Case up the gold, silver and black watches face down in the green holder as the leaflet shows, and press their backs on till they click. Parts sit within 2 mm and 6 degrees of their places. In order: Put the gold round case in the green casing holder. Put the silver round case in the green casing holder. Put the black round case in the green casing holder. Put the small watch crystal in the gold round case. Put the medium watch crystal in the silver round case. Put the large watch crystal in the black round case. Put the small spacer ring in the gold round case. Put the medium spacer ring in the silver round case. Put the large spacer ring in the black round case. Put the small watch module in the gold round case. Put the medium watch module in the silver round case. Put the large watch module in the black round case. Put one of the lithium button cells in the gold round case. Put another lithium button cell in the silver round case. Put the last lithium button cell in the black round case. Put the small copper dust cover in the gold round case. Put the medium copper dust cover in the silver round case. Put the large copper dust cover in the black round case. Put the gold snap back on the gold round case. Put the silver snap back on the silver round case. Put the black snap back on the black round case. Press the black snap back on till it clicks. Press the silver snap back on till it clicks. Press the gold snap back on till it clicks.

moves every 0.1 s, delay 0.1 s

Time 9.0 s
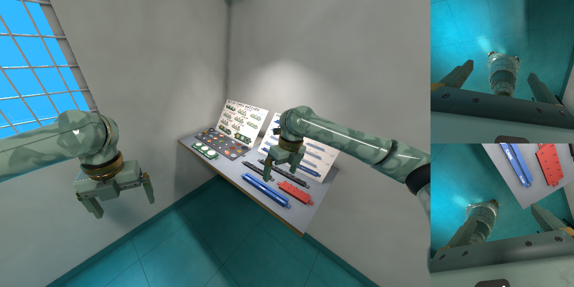C532 R556597348500600500594500534110e611555302 L441587308500600499594500534110e385540262 E480532

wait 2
B501500499
B503501497
R500500500 L500500500 B504502495
B505502494
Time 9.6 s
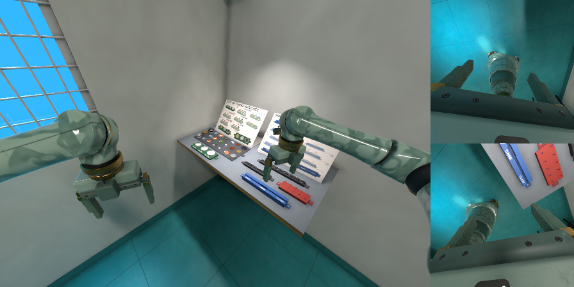C532 R556597348500600500594500534110e611555302 L441587308500600499594500534110e385540262 E480532

B507502493
B508503491
B509504490
B510504488
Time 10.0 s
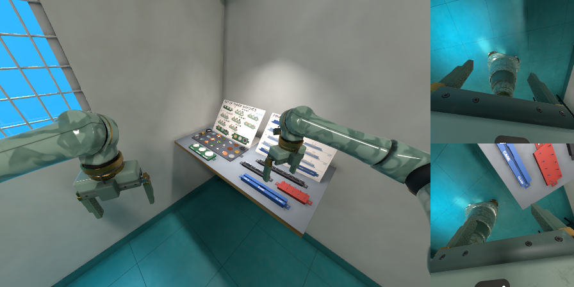C532 R556597348500600500594500534110e611555302 L441587308500600499594500534110e385540262 E480532

B512504487
B513505486
B514506485
B515506483
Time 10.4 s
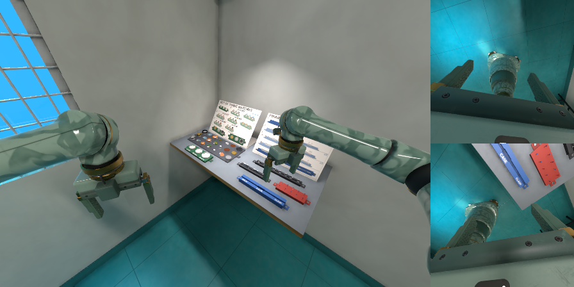C532 R556597348500600500594500534110e611555302 L441587308500600499594500534110e385540261 E480532

B516506482
B517506480
B519507479
B520507478
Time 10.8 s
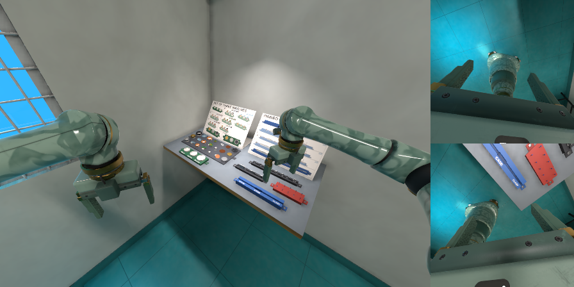C532 R556597348500600500594500534110e611555302 L441587308500600499594500534110e385540261 E480532

B521508477
B521508476
B522508475
B523508474
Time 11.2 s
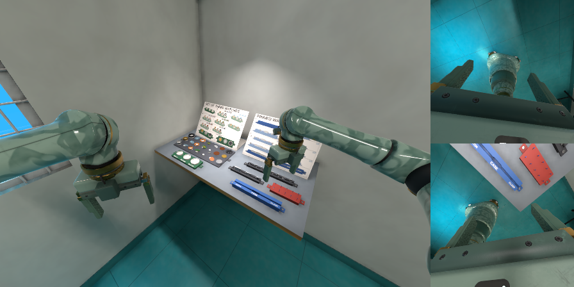C532 R556597348500600500594500534110e611555302 L441587308500600499594500534110e385540260 E480532

B524509473
B525509472
B526509472
B527510471
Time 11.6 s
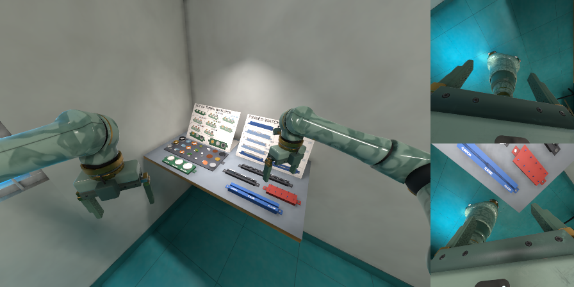C532 R556597348500600500594500534110e612555302 L441587308500600499594500534110e386540260 E480532

B527510470
B528510469
B528510468
B529510468
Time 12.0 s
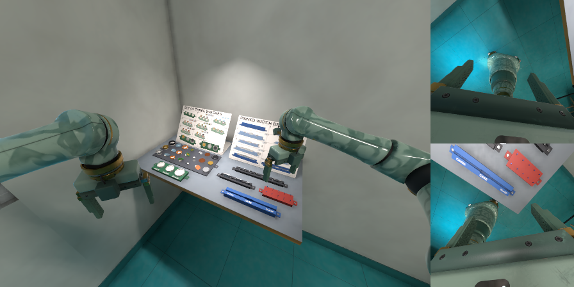C532 R556597348500600500594500534110e611555302 L441587308500600499594500534110e386540260 E480532

B529511468
B530511467
B530511466
B530511466
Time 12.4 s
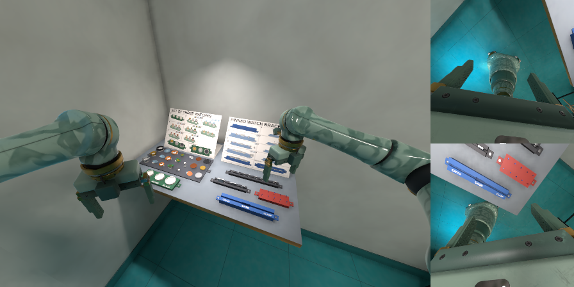C532 R556597348500600500594500534110e612555302 L441587308500600499594500534110e386540260 E480532

B530511466
R500499499 B531511466
B531511466
B531511466
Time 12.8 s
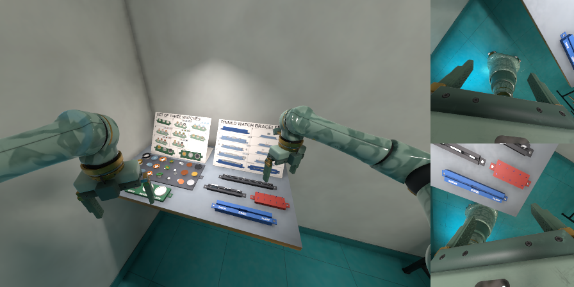C532 R556597348500600500594500534110e612555302 L441587308500600499594500534110e386540260 E480532

B531511466
B531511466
B530511466
B530511466
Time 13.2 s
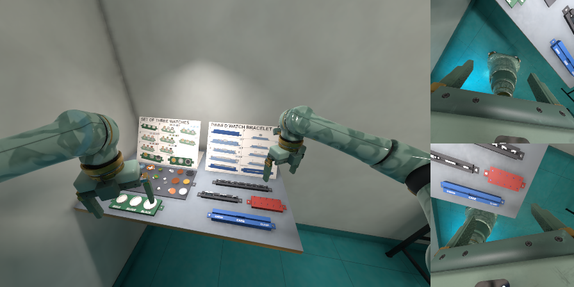C532 R556597348500600500594500534110e611555302 L441587308500600499594500534110e386540260 E480532

B530510466
B530510467
B530511467
B530511467
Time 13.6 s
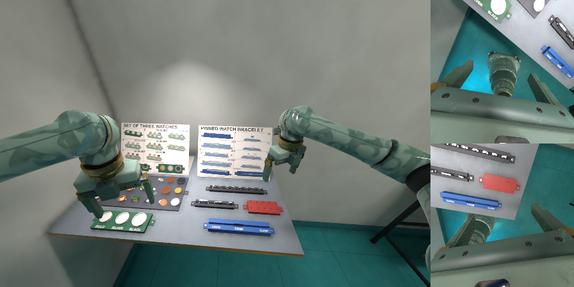C532 R556597348500600500594500534110e611555302 L441587308500600499594500534110e385540260 E480532

B529510468
B528510469
B527510469
B527510470
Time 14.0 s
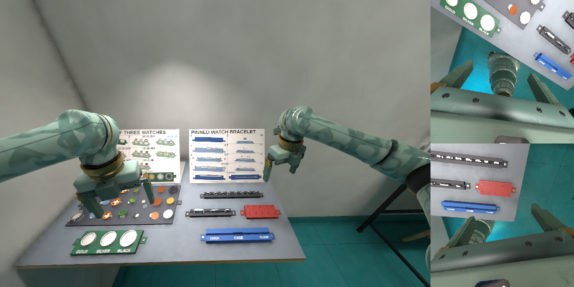C532 R556597348500600500594500534110e611555302 L441587308500600499594500534110e385540260 E480532

B527510471
B526509472
B525509472
B524509473
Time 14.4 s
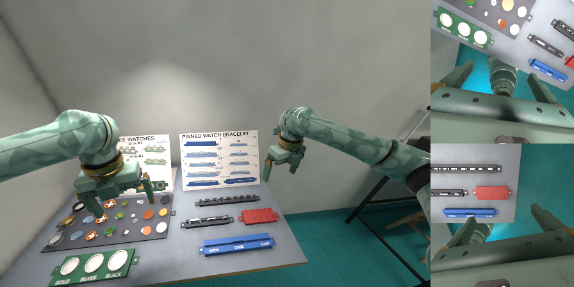C532 R556597348500600500594500534110e612554302 L441587308501600499594500534110e386540260 E480532

B523509474
B522508475
B521508476
B520507477
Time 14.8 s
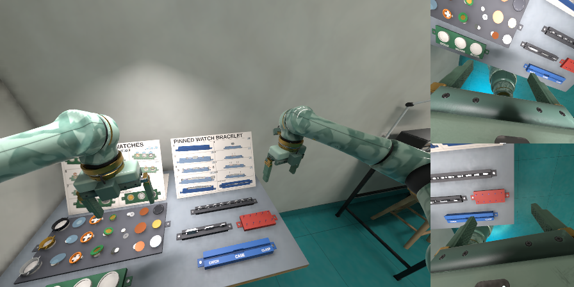C532 R556597348500600500594500534110e612555302 L441587308500600499594500534110e386540261 E480532

B520507478
L500499499 B519507480
B517507481
B516506482
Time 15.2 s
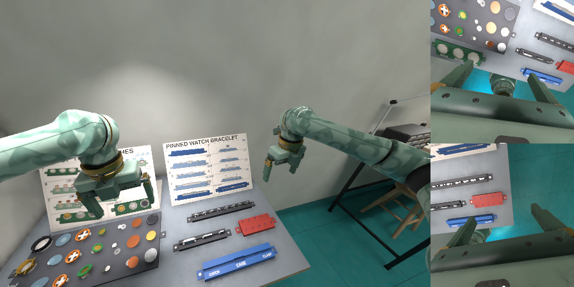C532 R556597348500600499594500534110e612554302 L441587308500600499594500534110e385540261 E480532

B515505483
B514505484
B513505486
B512505487
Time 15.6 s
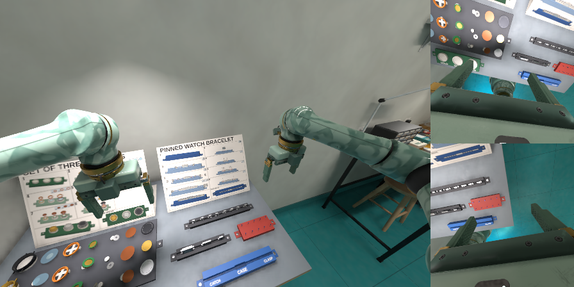C532 R556597348500600499594500534110e611554302 L441587308500600499594500534110e385540261 E480532

B510504489
B509503490
B508503491
B506502492
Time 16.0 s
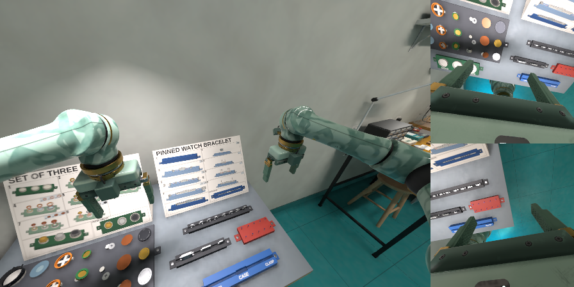C532 R556597348500600500594500534110e611555302 L441587308500600499594500534110e385540262 E480532

B505502494
B504502496
hold
B501500499
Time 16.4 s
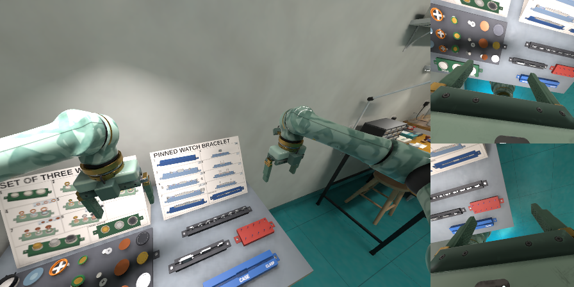C532 R556597348500600500594500534110e611555302 L441587308500600499594500534110e385540262 E480532

hold
hold
hold
hold
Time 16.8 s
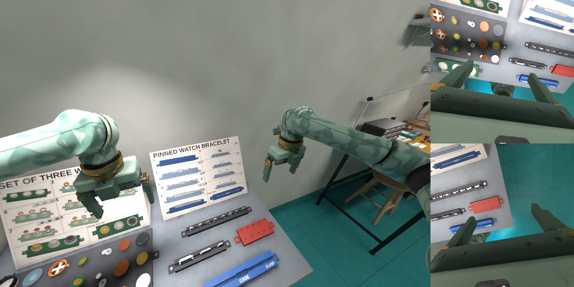C532 R556597348500600500594500534110e611555302 L441587308500600499594500534110e385540262 E480532

E504502
E523514
E555532
E588551
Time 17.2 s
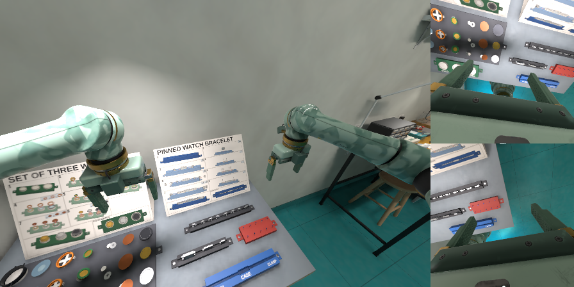C534 R561597345500600500595500530110e615554297 L445586311500600499596500529110e387540268 E483534

E610564
E614566
E599558
E568540
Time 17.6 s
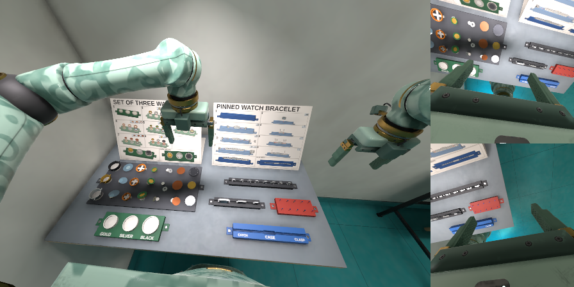C549 R605591309500600500599500486110e633549242 L486581328500600499599500485110e414534315 E509548

hold
hold
hold
hold
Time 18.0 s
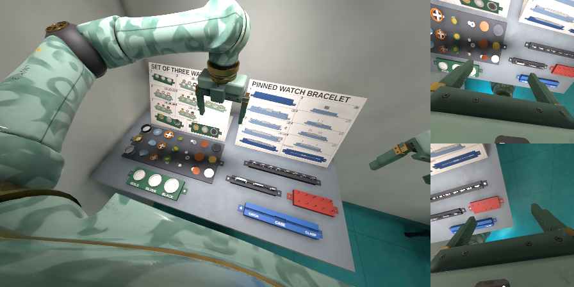C555 R617590290500600500595500469110e633547220 L503579330500600499595500468110e430532329 E519554

hold
hold
L492503499500500500460
L483507498500500500460
L471511497500499500460
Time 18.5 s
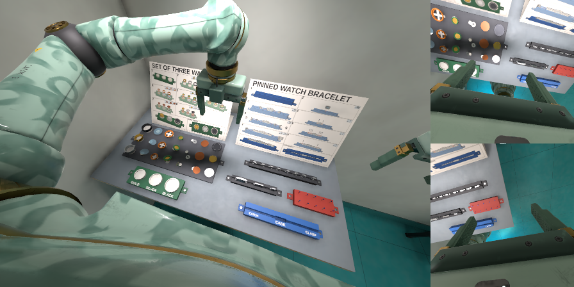C555 R617590290499600500595500468110e632547219 L501580330500600499595500468087e429533329 E519554

L463514495500499500460
L457517495500500500468
L454519494500500500500
L452519494500499501500
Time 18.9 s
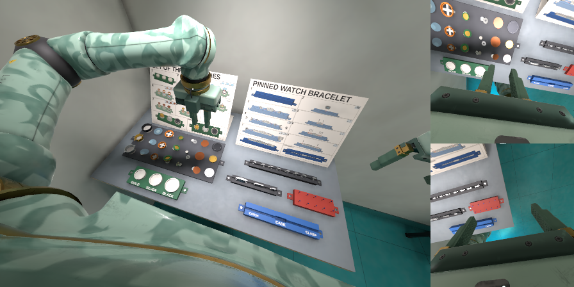C555 R617590290499600500595500468110e633547219 L485587328501600499595499468030e414537326 E519554

L452519495e456514476
L453519494
L453519494501499501500
L452519494
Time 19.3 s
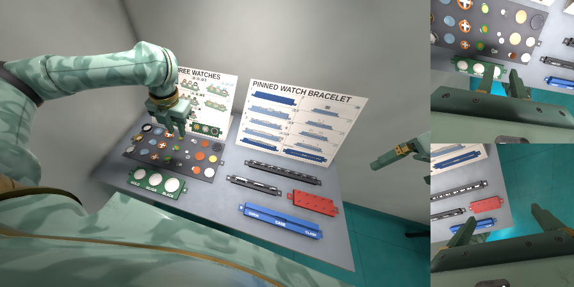C555 R617590290499600500595500468110e633547219 L465595326500600499595499469030e395543315 E519554

L453519494
L455517494
L460515495
L469512496500499501500
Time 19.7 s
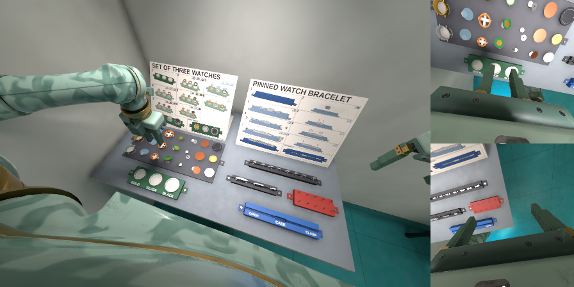C555 R617590290500600500595500468110e633547219 L445603323500600500595500470030e379544299 E519554

L478509498
L488504499
hold
hold
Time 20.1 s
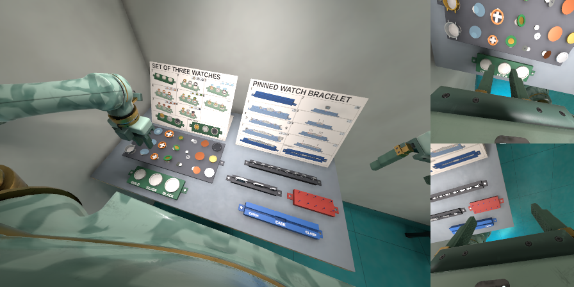C555 R617590290500600500595500468110e633547219 L437606323500600500596500470030e373542290 E519554

hold
L500496500
L499494501500500500503
L496499505
L491507510499500500504
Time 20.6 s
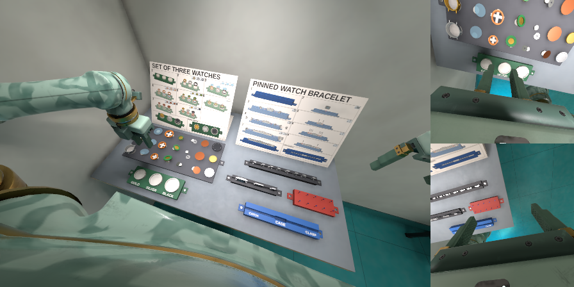C555 R617590290500600500595500468110e633547219 L437605323500600500596500470033e372541290 E519554

L484518517
L479525524500500499506
L476528528500501499500
L474528530500501500505
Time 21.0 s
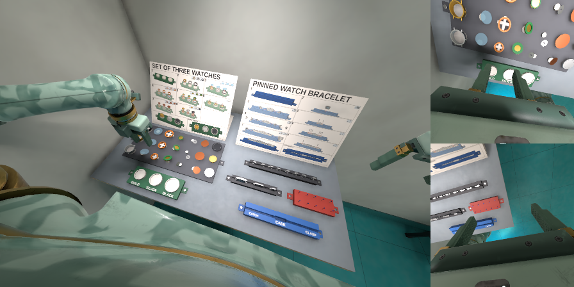C555 R617590290500600500595500468110e633547219 L431612330500600499596499470043e372542290 E519554

L473529531
L473528531500500500503
L473528531500500499500
L474528530
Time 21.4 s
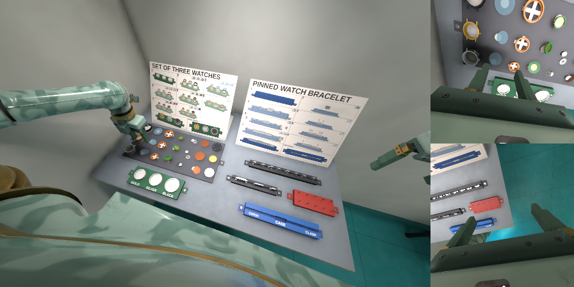C555 R617590290500600500595500468110e633547219 L420624343501600499595499470051e374545292 E519554

L476524529
L478518527500501500500
L483513521
L488509514
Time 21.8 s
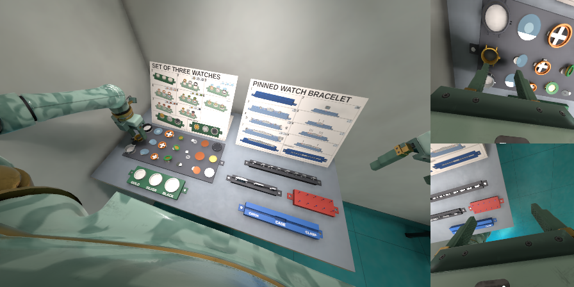C555 R617590290500600500595500468110e633547219 L409635356501600498595498469051e378550297 E519554

L493504507
hold
hold
hold
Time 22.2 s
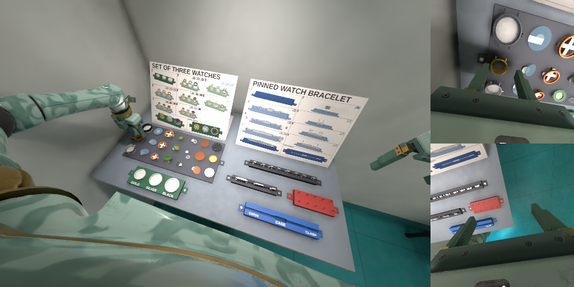C555 R617590290500600500595500468110e633547219 L406638360501600498595498469051e380552299 E519554

L498506500
L496511500501499500500
L497512500
L498509500
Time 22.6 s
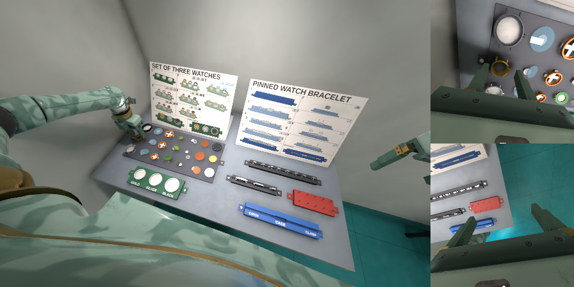C555 R617590290500600500595500468110e633547219 L405640360501600499595499469051e380553299 E519554

L500506500
hold
L500501500
L500500500500500501483
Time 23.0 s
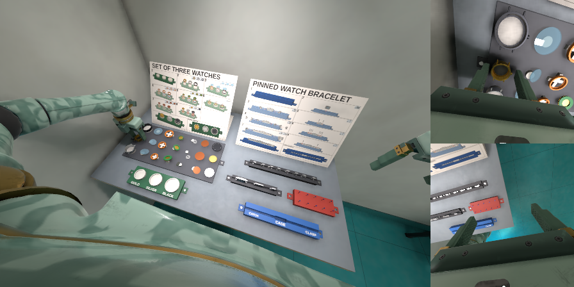C555 R617590290500600500595500468110e633547219 L404643360501600499595499469051e381554300 E519554

L500500499
L500499499500500500500
hold
hold
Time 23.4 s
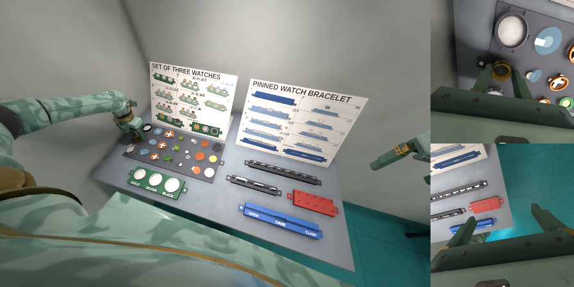C555 R617590290500600500595500468110e633547219 L404643360500600499595499469041e381554300 E519554

L500500500500500500490
hold
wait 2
L500494500
L500487498
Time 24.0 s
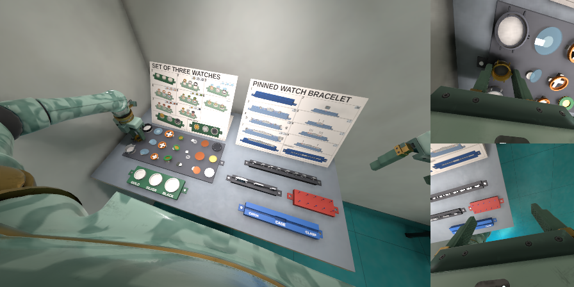C555 R617590290500600500595500468110e633547219 L404643360500600499595499469040e381554300 E519554

L502483491
L505482482
L509487471
L512493462
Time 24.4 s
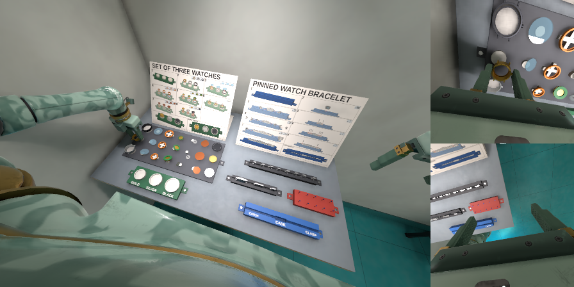C555 R617590290500600500595500468110e633547219 L406636355500600500595499470040e378551296 E519554

L514498455
L515499451
L516500449500500500500
L516501450
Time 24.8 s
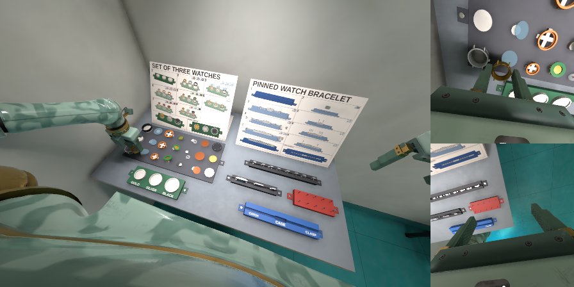C555 R617590290500600500595500468110e633547220 L412635335501600500595499470040e371545288 E519554

L515506453
L514510457
L511510466
L507508477
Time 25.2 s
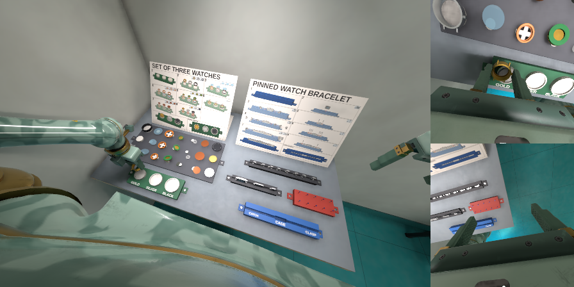C555 R617590290500600500595500468110e633547220 L419638315501600499595499470040e369542282 E519554

L503507488
L501505496
hold
hold
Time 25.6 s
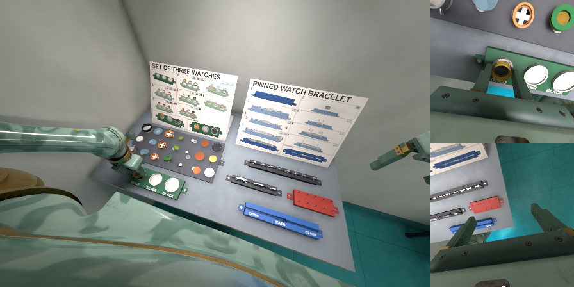C555 R617590290500600500595500468110e633547220 L420640311501600499595499470040e368542282 E519554

L500500500
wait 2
L500501500
L500502500
L500502500
L499503500500500500510
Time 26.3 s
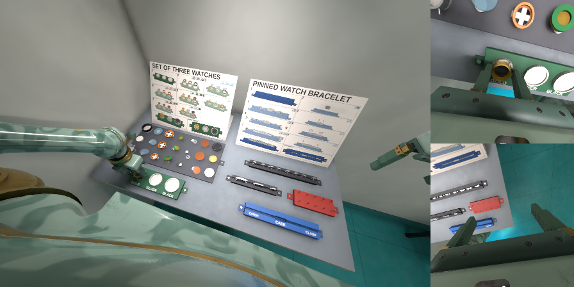C555 R617590290500600500595500468110e633547220 L420641311501600499595499470040e369543282 E519554

L499503500500500500507
L500501500
hold
hold
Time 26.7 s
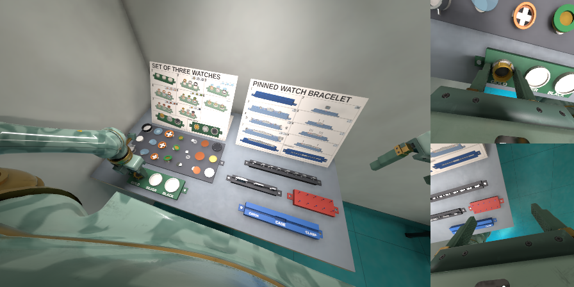C555 R617590290500600500595500468110e633547219 L420642311501600499595499470047e369543282 E519554

hold
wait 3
L501500499
L501500498500500500491
L501500498
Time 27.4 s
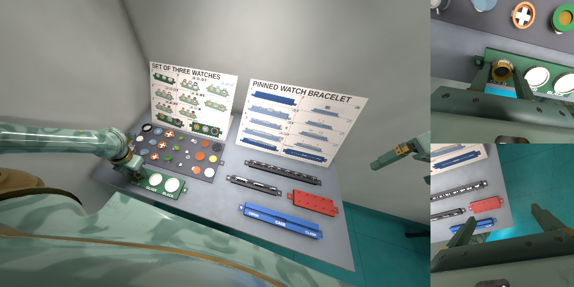C555 R617590290500600500595500468110e633547220 L420642311501600499595499470047e369543283 E519554

hold
hold
L500500500500500500506
hold
hold
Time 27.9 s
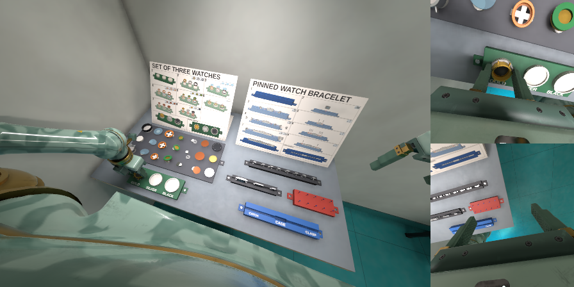C555 R617590290500600500595500468110e633547220 L420642311501600499595499470047e369543283 E519554

hold
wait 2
L500496500
L499491501
L495486507
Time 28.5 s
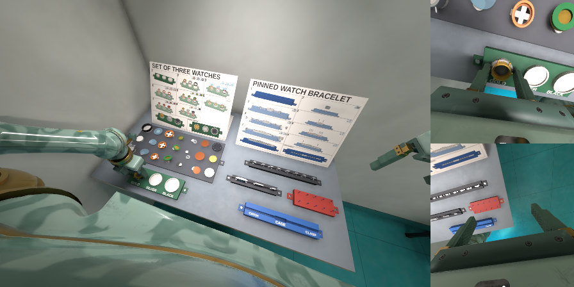C555 R617590290500600500595500468110e633547219 L420641311501600499595499470047e369543282 E519554

L490483514500500500505
L484487524
L478493532500500500504
L474498538
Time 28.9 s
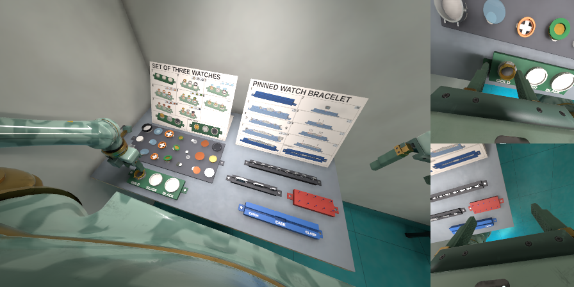C555 R617590290500600500595500468110e633547220 L416635317501600499595499470052e368540281 E519554

L473499541
L474501539
L476503535
L481505528
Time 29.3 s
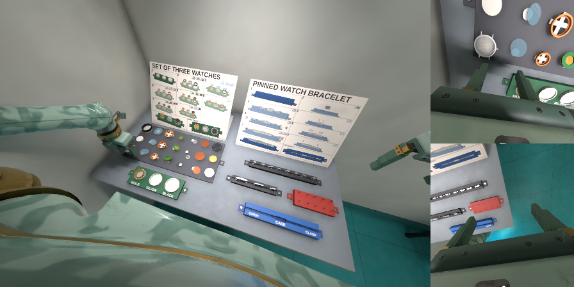C555 R617590290500600500595500468110e633547219 L405635334501600499595499470056e369542283 E519554

L487506520
L493504510
hold
hold
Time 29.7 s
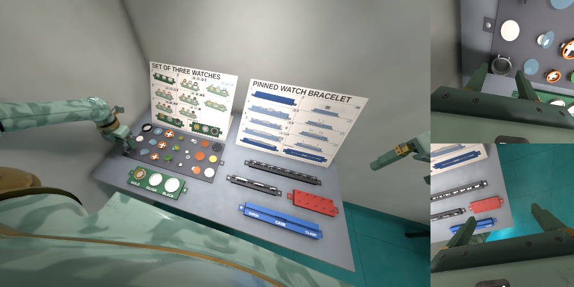C555 R617590290500600500595500468110e633547219 L399638343501600499595499470056e371545287 E519554

hold
L500506499
L500511499
L500512499
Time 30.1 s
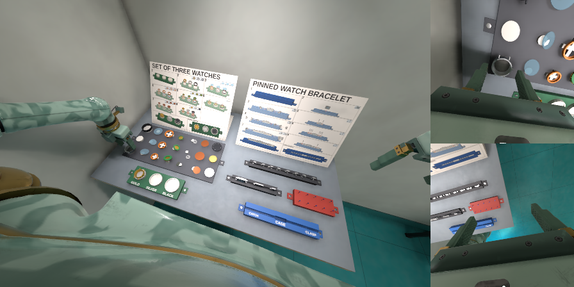C555 R617590290500600500595500468110e633547220 L399638343500600500595500470056e371545287 E519554

L501510499
L501506499
L500502500
hold
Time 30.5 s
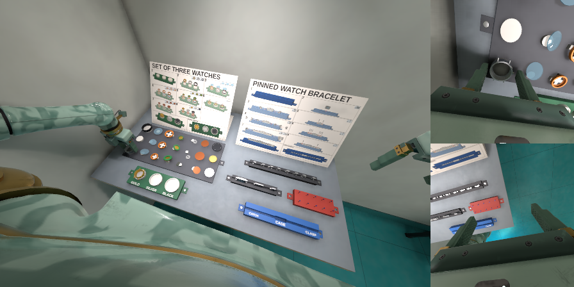C555 R617590290500600500595500468110e633547219 L399643343500600499595500470056e372547288 E519554

hold
L500500500500500499484
hold
hold
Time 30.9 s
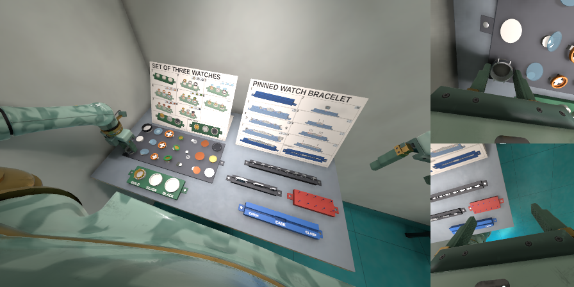C555 R617590290500600500595500468110e633547220 L399643343501600500595499470046e372547288 E519554

hold
hold
L500500499500501500490
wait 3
L500494500
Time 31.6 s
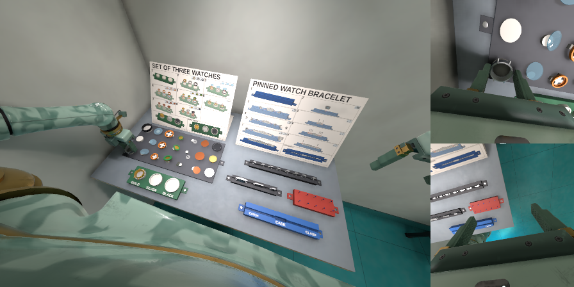C555 R617590290500600500595500468110e633547219 L399643343501600500595499469046e372547288 E519554

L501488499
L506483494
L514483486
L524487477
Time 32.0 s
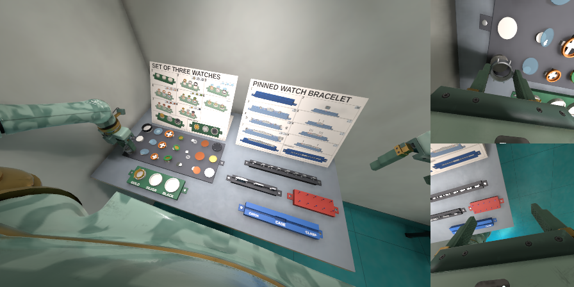C555 R617590290500600500595500468110e633547219 L401638341501600500595499469046e371545287 E519554

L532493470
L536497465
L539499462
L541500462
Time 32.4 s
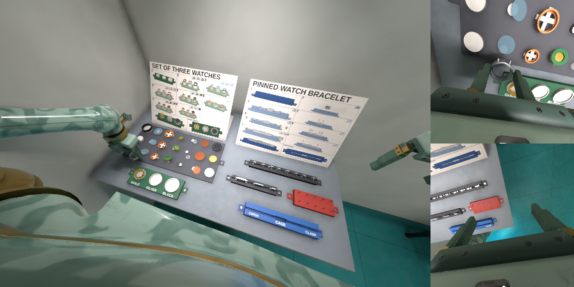C555 R617590290500600500595500468110e633547220 L415635328501600500595499469046e369543284 E519554

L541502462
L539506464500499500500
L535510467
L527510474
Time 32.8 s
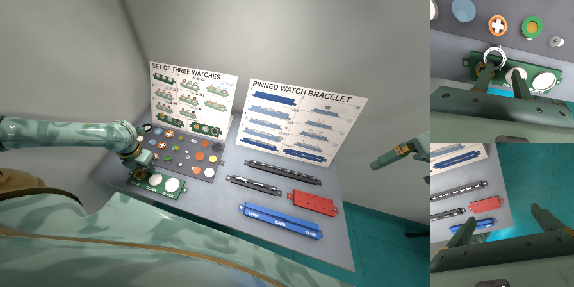C555 R617590290500600500595500468110e633547220 L432637312501600499595499470037e371547287 E519554

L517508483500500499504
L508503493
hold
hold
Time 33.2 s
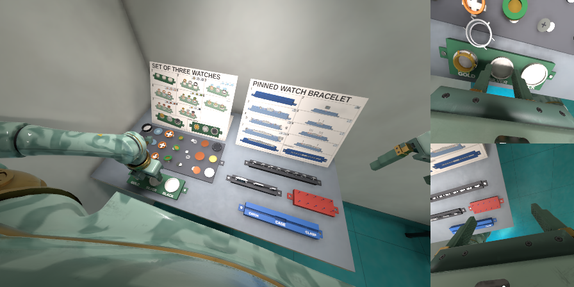C555 R617590290500600500595500468110e633547220 L438639306502600499595498470041e374553290 E519554

L498498503500500500517
L491492517
L482487533500500501506
L478491541
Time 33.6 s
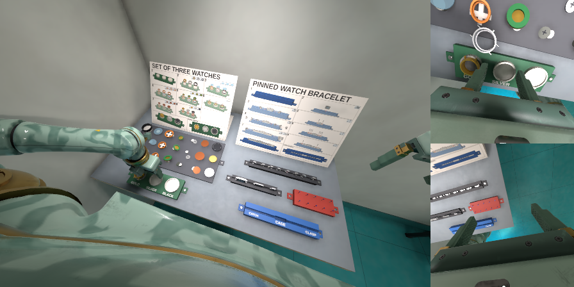C555 R617590290500600500595500468110e633547220 L436637311501600499595498470063e373551289 E519554

L479498540499500501500
L487500525
hold
L499499500
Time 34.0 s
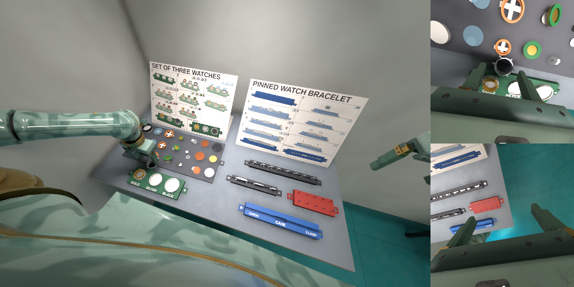C555 R617590290500600500595500468110e633547219 L429636324500600498595499470064e373549289 E519554

hold
L500500500500499500491
L500501500499495500500
L500502499497490500500
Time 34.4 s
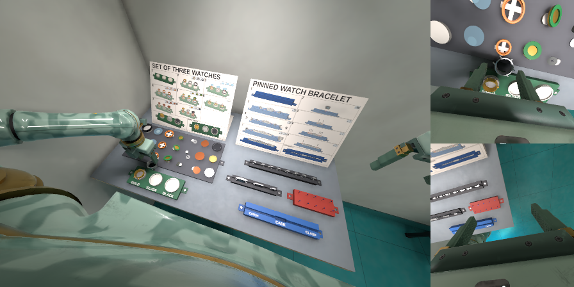C555 R617590290500600500595500468110e633547219 L429636324500600498596499471055e373549290 E519554

L501502498496487500500
L501501499496486500500
L501501499496486500500
L501502499495486500500
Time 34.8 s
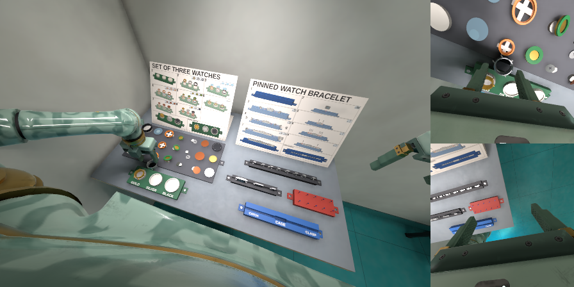C555 R617590290500600500595500468110e633547219 L429637324501600493599498490055e374550291 E519554

L501507498495486500500
L501512497496487500500
L501515497497490500500
L500513497498493500500
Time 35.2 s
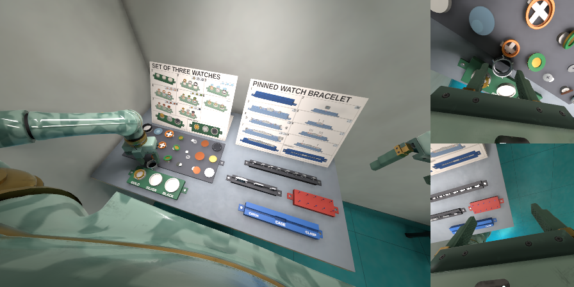C555 R617590290500600500595500468110e633547219 L429640323503599486600499510055e375552292 E519554

L500509498
L500505499
hold
hold
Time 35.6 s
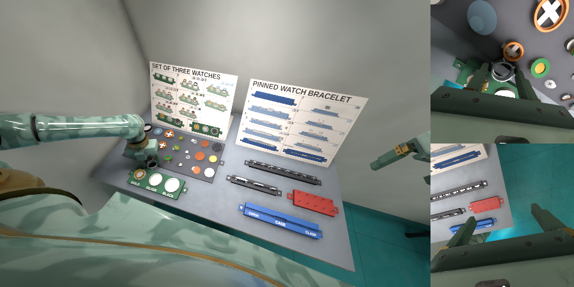C555 R617590290500600500595500468110e633547219 L429644322503599485599499514055e376554293 E519554

L500499500500500500485
hold
hold
hold
L500500499500500500495
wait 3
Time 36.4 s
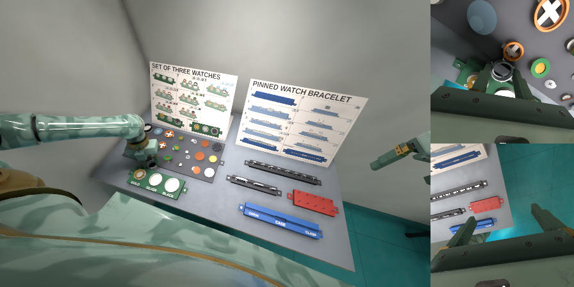C555 R617590290500600500595500468110e633547219 L430644322503599485599499514043e376554293 E519554

L500494501
L500488501
L500483499501503500500
L501482496501507500500
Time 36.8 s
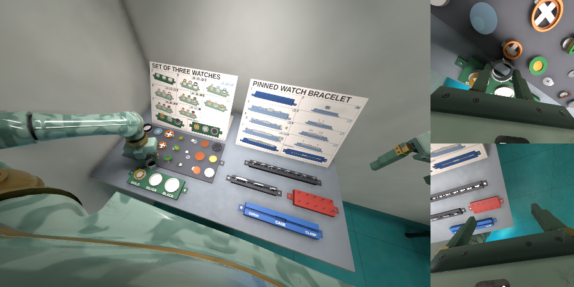C555 R617590290500600500595500468110e633547219 L429641323503599485599499514043e376553293 E519554

L503485493501510501500
L504489491502514500500
L505494490502516500500
L505498489502517500500
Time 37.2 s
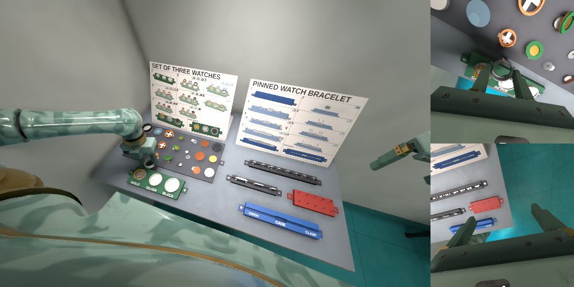C555 R617590290500600500595500468110e633547219 L431635320501599488600499496043e374550291 E519554

L505500489502518500500
L505500489503518499500
L505500489503518499500
L505500488502518499500
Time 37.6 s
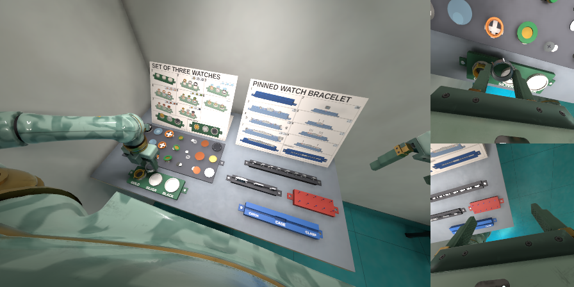C555 R617590290500600500595500468110e633547219 L433635315499600492595499470043e374551290 E519554

L505500488502518499500
L505500489502518499500
L505500489502518499500
L505500489502518499500
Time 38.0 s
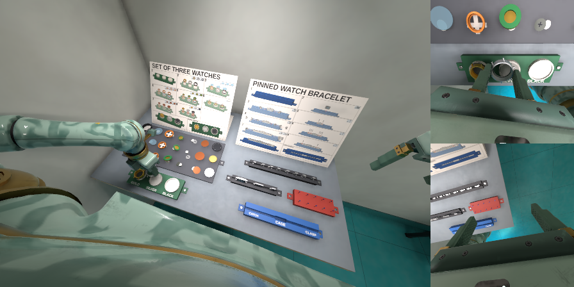C555 R617590290500600500595500468110e633547220 L435635310499600495584499445043e373551290 E519554

L505504489502517498500
L505509490501515498500
L503510492501512499500
L502509495501508499500
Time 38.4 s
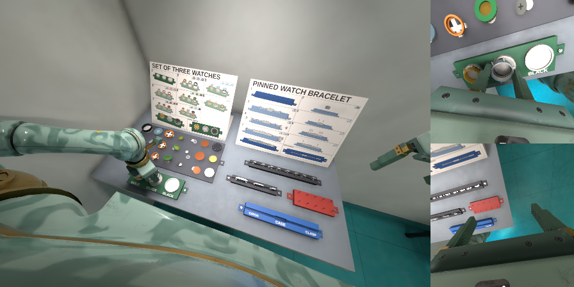C555 R617590290500600500595500468110e633547220 L437638306500600498568498427043e373552289 E519554

L501507497
L500504499500501500500
L500502500
hold
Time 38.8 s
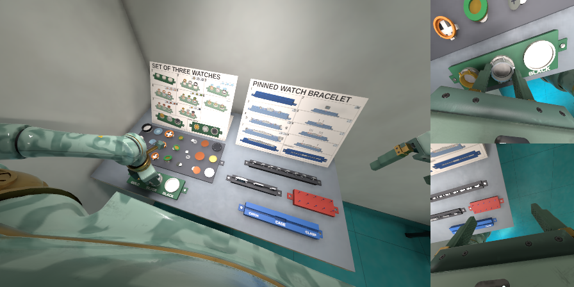C555 R617590290500600500595500468110e633547220 L438640305501600499564498423043e374553289 E519554

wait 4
L500501500
L500502500
L500502500
L500501500500500500510
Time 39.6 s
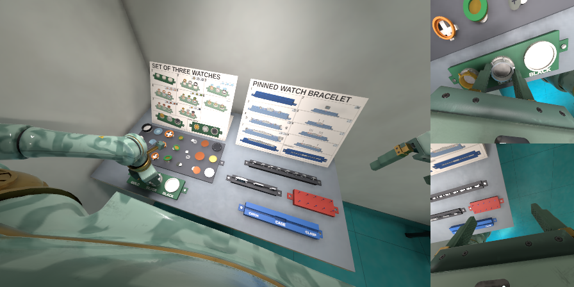C555 R617590290500600500595500468110e633547220 L438641305501600499564498423043e374554289 E519554

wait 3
L500500500
hold
hold
L500496499
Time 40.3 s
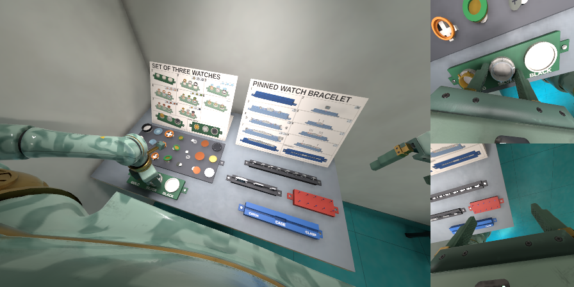C555 R617590290500600500595500468110e633547219 L438641305501600499564498423053e374554290 E519554

L499491501
L497486508500498500500
L493484517500496500503
L487488529500494500500
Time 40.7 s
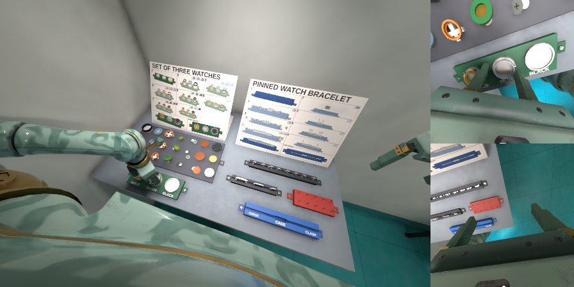C555 R617590290500600500595500468110e633547220 L437637307501600499566498425053e373552289 E519554

L484494539500491500503
L482498546500489500500
L481499549500489500500
L480499550501489500500
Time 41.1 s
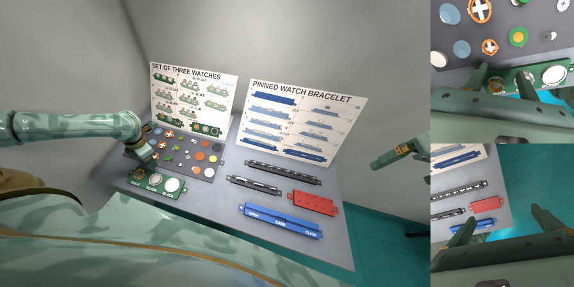C555 R617590290500600500595500468110e633547219 L430635325501600499575498434058e373550290 E519554

L480499550501488500504
L480499550501488500500e511505515
L479499550500489500500
L480499551501489501500
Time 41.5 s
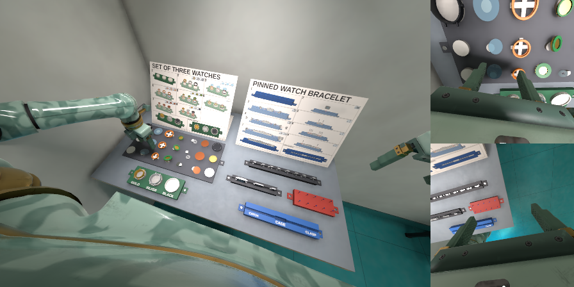C555 R617590290500600500595500468110e633547220 L421635347501600499586499448062e377552295 E519554

L480501550501488501500
L481502547501489500500
L483504542500490500500
L487506533501492501500
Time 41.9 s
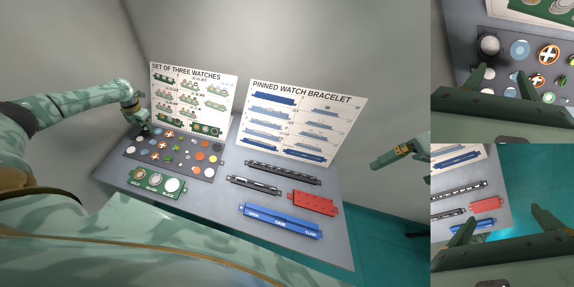C555 R617590290500600500595500468110e633547219 L413636368501600499593498463062e385557303 E519554

L491507523501495501500
L495505512501498501500
hold
hold
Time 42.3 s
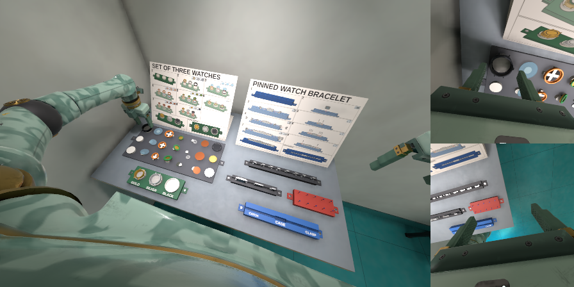C555 R617590290500600500595500468110e633547219 L410638377501600500595499469062e393560309 E519554

hold
L500505500
L500511500
L500512499
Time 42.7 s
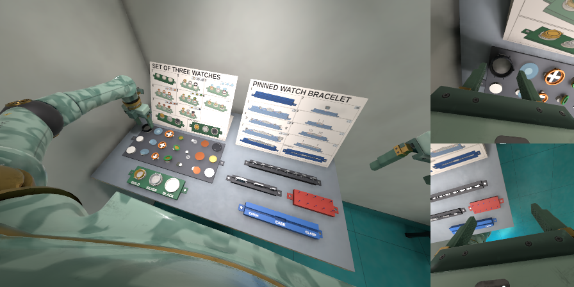C555 R617590290500600500595500468110e633547220 L410639377500600500595500469062e393561309 E519554

L499509499
L500505500
L500503500
hold
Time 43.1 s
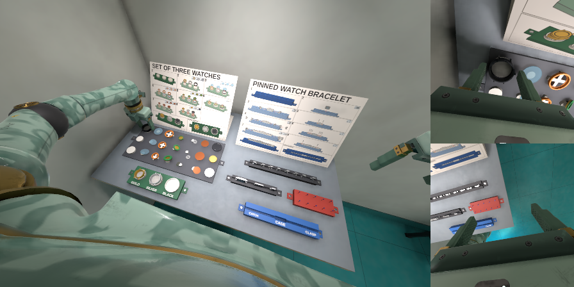C555 R617590290500600500595500468110e633547220 L410643377500600500595500469062e395563310 E519554

hold
L500499500500500500483
hold
hold
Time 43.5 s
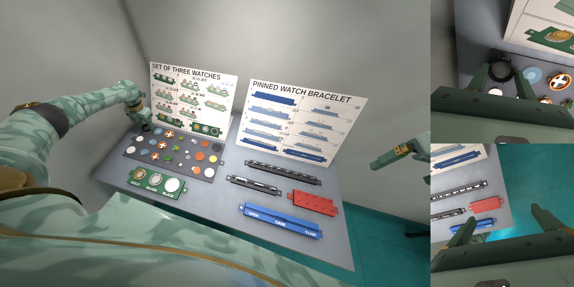C555 R617590290500600500595500468110e633547220 L410643377500600500595500469052e395563310 E519554

hold
hold
L500499499500500500490
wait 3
L500494500
L501488498
L504483492
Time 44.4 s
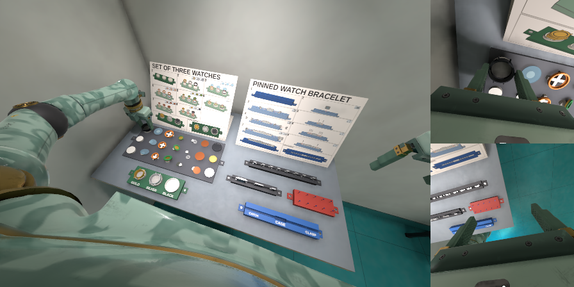C555 R617590290500600500595500468110e633547219 L410641377500600500595500469052e394563310 E519554

L509482483
L516486472
L522493463
L526498457
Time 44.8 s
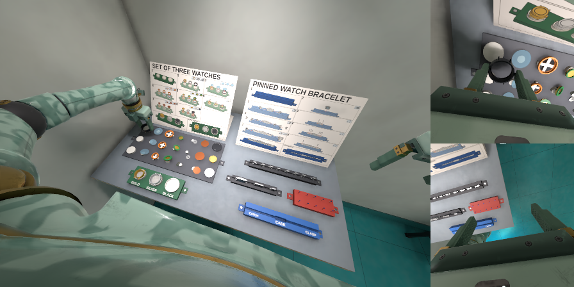C555 R617590290500600500595500468110e633547220 L415635368500600500595500469052e387558305 E519554

L528499453
L529500451
L529500451499500500500
L529501451
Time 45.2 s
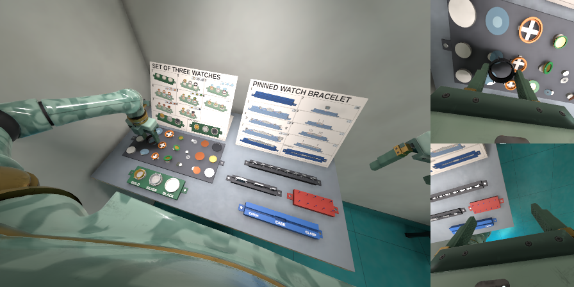C555 R617590290500600500595500468110e633547220 L427635348500600500595500469052e380555299 E519554

L528500452
L529501451
L529501452
L529501452e503506503
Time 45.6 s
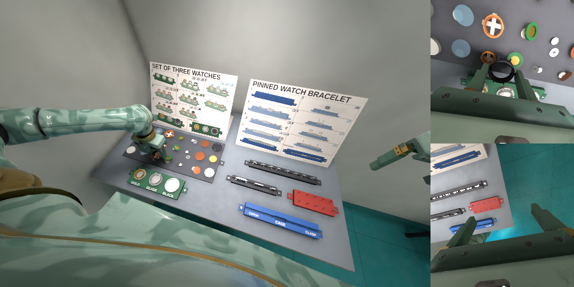C555 R617590290500600500595500468110e633547220 L439635327500600499595499469052e378555296 E519554

L529501453e506509506
L528505455e510516507
L524509459e512519507
L519510468500500499500
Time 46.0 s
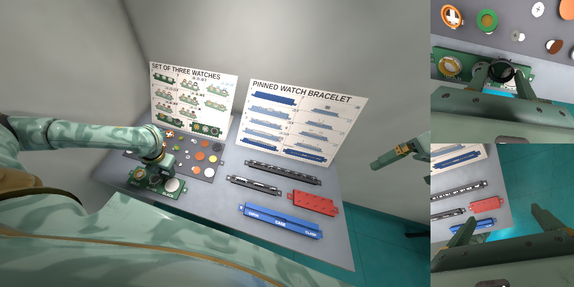C555 R617590290500600500595500468110e633547220 L451636307500600498595499469052e381559298 E519554

L513509478
L507507488
L502504496
L500502500
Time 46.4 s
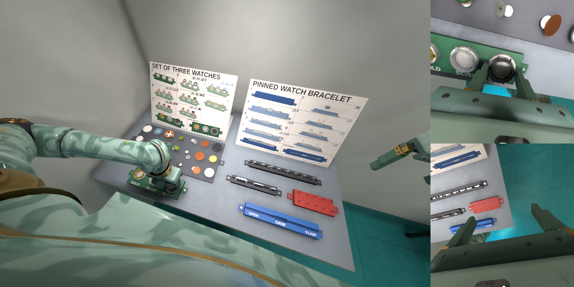C555 R617590290500600500595500468110e633547220 L456640299501600498595499469052e385565299 E519554

hold
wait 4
L500501500
L500502500
L500502500
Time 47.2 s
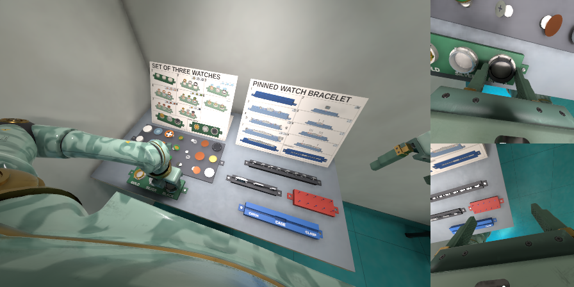C555 R617590290500600500595500468110e633547219 L456641299501600498595498469052e385566299 E519554

L500501500500500500510
L500501499500500500507
hold
hold
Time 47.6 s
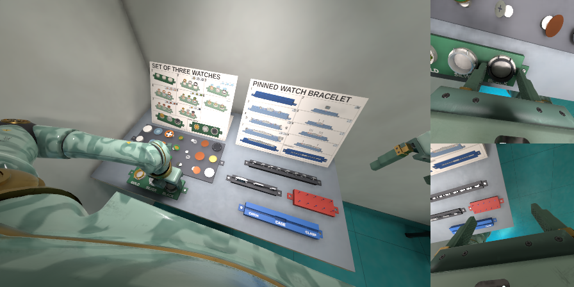C555 R617590290500600500595500468110e633547219 L456641299501600498595498469059e385566299 E519554

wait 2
L499496500
L499491501
L498486504499503501500
L495484509498506501496
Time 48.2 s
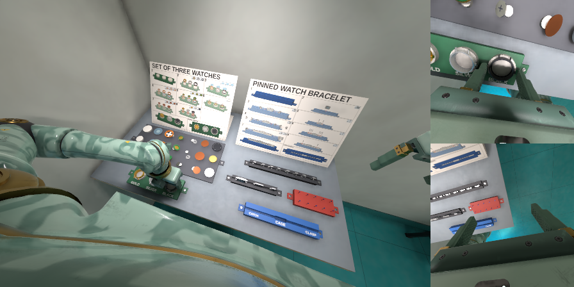C555 R617590290500600500595500468110e633547219 L456640299501600498595498469059e385565299 E519554

L491488515496511501500
L489494520495514502500
L487498524495516503500
L486499526494518504495
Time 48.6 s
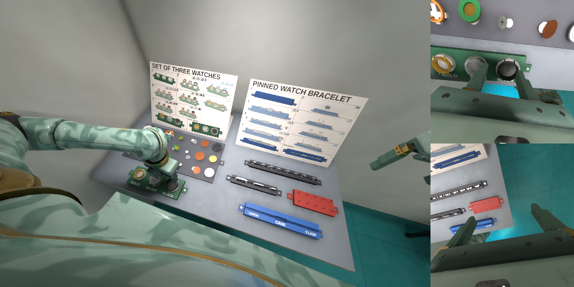C555 R617590290500600500595500468110e633547220 L453635305499600493590498455055e384561300 E519554

L485499526494519505500
L486499526495519505497
L486500526496518504500
L486500526496518505500
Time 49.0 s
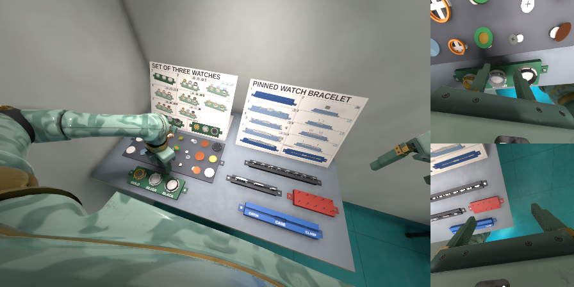C555 R617590290500600500595500468110e633547219 L446635316490599487574499433047e385559303 E519554

L485499526496518505500
L486499526496518505495
L486500526497519506500
L485500527498519507500
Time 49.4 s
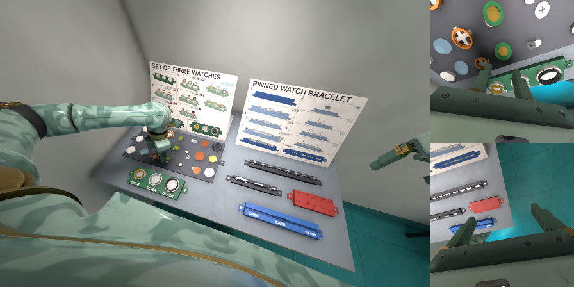C555 R617590290500600500595500468110e633547219 L440635328480597485554498416042e389560306 E519554

L486499526498518506500
L486499526498518506500
L486499526499518507500
L485499526500518507500
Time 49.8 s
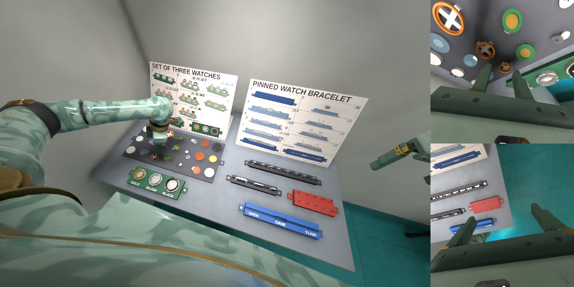C555 R617590290500600500595500468110e633547219 L434635339467594489528499404042e393561309 E519554

L486500524500517506500
L488500522500516505500
L491503517500512504500
L493506511500508503500
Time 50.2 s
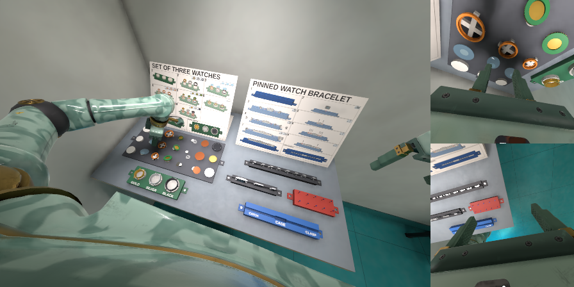C555 R617590290500600500595500468110e633547219 L428635350458591498503499400042e395562311 E519554

L496504505500504502500
L499501502501502501500
hold
hold
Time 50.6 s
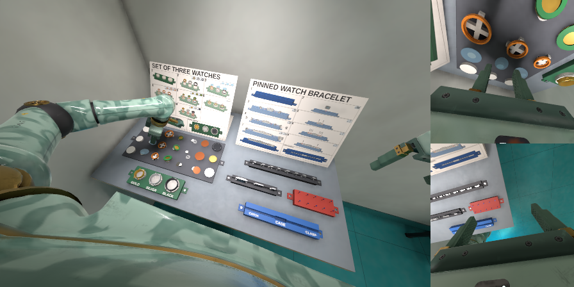C555 R617590290500600500595500468110e633547219 L427637354455589502495499400042e397563311 E519554

L495508500
L490516500
L490517500
L493514500
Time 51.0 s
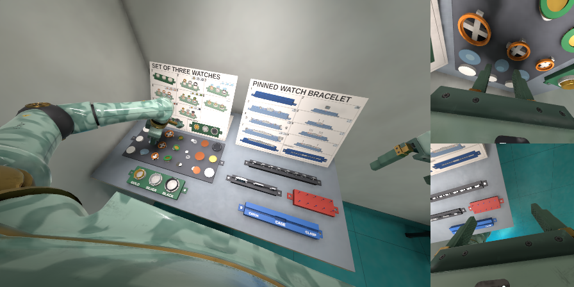C555 R617590290500600500595500468110e633547219 L425640354455589502495500400042e396564310 E519554

L496509500
L498504500
L499501500
hold
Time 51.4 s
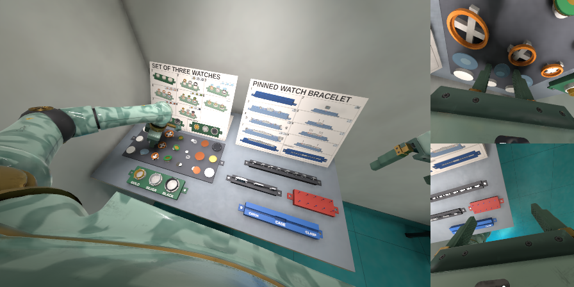C555 R617590290500600500595500468110e633547219 L422644354455589502495500400042e396566310 E519554

hold
L500500499500500500487
hold
hold
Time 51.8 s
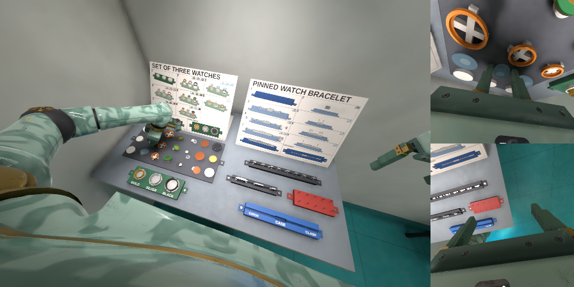C555 R617590290500600500595500468110e633547219 L422645354455589502495500400031e396566310 E519554

hold
hold
L500499500500500500497
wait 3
L502495499
L504489498
L503484495500497498500
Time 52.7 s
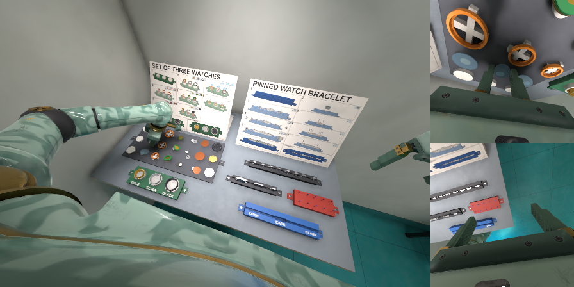C555 R617590290500600500595500468110e633547219 L423644354455589502495500400031e396566310 E519554

L500483491500494497500
L499486485500491495500
L498490480500488494500
L498494476500485493500
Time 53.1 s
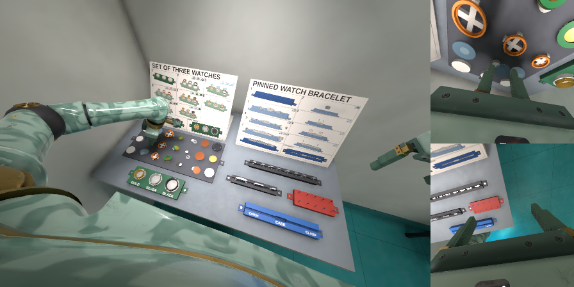C555 R617590290500600500595500468110e633547219 L423638350459591499503500400031e392562308 E519554

L497498474501484492500
L497500473502484491500
L497500473502484492500
L498500473502483492500
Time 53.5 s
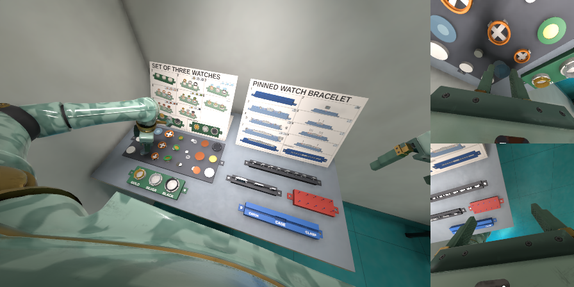C555 R617590290500600500595500468110e633547219 L422636339471595492525500403031e384558302 E519554

L498500473503483492500
L497500473503484492500
L497500473504484492500
L497500473504484493500
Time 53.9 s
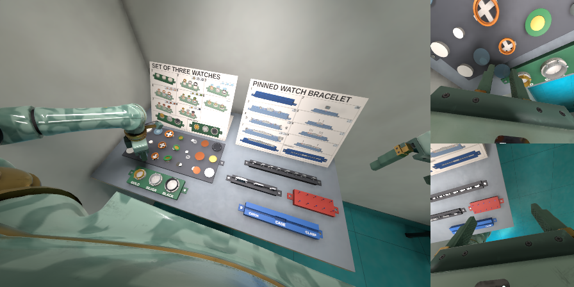C555 R617590290500600500595500468110e633547219 L421636328484598491548500412031e376552294 E519554

L497500474504484493500
L498501475505485494500
L498503477505487495500
L498505482504490496500
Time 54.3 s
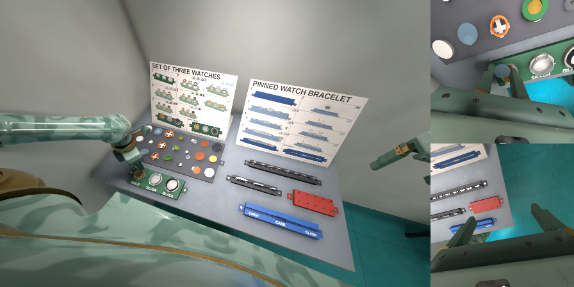C555 R617590290500600500595500468110e633547219 L420636316496600495568499427031e370544285 E519554

L499506488502492497500
L500506494501496498500
L500505498
hold
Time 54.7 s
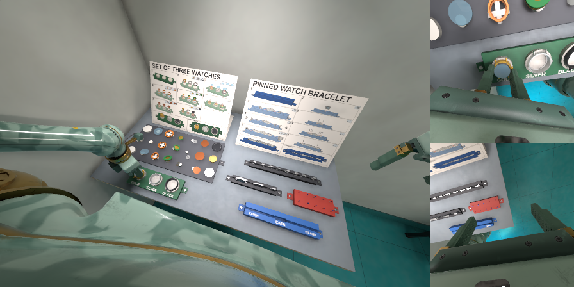C555 R617590290500600500595500468110e633547220 L420639311501600499576499435031e368541281 E519554

hold
hold
L500500500500500500507
hold
hold
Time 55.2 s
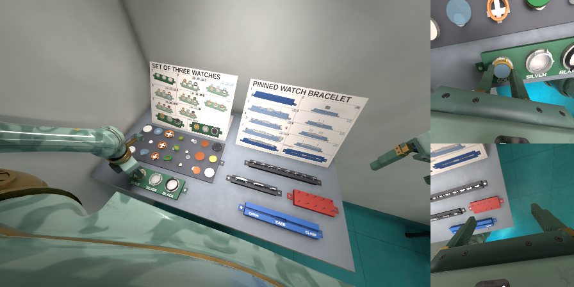C555 R617590290500600500595500468110e633547219 L420639311501600499576499435037e368542282 E519554

hold
hold
hold
L500496500
L499492501500500500503
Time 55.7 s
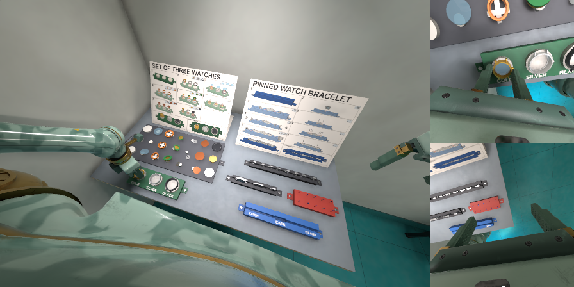C555 R617590290500600500595500468110e633547219 L420639311501600499576499435038e368542282 E519554

L498489510497499502500
L498488521494497505505
L498492535490495508500
L497497545487494510500
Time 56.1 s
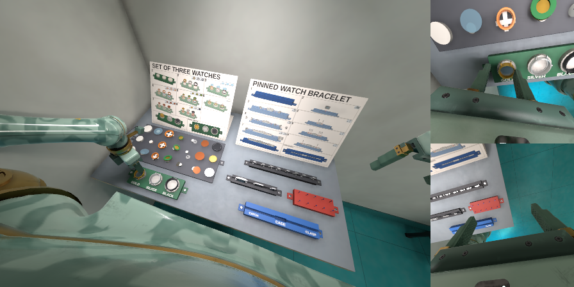C555 R617590290500600500595500468110e633547220 L419635317496600493578499437046e369543283 E519554

L497500549486494511500e531531542
L497501548486494510500
L498503540489495508500
L498505527492497506503
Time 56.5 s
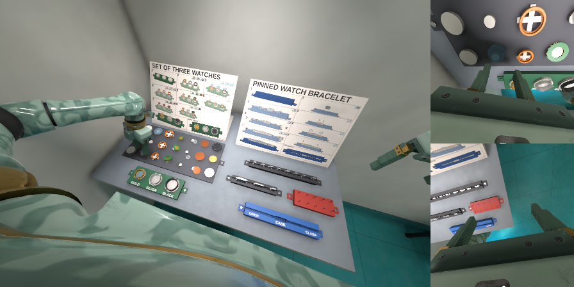C555 R617590290500600500595500468110e633547219 L418635337483594472583498445046e381555299 E519554

L498504514496498504500
hold
hold
hold
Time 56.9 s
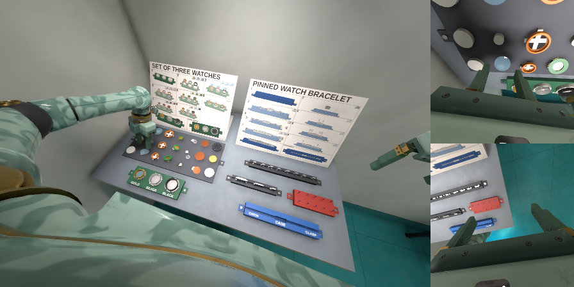C555 R617590290500600500595500468110e633547219 L417637343480592466585499447049e389559306 E519554

hold
hold
L498508497
L496516494
L496517493
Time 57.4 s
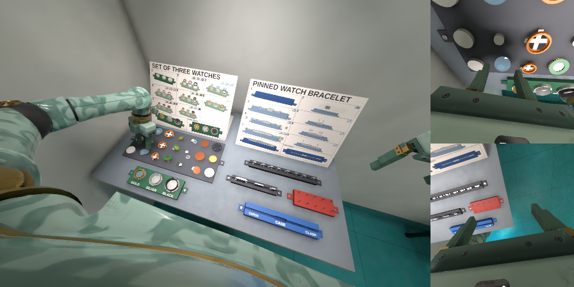C555 R617590290500600500595500468110e633547219 L417638343479592466585499447049e389560306 E519554

L497514494501500500500
L498509496
L499504498
hold
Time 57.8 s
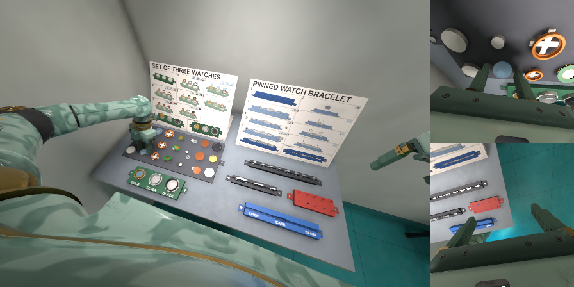C555 R617590290500600500595500468110e633547219 L416644340479592467585500447049e388562305 E519554

hold
L500500500500500500487
hold
hold
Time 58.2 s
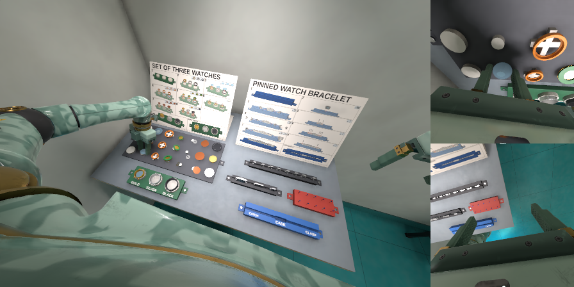C555 R617590290500600500595500468110e633547219 L416645340479592467585500447037e389562305 E519554

L500500499500500499497
hold
L500500499500500500500
hold
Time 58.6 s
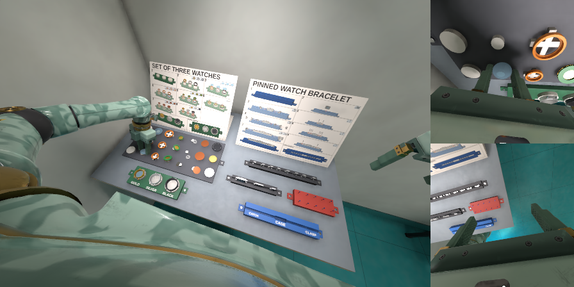C555 R617590290500600500595500468110e633547219 L416645340480592467585499447037e388562305 E519554

hold
L501494502
L502489502
L505484496502499499500
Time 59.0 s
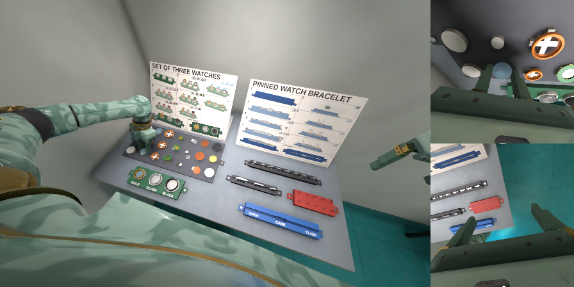C555 R617590290500600500595500468110e633547219 L416643341480592467585499447037e388562305 E519554

L508483488504497498500
L512486479506495497500
L516491471507494495500
L520496466508493495500
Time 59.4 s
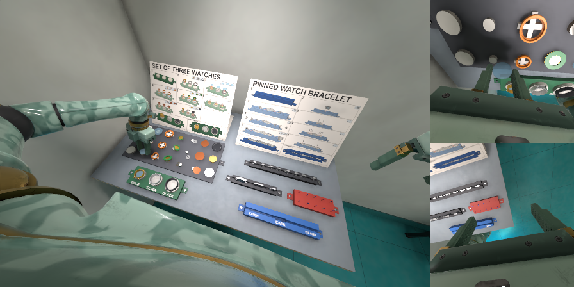C555 R617590290500600500595500468110e633547219 L420637334485595473587500451037e383557301 E519554

L522498464510493495500
L522500463510493495500
L521500463510493495500
L520501465510493495500
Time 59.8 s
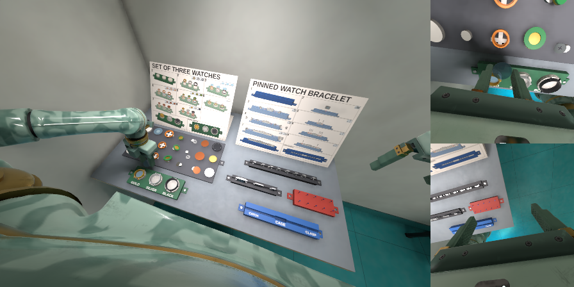C555 R617590290500600500595500468110e633547220 L430636319494599486592500460037e376553294 E519554

L519503468509493496500
L515505475507495496500
L510506483505497497500
L505506491502498499500
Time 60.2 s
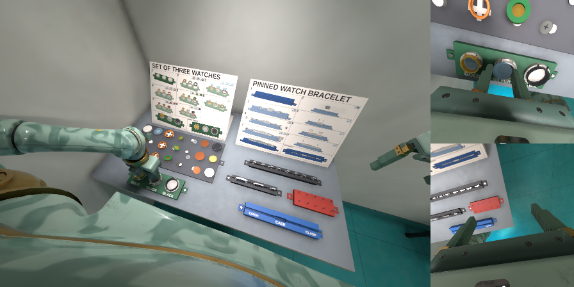C555 R617590290500600500595500468110e633547220 L437638306500600498595499468037e373552289 E519554

L502505498
L500503500
hold
hold
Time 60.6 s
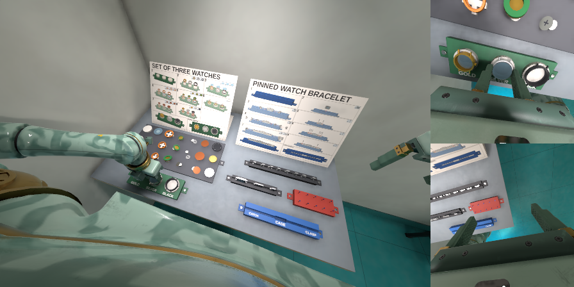C555 R617590290500600500595500468110e633547219 L438640305501600498595499469037e374553289 E519554

hold
L500500500500500500507
hold
hold
hold
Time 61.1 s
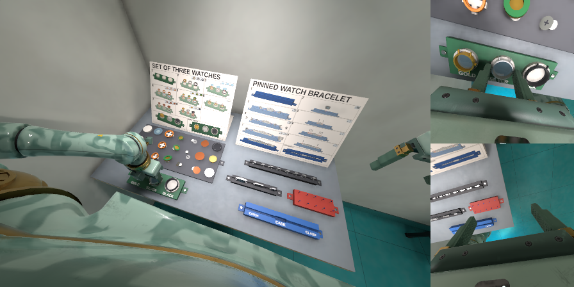C555 R617590290500600500595500468110e633547219 L438640305501600498595499469044e374553289 E519554

hold
hold
L500495500
L499491501
L498489509500502500500
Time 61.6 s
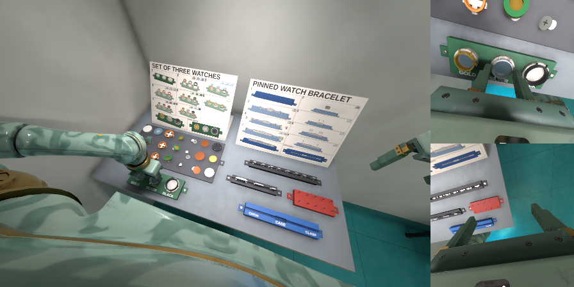C555 R617590290500600500595500468110e633547219 L438638305501600498595499470044e374553289 E519554

L496488519500504500503
L493492532500507500500
L491497543500509500503
L491500550500510500500
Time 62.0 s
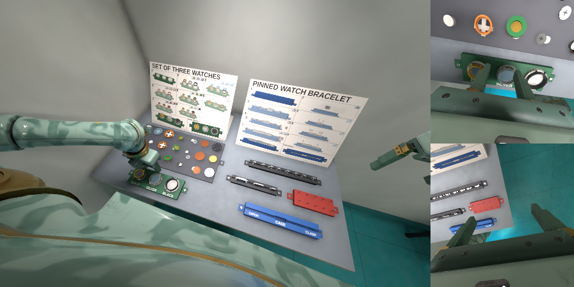C555 R617590290500600500595500468110e633547220 L435635315501600498593499462050e373551290 E519554

L490499554500511500500
L489499555500512500500
L489499556501512500504
L489499555501512500500
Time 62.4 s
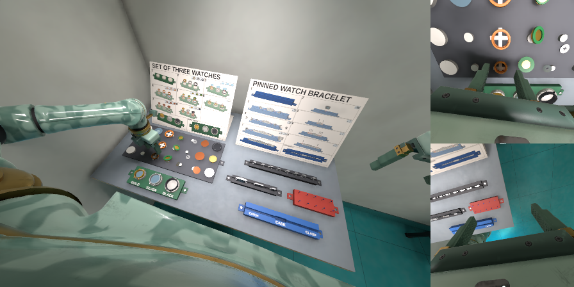C555 R617590290500600500595500468110e633547219 L431635339501600498585498447054e377554295 E519554

L489500554501511500500e520507522
L490502552501511500500e523509523
L491503547501510500500
L493506536501508501500
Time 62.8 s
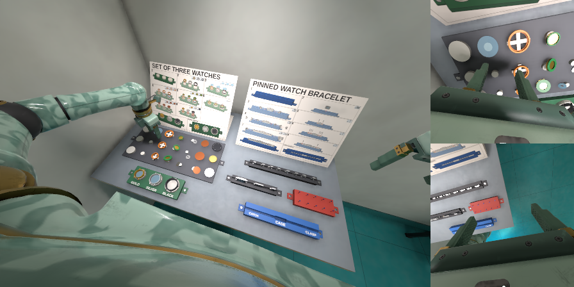C555 R617590290500600500595500468110e633547219 L427635362501600499575498434054e386558304 E519554

L495507525501505501500
L497505513
L498501505501501500500
hold
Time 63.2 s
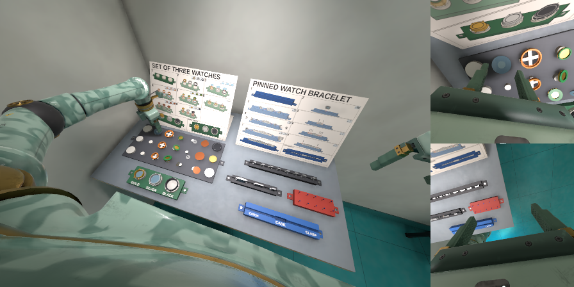C555 R617590290500600500595500468110e633547219 L425637371501600499570499429054e393561309 E519554

L500500499
L500502499
L500507500
L500513500
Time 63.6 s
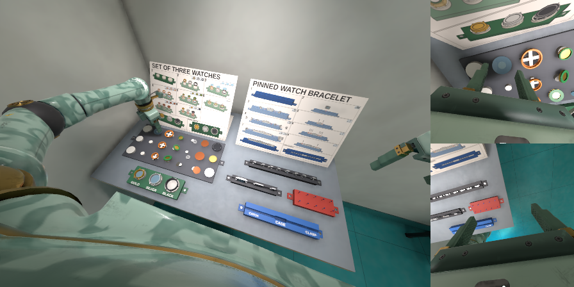C555 R617590290500600500595500468110e633547219 L425638372501600500570499429054e393561309 E519554

L499515499
L499512499
L500507499
L501504500
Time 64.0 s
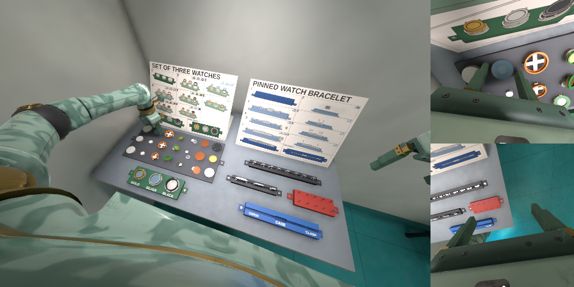C555 R617590290500600500595500468110e633547219 L425644372501600500570499429054e395564310 E519554

hold
hold
L499499499500500500487
hold
hold
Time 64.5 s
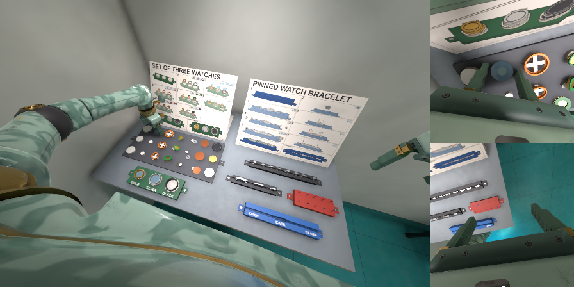C555 R617590290500600500595500468110e633547219 L425644372501600500570499429054e395565310 E519554

hold
hold
hold
hold
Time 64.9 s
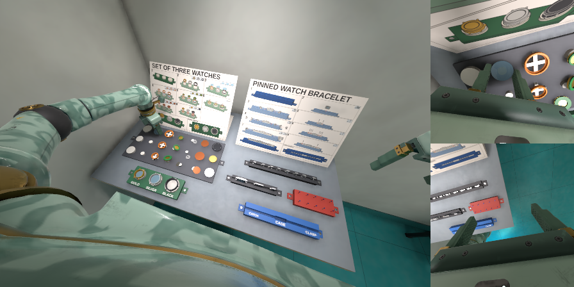C555 R617590290500600500595500468110e633547219 L425644372501600500570499429043e395564310 E519554

hold
L500500500500500500497
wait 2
L500494500
L501488498
L504483491501498501500
L508482482501497501500
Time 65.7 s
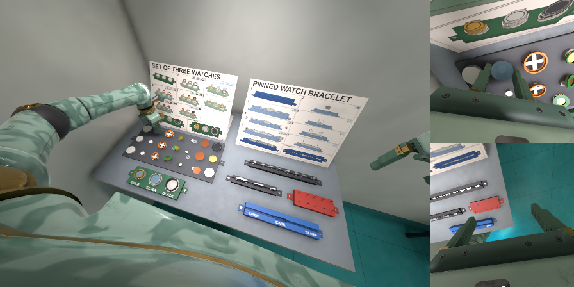C555 R617590290500600500595500468110e633547219 L425642371501600500570499429043e394563309 E519554

L512486470500494500500
L516493460499492500500
L519497454499491500500
L521499450500491500500
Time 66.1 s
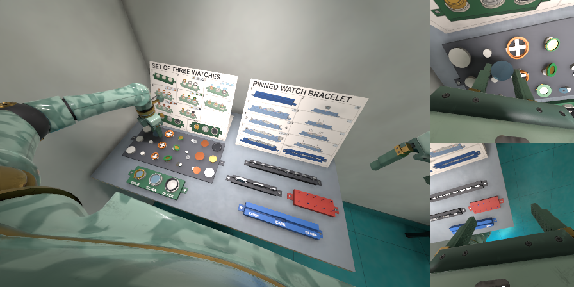C555 R617590290500600500595500468110e633547219 L430636359500600500576500435043e387559305 E519554

L522500448500490500500
L522501447499490499500
L522501447499490499500
L523500448499490500500
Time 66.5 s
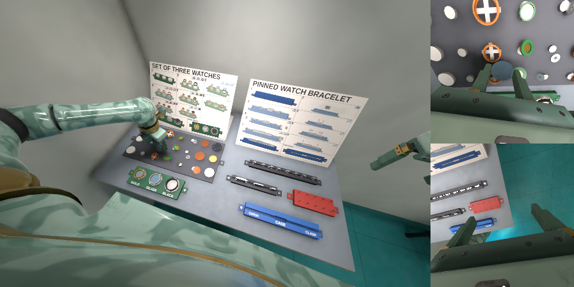C555 R617590290500600500595500468110e633547220 L439636338500600500584500446043e382557299 E519554

L523500448499490500500
L522501448499490499500
L521502451499491499500
L519502456500492500500
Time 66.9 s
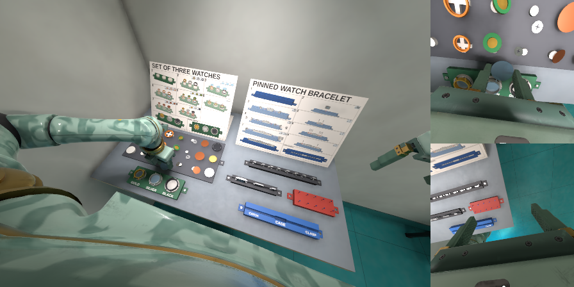C555 R617590290500600500595500468110e633547220 L448636315500600499591499459043e381559298 E519554

L515504466500493500500
L510506476499495499500
L505507487
L502505496
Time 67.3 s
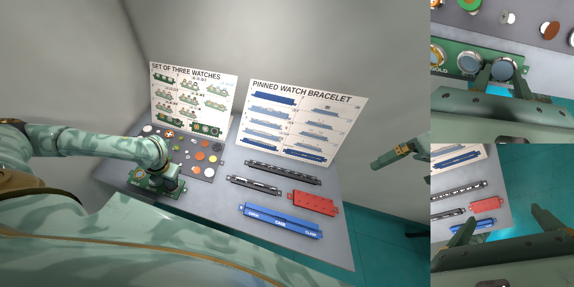C555 R617590290500600500595500468110e633547220 L455638300501600498595499469043e384565298 E519554

L500503500
hold
hold
hold
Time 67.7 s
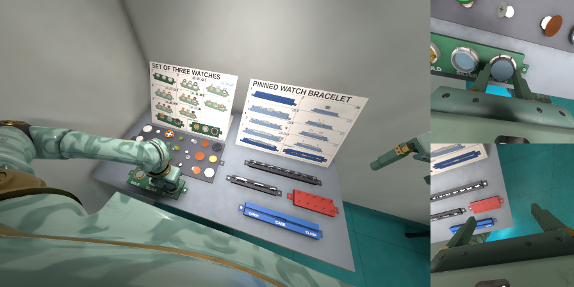C555 R617590290500600500595500468110e633547220 L455640299501600498595498469043e384566298 E519554

L500499500
hold
L500499500
hold
hold
L500500500500500500507
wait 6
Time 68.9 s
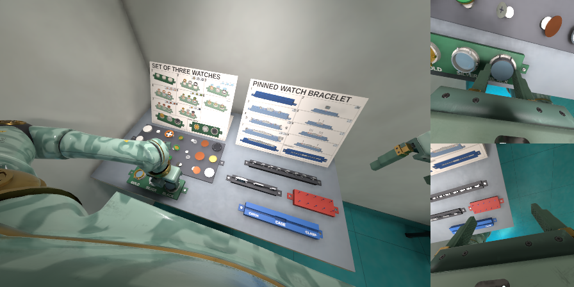C555 R617590290500600500595500468110e633547220 L455639299501600498595498469045e384566298 E519554

hold
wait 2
L500495500
L499491501
L494489507
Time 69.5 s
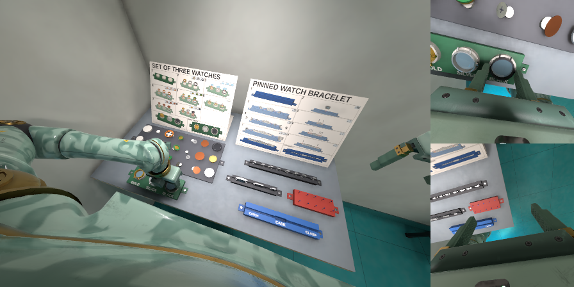C555 R617590290500600500595500468110e633547219 L455639299501600498595498469050e384566298 E519554

L488489515501500500495
L480493526
L473497535500500501495
L469499541
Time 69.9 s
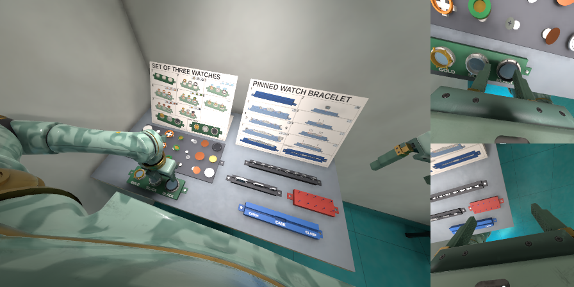C555 R617590290500600500595500468110e633547220 L450635306501600499595499469045e380560297 E519554

L468500543500500500500
L468501541
L471502538
L477505530
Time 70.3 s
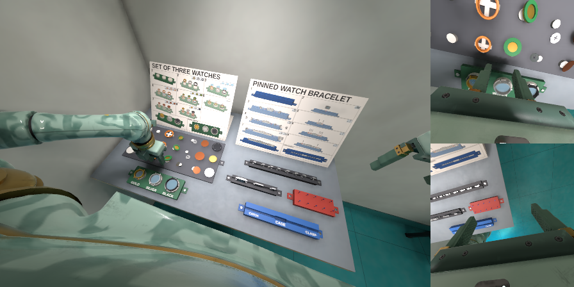C555 R617590290500600500595500468110e633547219 L437635324501600498595499469042e376553293 E519554

L484506521
L492504510
hold
hold
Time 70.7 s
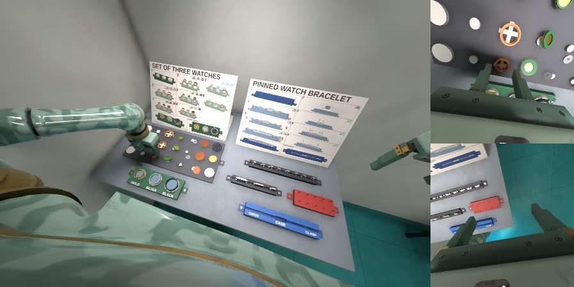C555 R617590290500600500595500468110e633547219 L430637334501600499595499469042e376553293 E519554

hold
L500506499
L500512499
L500513500
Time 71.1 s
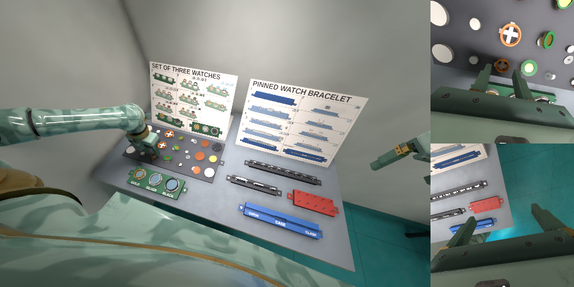C555 R617590290500600500595500468110e633547219 L430638334501600499595499469042e376554294 E519554

L500511500
L500507499
L500503500
hold
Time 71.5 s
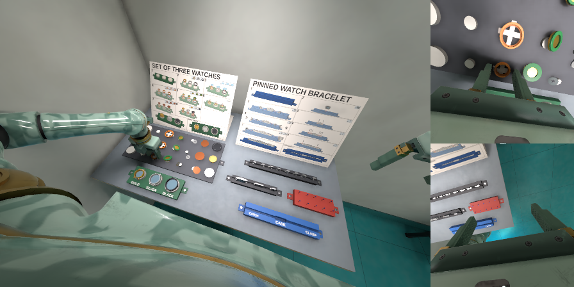C555 R617590290500600500595500468110e633547219 L430643333501600499595499469042e377556294 E519554

hold
L500499500500500500487
hold
hold
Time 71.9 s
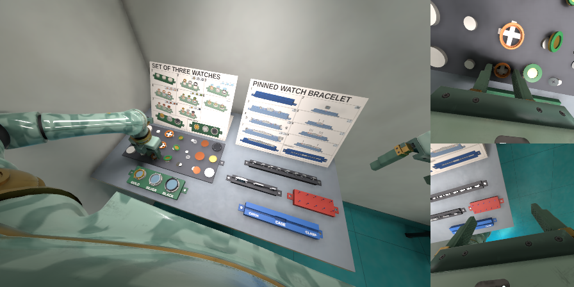C555 R617590290500600500595500468110e633547219 L430643334501600499595499469032e378556294 E519554

L500500499500500500496
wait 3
L500494500
L499488499
L497484493
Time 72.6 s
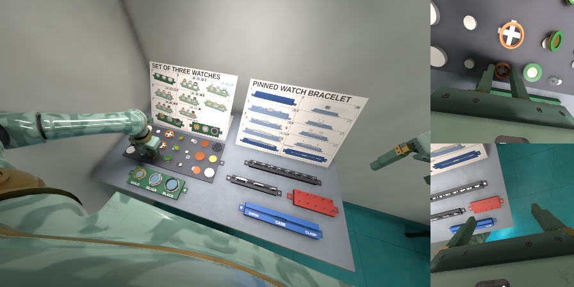C555 R617590290500600500595500468110e633547219 L430642333501600499595499469031e377556294 E519554

L494483484
L489487475
L485493467
L484499464
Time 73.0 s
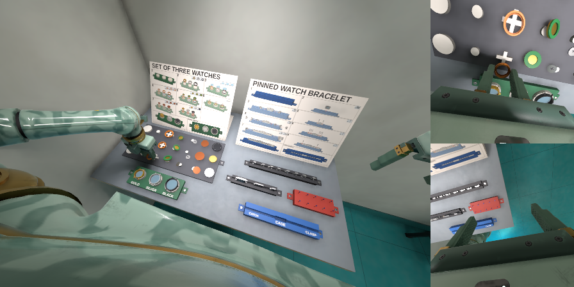C555 R617590290500600500595500468110e633547219 L427636327501600499595499469031e373550290 E519554

L485502465
L488505472
L491506480
L495506489
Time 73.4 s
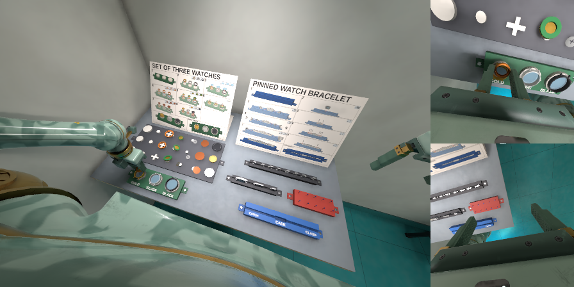C555 R617590290500600500595500468110e633547220 L421637313501600499595499469031e368542282 E519554

L498505496
L500503500
hold
hold
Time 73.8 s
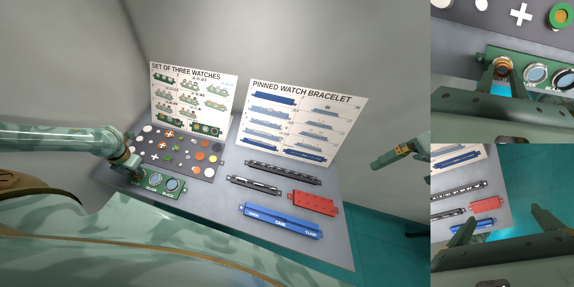C555 R617590290500600500595500468110e633547219 L420639310501600499595499469031e368541281 E519554

hold
L500500500
L500501500
L500502500
L500502500500500500510
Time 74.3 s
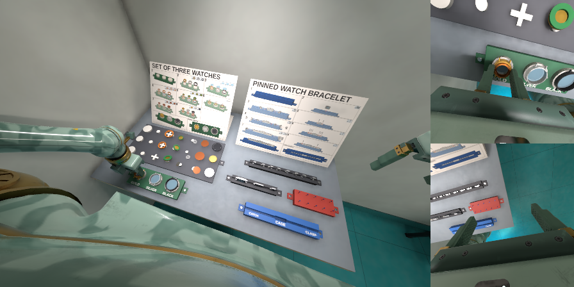C555 R617590290500600500595500468110e633547219 L420639310501600499595499469031e368541281 E519554

L500501500500500500506
hold
hold
hold
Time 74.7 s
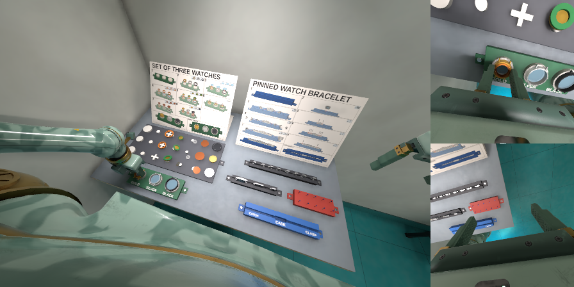C555 R617590290500600500595500468110e633547220 L420640311501600499595499469031e368542282 E519554

hold
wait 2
L500496500
L500491501500500500503
L503488508
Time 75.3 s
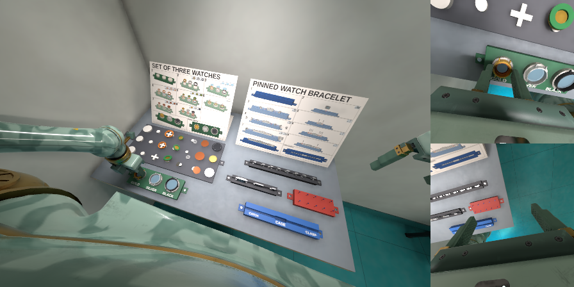C555 R617590290500600500595500468110e633547219 L420639311501600499595499469037e368542281 E519554

L507488517500500500503
L512493529
L516497539500500500504
L518499545e516522526
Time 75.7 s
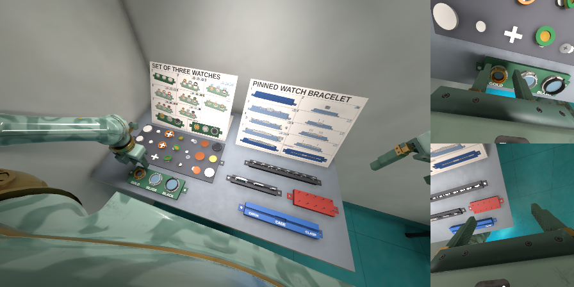C555 R617590290500600500595500468110e633547220 L424635320501600499595499469047e369544284 E519554

L519500548
L519501547
L517504541
L513505533
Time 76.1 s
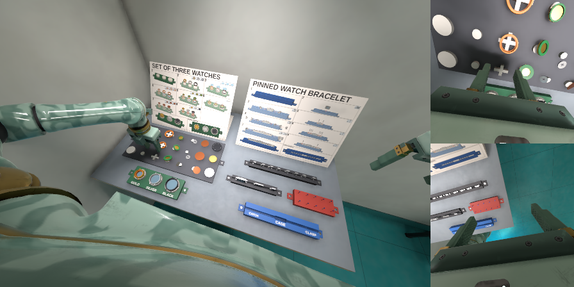C555 R617590290500600500595500468110e633547219 L432635340501600498595499469047e378553296 E519554

L509506523
L504505511
L501502503
hold
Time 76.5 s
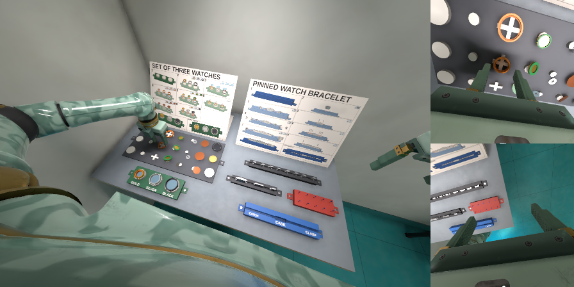C555 R617590290500600500595500468110e633547219 L435638349500600499595499469047e384559302 E519554

hold
hold
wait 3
L499506499
L499512499
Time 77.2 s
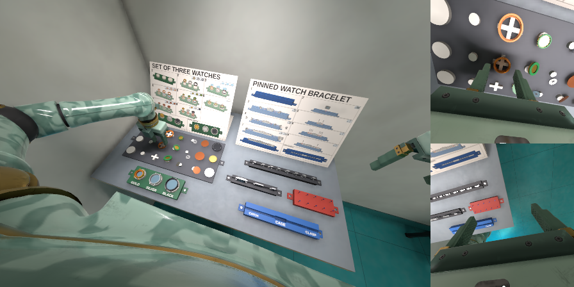C555 R617590290500600500595500468110e633547220 L435638349500600499595499469047e384559302 E519554

L500513500
L500510500
L500506499
L500503500
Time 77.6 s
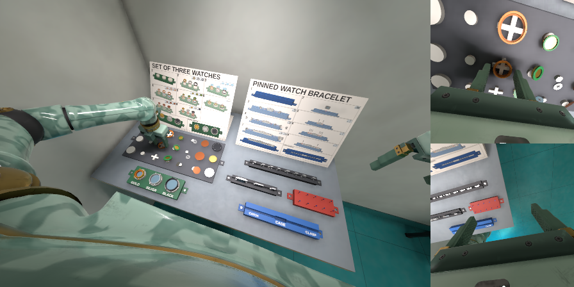C555 R617590290500600500595500468110e633547219 L435643348500600499595499469047e385561302 E519554

L500501500
hold
L500499500500500500488
hold
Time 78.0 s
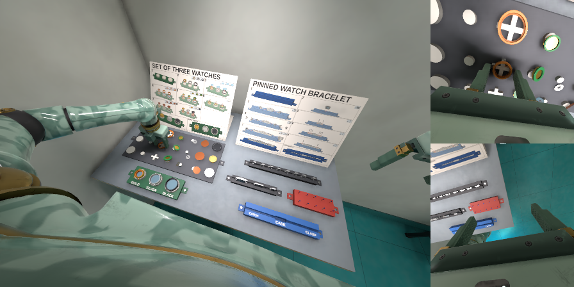C555 R617590290500600500595500468110e633547219 L435644348500600499595499469047e386561302 E519554

hold
L500500499500500500496
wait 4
L499493500
L499487499
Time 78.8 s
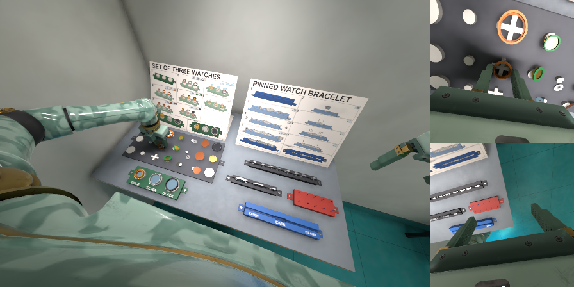C555 R617590290500600500595500468110e633547219 L435644348500600499595499469037e386561302 E519554

L501484492
L502484484
L501487474
L502493465
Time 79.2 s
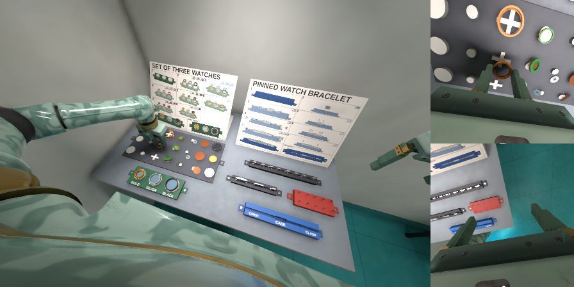C555 R617590290500600500595500468110e633547219 L435637345500600499595499469037e383558301 E519554

L502498459
L503500456
L503500455
L503500455
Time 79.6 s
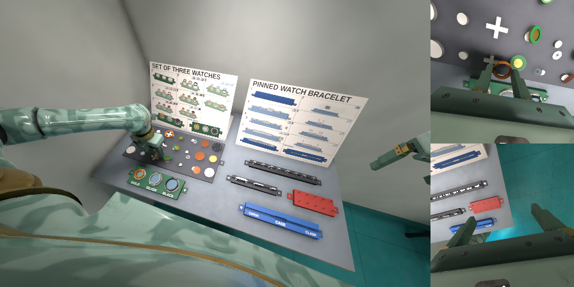C555 R617590290500600500595500468110e633547220 L436636328501600499595499469037e377554295 E519554

L503501458
L502502462
L502504470
L501506479
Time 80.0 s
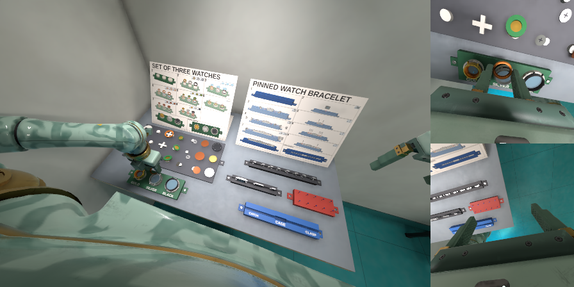C555 R617590290500600500595500468110e633547220 L437636310501600499595499469037e374552290 E519554

L500507489
L500505497
hold
hold
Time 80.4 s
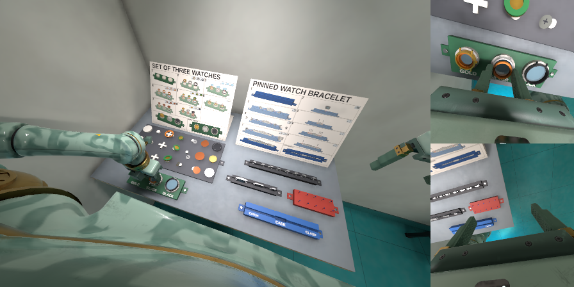C555 R617590290500600500595500468110e633547220 L438639305501600498595499469037e373552289 E519554

L500500500
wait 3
L500500500
L500501500
L500502500
hold
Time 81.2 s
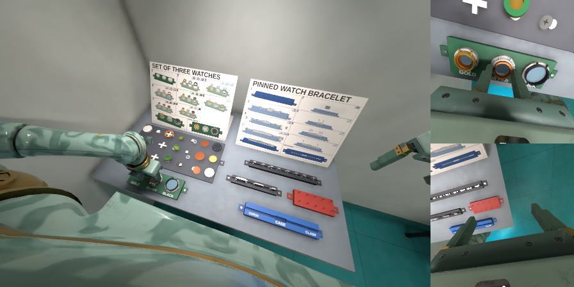C555 R617590290500600500595500468110e633547220 L438639305501600498595499469037e373553289 E519554

L500501500500500500510
L500500500500500500507
L500500500
hold
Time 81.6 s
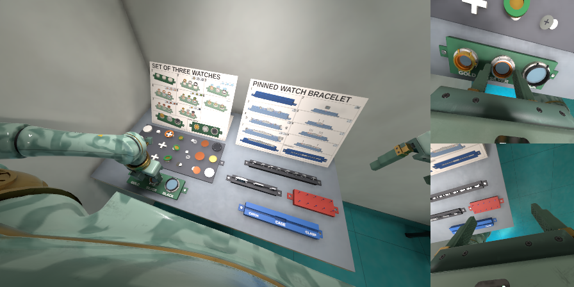C555 R617590290500600500595500468110e633547220 L438640305501600498595499469044e374553289 E519554

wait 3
L500496500
L500492501
L500489508
L500488517500500500503
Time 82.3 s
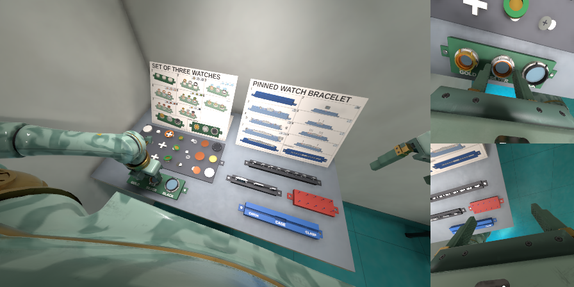C555 R617590290500600500595500468110e633547219 L438638305501600498595499469044e373552289 E519554

L501492530
L502497540500500500503
L502499546
L502499550
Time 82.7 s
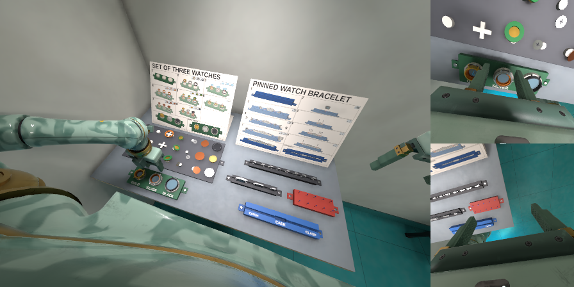C555 R617590290500600500595500468110e633547220 L438635317501600498595499469050e375553292 E519554

L502499551e516507520
L502500551501500500504
L502499551
L502500550
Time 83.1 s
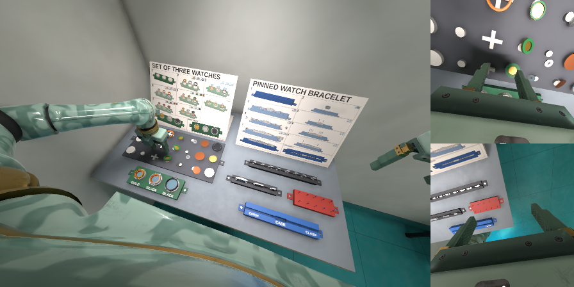C555 R617590290500600500595500468110e633547219 L439635339501600499595499469054e382556300 E519554

L502501548
L502503544
L501506534
L500507523
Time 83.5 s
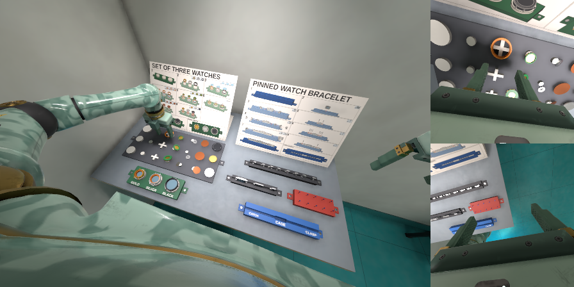C555 R617589290500600500595500468110e633547219 L440635360501600499595499469054e392561309 E519554

L499505512
hold
hold
hold
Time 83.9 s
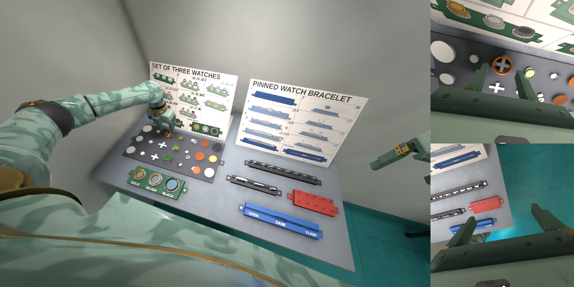C555 R617590290500600500595500468110e633547219 L440637367500600499595500469054e397563311 E519554

L500506499
L501512499
L501513500
L500510500
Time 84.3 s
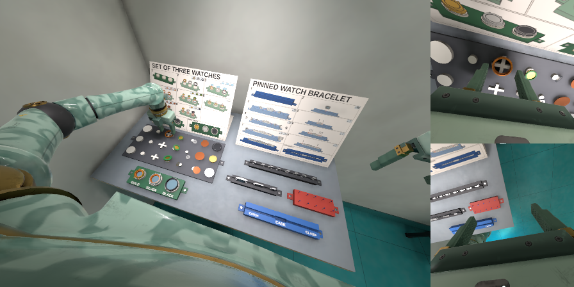C555 R617590290500600500595500468110e633547219 L440640366500600500595500469054e397564311 E519554

L499506499
L499503499
hold
hold
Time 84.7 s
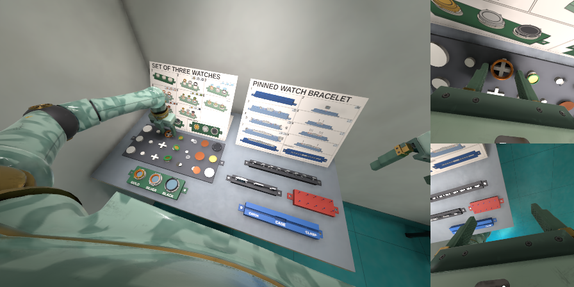C555 R617590290500600500595500468110e633547219 L440643366500600500595500469054e398565311 E519554

L500499500500500500487
hold
hold
L500500500500500500496
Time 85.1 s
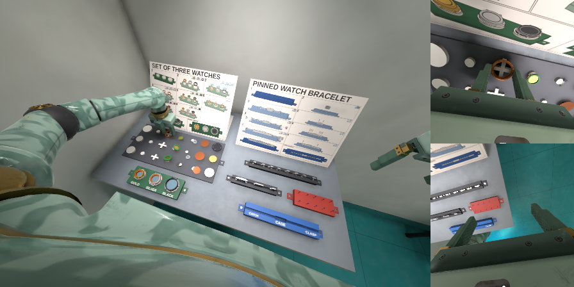C555 R617590290500600500595500468110e633547219 L440643366500600500595500469044e398565311 E519554

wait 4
L500494499
L500488498
L501483492
L504483483
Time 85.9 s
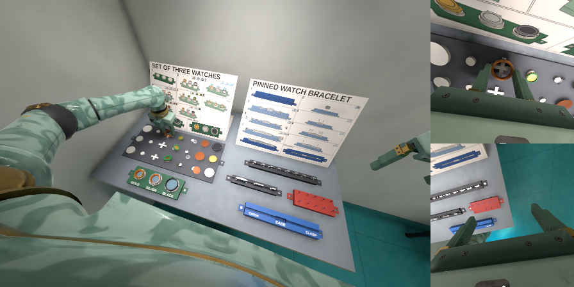C555 R617590290500600500595500468110e633547219 L440641366500600500595500469043e397564311 E519554

L507487472
L508493463
L509498457
L510500453
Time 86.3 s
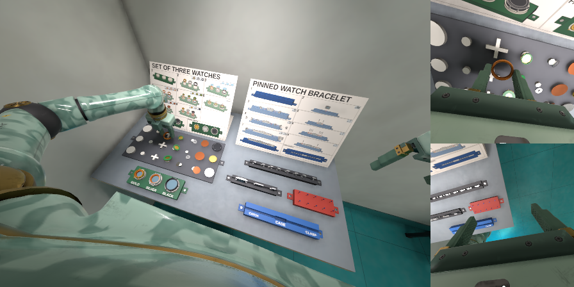C555 R617590290500600500595500468110e633547219 L443636355500600500595500469043e391561307 E519554

L511500452
L511500451
L511500452
L511501451
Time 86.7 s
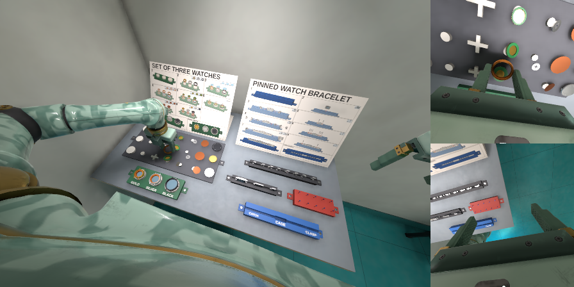C555 R617590290500600500595500468110e633547219 L447635335500600500595499469043e385560302 E519554

L511501452
L511501452
L511501455
L510502459
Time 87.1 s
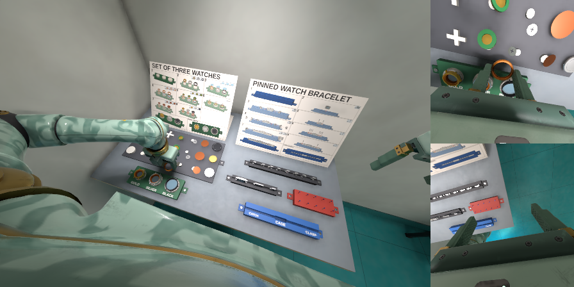C555 R617590290500600500595500468110e633547220 L452636314501600499595499469043e383561300 E519554

L508504468
L505506478
L502506489
L500505496
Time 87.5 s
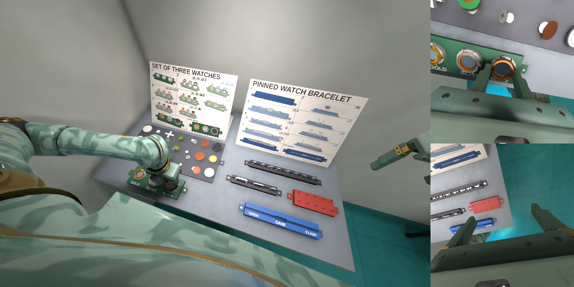C555 R617590290500600500595500468110e633547220 L455637300501600498595499469043e384565299 E519554

L500503499
L500501500
hold
hold
hold
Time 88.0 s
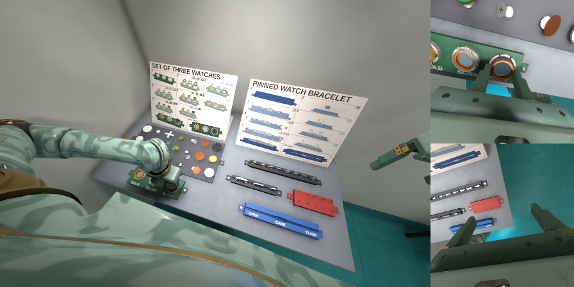C555 R617590290500600500595500468110e633547219 L455639299501600498595499469043e385566299 E519554

hold
L500501501
hold
L500501500
L500501499500500500510
L500501499500500500507
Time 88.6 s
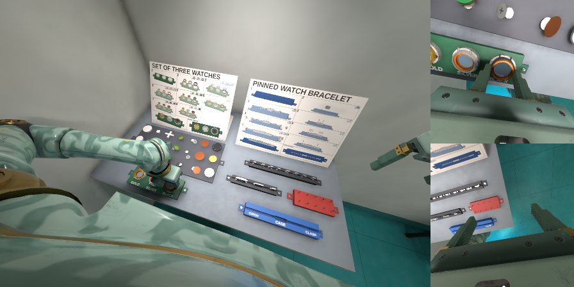C555 R617590290500600500595500468110e633547219 L455639299501600498595499469044e385566299 E519554

hold
hold
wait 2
L499496500
L499492501500500500497
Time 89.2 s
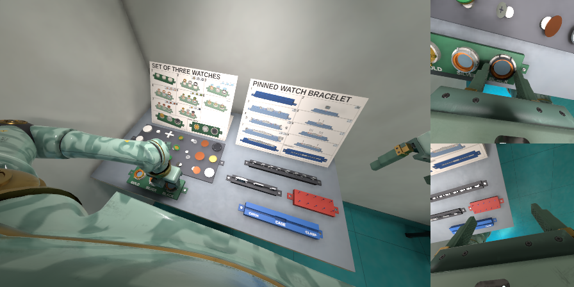C555 R617590290500600500595500468110e633547219 L456639299500600498595499469051e385566299 E519554

L500489508
L500489518
L500492530
L500497539500500500494
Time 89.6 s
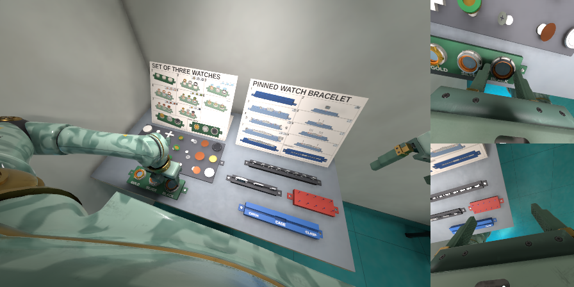C555 R617590290500600500595500468110e633547220 L455635303500600498595499469048e384564300 E519554

L500499545
L500499549500500500496
L501499550
L501499550
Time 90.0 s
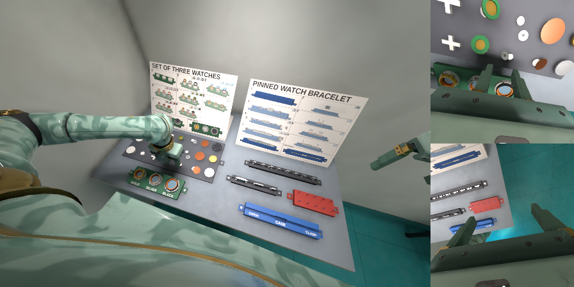C555 R617590290500600500595500468110e633547219 L455635322500600498595499469038e387562303 E519554

L500499550
L500500550e517500514
L500501547
L500503542
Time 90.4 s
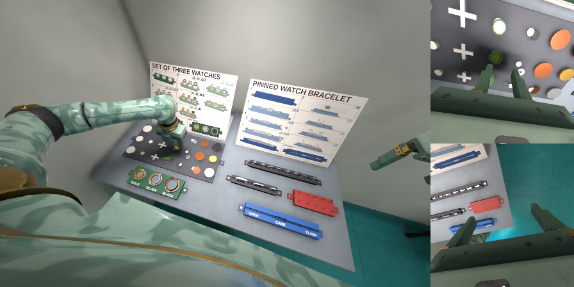C555 R617590290500600500595500468110e633547219 L456635344500600498595499469038e394563309 E519554

L500505533
L500506523
L499505511
L499502503
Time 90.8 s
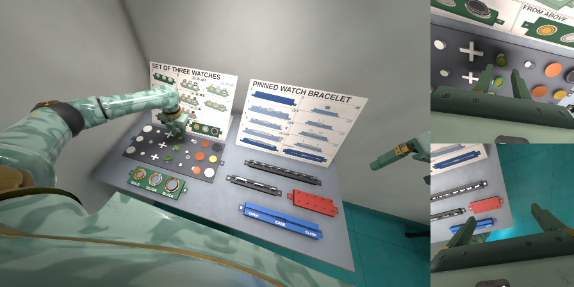C555 R617590290500600500595500468110e633547219 L456637359500600498595499469038e401565314 E519554

hold
hold
L500506500
L500512500
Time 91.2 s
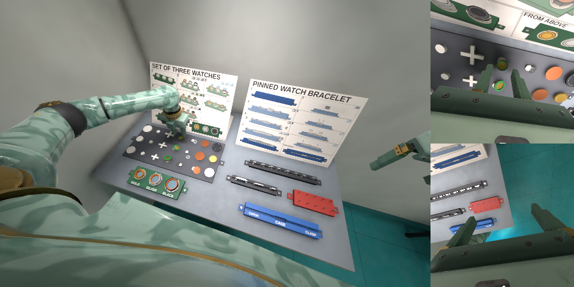C555 R617590290500600500595500468110e633547220 L456638360500600499595500469038e402565314 E519554

L500513499
L501510499
L500506499
L500503500
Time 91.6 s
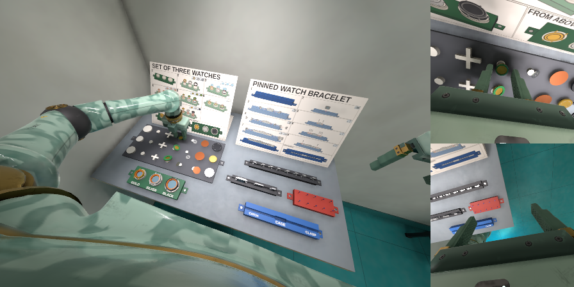C555 R617590290500600500595500468110e633547219 L456643360500600499595500469038e403568314 E519554

L500501500
hold
L500499499500500499485
hold
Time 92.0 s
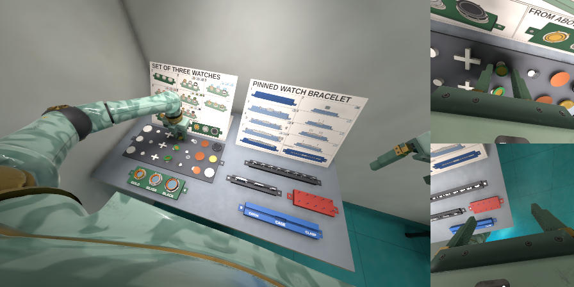C555 R617590290500600500595500468110e633547219 L456644360500600499595500469038e404568314 E519554

L499500500500500500500
hold
hold
L500500500500500500497
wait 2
L500494500
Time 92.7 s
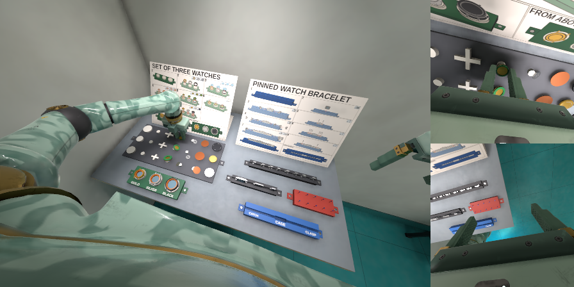C555 R617590290500600500595500468110e633547220 L456643360501600499595499469025e403568314 E519554

L499488498
L495483493
L489483485
L482487476
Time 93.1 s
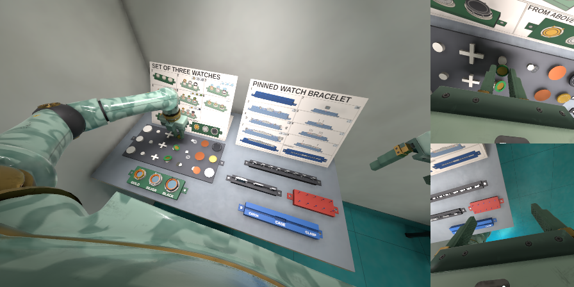C555 R617590290500600500595500468110e633547219 L454638358501600499595499469025e401566313 E519554

L476493468
L472497462500500500500
L470499460
L470500458
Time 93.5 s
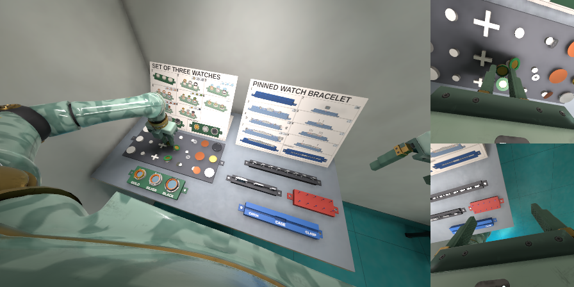C555 R617590290500600500595500468110e633547219 L444635344501600500595499469025e388561305 E519554

L469501458
L469501458
L470500458
L472501461
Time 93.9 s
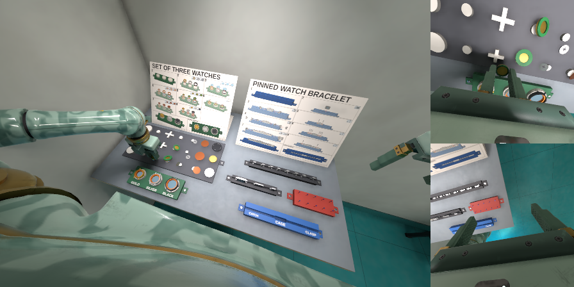C555 R617590290500600500595500468110e633547219 L431636326501600500595499469025e375552292 E519554

L474503465
L479505472
L486506481
L493508490
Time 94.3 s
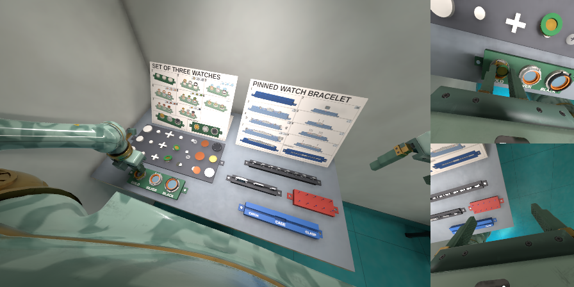C555 R617590290500600500595500468110e633547220 L421637312501600499595498469025e369542282 E519554

L497508497
L499505500
hold
hold
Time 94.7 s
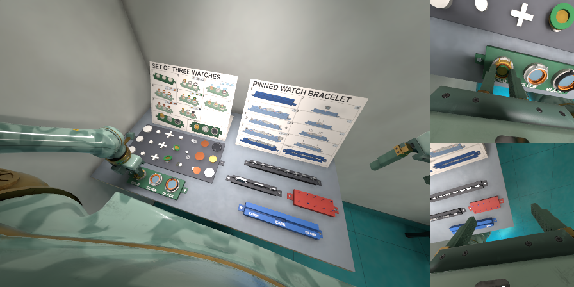C555 R617590290500600500595500468110e633547220 L420640311501600499595498469025e368542282 E519554

hold
hold
hold
L501499500
hold
hold
L500500500
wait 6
L499499499
hold
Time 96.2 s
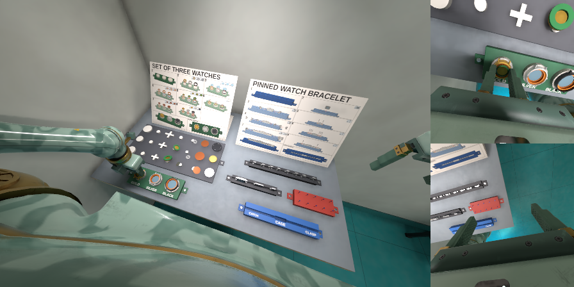C555 R617590290500600500595500468110e633547220 L420640311501600499595498469025e368542282 E519554

hold
L500500500
hold
L500500500500500500507
hold
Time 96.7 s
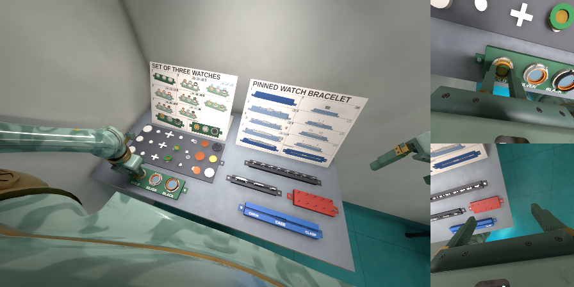C555 R617590290500600500595500468110e633547220 L420640311501600499595498469027e368542282 E519554

hold
hold
L500495500
L501491500
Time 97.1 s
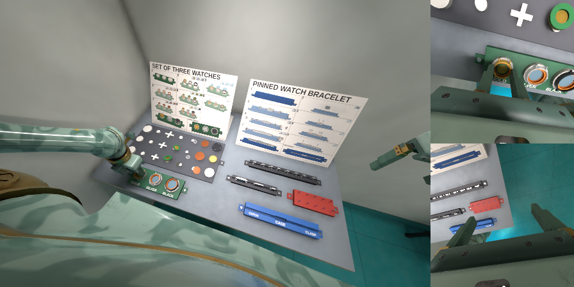C555 R617590290500600500595500468110e633547220 L420640311501600499595498469032e368542282 E519554

L503489502499502501500
L506489506497505501503
L510493510496510502500
L514498513495513503500
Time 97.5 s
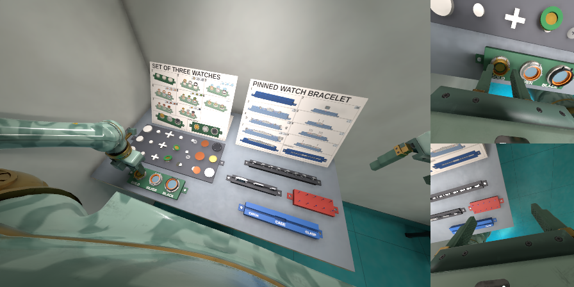C555 R617590290500600500595500468110e633547220 L422635312500600496593499464035e368541282 E519554

L516500515493515503500
L518500517493516503500
L518499516494516504500
L518499516494516505504e522519527
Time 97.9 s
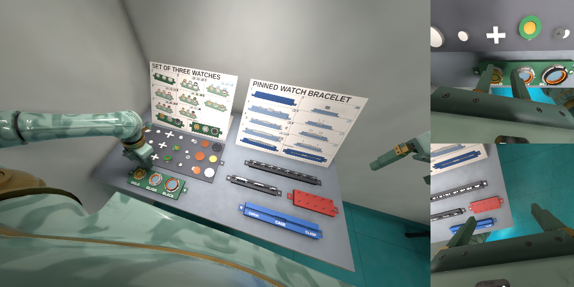C555 R617590290500600500595500468110e633547220 L429635319494599488583498444035e374551290 E519554

L518500517494516505500
L519500517495516505500
L519500516495516506500
L518499517495516506503
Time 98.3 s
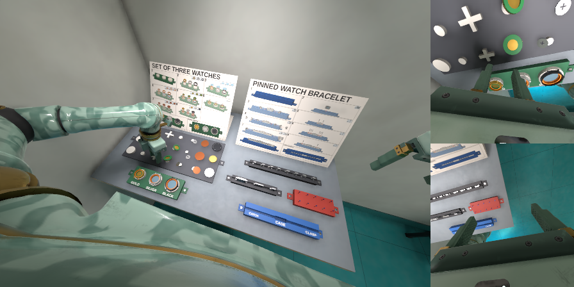C555 R617590290500600500595500468110e633547219 L437635326483597482567499426039e384558301 E519554

L518499517496516506500
L518500516497516506500
L518500516497517507500
L518499517497517507500
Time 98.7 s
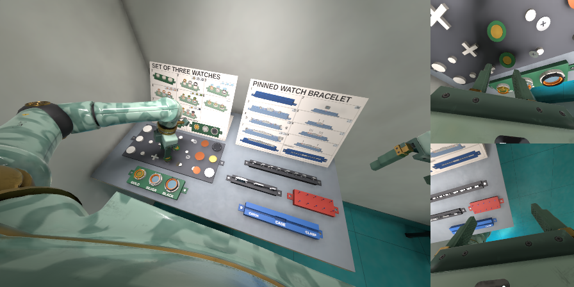C555 R617590290500600500595500468110e633547219 L445635334469593482547499412042e397564311 E519554

L519499517498516507500
L518500516498516507500
L517500515498515507500
L516500514499514506500
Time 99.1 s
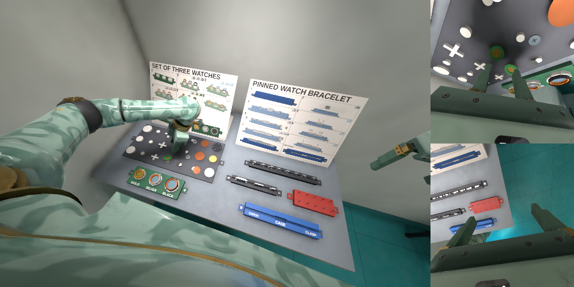C555 R617590290500600500595500468110e633547219 L452635341456589488524499403042e411566318 E519554

L512502510500511505500
L508504507500508504500
L504503504
hold
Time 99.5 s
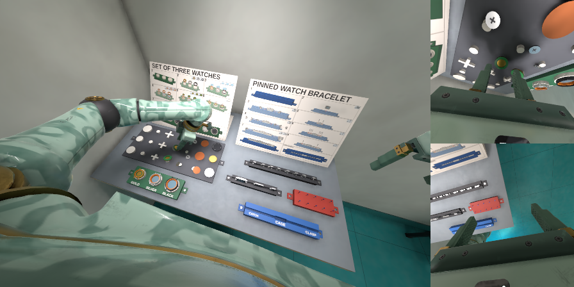C555 R617590290500600500595500468110e633547219 L457636345448585494510499400042e421568321 E519554

hold
L499500499
hold
hold
hold
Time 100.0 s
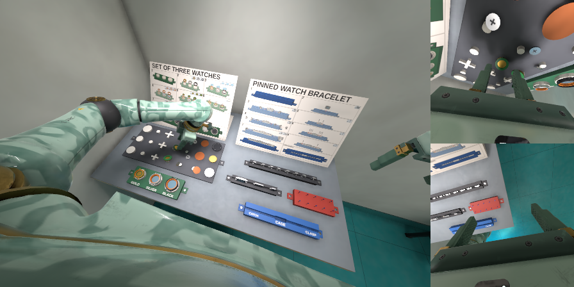C555 R617590290500600500595500468110e633547219 L457636345448585495510500400042e421568321 E519554

hold
L499500499
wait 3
L495507500
L491515499
L490516499
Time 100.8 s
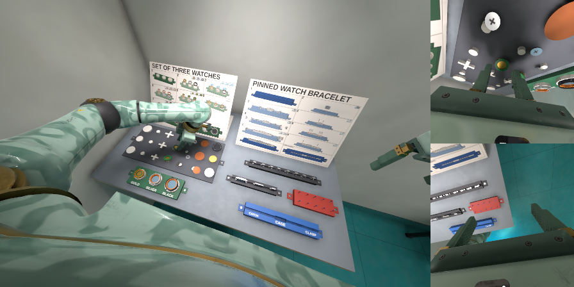C555 R617590290500600500595500468110e633547219 L455639345448585494510499400042e420569321 E519554

L492512499
L495508499
L497504499
hold
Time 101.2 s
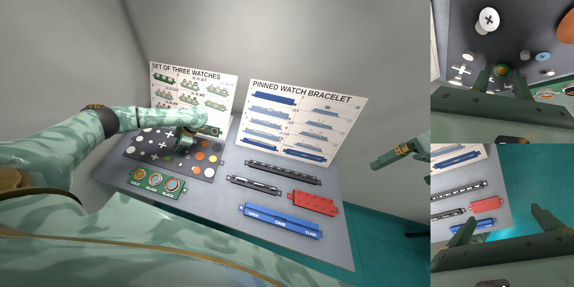C555 R617590290500600500595500468110e633547219 L453643345448585495510499400042e419572319 E519554

hold
L500500500500500500487
hold
hold
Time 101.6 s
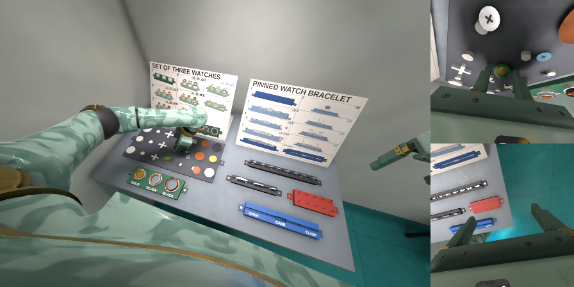C555 R617590290500600500595500468110e633547219 L452644345448585495510500400031e419572319 E519554

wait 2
L500499499500500499496
hold
L500500500500500500500
L500500500
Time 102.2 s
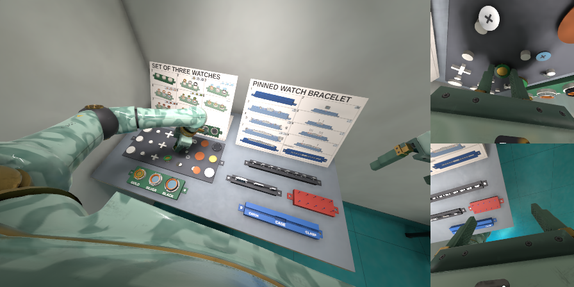C555 R617590290500600500595500468110e633547219 L452644345449586495510499400031e418572318 E519554

L501499500
L503494500
L505489499
L502485496501497498500
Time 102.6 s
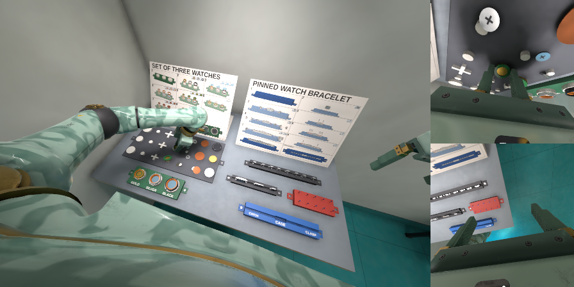C555 R617590290500600500595500468110e633547219 L453643345449586494510499400031e419572319 E519554

L498484491501494497500
L493486486501491495500e480493496
L491491481501488493500
L490496477501485491500
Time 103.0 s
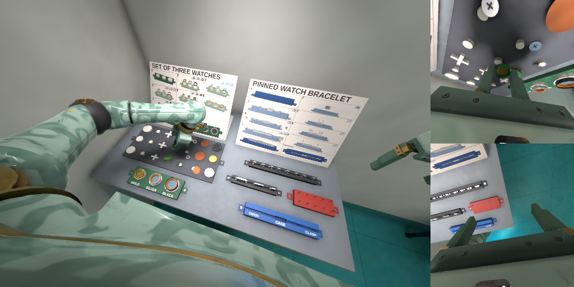C555 R617590290500600500595500468110e633547219 L453637341453588492517500402031e414568319 E519554

L490499475502484491500
L489500475503483491500
L489500475503483491500
L490500476504484491500
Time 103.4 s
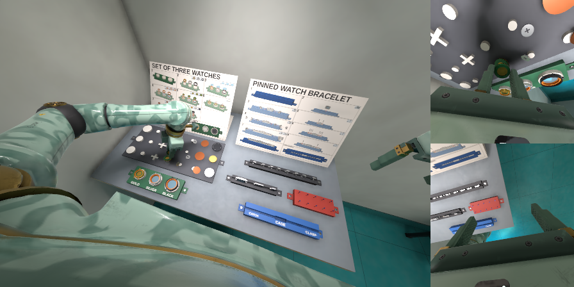C555 R617590290499600500595500468110e633547219 L448636331468594486540500408031e400566313 E519554

L490500476505484492500
L489500475505484492500
L489499475505484492500
L489499475506484493500
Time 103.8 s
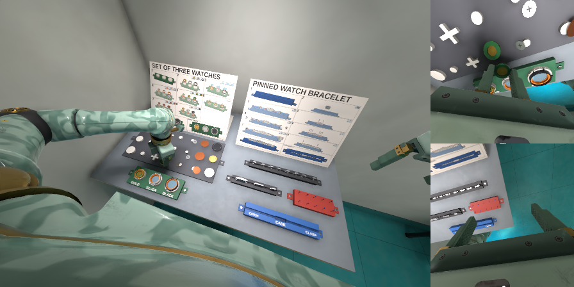C555 R617590290499600500595500468110e633547219 L444636321484598487561499421031e387562303 E519554

L490500476506484493500
L490501477506485494500
L491503479506486495500
L493505484505489496500
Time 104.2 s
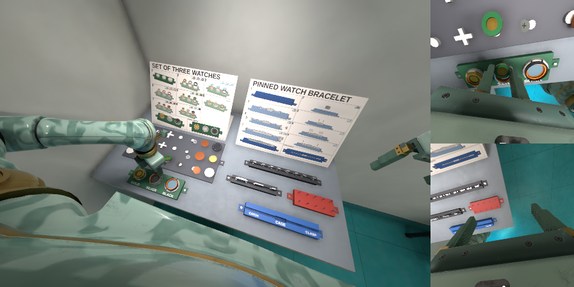C555 R617590290500600500595500468110e633547219 L440636310496600493578499437031e377556293 E519554

L495507489504493497500
L497507494
L499507497
L500504499500499500500
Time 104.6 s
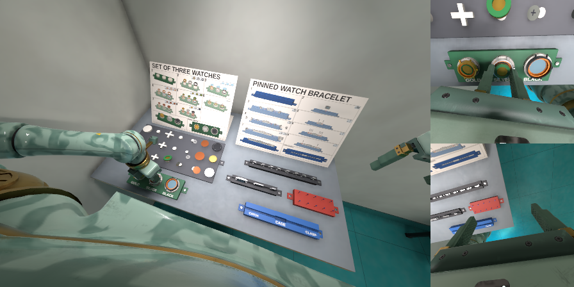C555 R617590290500600500595500468110e633547220 L438638305501600499585498447031e373553289 E519554

hold
L500500500500500500500
hold
L500500500500500500510
L500499500500500500507
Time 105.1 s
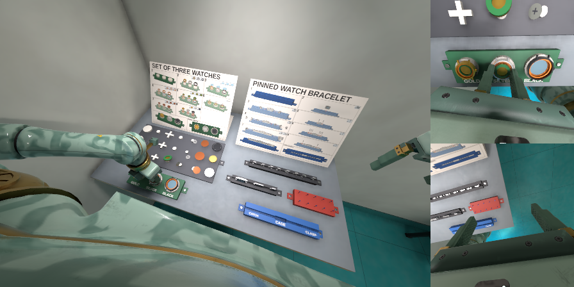C555 R617590290500600500595500468110e633547220 L438640305501600499585498447031e373553289 E519554

hold
hold
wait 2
L500496500
L500492501
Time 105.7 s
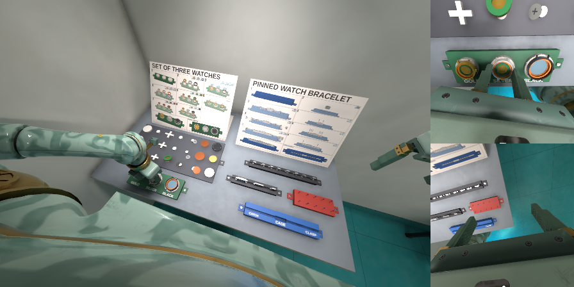C555 R617590290500600500595500468110e633547219 L438640305501600499585498447038e373553289 E519554

L501489505499498501500
L502488509497495502504
L504493516494492503500
L506498523492489504503
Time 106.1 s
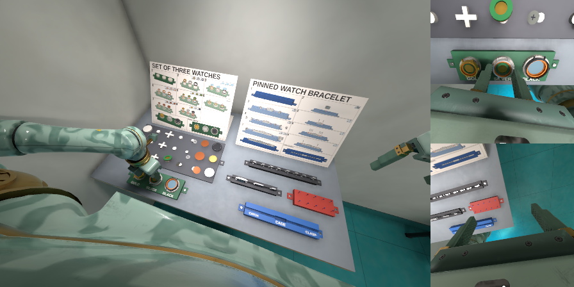C555 R617590290500600500595500468110e633547220 L438635307500600497587499450042e374552290 E519554

L507499527490487504500
L508499529490487504500
L508500529490487504500
L508500528489487504500
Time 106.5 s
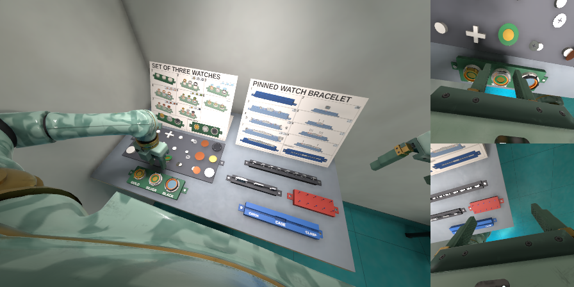C555 R617590290500600500595500468110e633547219 L441635318495598482594498467045e381558298 E519554

L507499526490487503500
L506500524491488502503
L505503519493491501500
L504505513495494500500
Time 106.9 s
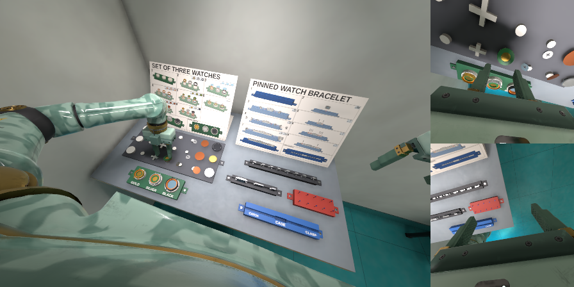C555 R617590290500600500595500468110e633547219 L444635330495594466599499485045e390562306 E519554

L502504506498497500500
hold
hold
hold
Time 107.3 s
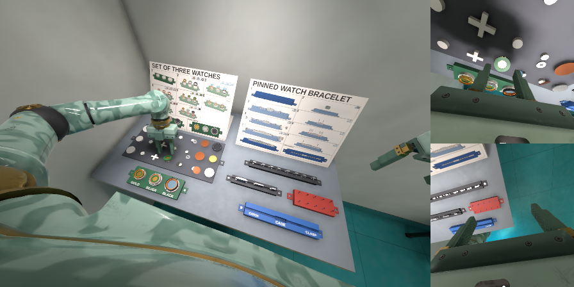C555 R617590290500600500595500468110e633547219 L445636334497592462600499491048e394564309 E519554

hold
hold
L499507497
L499515494499500500500
L499516493
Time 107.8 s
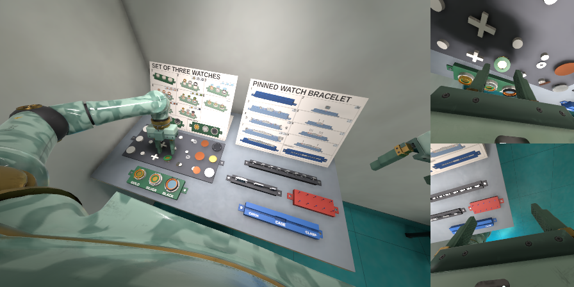C555 R617590290500600500595500468110e633547219 L445638333497592462600499491048e394564309 E519554

L500512495
L500508496
L500504498
hold
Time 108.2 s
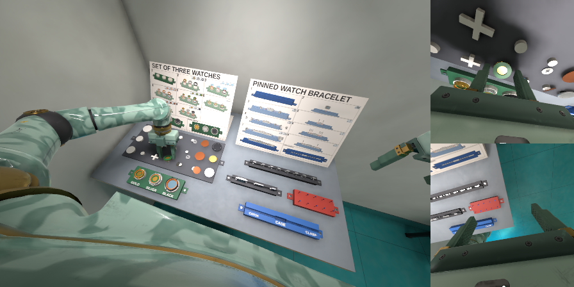C555 R617590290500600500595500468110e633547219 L445643331497592461600499491048e395567308 E519554

hold
L499500500500500500487
hold
hold
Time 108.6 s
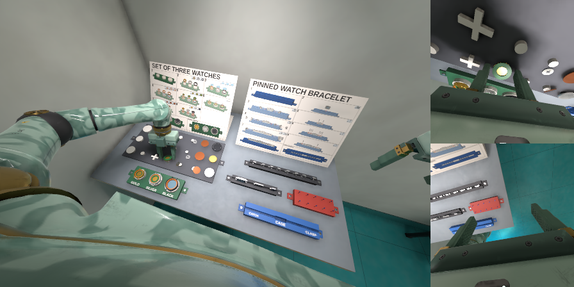C555 R617590290500600500595500468110e633547219 L445644331497592461600499491037e395567308 E519554

L500499499500500500497
hold
hold
L500500500
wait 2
L500494502
L501488502501500500500
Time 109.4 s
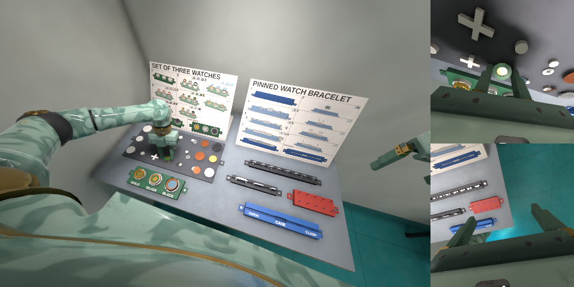C555 R617590290500600500595500468110e633547219 L445644331497592461600499491037e395567308 E519554

L503484496503501500500
L505483486505503500500
L507487475508505499500
L510492467511506498500
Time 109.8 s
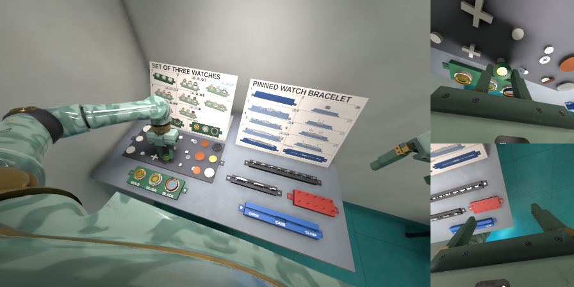C555 R617590290500600500595500468110e633547219 L446637328496594467599500488037e392564307 E519554

L513496461513507498500
L514498459514508497500
L513501460513508497500
L512502463512507497500
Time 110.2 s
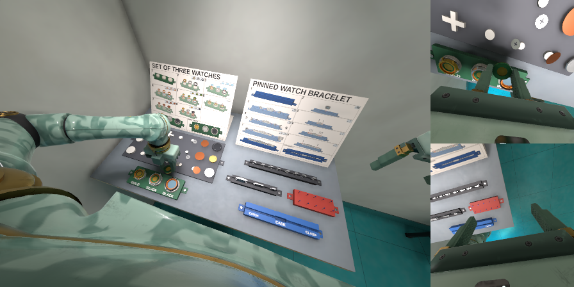C555 R617590290500600500595500468110e633547220 L452636311497599486597499477037e385562301 E519554

L510504472509506497500
L507506480506504497500
L503508489
L501508496
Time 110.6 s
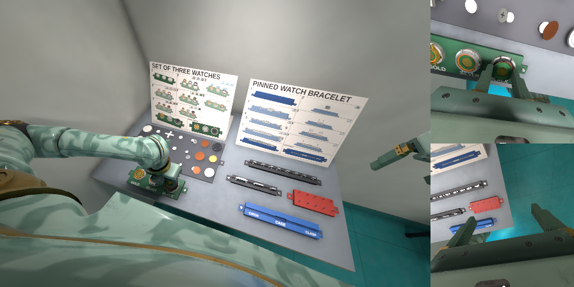C555 R617590290500600500595500468110e633547220 L455638300501600498595499470037e384566298 E519554

hold
hold
L499500500
hold
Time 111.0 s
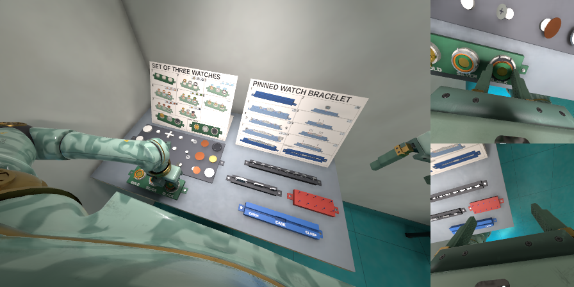C555 R617590290500600500595500468110e633547219 L456639299501600498595498470037e384567298 E519554

hold
L500499500
L500498500
hold
hold
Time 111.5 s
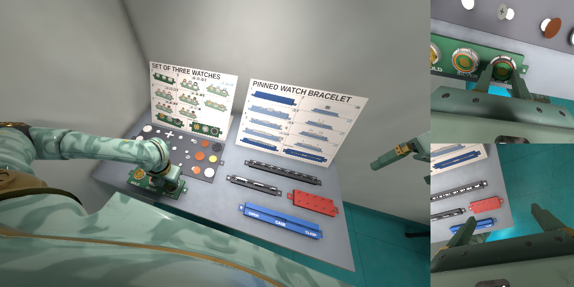C555 R617590290500600500595500468110e633547219 L455639300501600498595498470037e384567298 E519554

hold
L500500499
L500501499
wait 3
L500500500500500500507
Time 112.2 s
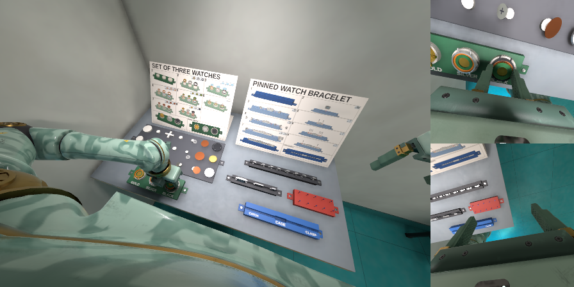C555 R617590290500600500595500468110e633547219 L456639299501600498595498470037e384567298 E519554

hold
hold
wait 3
L500496500
L501491501500500500497
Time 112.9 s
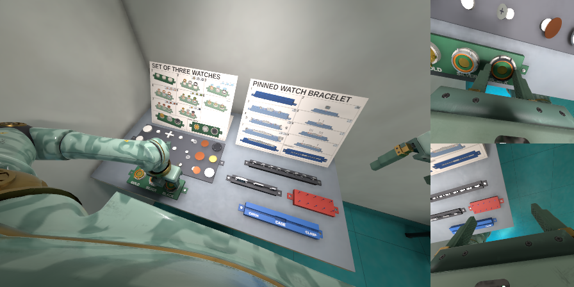C555 R617590290500600500595500468110e633547219 L456640300501600498595498470044e384567298 E519554

L504488510
L507489521500500500491
L512493536
L517497547500500500497
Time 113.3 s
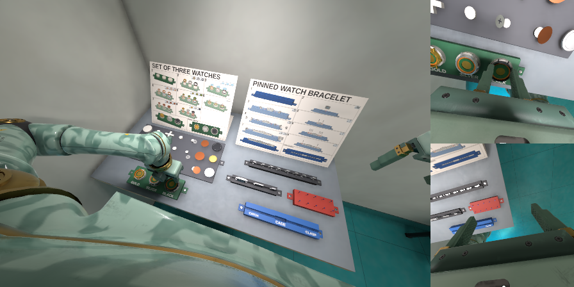C555 R617590290500600500595500468110e633547220 L457635304501600498595498470033e385566300 E519554

L519500552
L518502550
L514505540
L510506529
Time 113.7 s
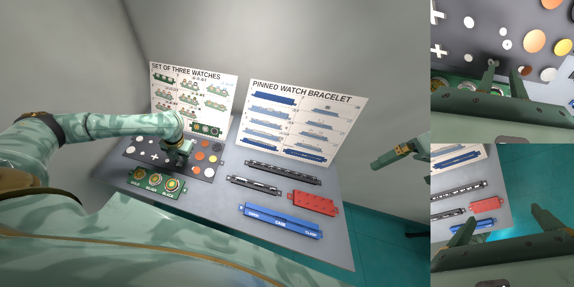C555 R617590290500600500595500468110e633547219 L465635325501600498595499470030e395568308 E519554

L505504515
hold
hold
hold
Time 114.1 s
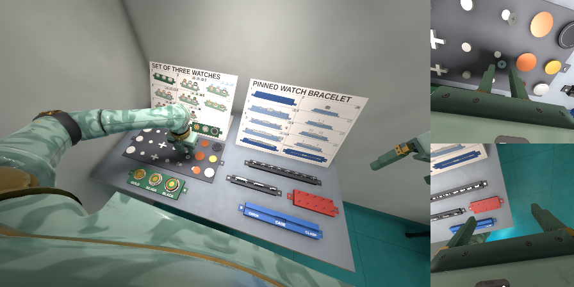C555 R617590290500600500595500468110e633547219 L468637333501600498595499470030e399569310 E519554

L499509499
L499518499
L500519500
L500514500
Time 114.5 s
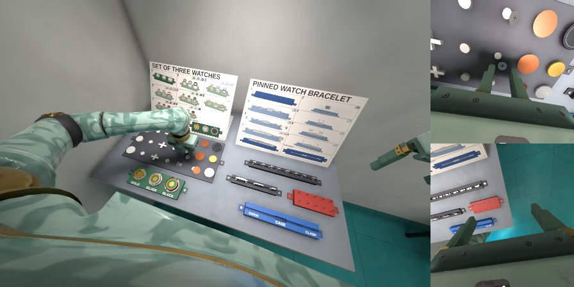C555 R617590290500600500595500468110e633547219 L467641333501600498595499470030e400571309 E519554

L500509499
L500505499
hold
L500500500
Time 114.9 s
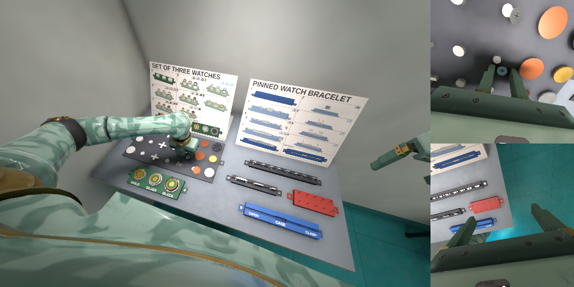C555 R617590290500600500595500468110e633547219 L467646333501600499595499470030e401573309 E519554

L500499500500500500487
hold
hold
hold
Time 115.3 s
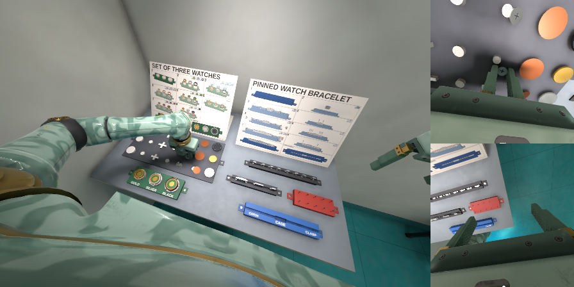C555 R617590290500600500595500468110e633547219 L467646333501600499595499470019e401573309 E519554

L500500500501500500497
hold
L499500499500500500500
hold
hold
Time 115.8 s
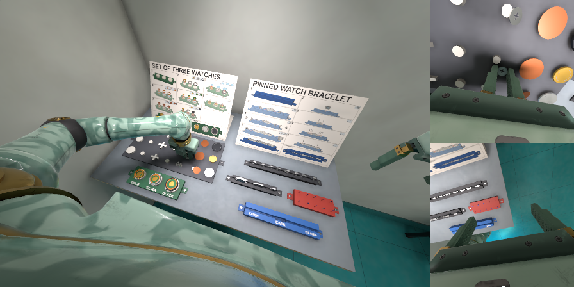C555 R617590290500600500595500468110e633547219 L467646333501600499595499470019e401573309 E519554

L500494500
L499487500
L492483496
L483483491
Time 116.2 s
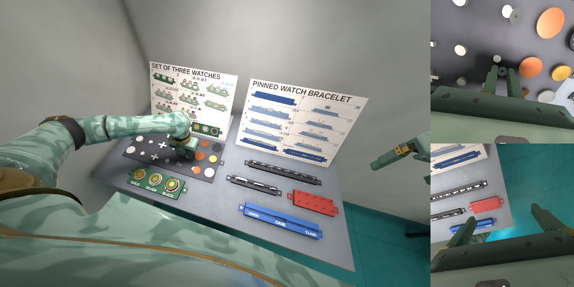C555 R617590290500600500595500468110e633547219 L467643333501600499595499470019e400572309 E519554

L471484486
L462487482
L455493479
L452497477
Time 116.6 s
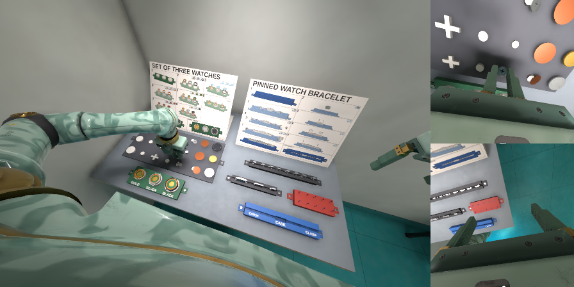C555 R617590290500600500595500468110e633547219 L456637327501600499595499470019e389565303 E519554

L451499476
L452500477
L454502478
L458504480
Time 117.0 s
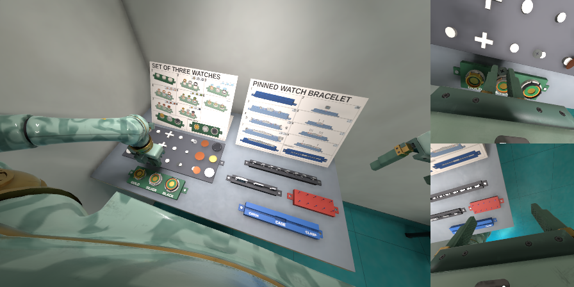C555 R617590290500600500595500468110e633547219 L435636318501600499595498470019e374552290 E519554

L467505484
L477507489
L488507495
L496505498
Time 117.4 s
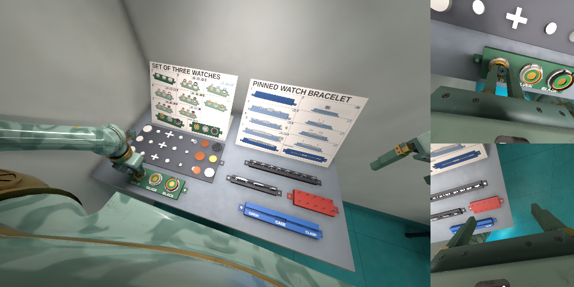C555 R617590290500600500595500468110e633547220 L421638311502600499595498470019e368541282 E519554

hold
hold
hold
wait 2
L501500501
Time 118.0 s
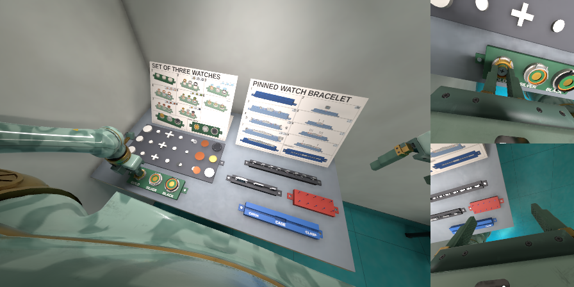C555 R617590290500600500595500468110e633547219 L420640310501600499595498470019e368541281 E519554

hold
hold
hold
L500499499
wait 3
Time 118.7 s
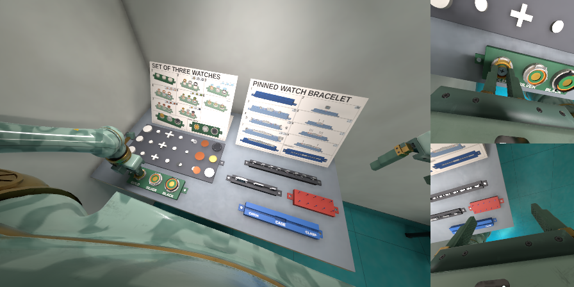C555 R617590290500600500595500468110e633547219 L420640311501600499595498470019e368542282 E519554

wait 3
L499500500500500500507
hold
L500500499
hold
hold
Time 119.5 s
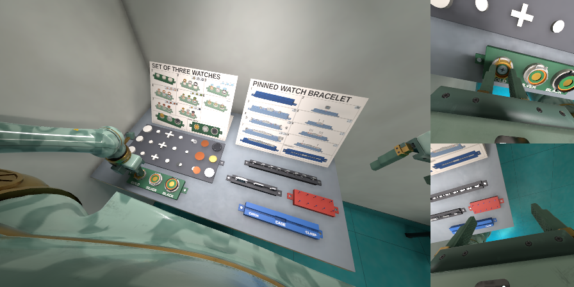C555 R617590290500600500595500468110e633547219 L420640310501600499595498470026e368542282 E519554

L500500500
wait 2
L500496500
L500491500500501500500
L502488501501503500500
L504488501502506499500
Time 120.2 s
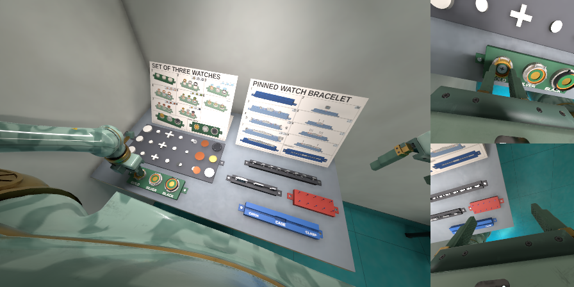C555 R617590290500600500595500468110e633547219 L420638311501600499595498469026e368541281 E519554

L508492503504510498500
L510497505506513498500
L511500505506516498500
L512500505506517497500
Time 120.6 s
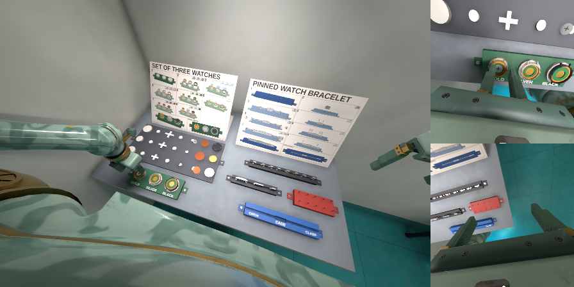C555 R617590290500600500595500468110e633547220 L423635312504600505590499457026e368539280 E519554

L513500506506517496500
L513500506506517495503
L513500506506517495500
L512499506505517495500
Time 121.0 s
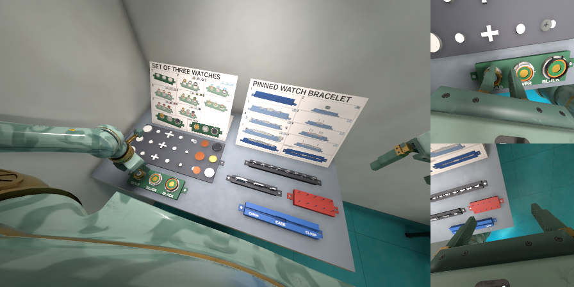C555 R617590290500600500595500468110e633547220 L428635314511599512576499435029e368540281 E519554

L512499505505517495500
L512500506505517494500
L513500505504517494500
L513500505503518494500
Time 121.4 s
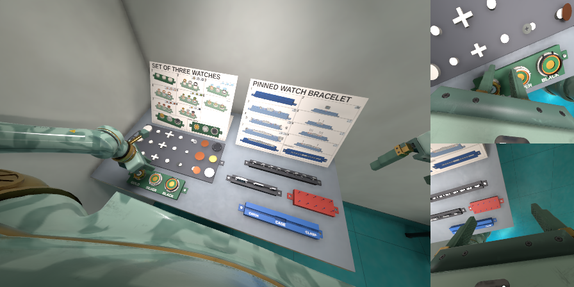C555 R617590290500600500595500468110e633547220 L434635317523596515557500418029e368540281 E519554

L513500506503518493500
L513500506503517493500
L513499505503517493500
L513499505502517493500
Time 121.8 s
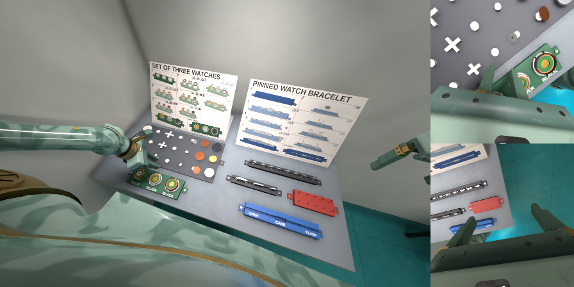C555 R617590290500600500595500468110e633547219 L439635320536593512534499406029e369542282 E519554

L512499505501517492500
L512500505501518492500
L513500505501518492500
L513499505501518493500
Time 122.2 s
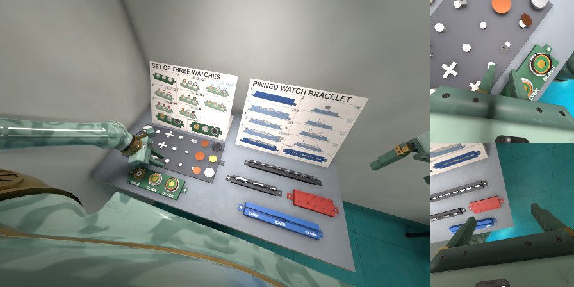C555 R617590290500600500595500468110e633547220 L445635322548588504510500400029e370545284 E519554

L512499505500516493500
L511500504499515493500
L509501503499512495500
L506502503500508497500
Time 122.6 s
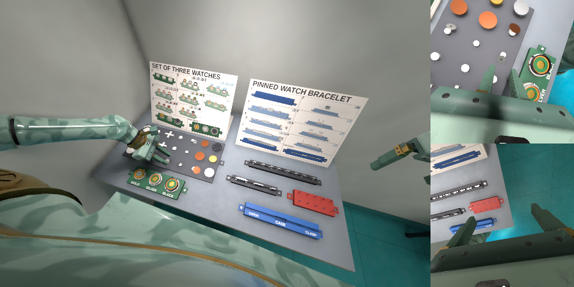C555 R617590290500600500595500468110e633547219 L450635324556582492486500401029e372551288 E519554

L503501501500504498500
hold
hold
hold
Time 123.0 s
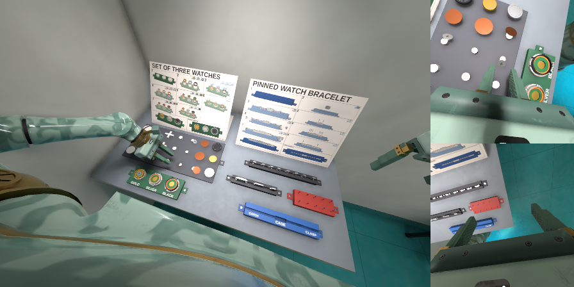C555 R617590290500600500595500468110e633547220 L452635325558580487478500402029e374554290 E519554

hold
L506509498
L513517497e508511508
L514518497
L511515498
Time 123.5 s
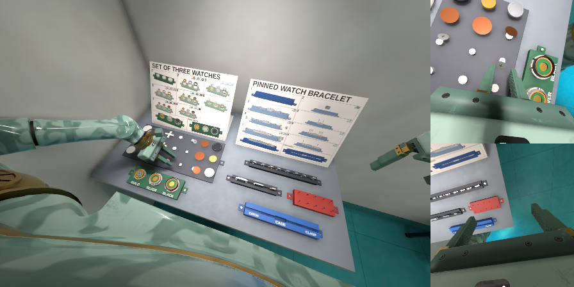C555 R617590290500600500595500468110e633547220 L454639325558580487478500402029e376556291 E519554

L506510497
L503505498
hold
hold
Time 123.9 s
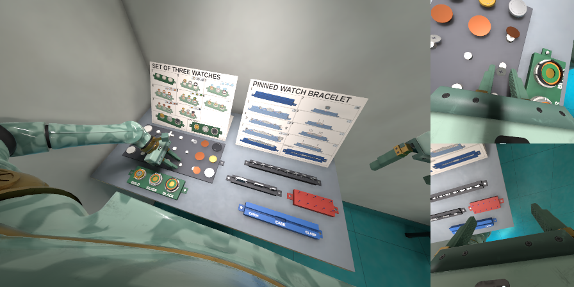C555 R617590290500600500595500468110e633547220 L458644324558580487478500402029e378560293 E519554

L500499500500500501488
hold
hold
hold
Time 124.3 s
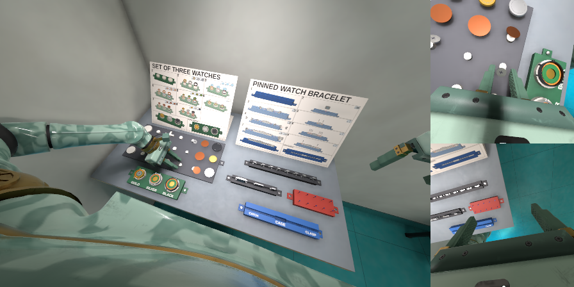C555 R617590290500600500595500468110e633547220 L458644324557581487478500402029e378560293 E519554

hold
hold
hold
hold
L497495500500500500497
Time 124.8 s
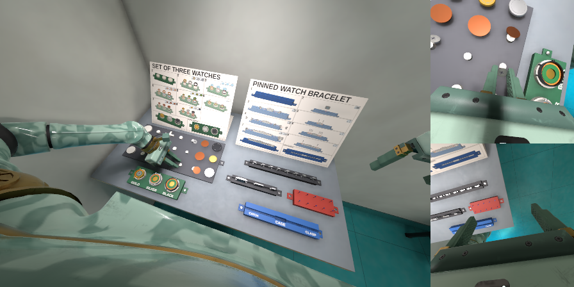C555 R617590290500600500595500468110e633547220 L458644324557581487478500402019e378560293 E519554

L494490501
L493485499501498501500
L494484496501495503500
L494487493501491506500
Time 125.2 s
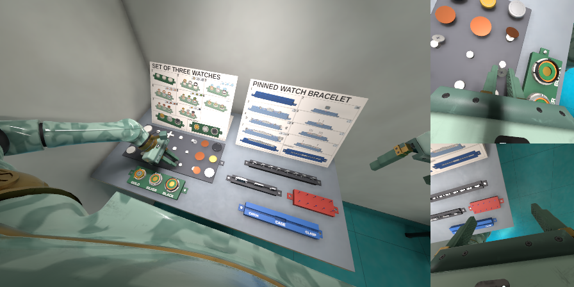C555 R617590290500600500595500468110e633547219 L456640324557581488479501402019e376557292 E519554

L493492492501489508500
L491496491500487509500
L490498491500486510500
L490499490500486510500
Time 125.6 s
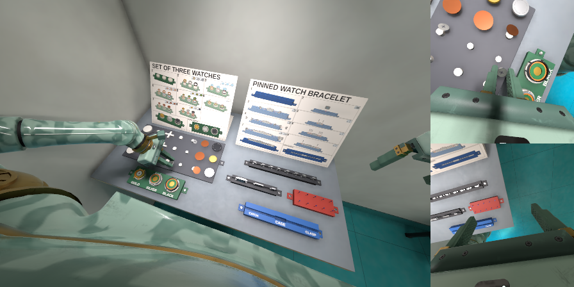C555 R617590290500600500595500468110e633547220 L453636321549587497494500400019e373551289 E519554

L490500490500485510500
L490500490499485510500
L490500490498485510500
L490500490497485509500
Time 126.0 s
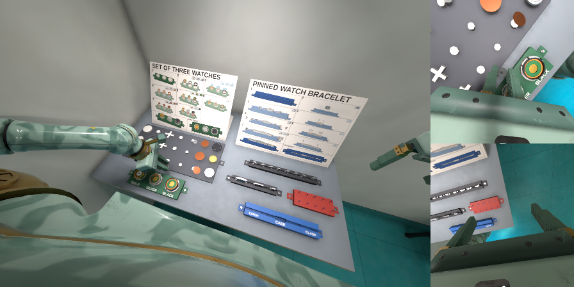C555 R617590290500600500595500468110e633547220 L449636316535593505515500401019e371549287 E519554

L491500490497485509500
L490499490497486509500
L490499490497486509500
L491500489496485509500
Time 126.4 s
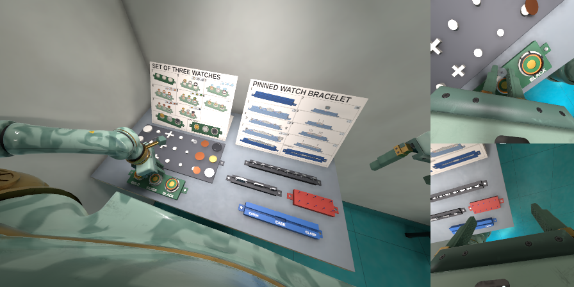C555 R617590290500600500595500468110e633547220 L444636312521598507536499407019e372549287 E519554

L491500489495485509500
L491501490495486508500
L492503492495488507500
L494505493496491505500
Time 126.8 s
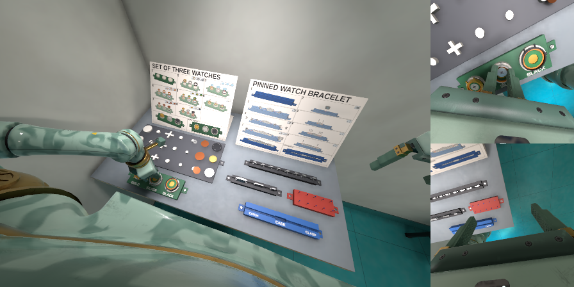C555 R617590290500600500595500468110e633547220 L440636307507600503555499417019e373551288 E519554

L496506495497493503500
L497506497498496502500
L499505499
hold
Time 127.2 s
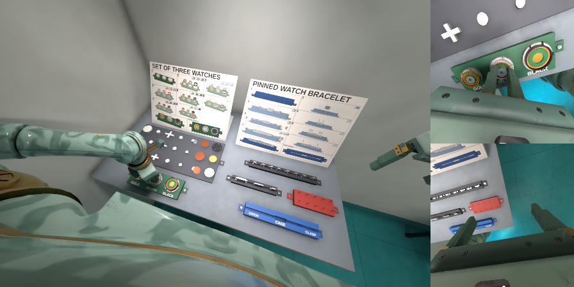C555 R617590290500600500595500468110e633547220 L438639305501600499564498423019e374554289 E519554

hold
hold
L500500500
L500501500
hold
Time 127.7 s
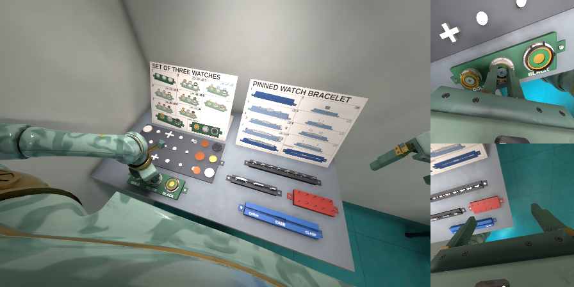C555 R617590290500600500595500468110e633547220 L438640305501600499564499423019e374554289 E519554

hold
hold
hold
L499499500
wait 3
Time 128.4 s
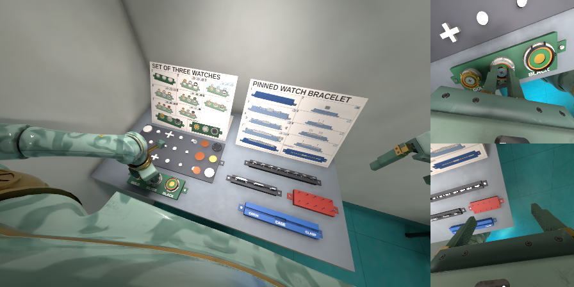C555 R617590290500600500595500468110e633547220 L438640305501600499564499423019e374554289 E519554

L500499499500500500507
hold
L500500500
hold
hold
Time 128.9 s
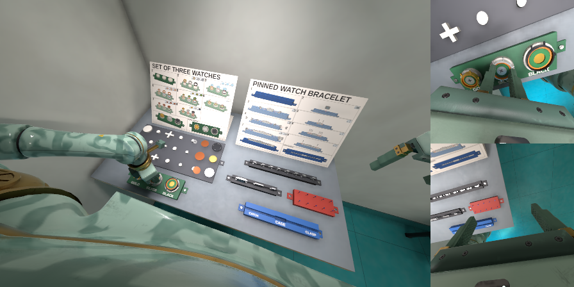C555 R617590290500600500595500468110e633547220 L438640305501600499564499423026e374554289 E519554

hold
L500496499
L500492500
L503488504499503501500
L507488508499506502500
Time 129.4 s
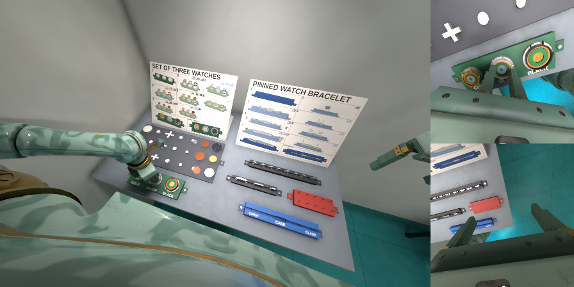C555 R617590290500600500595500468110e633547220 L438638306501600499564499423026e374553289 E519554

L512493513498510503500
L515498517497514505500
L518499520496516506500
L519499522497517507503e528517528
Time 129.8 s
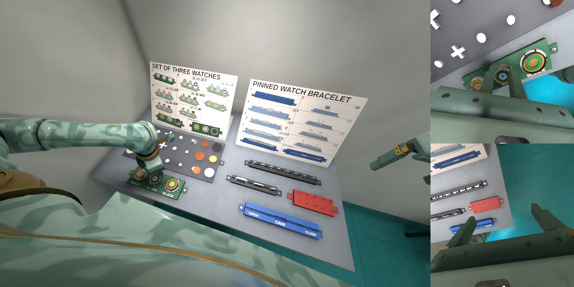C555 R617590290500600500595500468110e633547220 L444635312494600495550499413026e378558295 E519554

L519499523497517507500
L519499523498518507500
L519500522498518507500
L519500522499517507500
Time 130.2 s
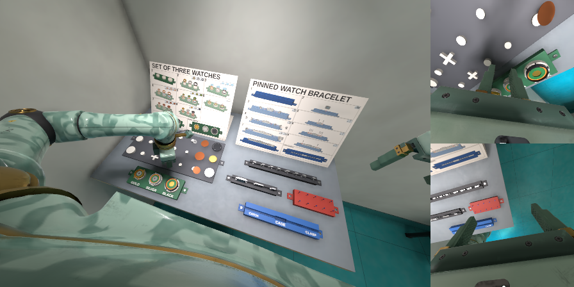C555 R617590290500600500595500468110e633547219 L452635321483598495525499403029e391564306 E519554

L519500522499517507500
L520499522500518507500
L519499522501518507500
L519499521501517507500
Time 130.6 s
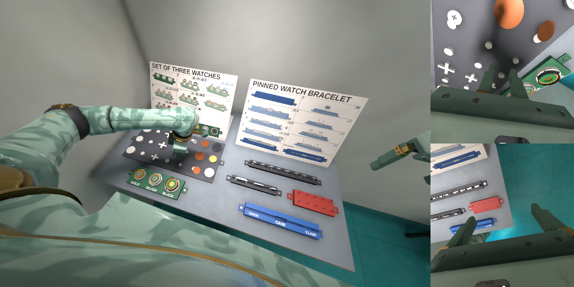C555 R617590290500600500595500468110e633547219 L460635331471596500499499400029e404568314 E519554

L519500522501517507500
L519500522502518507500
L519499522502518507500
L519499522503517506500
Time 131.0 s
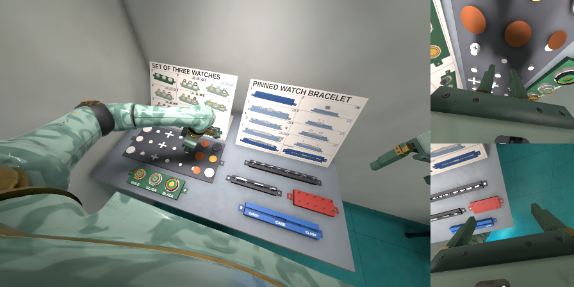C555 R617590290500600500595500468110e633547219 L468635341463592510473499404029e418569319 E519554

L518500520503516506500
L516500518503515506500
L512502515503512504500
L508504510502509502500
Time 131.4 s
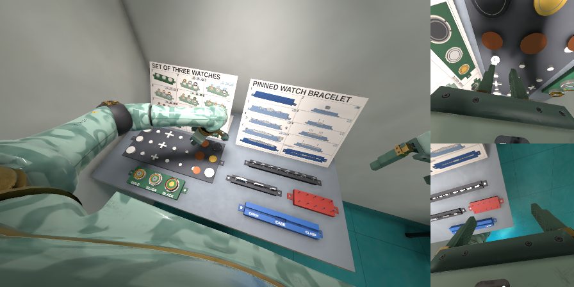C555 R617590290500600500595500468110e633547219 L476635350458588523451499413029e428571321 E519554

L504503505
L501501501501501500500
hold
L500500499
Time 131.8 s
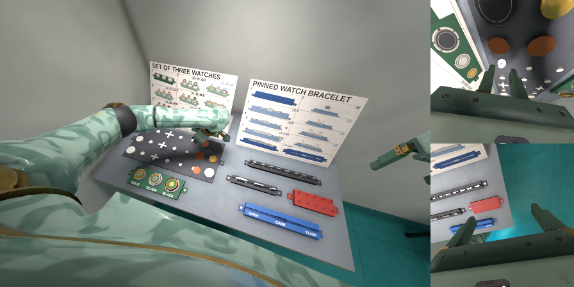C555 R617590290500600500595500468110e633547219 L477636352458587526446500416029e431572321 E519554

L499501500
L496509503
L492516506
L491518506
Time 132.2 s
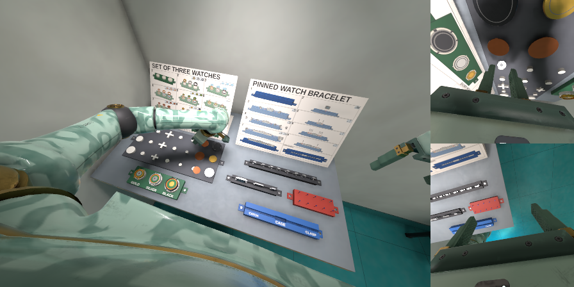C555 R617590290500600500595500468110e633547220 L476639353458587526446500416029e431573321 E519554

L492515504
L495509502
L497504501
hold
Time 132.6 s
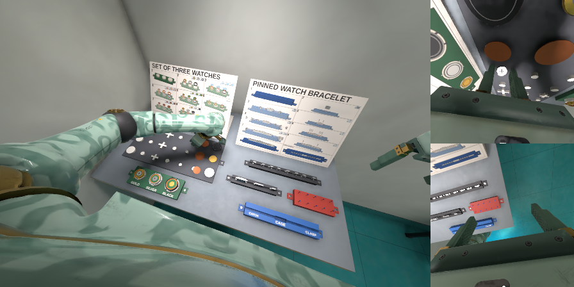C555 R617590290500600500595500468110e633547219 L474644354459587527446500416029e430576319 E519554

hold
L500500500500500500488
hold
hold
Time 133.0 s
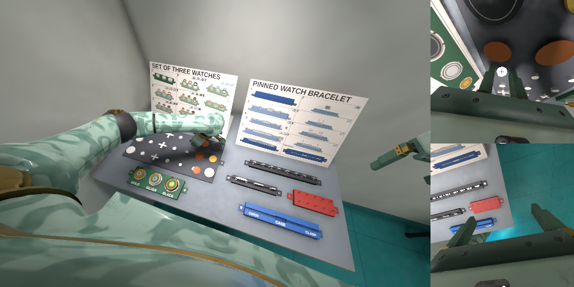C555 R617590290500600500595500468110e633547219 L474645355459587526446500416019e430576319 E519554

L499499500500500500497
hold
hold
L500500499
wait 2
L502494498
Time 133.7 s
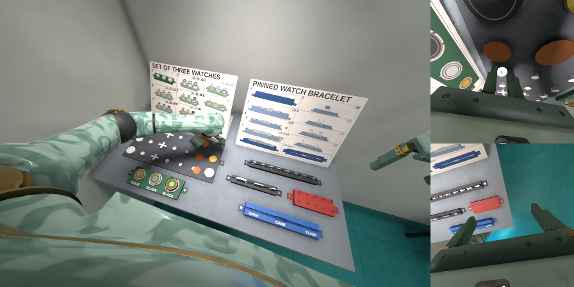C555 R617590290500600500595500468110e633547219 L473645354459587526446500416019e429576319 E519554

L504489496
L502485492500498499500
L497483488499494497500
L493484481497490495500
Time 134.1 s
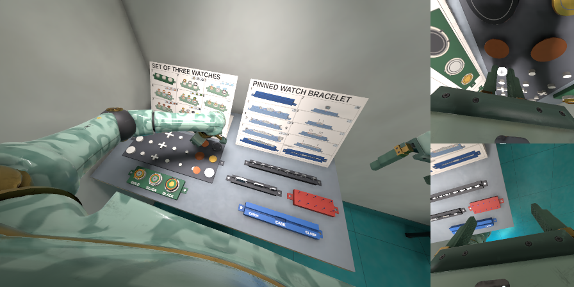C555 R617590290500600500595500468110e633547219 L474641353459587526447500415019e429575320 E519554

L491488474496487494500
L489494470496485493500
L488498468496484492500
L488500466497484491500
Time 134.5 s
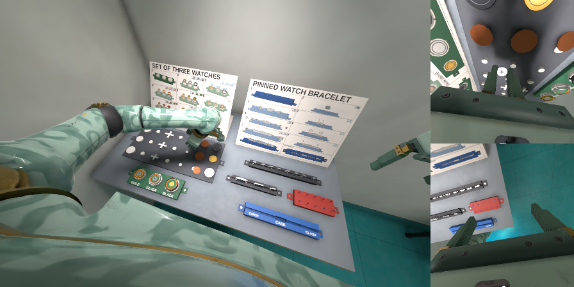C555 R617590290500600500595500468110e633547219 L471636343463592515463501407019e421571320 E519554

L488500465497483491500e472501489
L488500465497483491500
L488500466498483491500
L488500467499484491500
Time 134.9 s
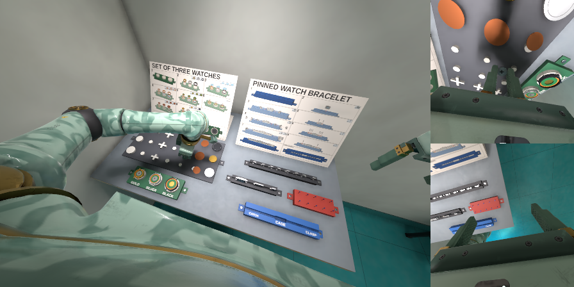C555 R617589290500600500595500468110e633547219 L466636328473596504487500401019e409571315 E519554

L487501466500484491500
L487501466500483490500
L488500466500484490500
L489501468501485491500
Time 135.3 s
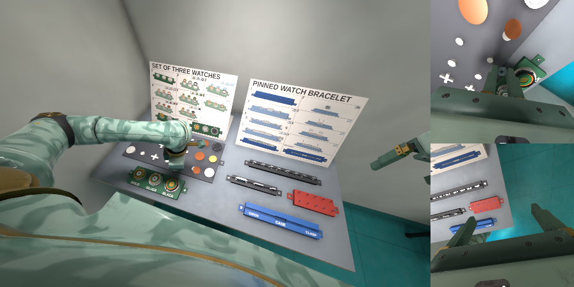C555 R617589290499600500595500468110e633547219 L460636313487599498511500401019e396569308 E519554

L490504471501486493500
L492506478501489494500
L494507485501493496500
L497506492501497498500
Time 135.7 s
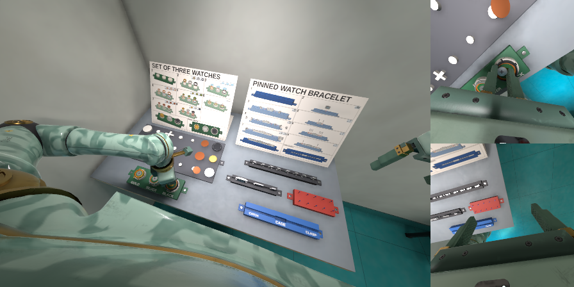C555 R617589290500600500595500468110e633547220 L456637301499600498531499405019e386567299 E519554

L499505497
L499503500500500500500
hold
L500499500
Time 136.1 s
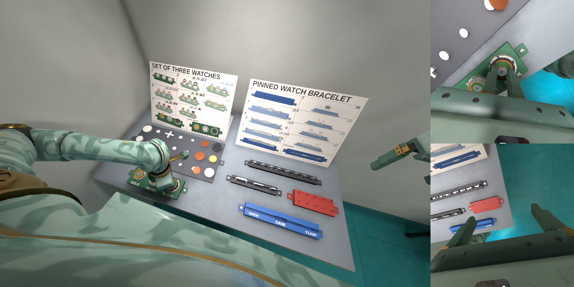C555 R617589290500600500595500468110e633547219 L456639299501600499534499406019e384568297 E519554

hold
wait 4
L501499500500500500510
L501499500500500500507
hold
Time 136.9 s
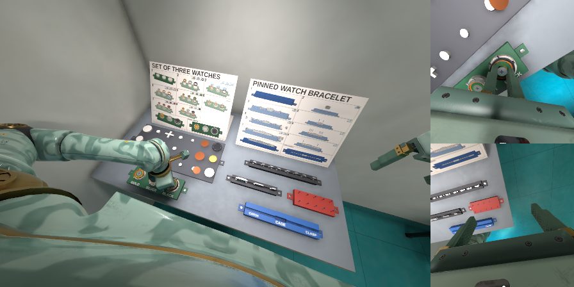C555 R617589290500600500595500468110e633547220 L456639299501600499534499406019e385568297 E519554

hold
hold
hold
hold
hold
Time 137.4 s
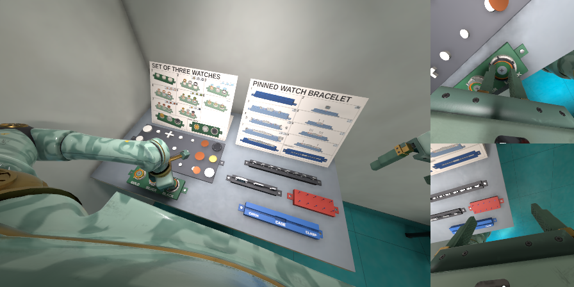C555 R617589290500600500595500468110e633547219 L456639299501600499534499406026e385568298 E519554

hold
L499496499
L500492500
L502489502500503501500
L505489503499506502504
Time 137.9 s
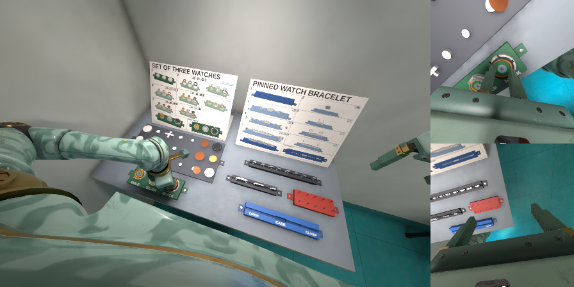C555 R617589290500600500595500468110e633547220 L456637300500600499533499406026e384567298 E519554

L510493505499510504500
L513498507499512505503
L514500508499515506500
L515499508499516506503
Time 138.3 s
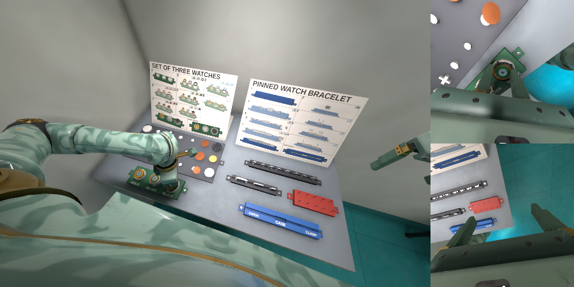C555 R617589290500600500595500468110e633547219 L460635302494600498518499402033e390569303 E519554

L516499509500516506500
L516500509500517507503
L516500508500517507500
L515499508501517506503
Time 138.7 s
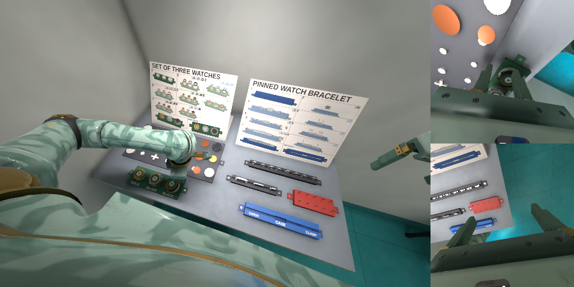C555 R617589290500600500595500468110e633547219 L467635306484599500493499400039e402573310 E519554

L515499509501516506500
L516500509502516506500
L516500509502517506500
L515499509502517506500
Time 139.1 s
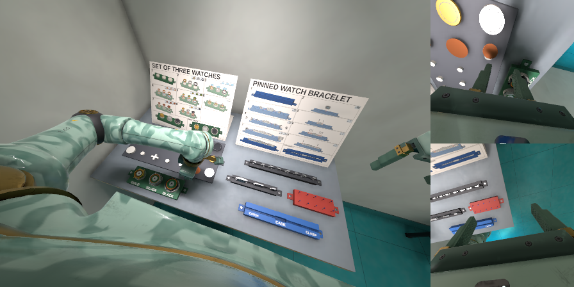C555 R617589290500600500595500468110e633547219 L473635310476597507469499405042e414574316 E519554

L514499508503515506500e523504505
L513500507503514505500e520504503
L510503504502511503500
L507505503502508502500
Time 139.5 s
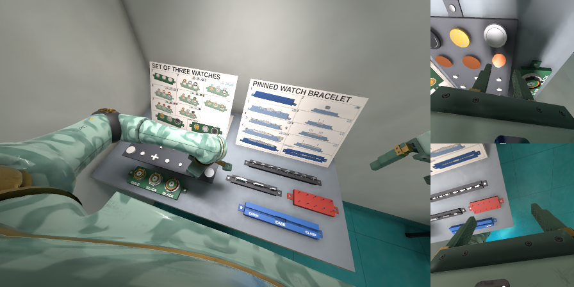C555 R617590290500600500595500468110e633547220 L479635313471594517448499414042e423575318 E519554

L504504502
hold
L500500500500500500500
hold
L499501500
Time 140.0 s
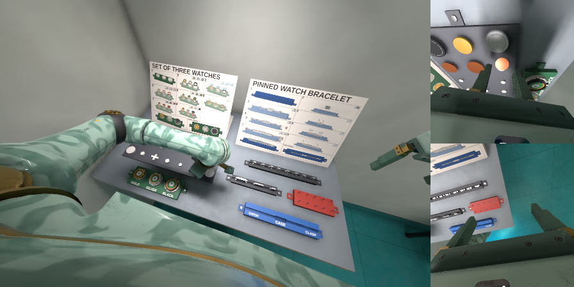C555 R617590290500600500595500468110e633547219 L481636314470593519444499417042e426576318 E519554

L496509502
L494517504
L494518504
L495515503
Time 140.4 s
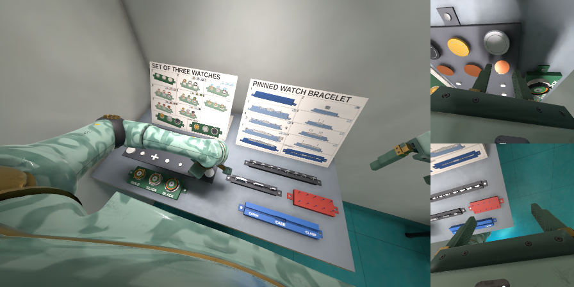C555 R617590290500600500595500468110e633547219 L479641315470594519444499417042e425579316 E519554

L496510501
L498505501
hold
hold
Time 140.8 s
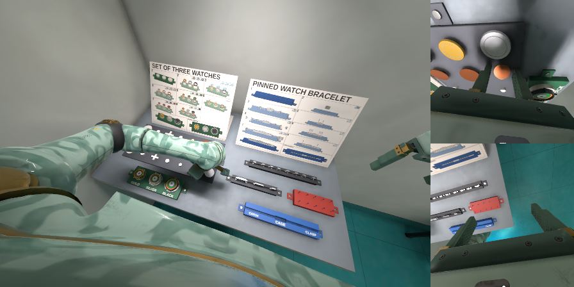C555 R617590290500600500595500468110e633547220 L478645316471594519444499417042e423581314 E519554

L499500500500500500488
hold
hold
L500500500500500500497
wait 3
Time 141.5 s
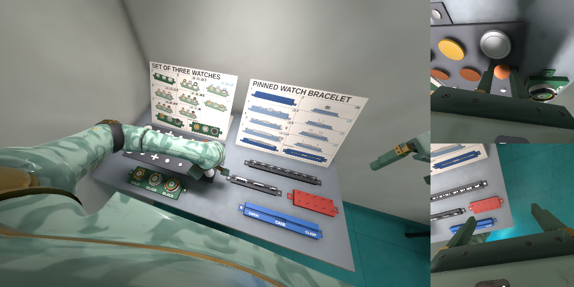C555 R617590290500600500595500468110e633547220 L478645316471594519444499417031e423581314 E519554

hold
L502494498
L502488497
L496484498500497499500
L488483498499494498500
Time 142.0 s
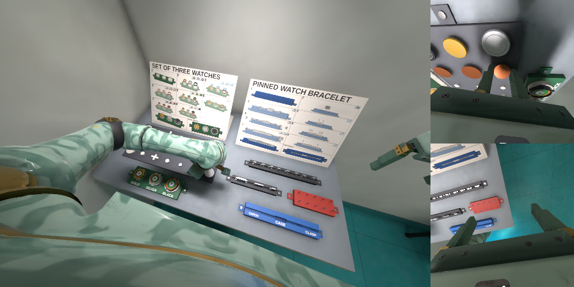C555 R617590290500600500595500468110e633547219 L478642315471594519444500417031e423580315 E519554

L479485498498491497500
L471489497498488496500e466491493
L466494497498485495500
L464498497497484494500
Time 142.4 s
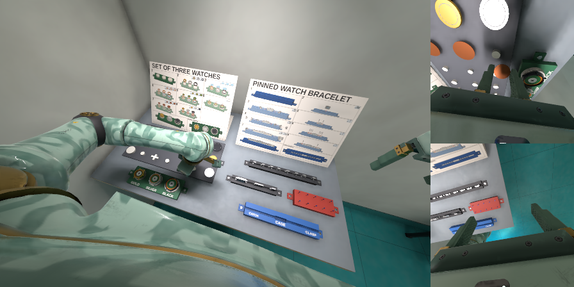C555 R617590290499600500595500468110e633547219 L469636314473596513458500409031e413575315 E519554

L463500497498483494500
L462500496498483494500
L462500496498484494500
L463500497499484494500
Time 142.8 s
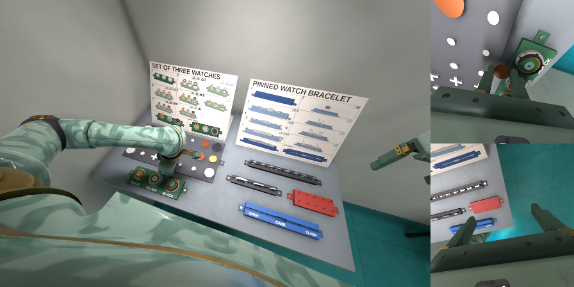C555 R617589290499600500595500468110e633547219 L453636313481598503482500402031e394570306 E519554

L463500497499484494500
L463499496500484494500
L463499496500484494500
L464500496500484493500
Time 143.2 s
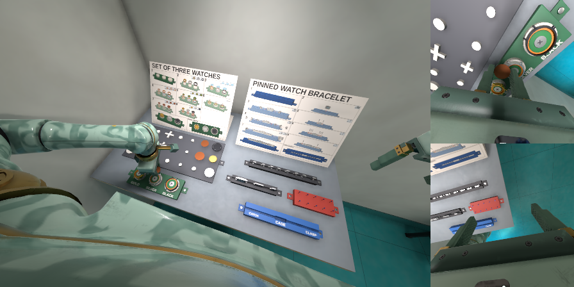C555 R617590290499600500595500468110e633547219 L437636312490599499506500400031e379559295 E519554

L466501497501485493500
L469502497501487495500
L476505498501489496500
L483507498501492497500
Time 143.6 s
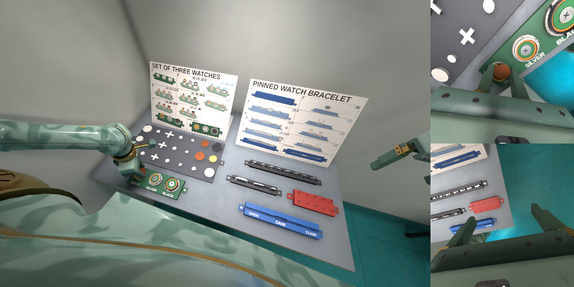C555 R617589290500600500595500468110e633547220 L423637311499600499527499404031e370544284 E519554

L491506499
L497504499
L500502500500500500500
hold
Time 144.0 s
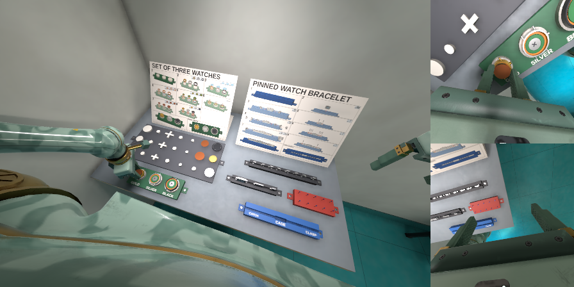C555 R617589290500600500595500468110e633547219 L420639310501600500532499405031e368541281 E519554

hold
L500500500500500500506
hold
hold
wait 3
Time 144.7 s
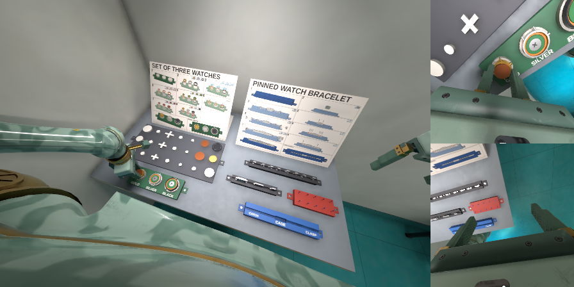C555 R617589290500600500595500468110e633547219 L420640311501600499532499405037e368542282 E519554

hold
hold
L500496499
L501492500500499500500
L504488503500497500500
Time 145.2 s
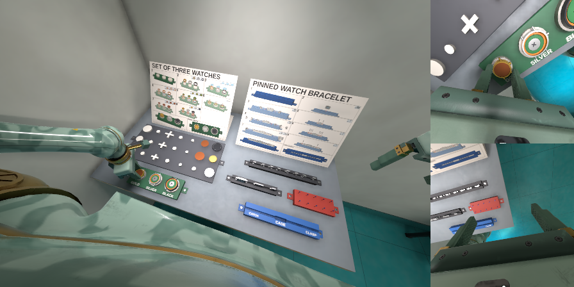C555 R617589290500600500595500468110e633547219 L420638310501600499532499405037e368541281 E519554

L510488506500494500503
L517492510500490500500
L523497514500486500500
L526500517500483500500
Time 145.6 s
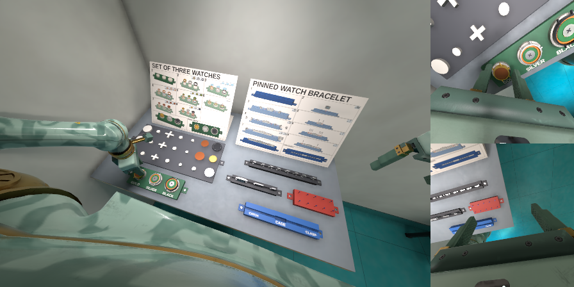C555 R617589290500600500595500468110e633547220 L425635314501600499543499410040e369543283 E519554

L528500517501482500500
L529500518501482500500
L529500518500482500504
L529499518500482499500
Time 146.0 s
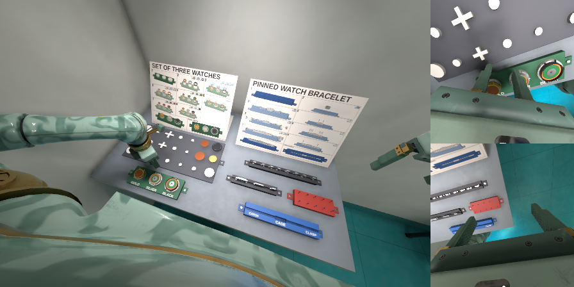C555 R617589290500600500595500468110e633547220 L438635322500600499565499424043e375553291 E519554

L529499518501482499500
L529500517501482500500
L529500518500483500500
L529500518500483500500
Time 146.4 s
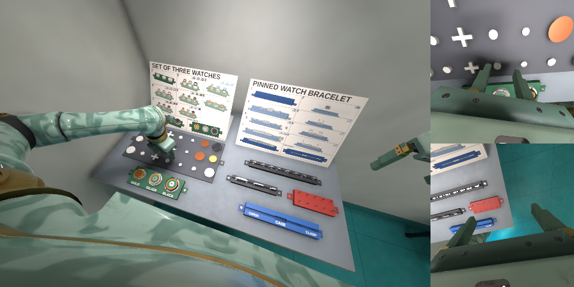C555 R617589290500600500595500468110e633547220 L450635329500600500583499444044e384562300 E519554

L529500518500482500503
L529499517500482500500
L529499517501482500500
L529500517501482499500
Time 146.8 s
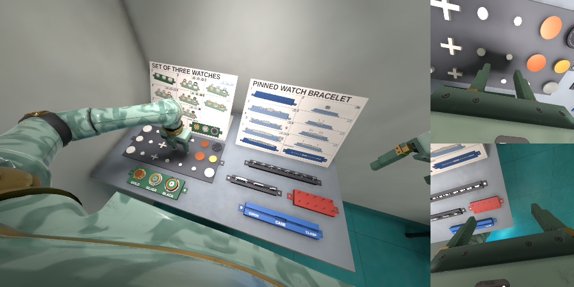C555 R617589290500600500595500468110e633547219 L463635337500600499595500468047e395568308 E519554

L529500518500482499500
L529499518500482500500
L528499517500483500500
L527501516501484499500
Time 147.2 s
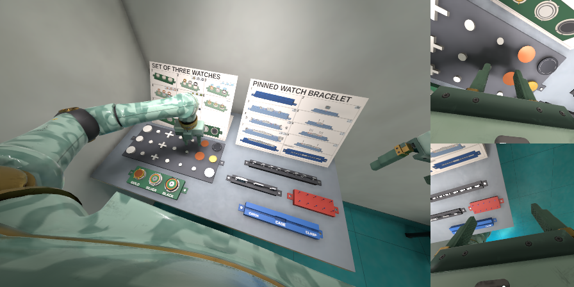C555 R617589290500600500595500468110e633547219 L475635345500600499600500494047e408571315 E519554

L524502515501485499500
L519505511500488500500
L513506508500492500500
L507504504501496500500
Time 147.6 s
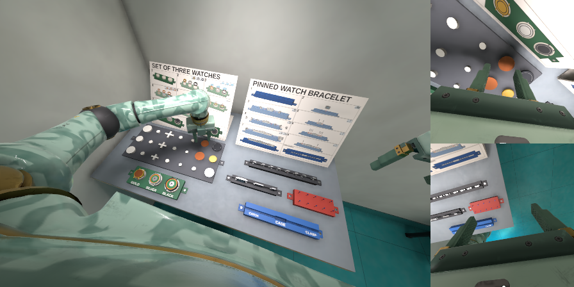C555 R617590290500600500595500468110e633547219 L485636351500600499599500514047e419572318 E519554

hold
hold
hold
hold
hold
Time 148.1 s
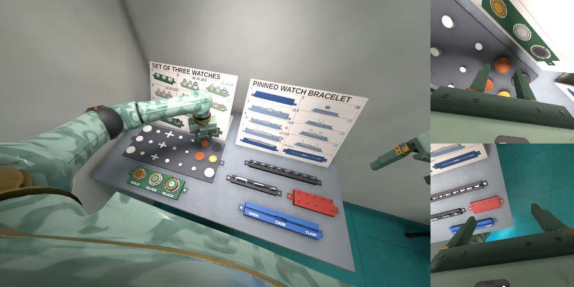C555 R617590290500600500595500468110e633547219 L486637352500600500599500516047e421573319 E519554

L500508499
L501515499
L500516500
L500513500
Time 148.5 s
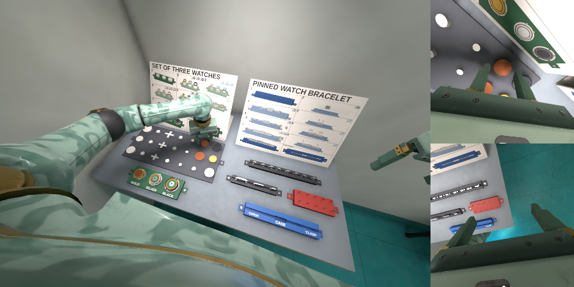C555 R617590290500600500595500468110e633547219 L486641351500600500599500516047e422575318 E519554

L500508499
L500503499
L500501500
hold
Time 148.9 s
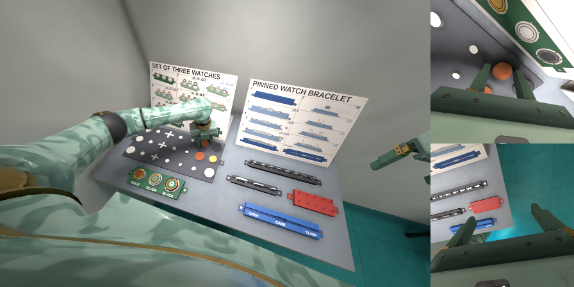C555 R617589290500600500595500468110e633547219 L486644351500600500599500516047e423576317 E519554

hold
L500500500500500500488
hold
hold
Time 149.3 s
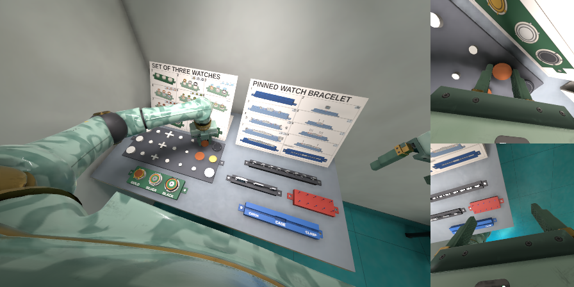C555 R617589290500600500595500468110e633547219 L486644352500600500599500516038e423576317 E519554

L499499499
hold
hold
L500500500
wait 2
L500493500
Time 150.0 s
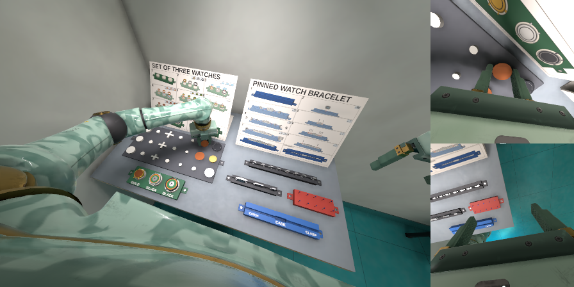C555 R617590290500600500595500468110e633547219 L486644352500600500599500516038e423576317 E519554

L499487498
L493483493500502500500
L485483487500504500500
L476487478500507500500
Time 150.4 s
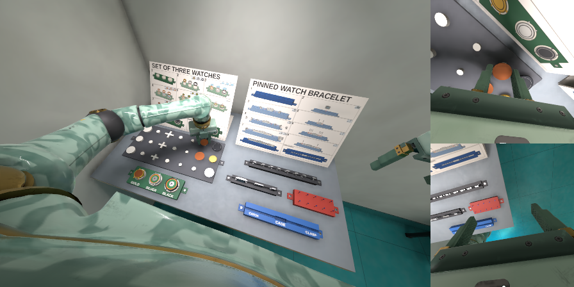C555 R617590290500600500595500468110e632547219 L485640350500600500599500515038e420574318 E519554

L468492469500509500500
L463496464499510500500
L460499462499511500500
L459500461499512500500
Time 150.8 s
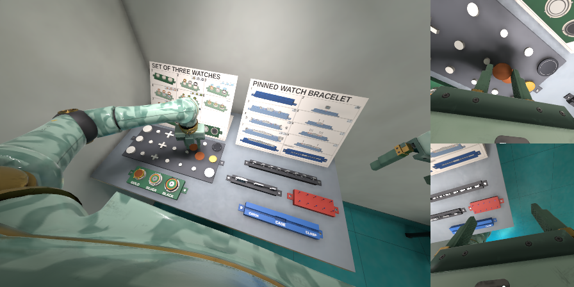C555 R617590290499600500595500468110e633547219 L472636338501600500600499503038e404571313 E519554

L459500460499512500500
L459500460500512500500
L459501460500511501500
L461502462499511501500
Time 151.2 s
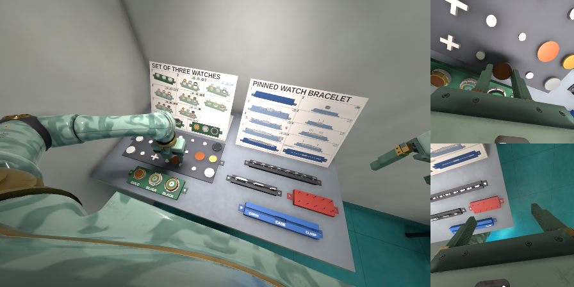C555 R617590290499600500595500468110e633547219 L455636322502600500599498486038e386565301 E519554

L465503466499510500500
L473504474499508500500
L481506482499505500500
L490507490
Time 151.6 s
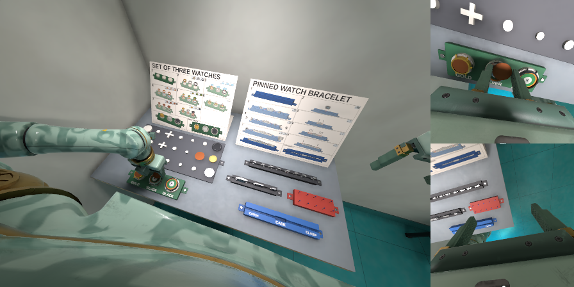C555 R617589290500600500595500468110e633547220 L441637307502600499596498472038e375555290 E519554

L496505497500501501500
L499502500
hold
L500500500
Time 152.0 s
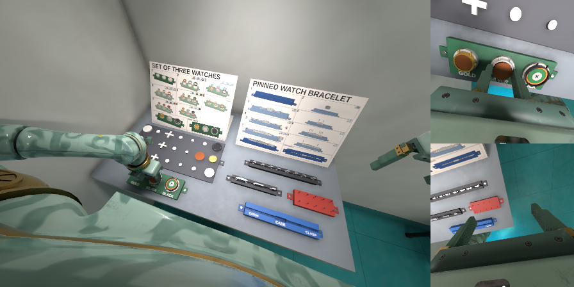C555 R617589290500600500595500468110e633547219 L438639305501600499595499469038e373554288 E519554

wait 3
L501499500
hold
L500499500
hold
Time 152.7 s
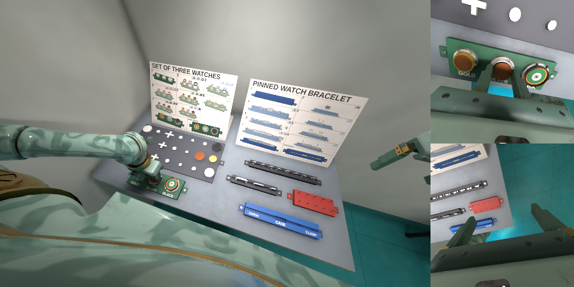C555 R617589290500600500595500468110e633547219 L438639305501600499595499469038e374554289 E519554

hold
L500500500500500500506
hold
hold
hold
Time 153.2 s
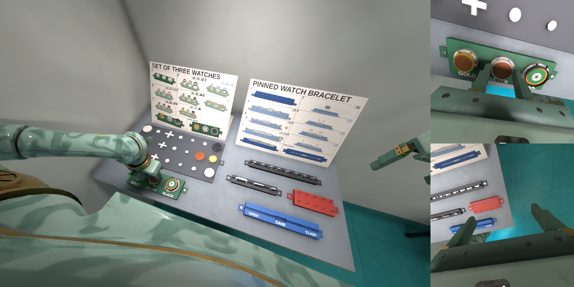C555 R617589290500600500595500468110e633547219 L438639305501600499595499469044e374554289 E519554

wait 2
L500496500
L501492501
L507489505500502500500
L515489510500504500505
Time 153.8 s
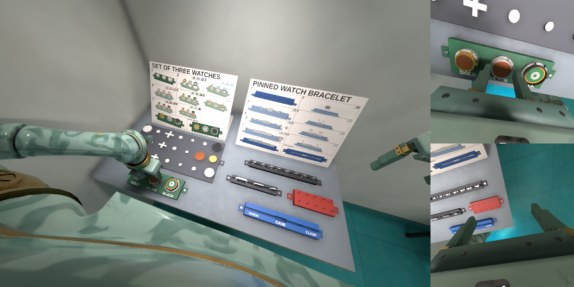C555 R617589290500600500595500468110e633547220 L438637306501600499595499469044e373553289 E519554

L526493516500507500500
L535497522500509500503
L541499527500510500500
L543500529500511500500e537522531
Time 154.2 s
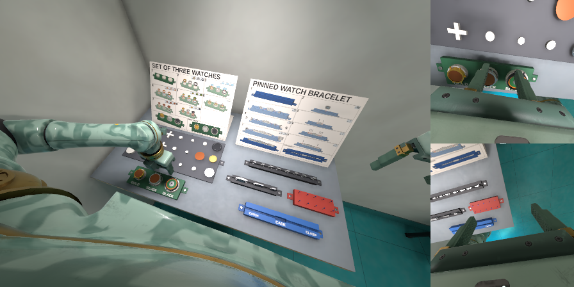C555 R617589290500600500595500468110e633547219 L451635313501600499591499459052e380560296 E519554

L544500529500512500500
L544499528500511499500
L542501526501510499500
L538502524501510500503
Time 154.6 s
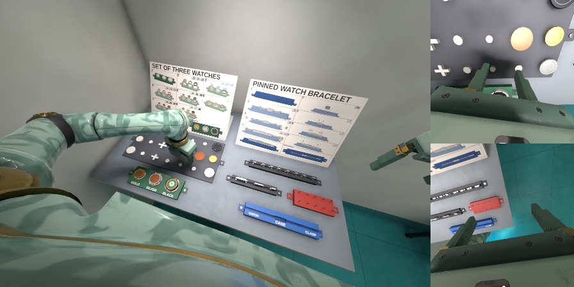C555 R617590290500600500595500468110e633547219 L469635326501600498583499444052e397569308 E519554

L529505519500508500500
L520506513500505500500
L510504507501503499500
hold
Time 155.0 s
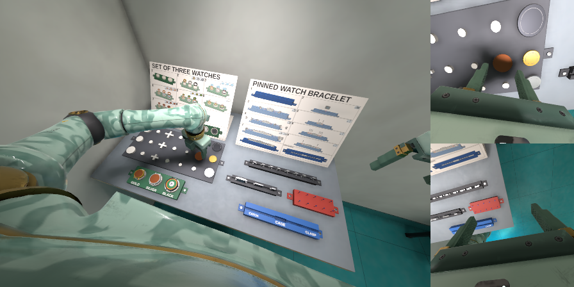C555 R617590290500600500595500468110e633547219 L481637333500600498576499435055e410573315 E519554

hold
hold
hold
hold
L499508499
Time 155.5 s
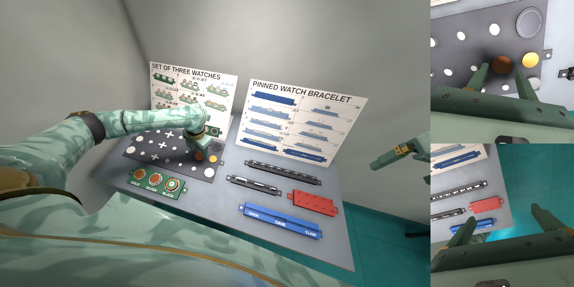C555 R617590290500600500595500468110e633547219 L481637334501600499576499435055e411574315 E519554

L499515499
L500516499
L500513500
L500508500
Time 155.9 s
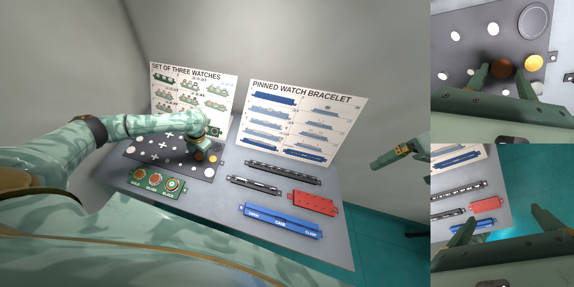C555 R617590290500600500595500468110e633547219 L481643334501600499576499435055e412576313 E519554

L500504499
hold
hold
L500499500500500500487
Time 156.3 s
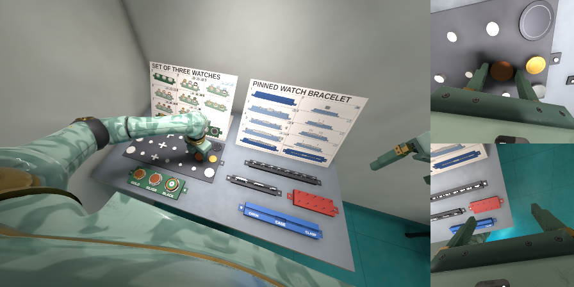C555 R617590290500600500595500468110e633547219 L481645334501600499576499435055e412577313 E519554

hold
hold
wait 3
L499494500
L498488499
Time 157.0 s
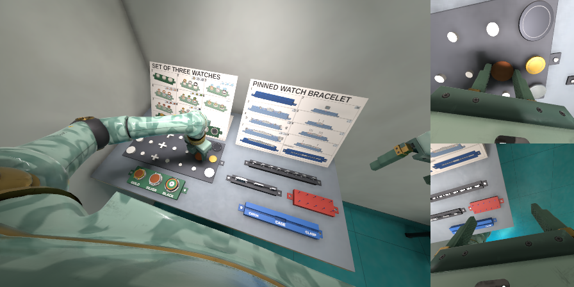C555 R617590290500600500595500468110e633547219 L481645334501600499576499435044e412577313 E519554

L494484492500498500500
L488483484500495500500
L481486473500491500500
L474492465500488500500
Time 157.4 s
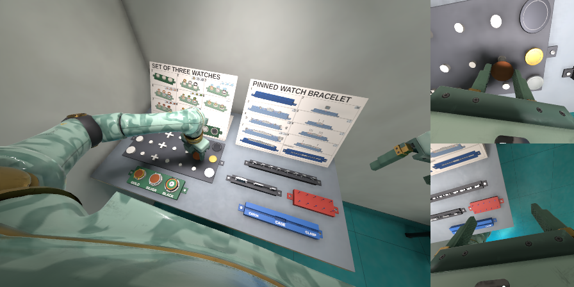C555 R617590290500600500595500468110e633547219 L478639330501600499578499438044e408574313 E519554

L469497459500486500500
L466500455499485501500
L468501456499486501500
L471502460499487500500
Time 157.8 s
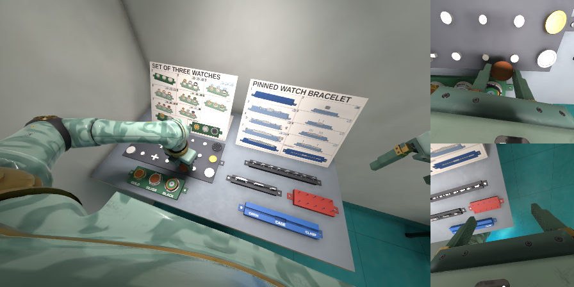C555 R617590290499600500595500468110e633547219 L466636314501600499589499454044e394570306 E519554

L477505469499490500500
L484507478499493500500
L492507489
L497505496
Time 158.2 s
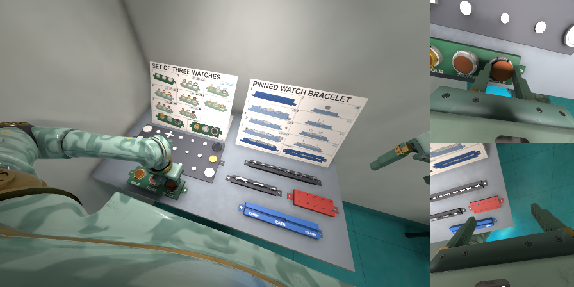C555 R617590290500600500595500468110e633547220 L456638300501600498595498469044e385567298 E519554

hold
hold
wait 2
L500499501
hold
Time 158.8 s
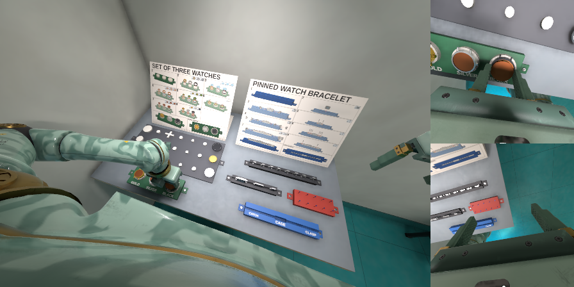C555 R617590290500600500595500468110e633547220 L455640299501600498595498469044e384567297 E519554

L500500500
hold
hold
L500499500
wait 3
L500499500501500500506
hold
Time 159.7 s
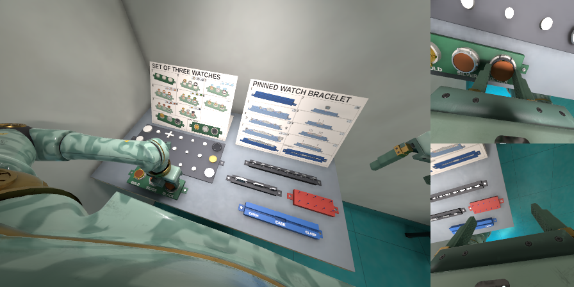C555 R617590290500600500595500468110e633547220 L456639299501600498595498469044e384567297 E519554

L500500499
hold
hold
hold
L500497500
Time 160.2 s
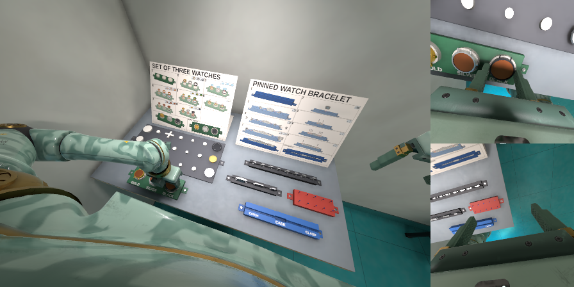C555 R617590290500600500595500468110e633547220 L456639299501600499595499469050e384567297 E519554

L500495500500500500470
L500496500500499500500
L500498500500498500500
hold
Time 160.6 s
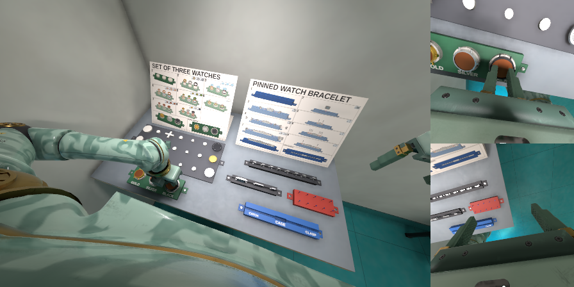C555 R617590290500600500595500468110e633547220 L456638299501600499595499470020e384567297 E519554

hold
L500500500500500500480
hold
L500500500
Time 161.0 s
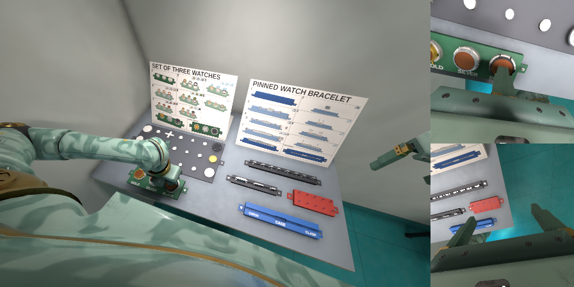C555 R617590290500600500595500468110e633547220 L456638299501600499596499471000e384567297 E519554

L499502500
L499504500
L500505500
L500504499
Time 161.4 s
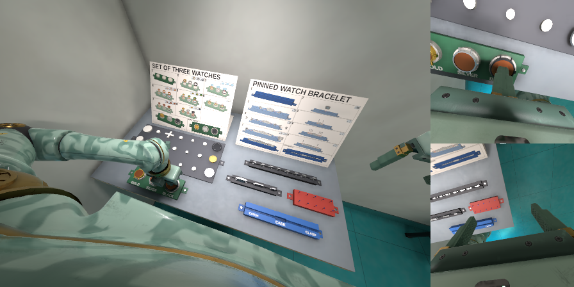C555 R617590290500600500595500468110e633547220 L455639300501600499596499471000e384567297 E519554

L500502498
hold
L500501498
L500500499
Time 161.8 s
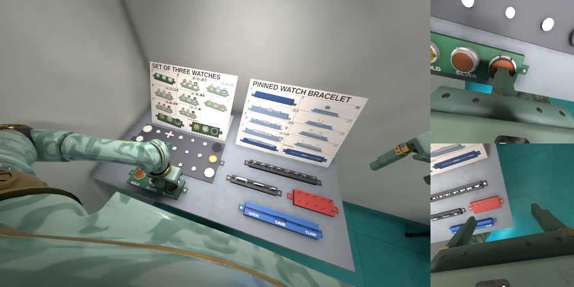C555 R617590290500600500595500468110e633547219 L456640299501600499596499471000e384568297 E519554

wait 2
L500496500
L501492501500500500510
L507488505500500500508
L515486511500500500520
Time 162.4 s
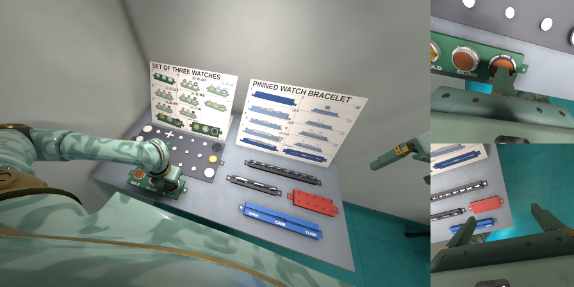C555 R617590290500600500595500468110e633547220 L456639299501600498596499471000e384567297 E519554

L525491518
L532497524500500500526
L538499528
L541499530500501500512
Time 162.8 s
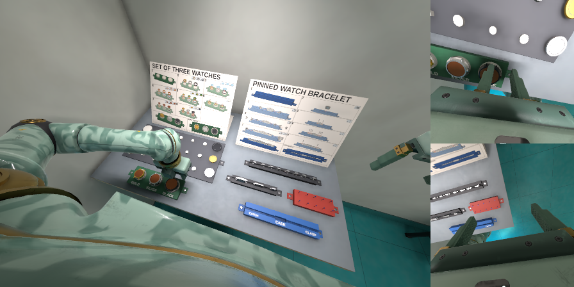C555 R617590290500600500595500468110e633547220 L465635306501600498596499471035e393570304 E519554

L542499531
L541500531
L539501529
L535502526
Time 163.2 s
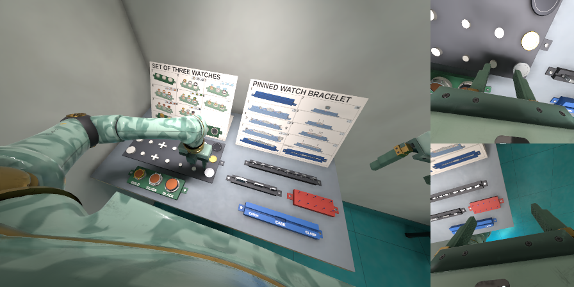C555 R617590290500600500595500468110e633547220 L483635320500600498595499470047e411575314 E519554

L527504521
L519506514
L509504507
hold
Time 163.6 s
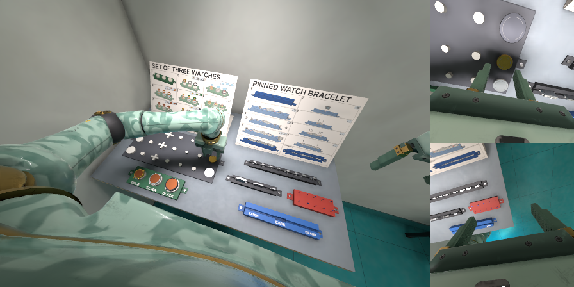C555 R617590290500600500595500468110e633547219 L495637329500600498595500470047e424576318 E519554

hold
hold
L500500500
hold
L500504500
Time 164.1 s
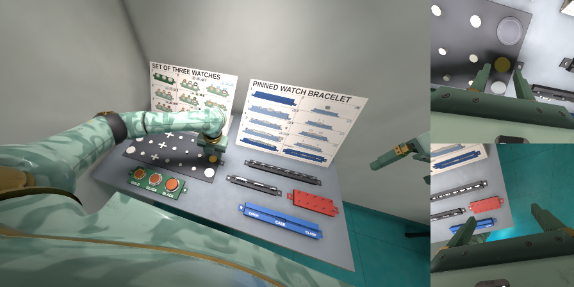C555 R617590290500600500595500468110e633547219 L496637330500600499595499470047e424577318 E519554

L500511500
L500515500
L500514499
L500510499
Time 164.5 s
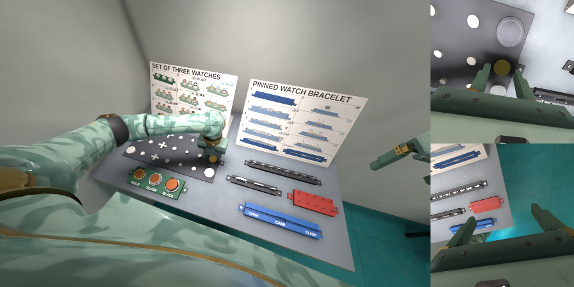C555 R617590290500600500595500468110e633547219 L496641330500600499595499470047e425579317 E519554

L499506500
L499503500
hold
hold
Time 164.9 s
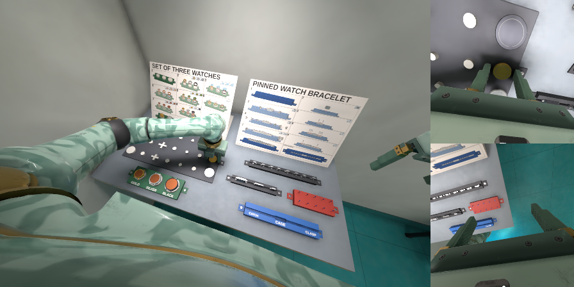C555 R617590290500600500595500468110e633547219 L496645330500600499595499470047e425580316 E519554

L500499499500500500487
hold
hold
L500500500
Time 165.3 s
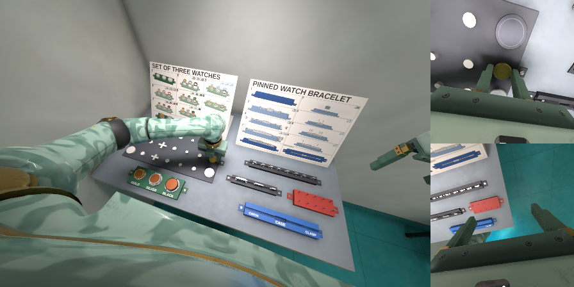C555 R617590290500600500595500468110e633547219 L496645330500600499595499470036e425580316 E519554

L500500500500500500497
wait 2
L500494500
L498488500e497498501
L490483498
L481483494
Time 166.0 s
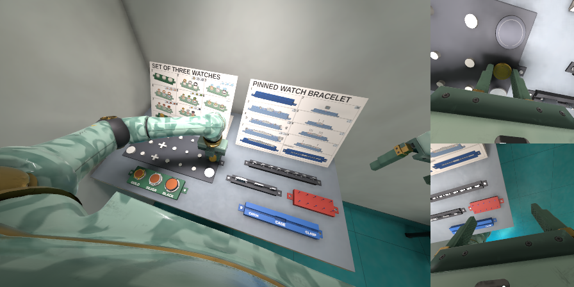C555 R617590290500600500595500468110e633547219 L496642330500600499595499470036e425580316 E519554

L468487492
L458492490
L451496487500500500500
L447499486
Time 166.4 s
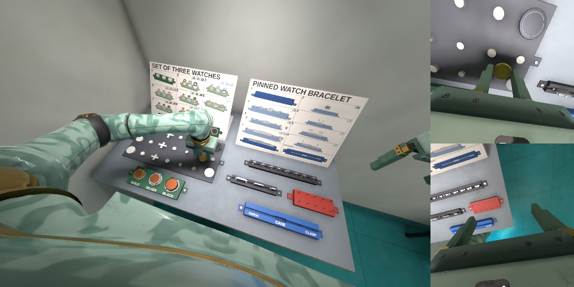C555 R617590290499600500595500468110e633547219 L483636327501600499595499470036e411575314 E519554

L444500486
L444500486
L445500486
L446500486
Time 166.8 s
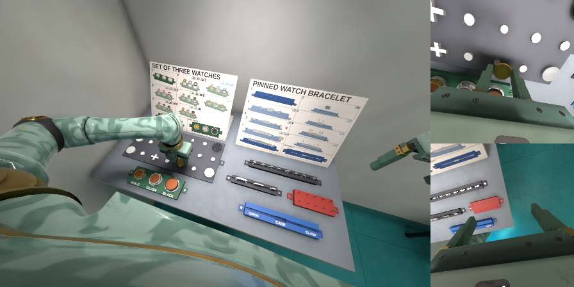C555 R617590290499600500595500468110e633547219 L460636321501600499595499470036e390568303 E519554

L446500486
L446500486
L448501486
L453502488
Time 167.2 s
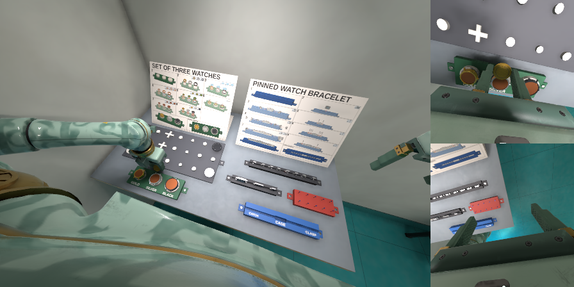C555 R617590290499600500595500468110e633547219 L437636315502600499595498470036e374553290 E519554

L464504491
L475506494499501501500
L486507496
L496505499
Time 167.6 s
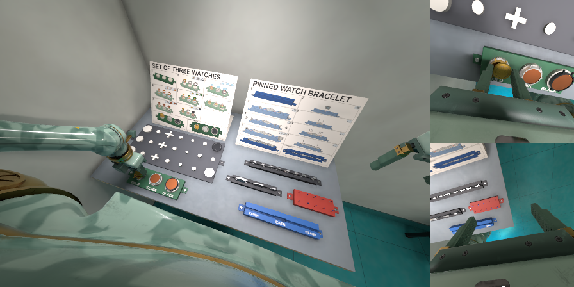C555 R617590290500600500595500468110e633547220 L421638311501600499595499470036e368542282 E519554

L500502500500499500500
hold
hold
L500500500500500500507
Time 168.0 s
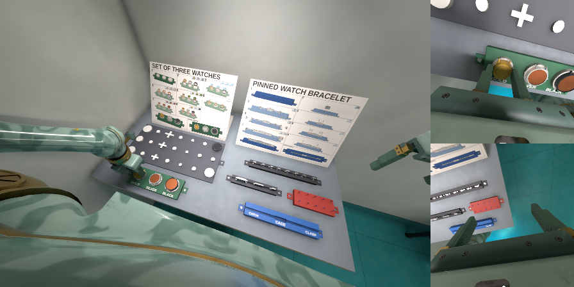C555 R617590290500600500595500468110e633547220 L420640311501600499595499470036e368542282 E519554

hold
hold
L500500499
hold
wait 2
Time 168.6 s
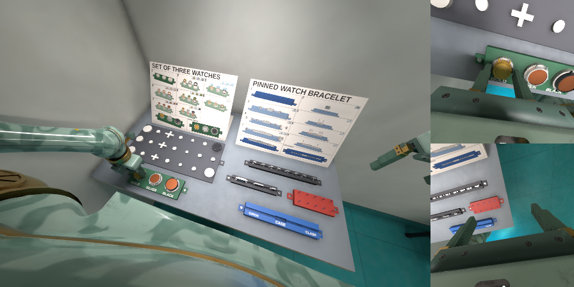C555 R617590290500600500595500468110e633547220 L420640311501600499595499470043e368542282 E519554

L500496500
L501492500
L508488500
L518488501500500500503
L530493501
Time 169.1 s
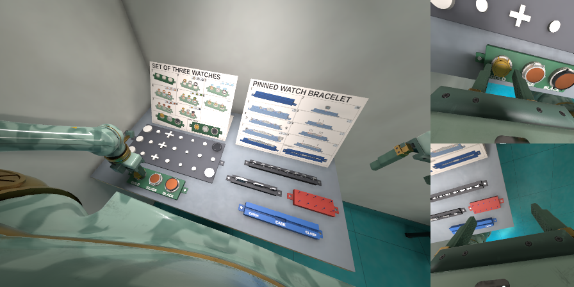C555 R617590290500600500595500468110e633547220 L421637311501600499595499470043e368541281 E519554

L540498501500500500504
L547500502
L551499502501500500503
L552500502
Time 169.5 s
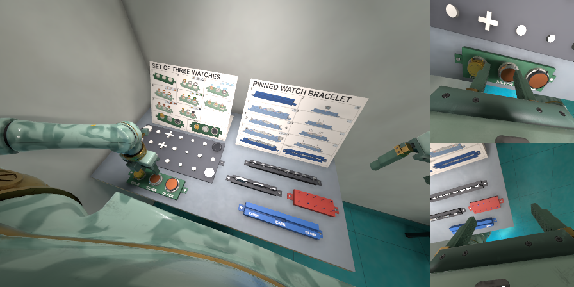C555 R617590290500600500595500468110e633547220 L437635311501600498595499470048e373553289 E519554

L552500501
L552500502e539530529
L552500502
L552500501
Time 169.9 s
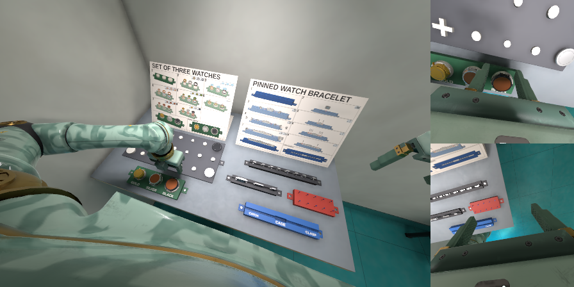C555 R617590290500600500595500468110e633547220 L460635312500600499595499470051e388569301 E519554

L551500501500500499503
L548500501
L544501501
L535504500
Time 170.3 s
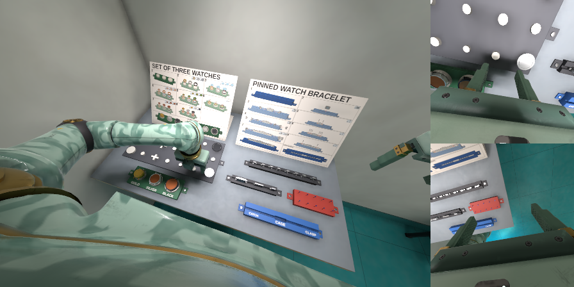C555 R617590290500600500595500468110e633547220 L481635313500600499595499469054e408577311 E519554

L524506500
L512504500
hold
hold
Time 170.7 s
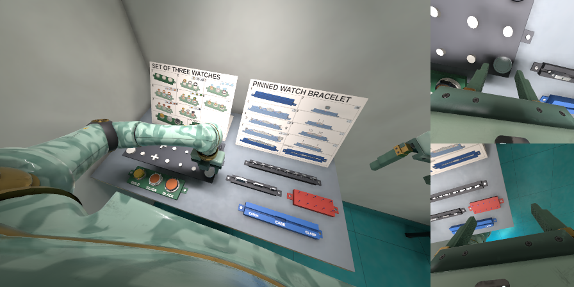C555 R617590290500600500595500468110e633547220 L492637313500600499595500469054e419580314 E519554

hold
hold
L499508500
L499515500
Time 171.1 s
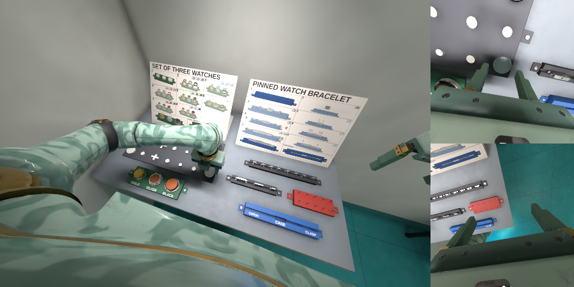C555 R617590290500600500595500468110e633547220 L492638313501600499595499469054e419580314 E519554

L500516500
L500513499
L500508499
hold
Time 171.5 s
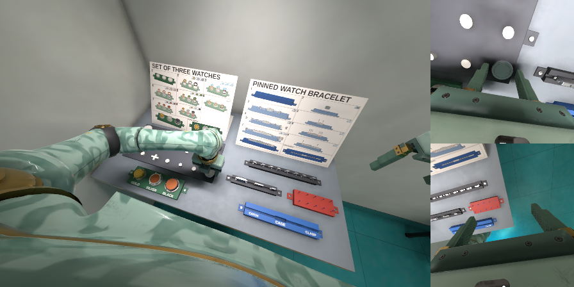C555 R617590290500600500595500468110e633547219 L492644313501600499595499469054e419583312 E519554

L499501500
L499500500500500500486
L500500500
hold
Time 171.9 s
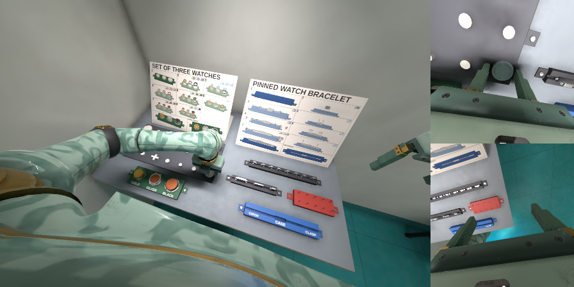C555 R617590290500600500595500468110e633547220 L492645313501600499595499469042e419584311 E519554

hold
hold
L500499500500500500497
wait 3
L499494499
L498488499
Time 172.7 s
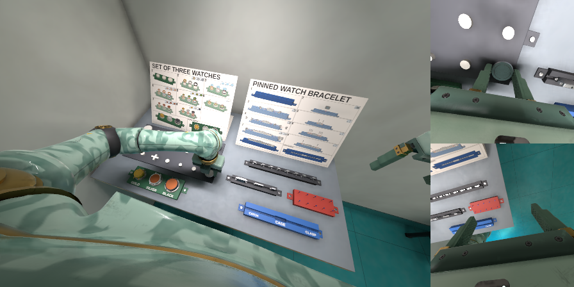C555 R617590290500600500595500468110e633547220 L492645313501600499595499469042e419584311 E519554

L490484499
L481483497
L467487495
L456493493
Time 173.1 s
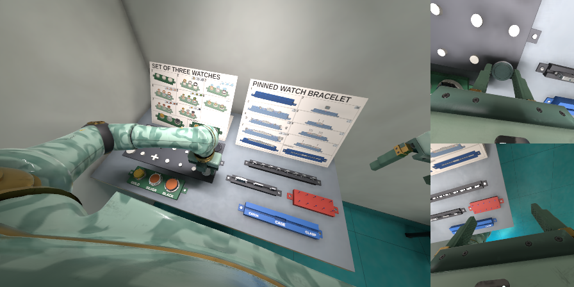C555 R617590290500600500595500468110e632547219 L488638312501600499595499469042e415580312 E519554

L448497492
L445499491
L444500491
L444500491
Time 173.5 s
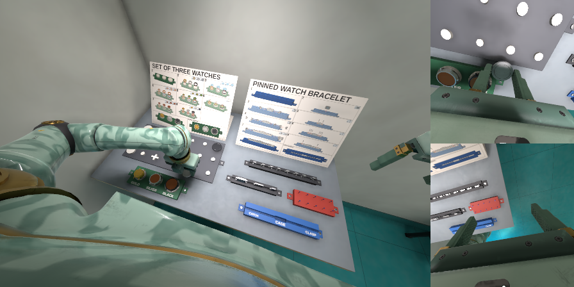C555 R617590290499600500595500468110e633547219 L467637309501600499595498470042e395573304 E519554

L446500492
L451502492
L462505494
L474506496
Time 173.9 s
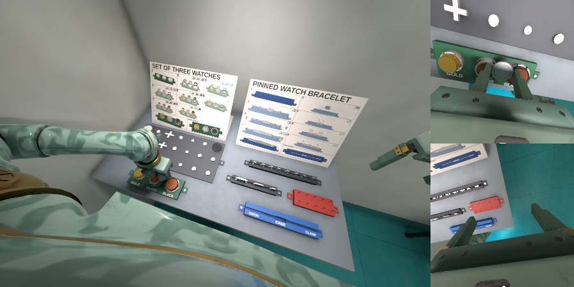C555 R617590290500600500595500468110e633547220 L445637306502600499595498470042e377558292 E519554

L487506498
L496505499
hold
hold
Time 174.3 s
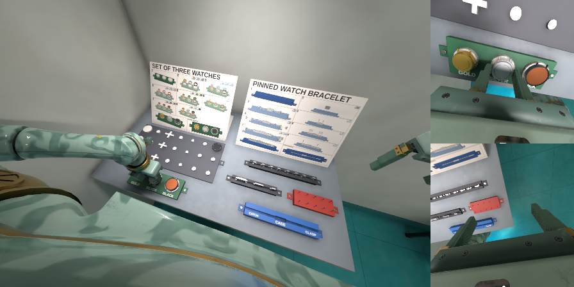C555 R617590290500600500595500468110e633547220 L438640305502600499595498470042e373554288 E519554

hold
L500500500500500500507
hold
hold
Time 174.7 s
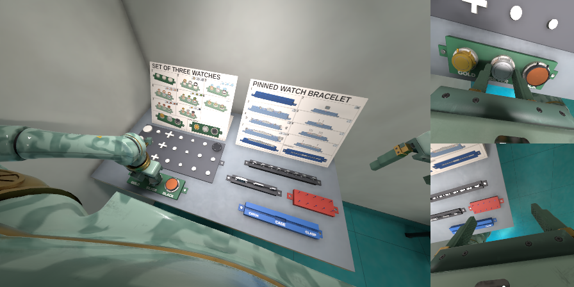C555 R617590290500600500595500468110e633547220 L438640305501600499595498470049e373554288 E519554

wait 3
L500496500
L501492501
L507488505
L516487510500500500503
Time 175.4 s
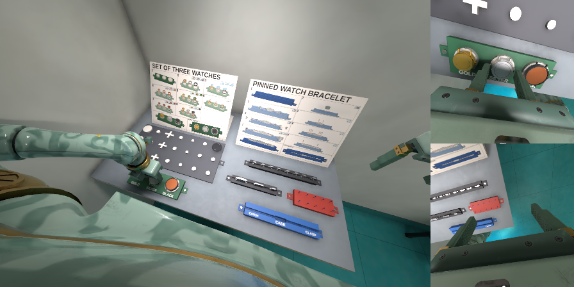C555 R617590290500600500595500468110e633547220 L438638305501600499595498470049e373553288 E519554

L527492517
L535498523
L541500527
L543499528500500500505
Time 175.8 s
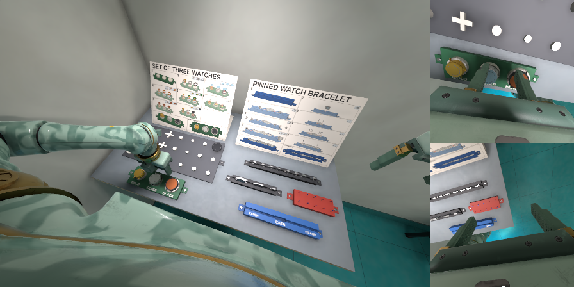C555 R617590290500600500595500468110e633547220 L448635312501600499595498470052e380561295 E519554

L545499529
L545499529
L545499529
L545500529
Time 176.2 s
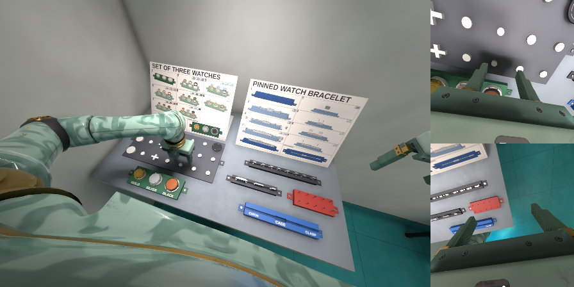C555 R617590290500600500595500468110e633547220 L467635324501600498595499470057e397571307 E519554

L545500529
L544500529501500500503
L542501527
L538502524
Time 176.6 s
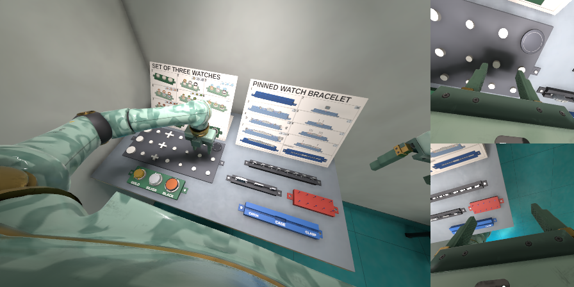C555 R617590290500600500595500468110e633547220 L487635337500600498595499469059e417575317 E519554

L529504519
L519506513
L509505507
hold
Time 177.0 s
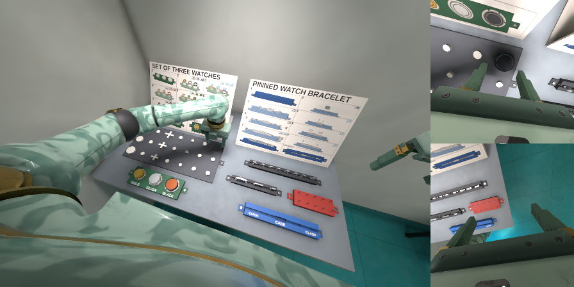C555 R617590290500600500595500468110e632547219 L500637345500600499595500469060e432576320 E519554

hold
L499500500
L500501500
L500508500
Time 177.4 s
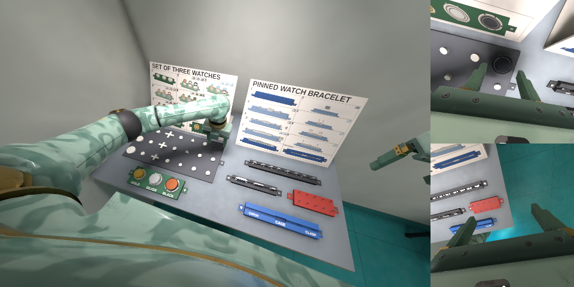C555 R617590290500600500595500468110e633547220 L501637346500600500595500469060e433576320 E519554

L500514500
L500515500
L500512500
L499508499
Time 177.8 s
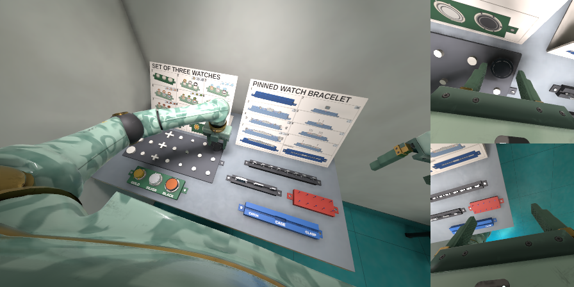C555 R617590290500600500595500468110e633547219 L501642346500600500595500469060e434578318 E519554

L500504499
hold
L500500500
L499500500500500500486
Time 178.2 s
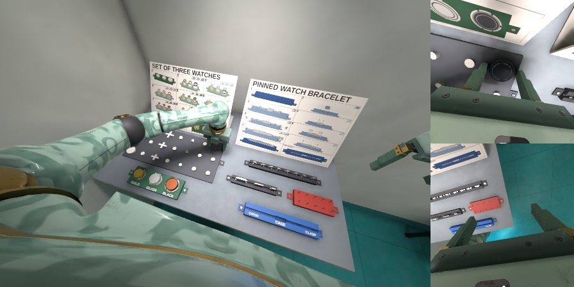C555 R617590290500600500595500468110e633547220 L501645346500600500595500469060e435579318 E519554

hold
hold
hold
L500499500500500500497
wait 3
L500494499
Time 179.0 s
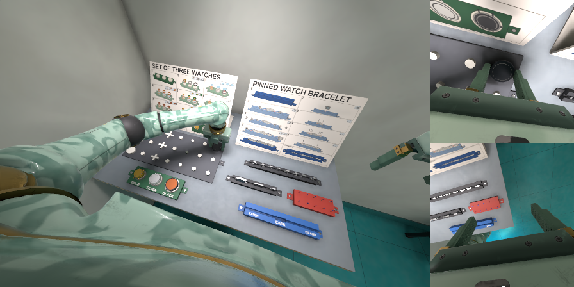C555 R617590290500600500595500468110e633547219 L501645346500600500595500469048e434579318 E519554

L499488498
L493483493
L486482487
L478487478
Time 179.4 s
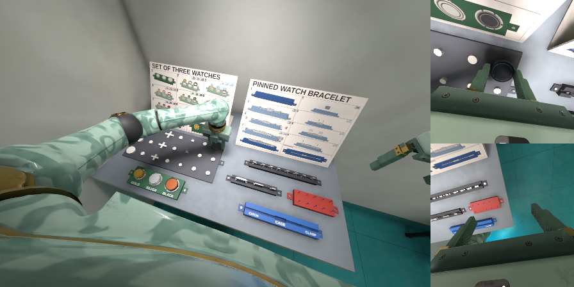C555 R617590290500600500595500468110e632547219 L500640345500600500595500469048e432578318 E519554

L470493470e464500492
L465497464e458501487
L462499461
L461500459
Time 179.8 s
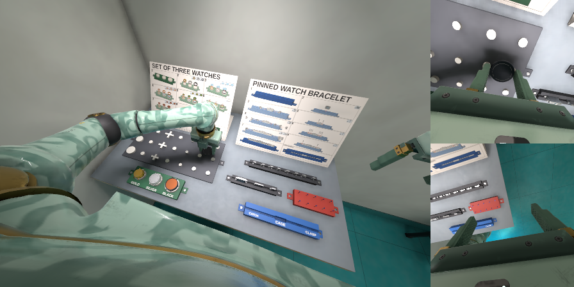C555 R617590290499600500595500468110e633547219 L488636333501600500595499469048e417577315 E519554

L461500459
L461500460
L461501460
L463502462
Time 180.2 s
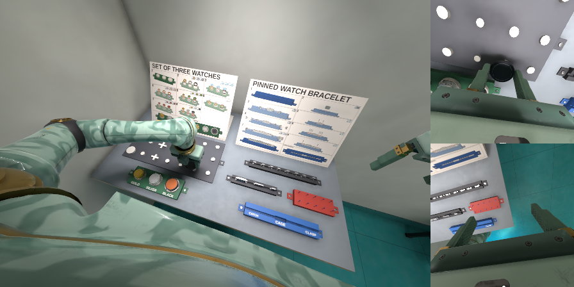C555 R617590290499600500595500468110e633547219 L472636316501600499595499469048e399574307 E519554

L467502465
L475504473
L482506482
L490507491
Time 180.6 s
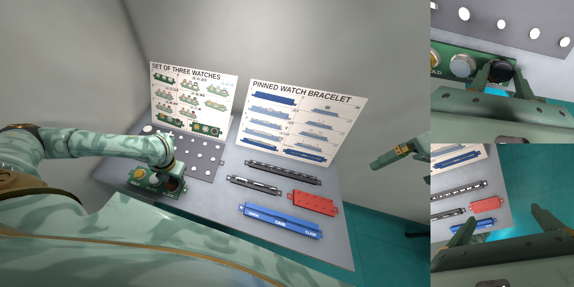C555 R617590290500600500595500468110e633547220 L458637302501600499595499470048e386569298 E519554

L497505496
L500503499
hold
hold
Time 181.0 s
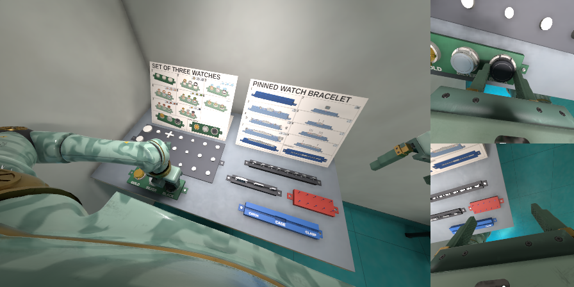C555 R617590290500600500595500468110e633547219 L456640299501600499595499470048e384569296 E519554

hold
L500499500500500500507
hold
hold
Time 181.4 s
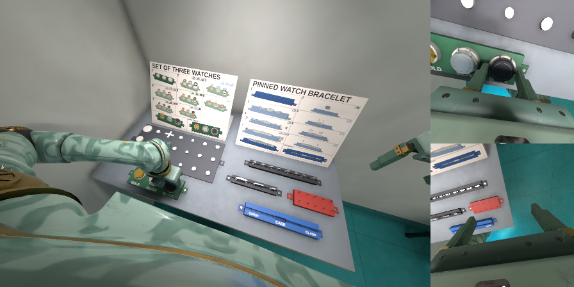C555 R617590290500600500595500468110e633547220 L456640299501600498595499470055e384569296 E519554

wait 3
L500496500
L500492500500500500460
L500493499500500500460
L500496499500499500460
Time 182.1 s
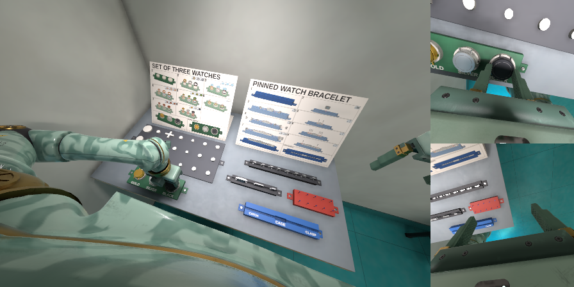C555 R617590290500600500595500468110e633547220 L456638299501600498595499470026e384568297 E519554

L499499500
L499501500500499500500
hold
hold
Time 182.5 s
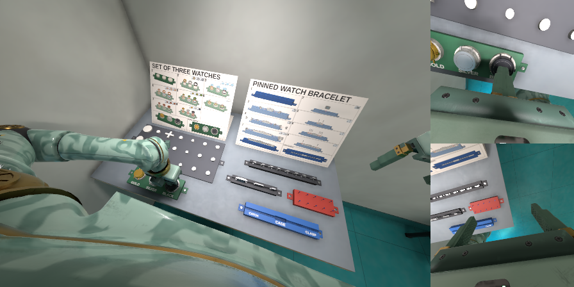C555 R617590290500600500595500468110e633547220 L456637299501600498596499471000e384568296 E519554

L500501500
L500503500
hold
hold
hold
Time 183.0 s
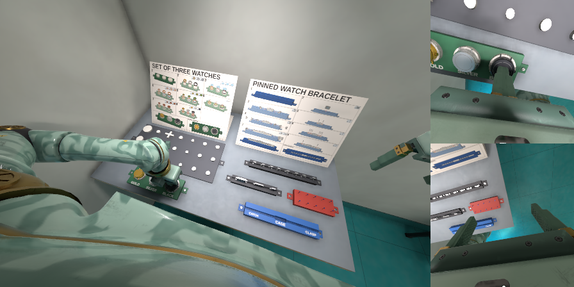C555 R617590290500600500595500468110e633547220 L456638299501600498596499471000e384568296 E519554

L500503499
L500507499
L500508500
L500511500
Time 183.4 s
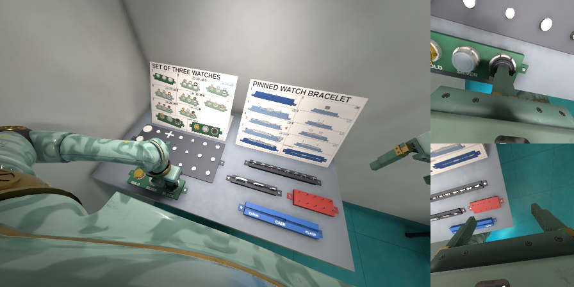C555 R617590290500600500595500468110e633547220 L456639299501600499596499471000e384568297 E519554

hold
hold
L500506500
L500502500
L500501500
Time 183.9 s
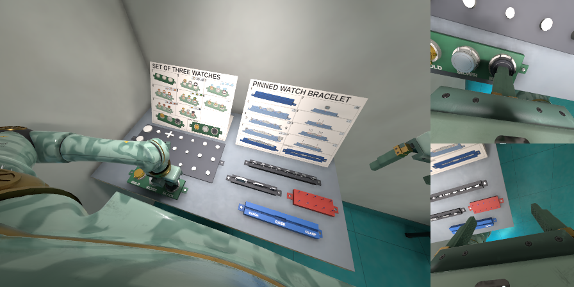C555 R617590290500600500595500468110e633547220 L456639299501600499596499471000e384569297 E519554

hold
hold
hold
L500497500
L497493501
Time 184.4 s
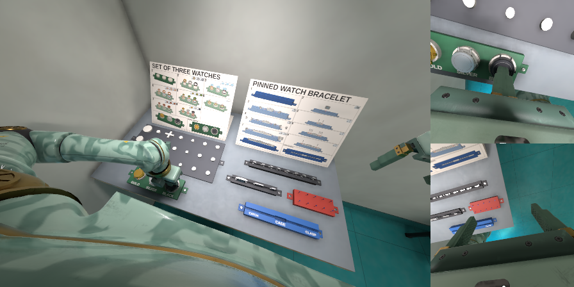C555 R617590290500600500595500468110e633547220 L456639299501600498596499471000e384568296 E519554

L483493505
L467497509500499500500
L458500512
L460502512500499500500
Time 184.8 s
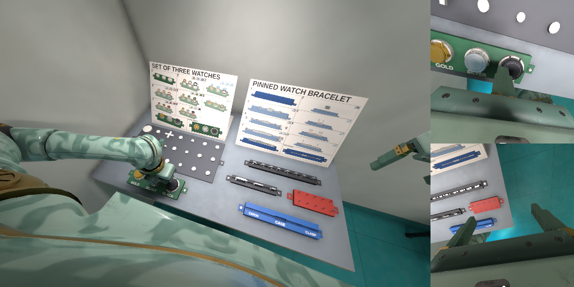C555 R617590290500600500595500468110e633547219 L449637301501600498596499472000e378562293 E519554

L476503507
L492503503
L499502500
hold
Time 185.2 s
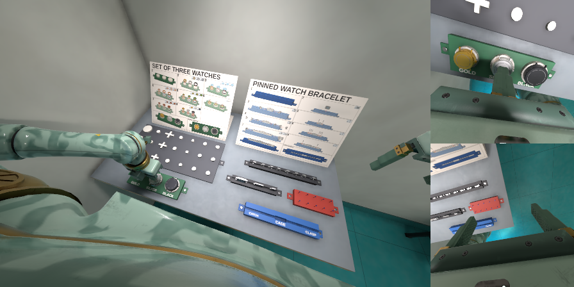C555 R617590290500600500595500468110e633547220 L438638305501600498596498473000e373553288 E519554

hold
hold
L500503500
L500506500
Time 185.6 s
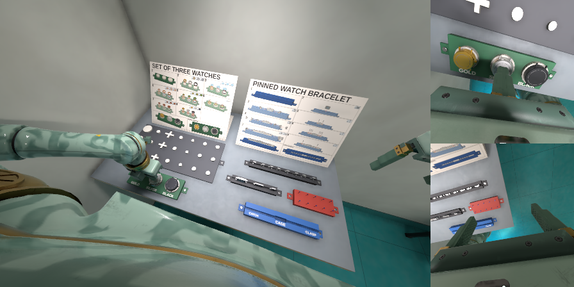C555 R617590290500600500595500468110e633547220 L438639305501600499596499473000e373553288 E519554

L500508500
L500510500
L500510500
L500509500
L500505500
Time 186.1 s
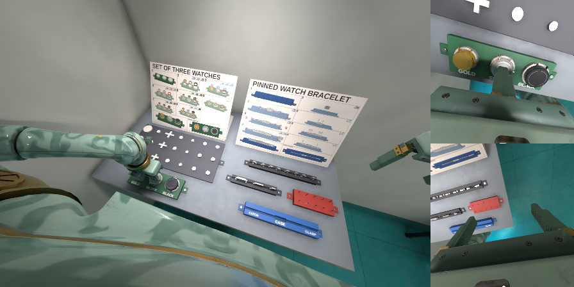C555 R617590290500600500595500468110e632547220 L438639305501600499596499472000e373554289 E519554

L500502500
L500501500
hold
hold
L500497500
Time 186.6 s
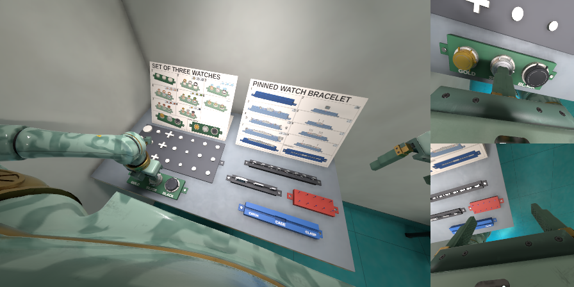C555 R617590290500600500595500468110e633547220 L438639305501600499596499473000e373554288 E519554

L497493501
L483493505500499500500
L467496510
L459500512500499500500
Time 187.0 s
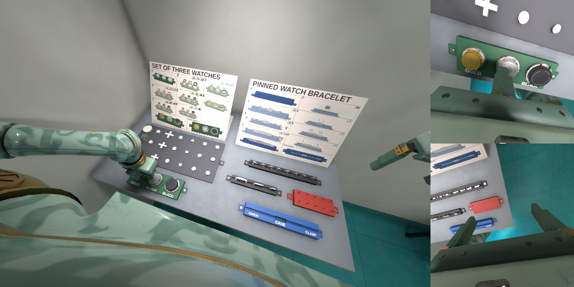C555 R617590290500600500595500468110e632547219 L433637306501600499596499473000e372550287 E519554

L460502512500498500500
L475503508
L492504503
hold
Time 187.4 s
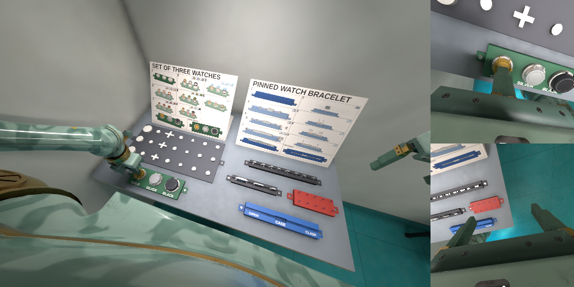C555 R617590290500600500595500468110e633547220 L420638311501600499597498475000e368540281 E519554

hold
hold
L500503499
L500507500
L500508500
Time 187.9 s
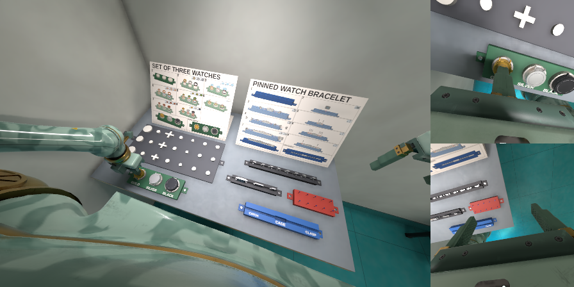C555 R617590290500600500595500468110e633547220 L420639311501600499597499475000e368541282 E519554

L499511500
hold
hold
L499506500
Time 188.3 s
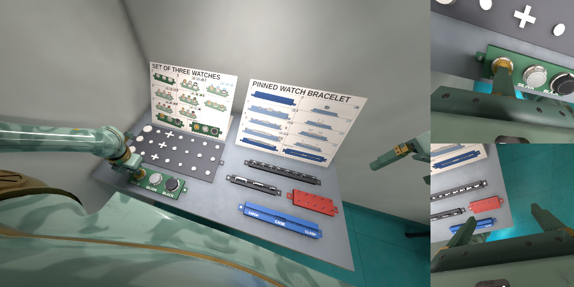C555 R617590290499600500595500468110e632547220 L420640311501600499597499475000e368542282 E519554

L499502500
L499501500
hold
hold
L500496500500501500500
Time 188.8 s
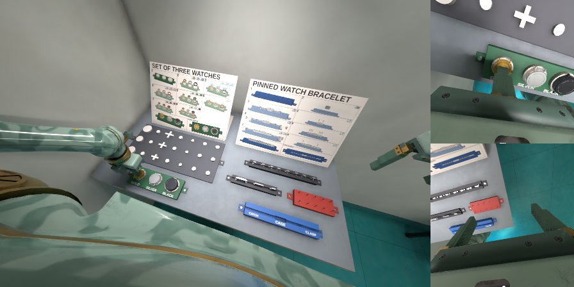C555 R617590290500600500595500468110e633547220 L420639311501600499597499475000e368541282 E519554

L501489499500502500540
L505478500
L511469500500502500540
L520465500500502500540
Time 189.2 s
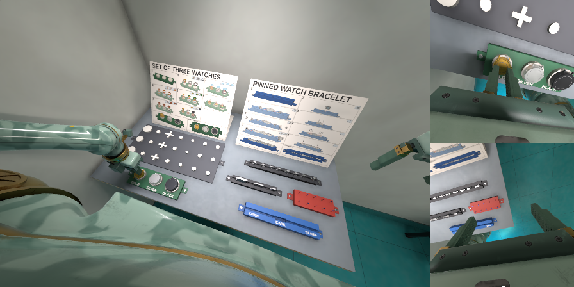C555 R617590290500600500595500468110e633547219 L421634311501600499596498474030e368539280 E519554

L526466501500502500540
L524472501500501500540
L518480500500501500530
L511488500
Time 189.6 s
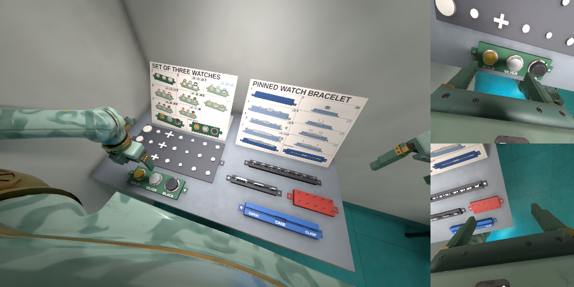C555 R617590290500600500595500468110e633547219 L430620311501600499596499471107e368539282 E519554

L506494500500501500500
L503498500
L501499500
hold
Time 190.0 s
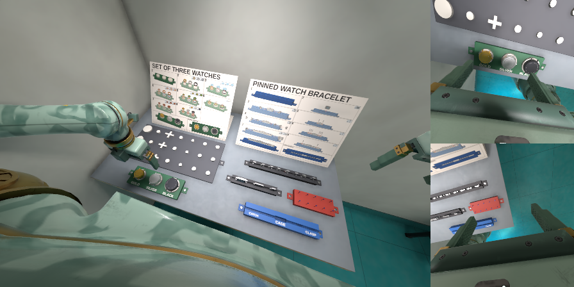C555 R617590290500600500595500468110e633547220 L433617311501600499595499470110e369540283 E519554

hold
hold
hold
hold
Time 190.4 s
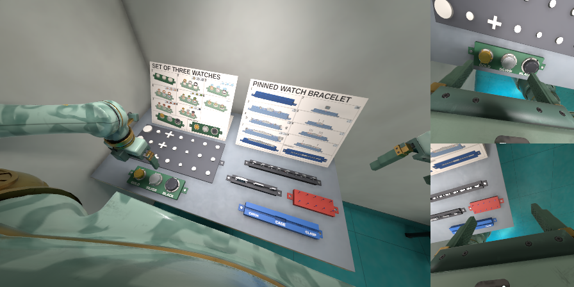C555 R617590290500600500595500468110e633547220 L433617311501600499595499470110e369540283 E519554

hold
hold
hold
hold
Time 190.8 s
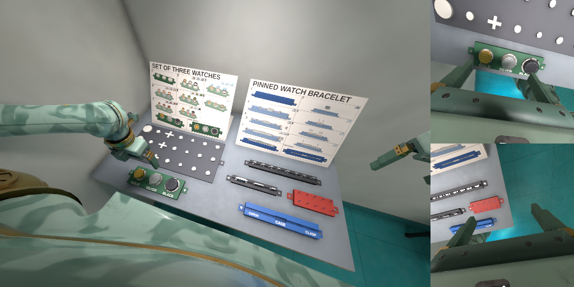C555 R617590290500600500595500468110e633547220 L433617311501600499595499470110e369540283 E519554

done
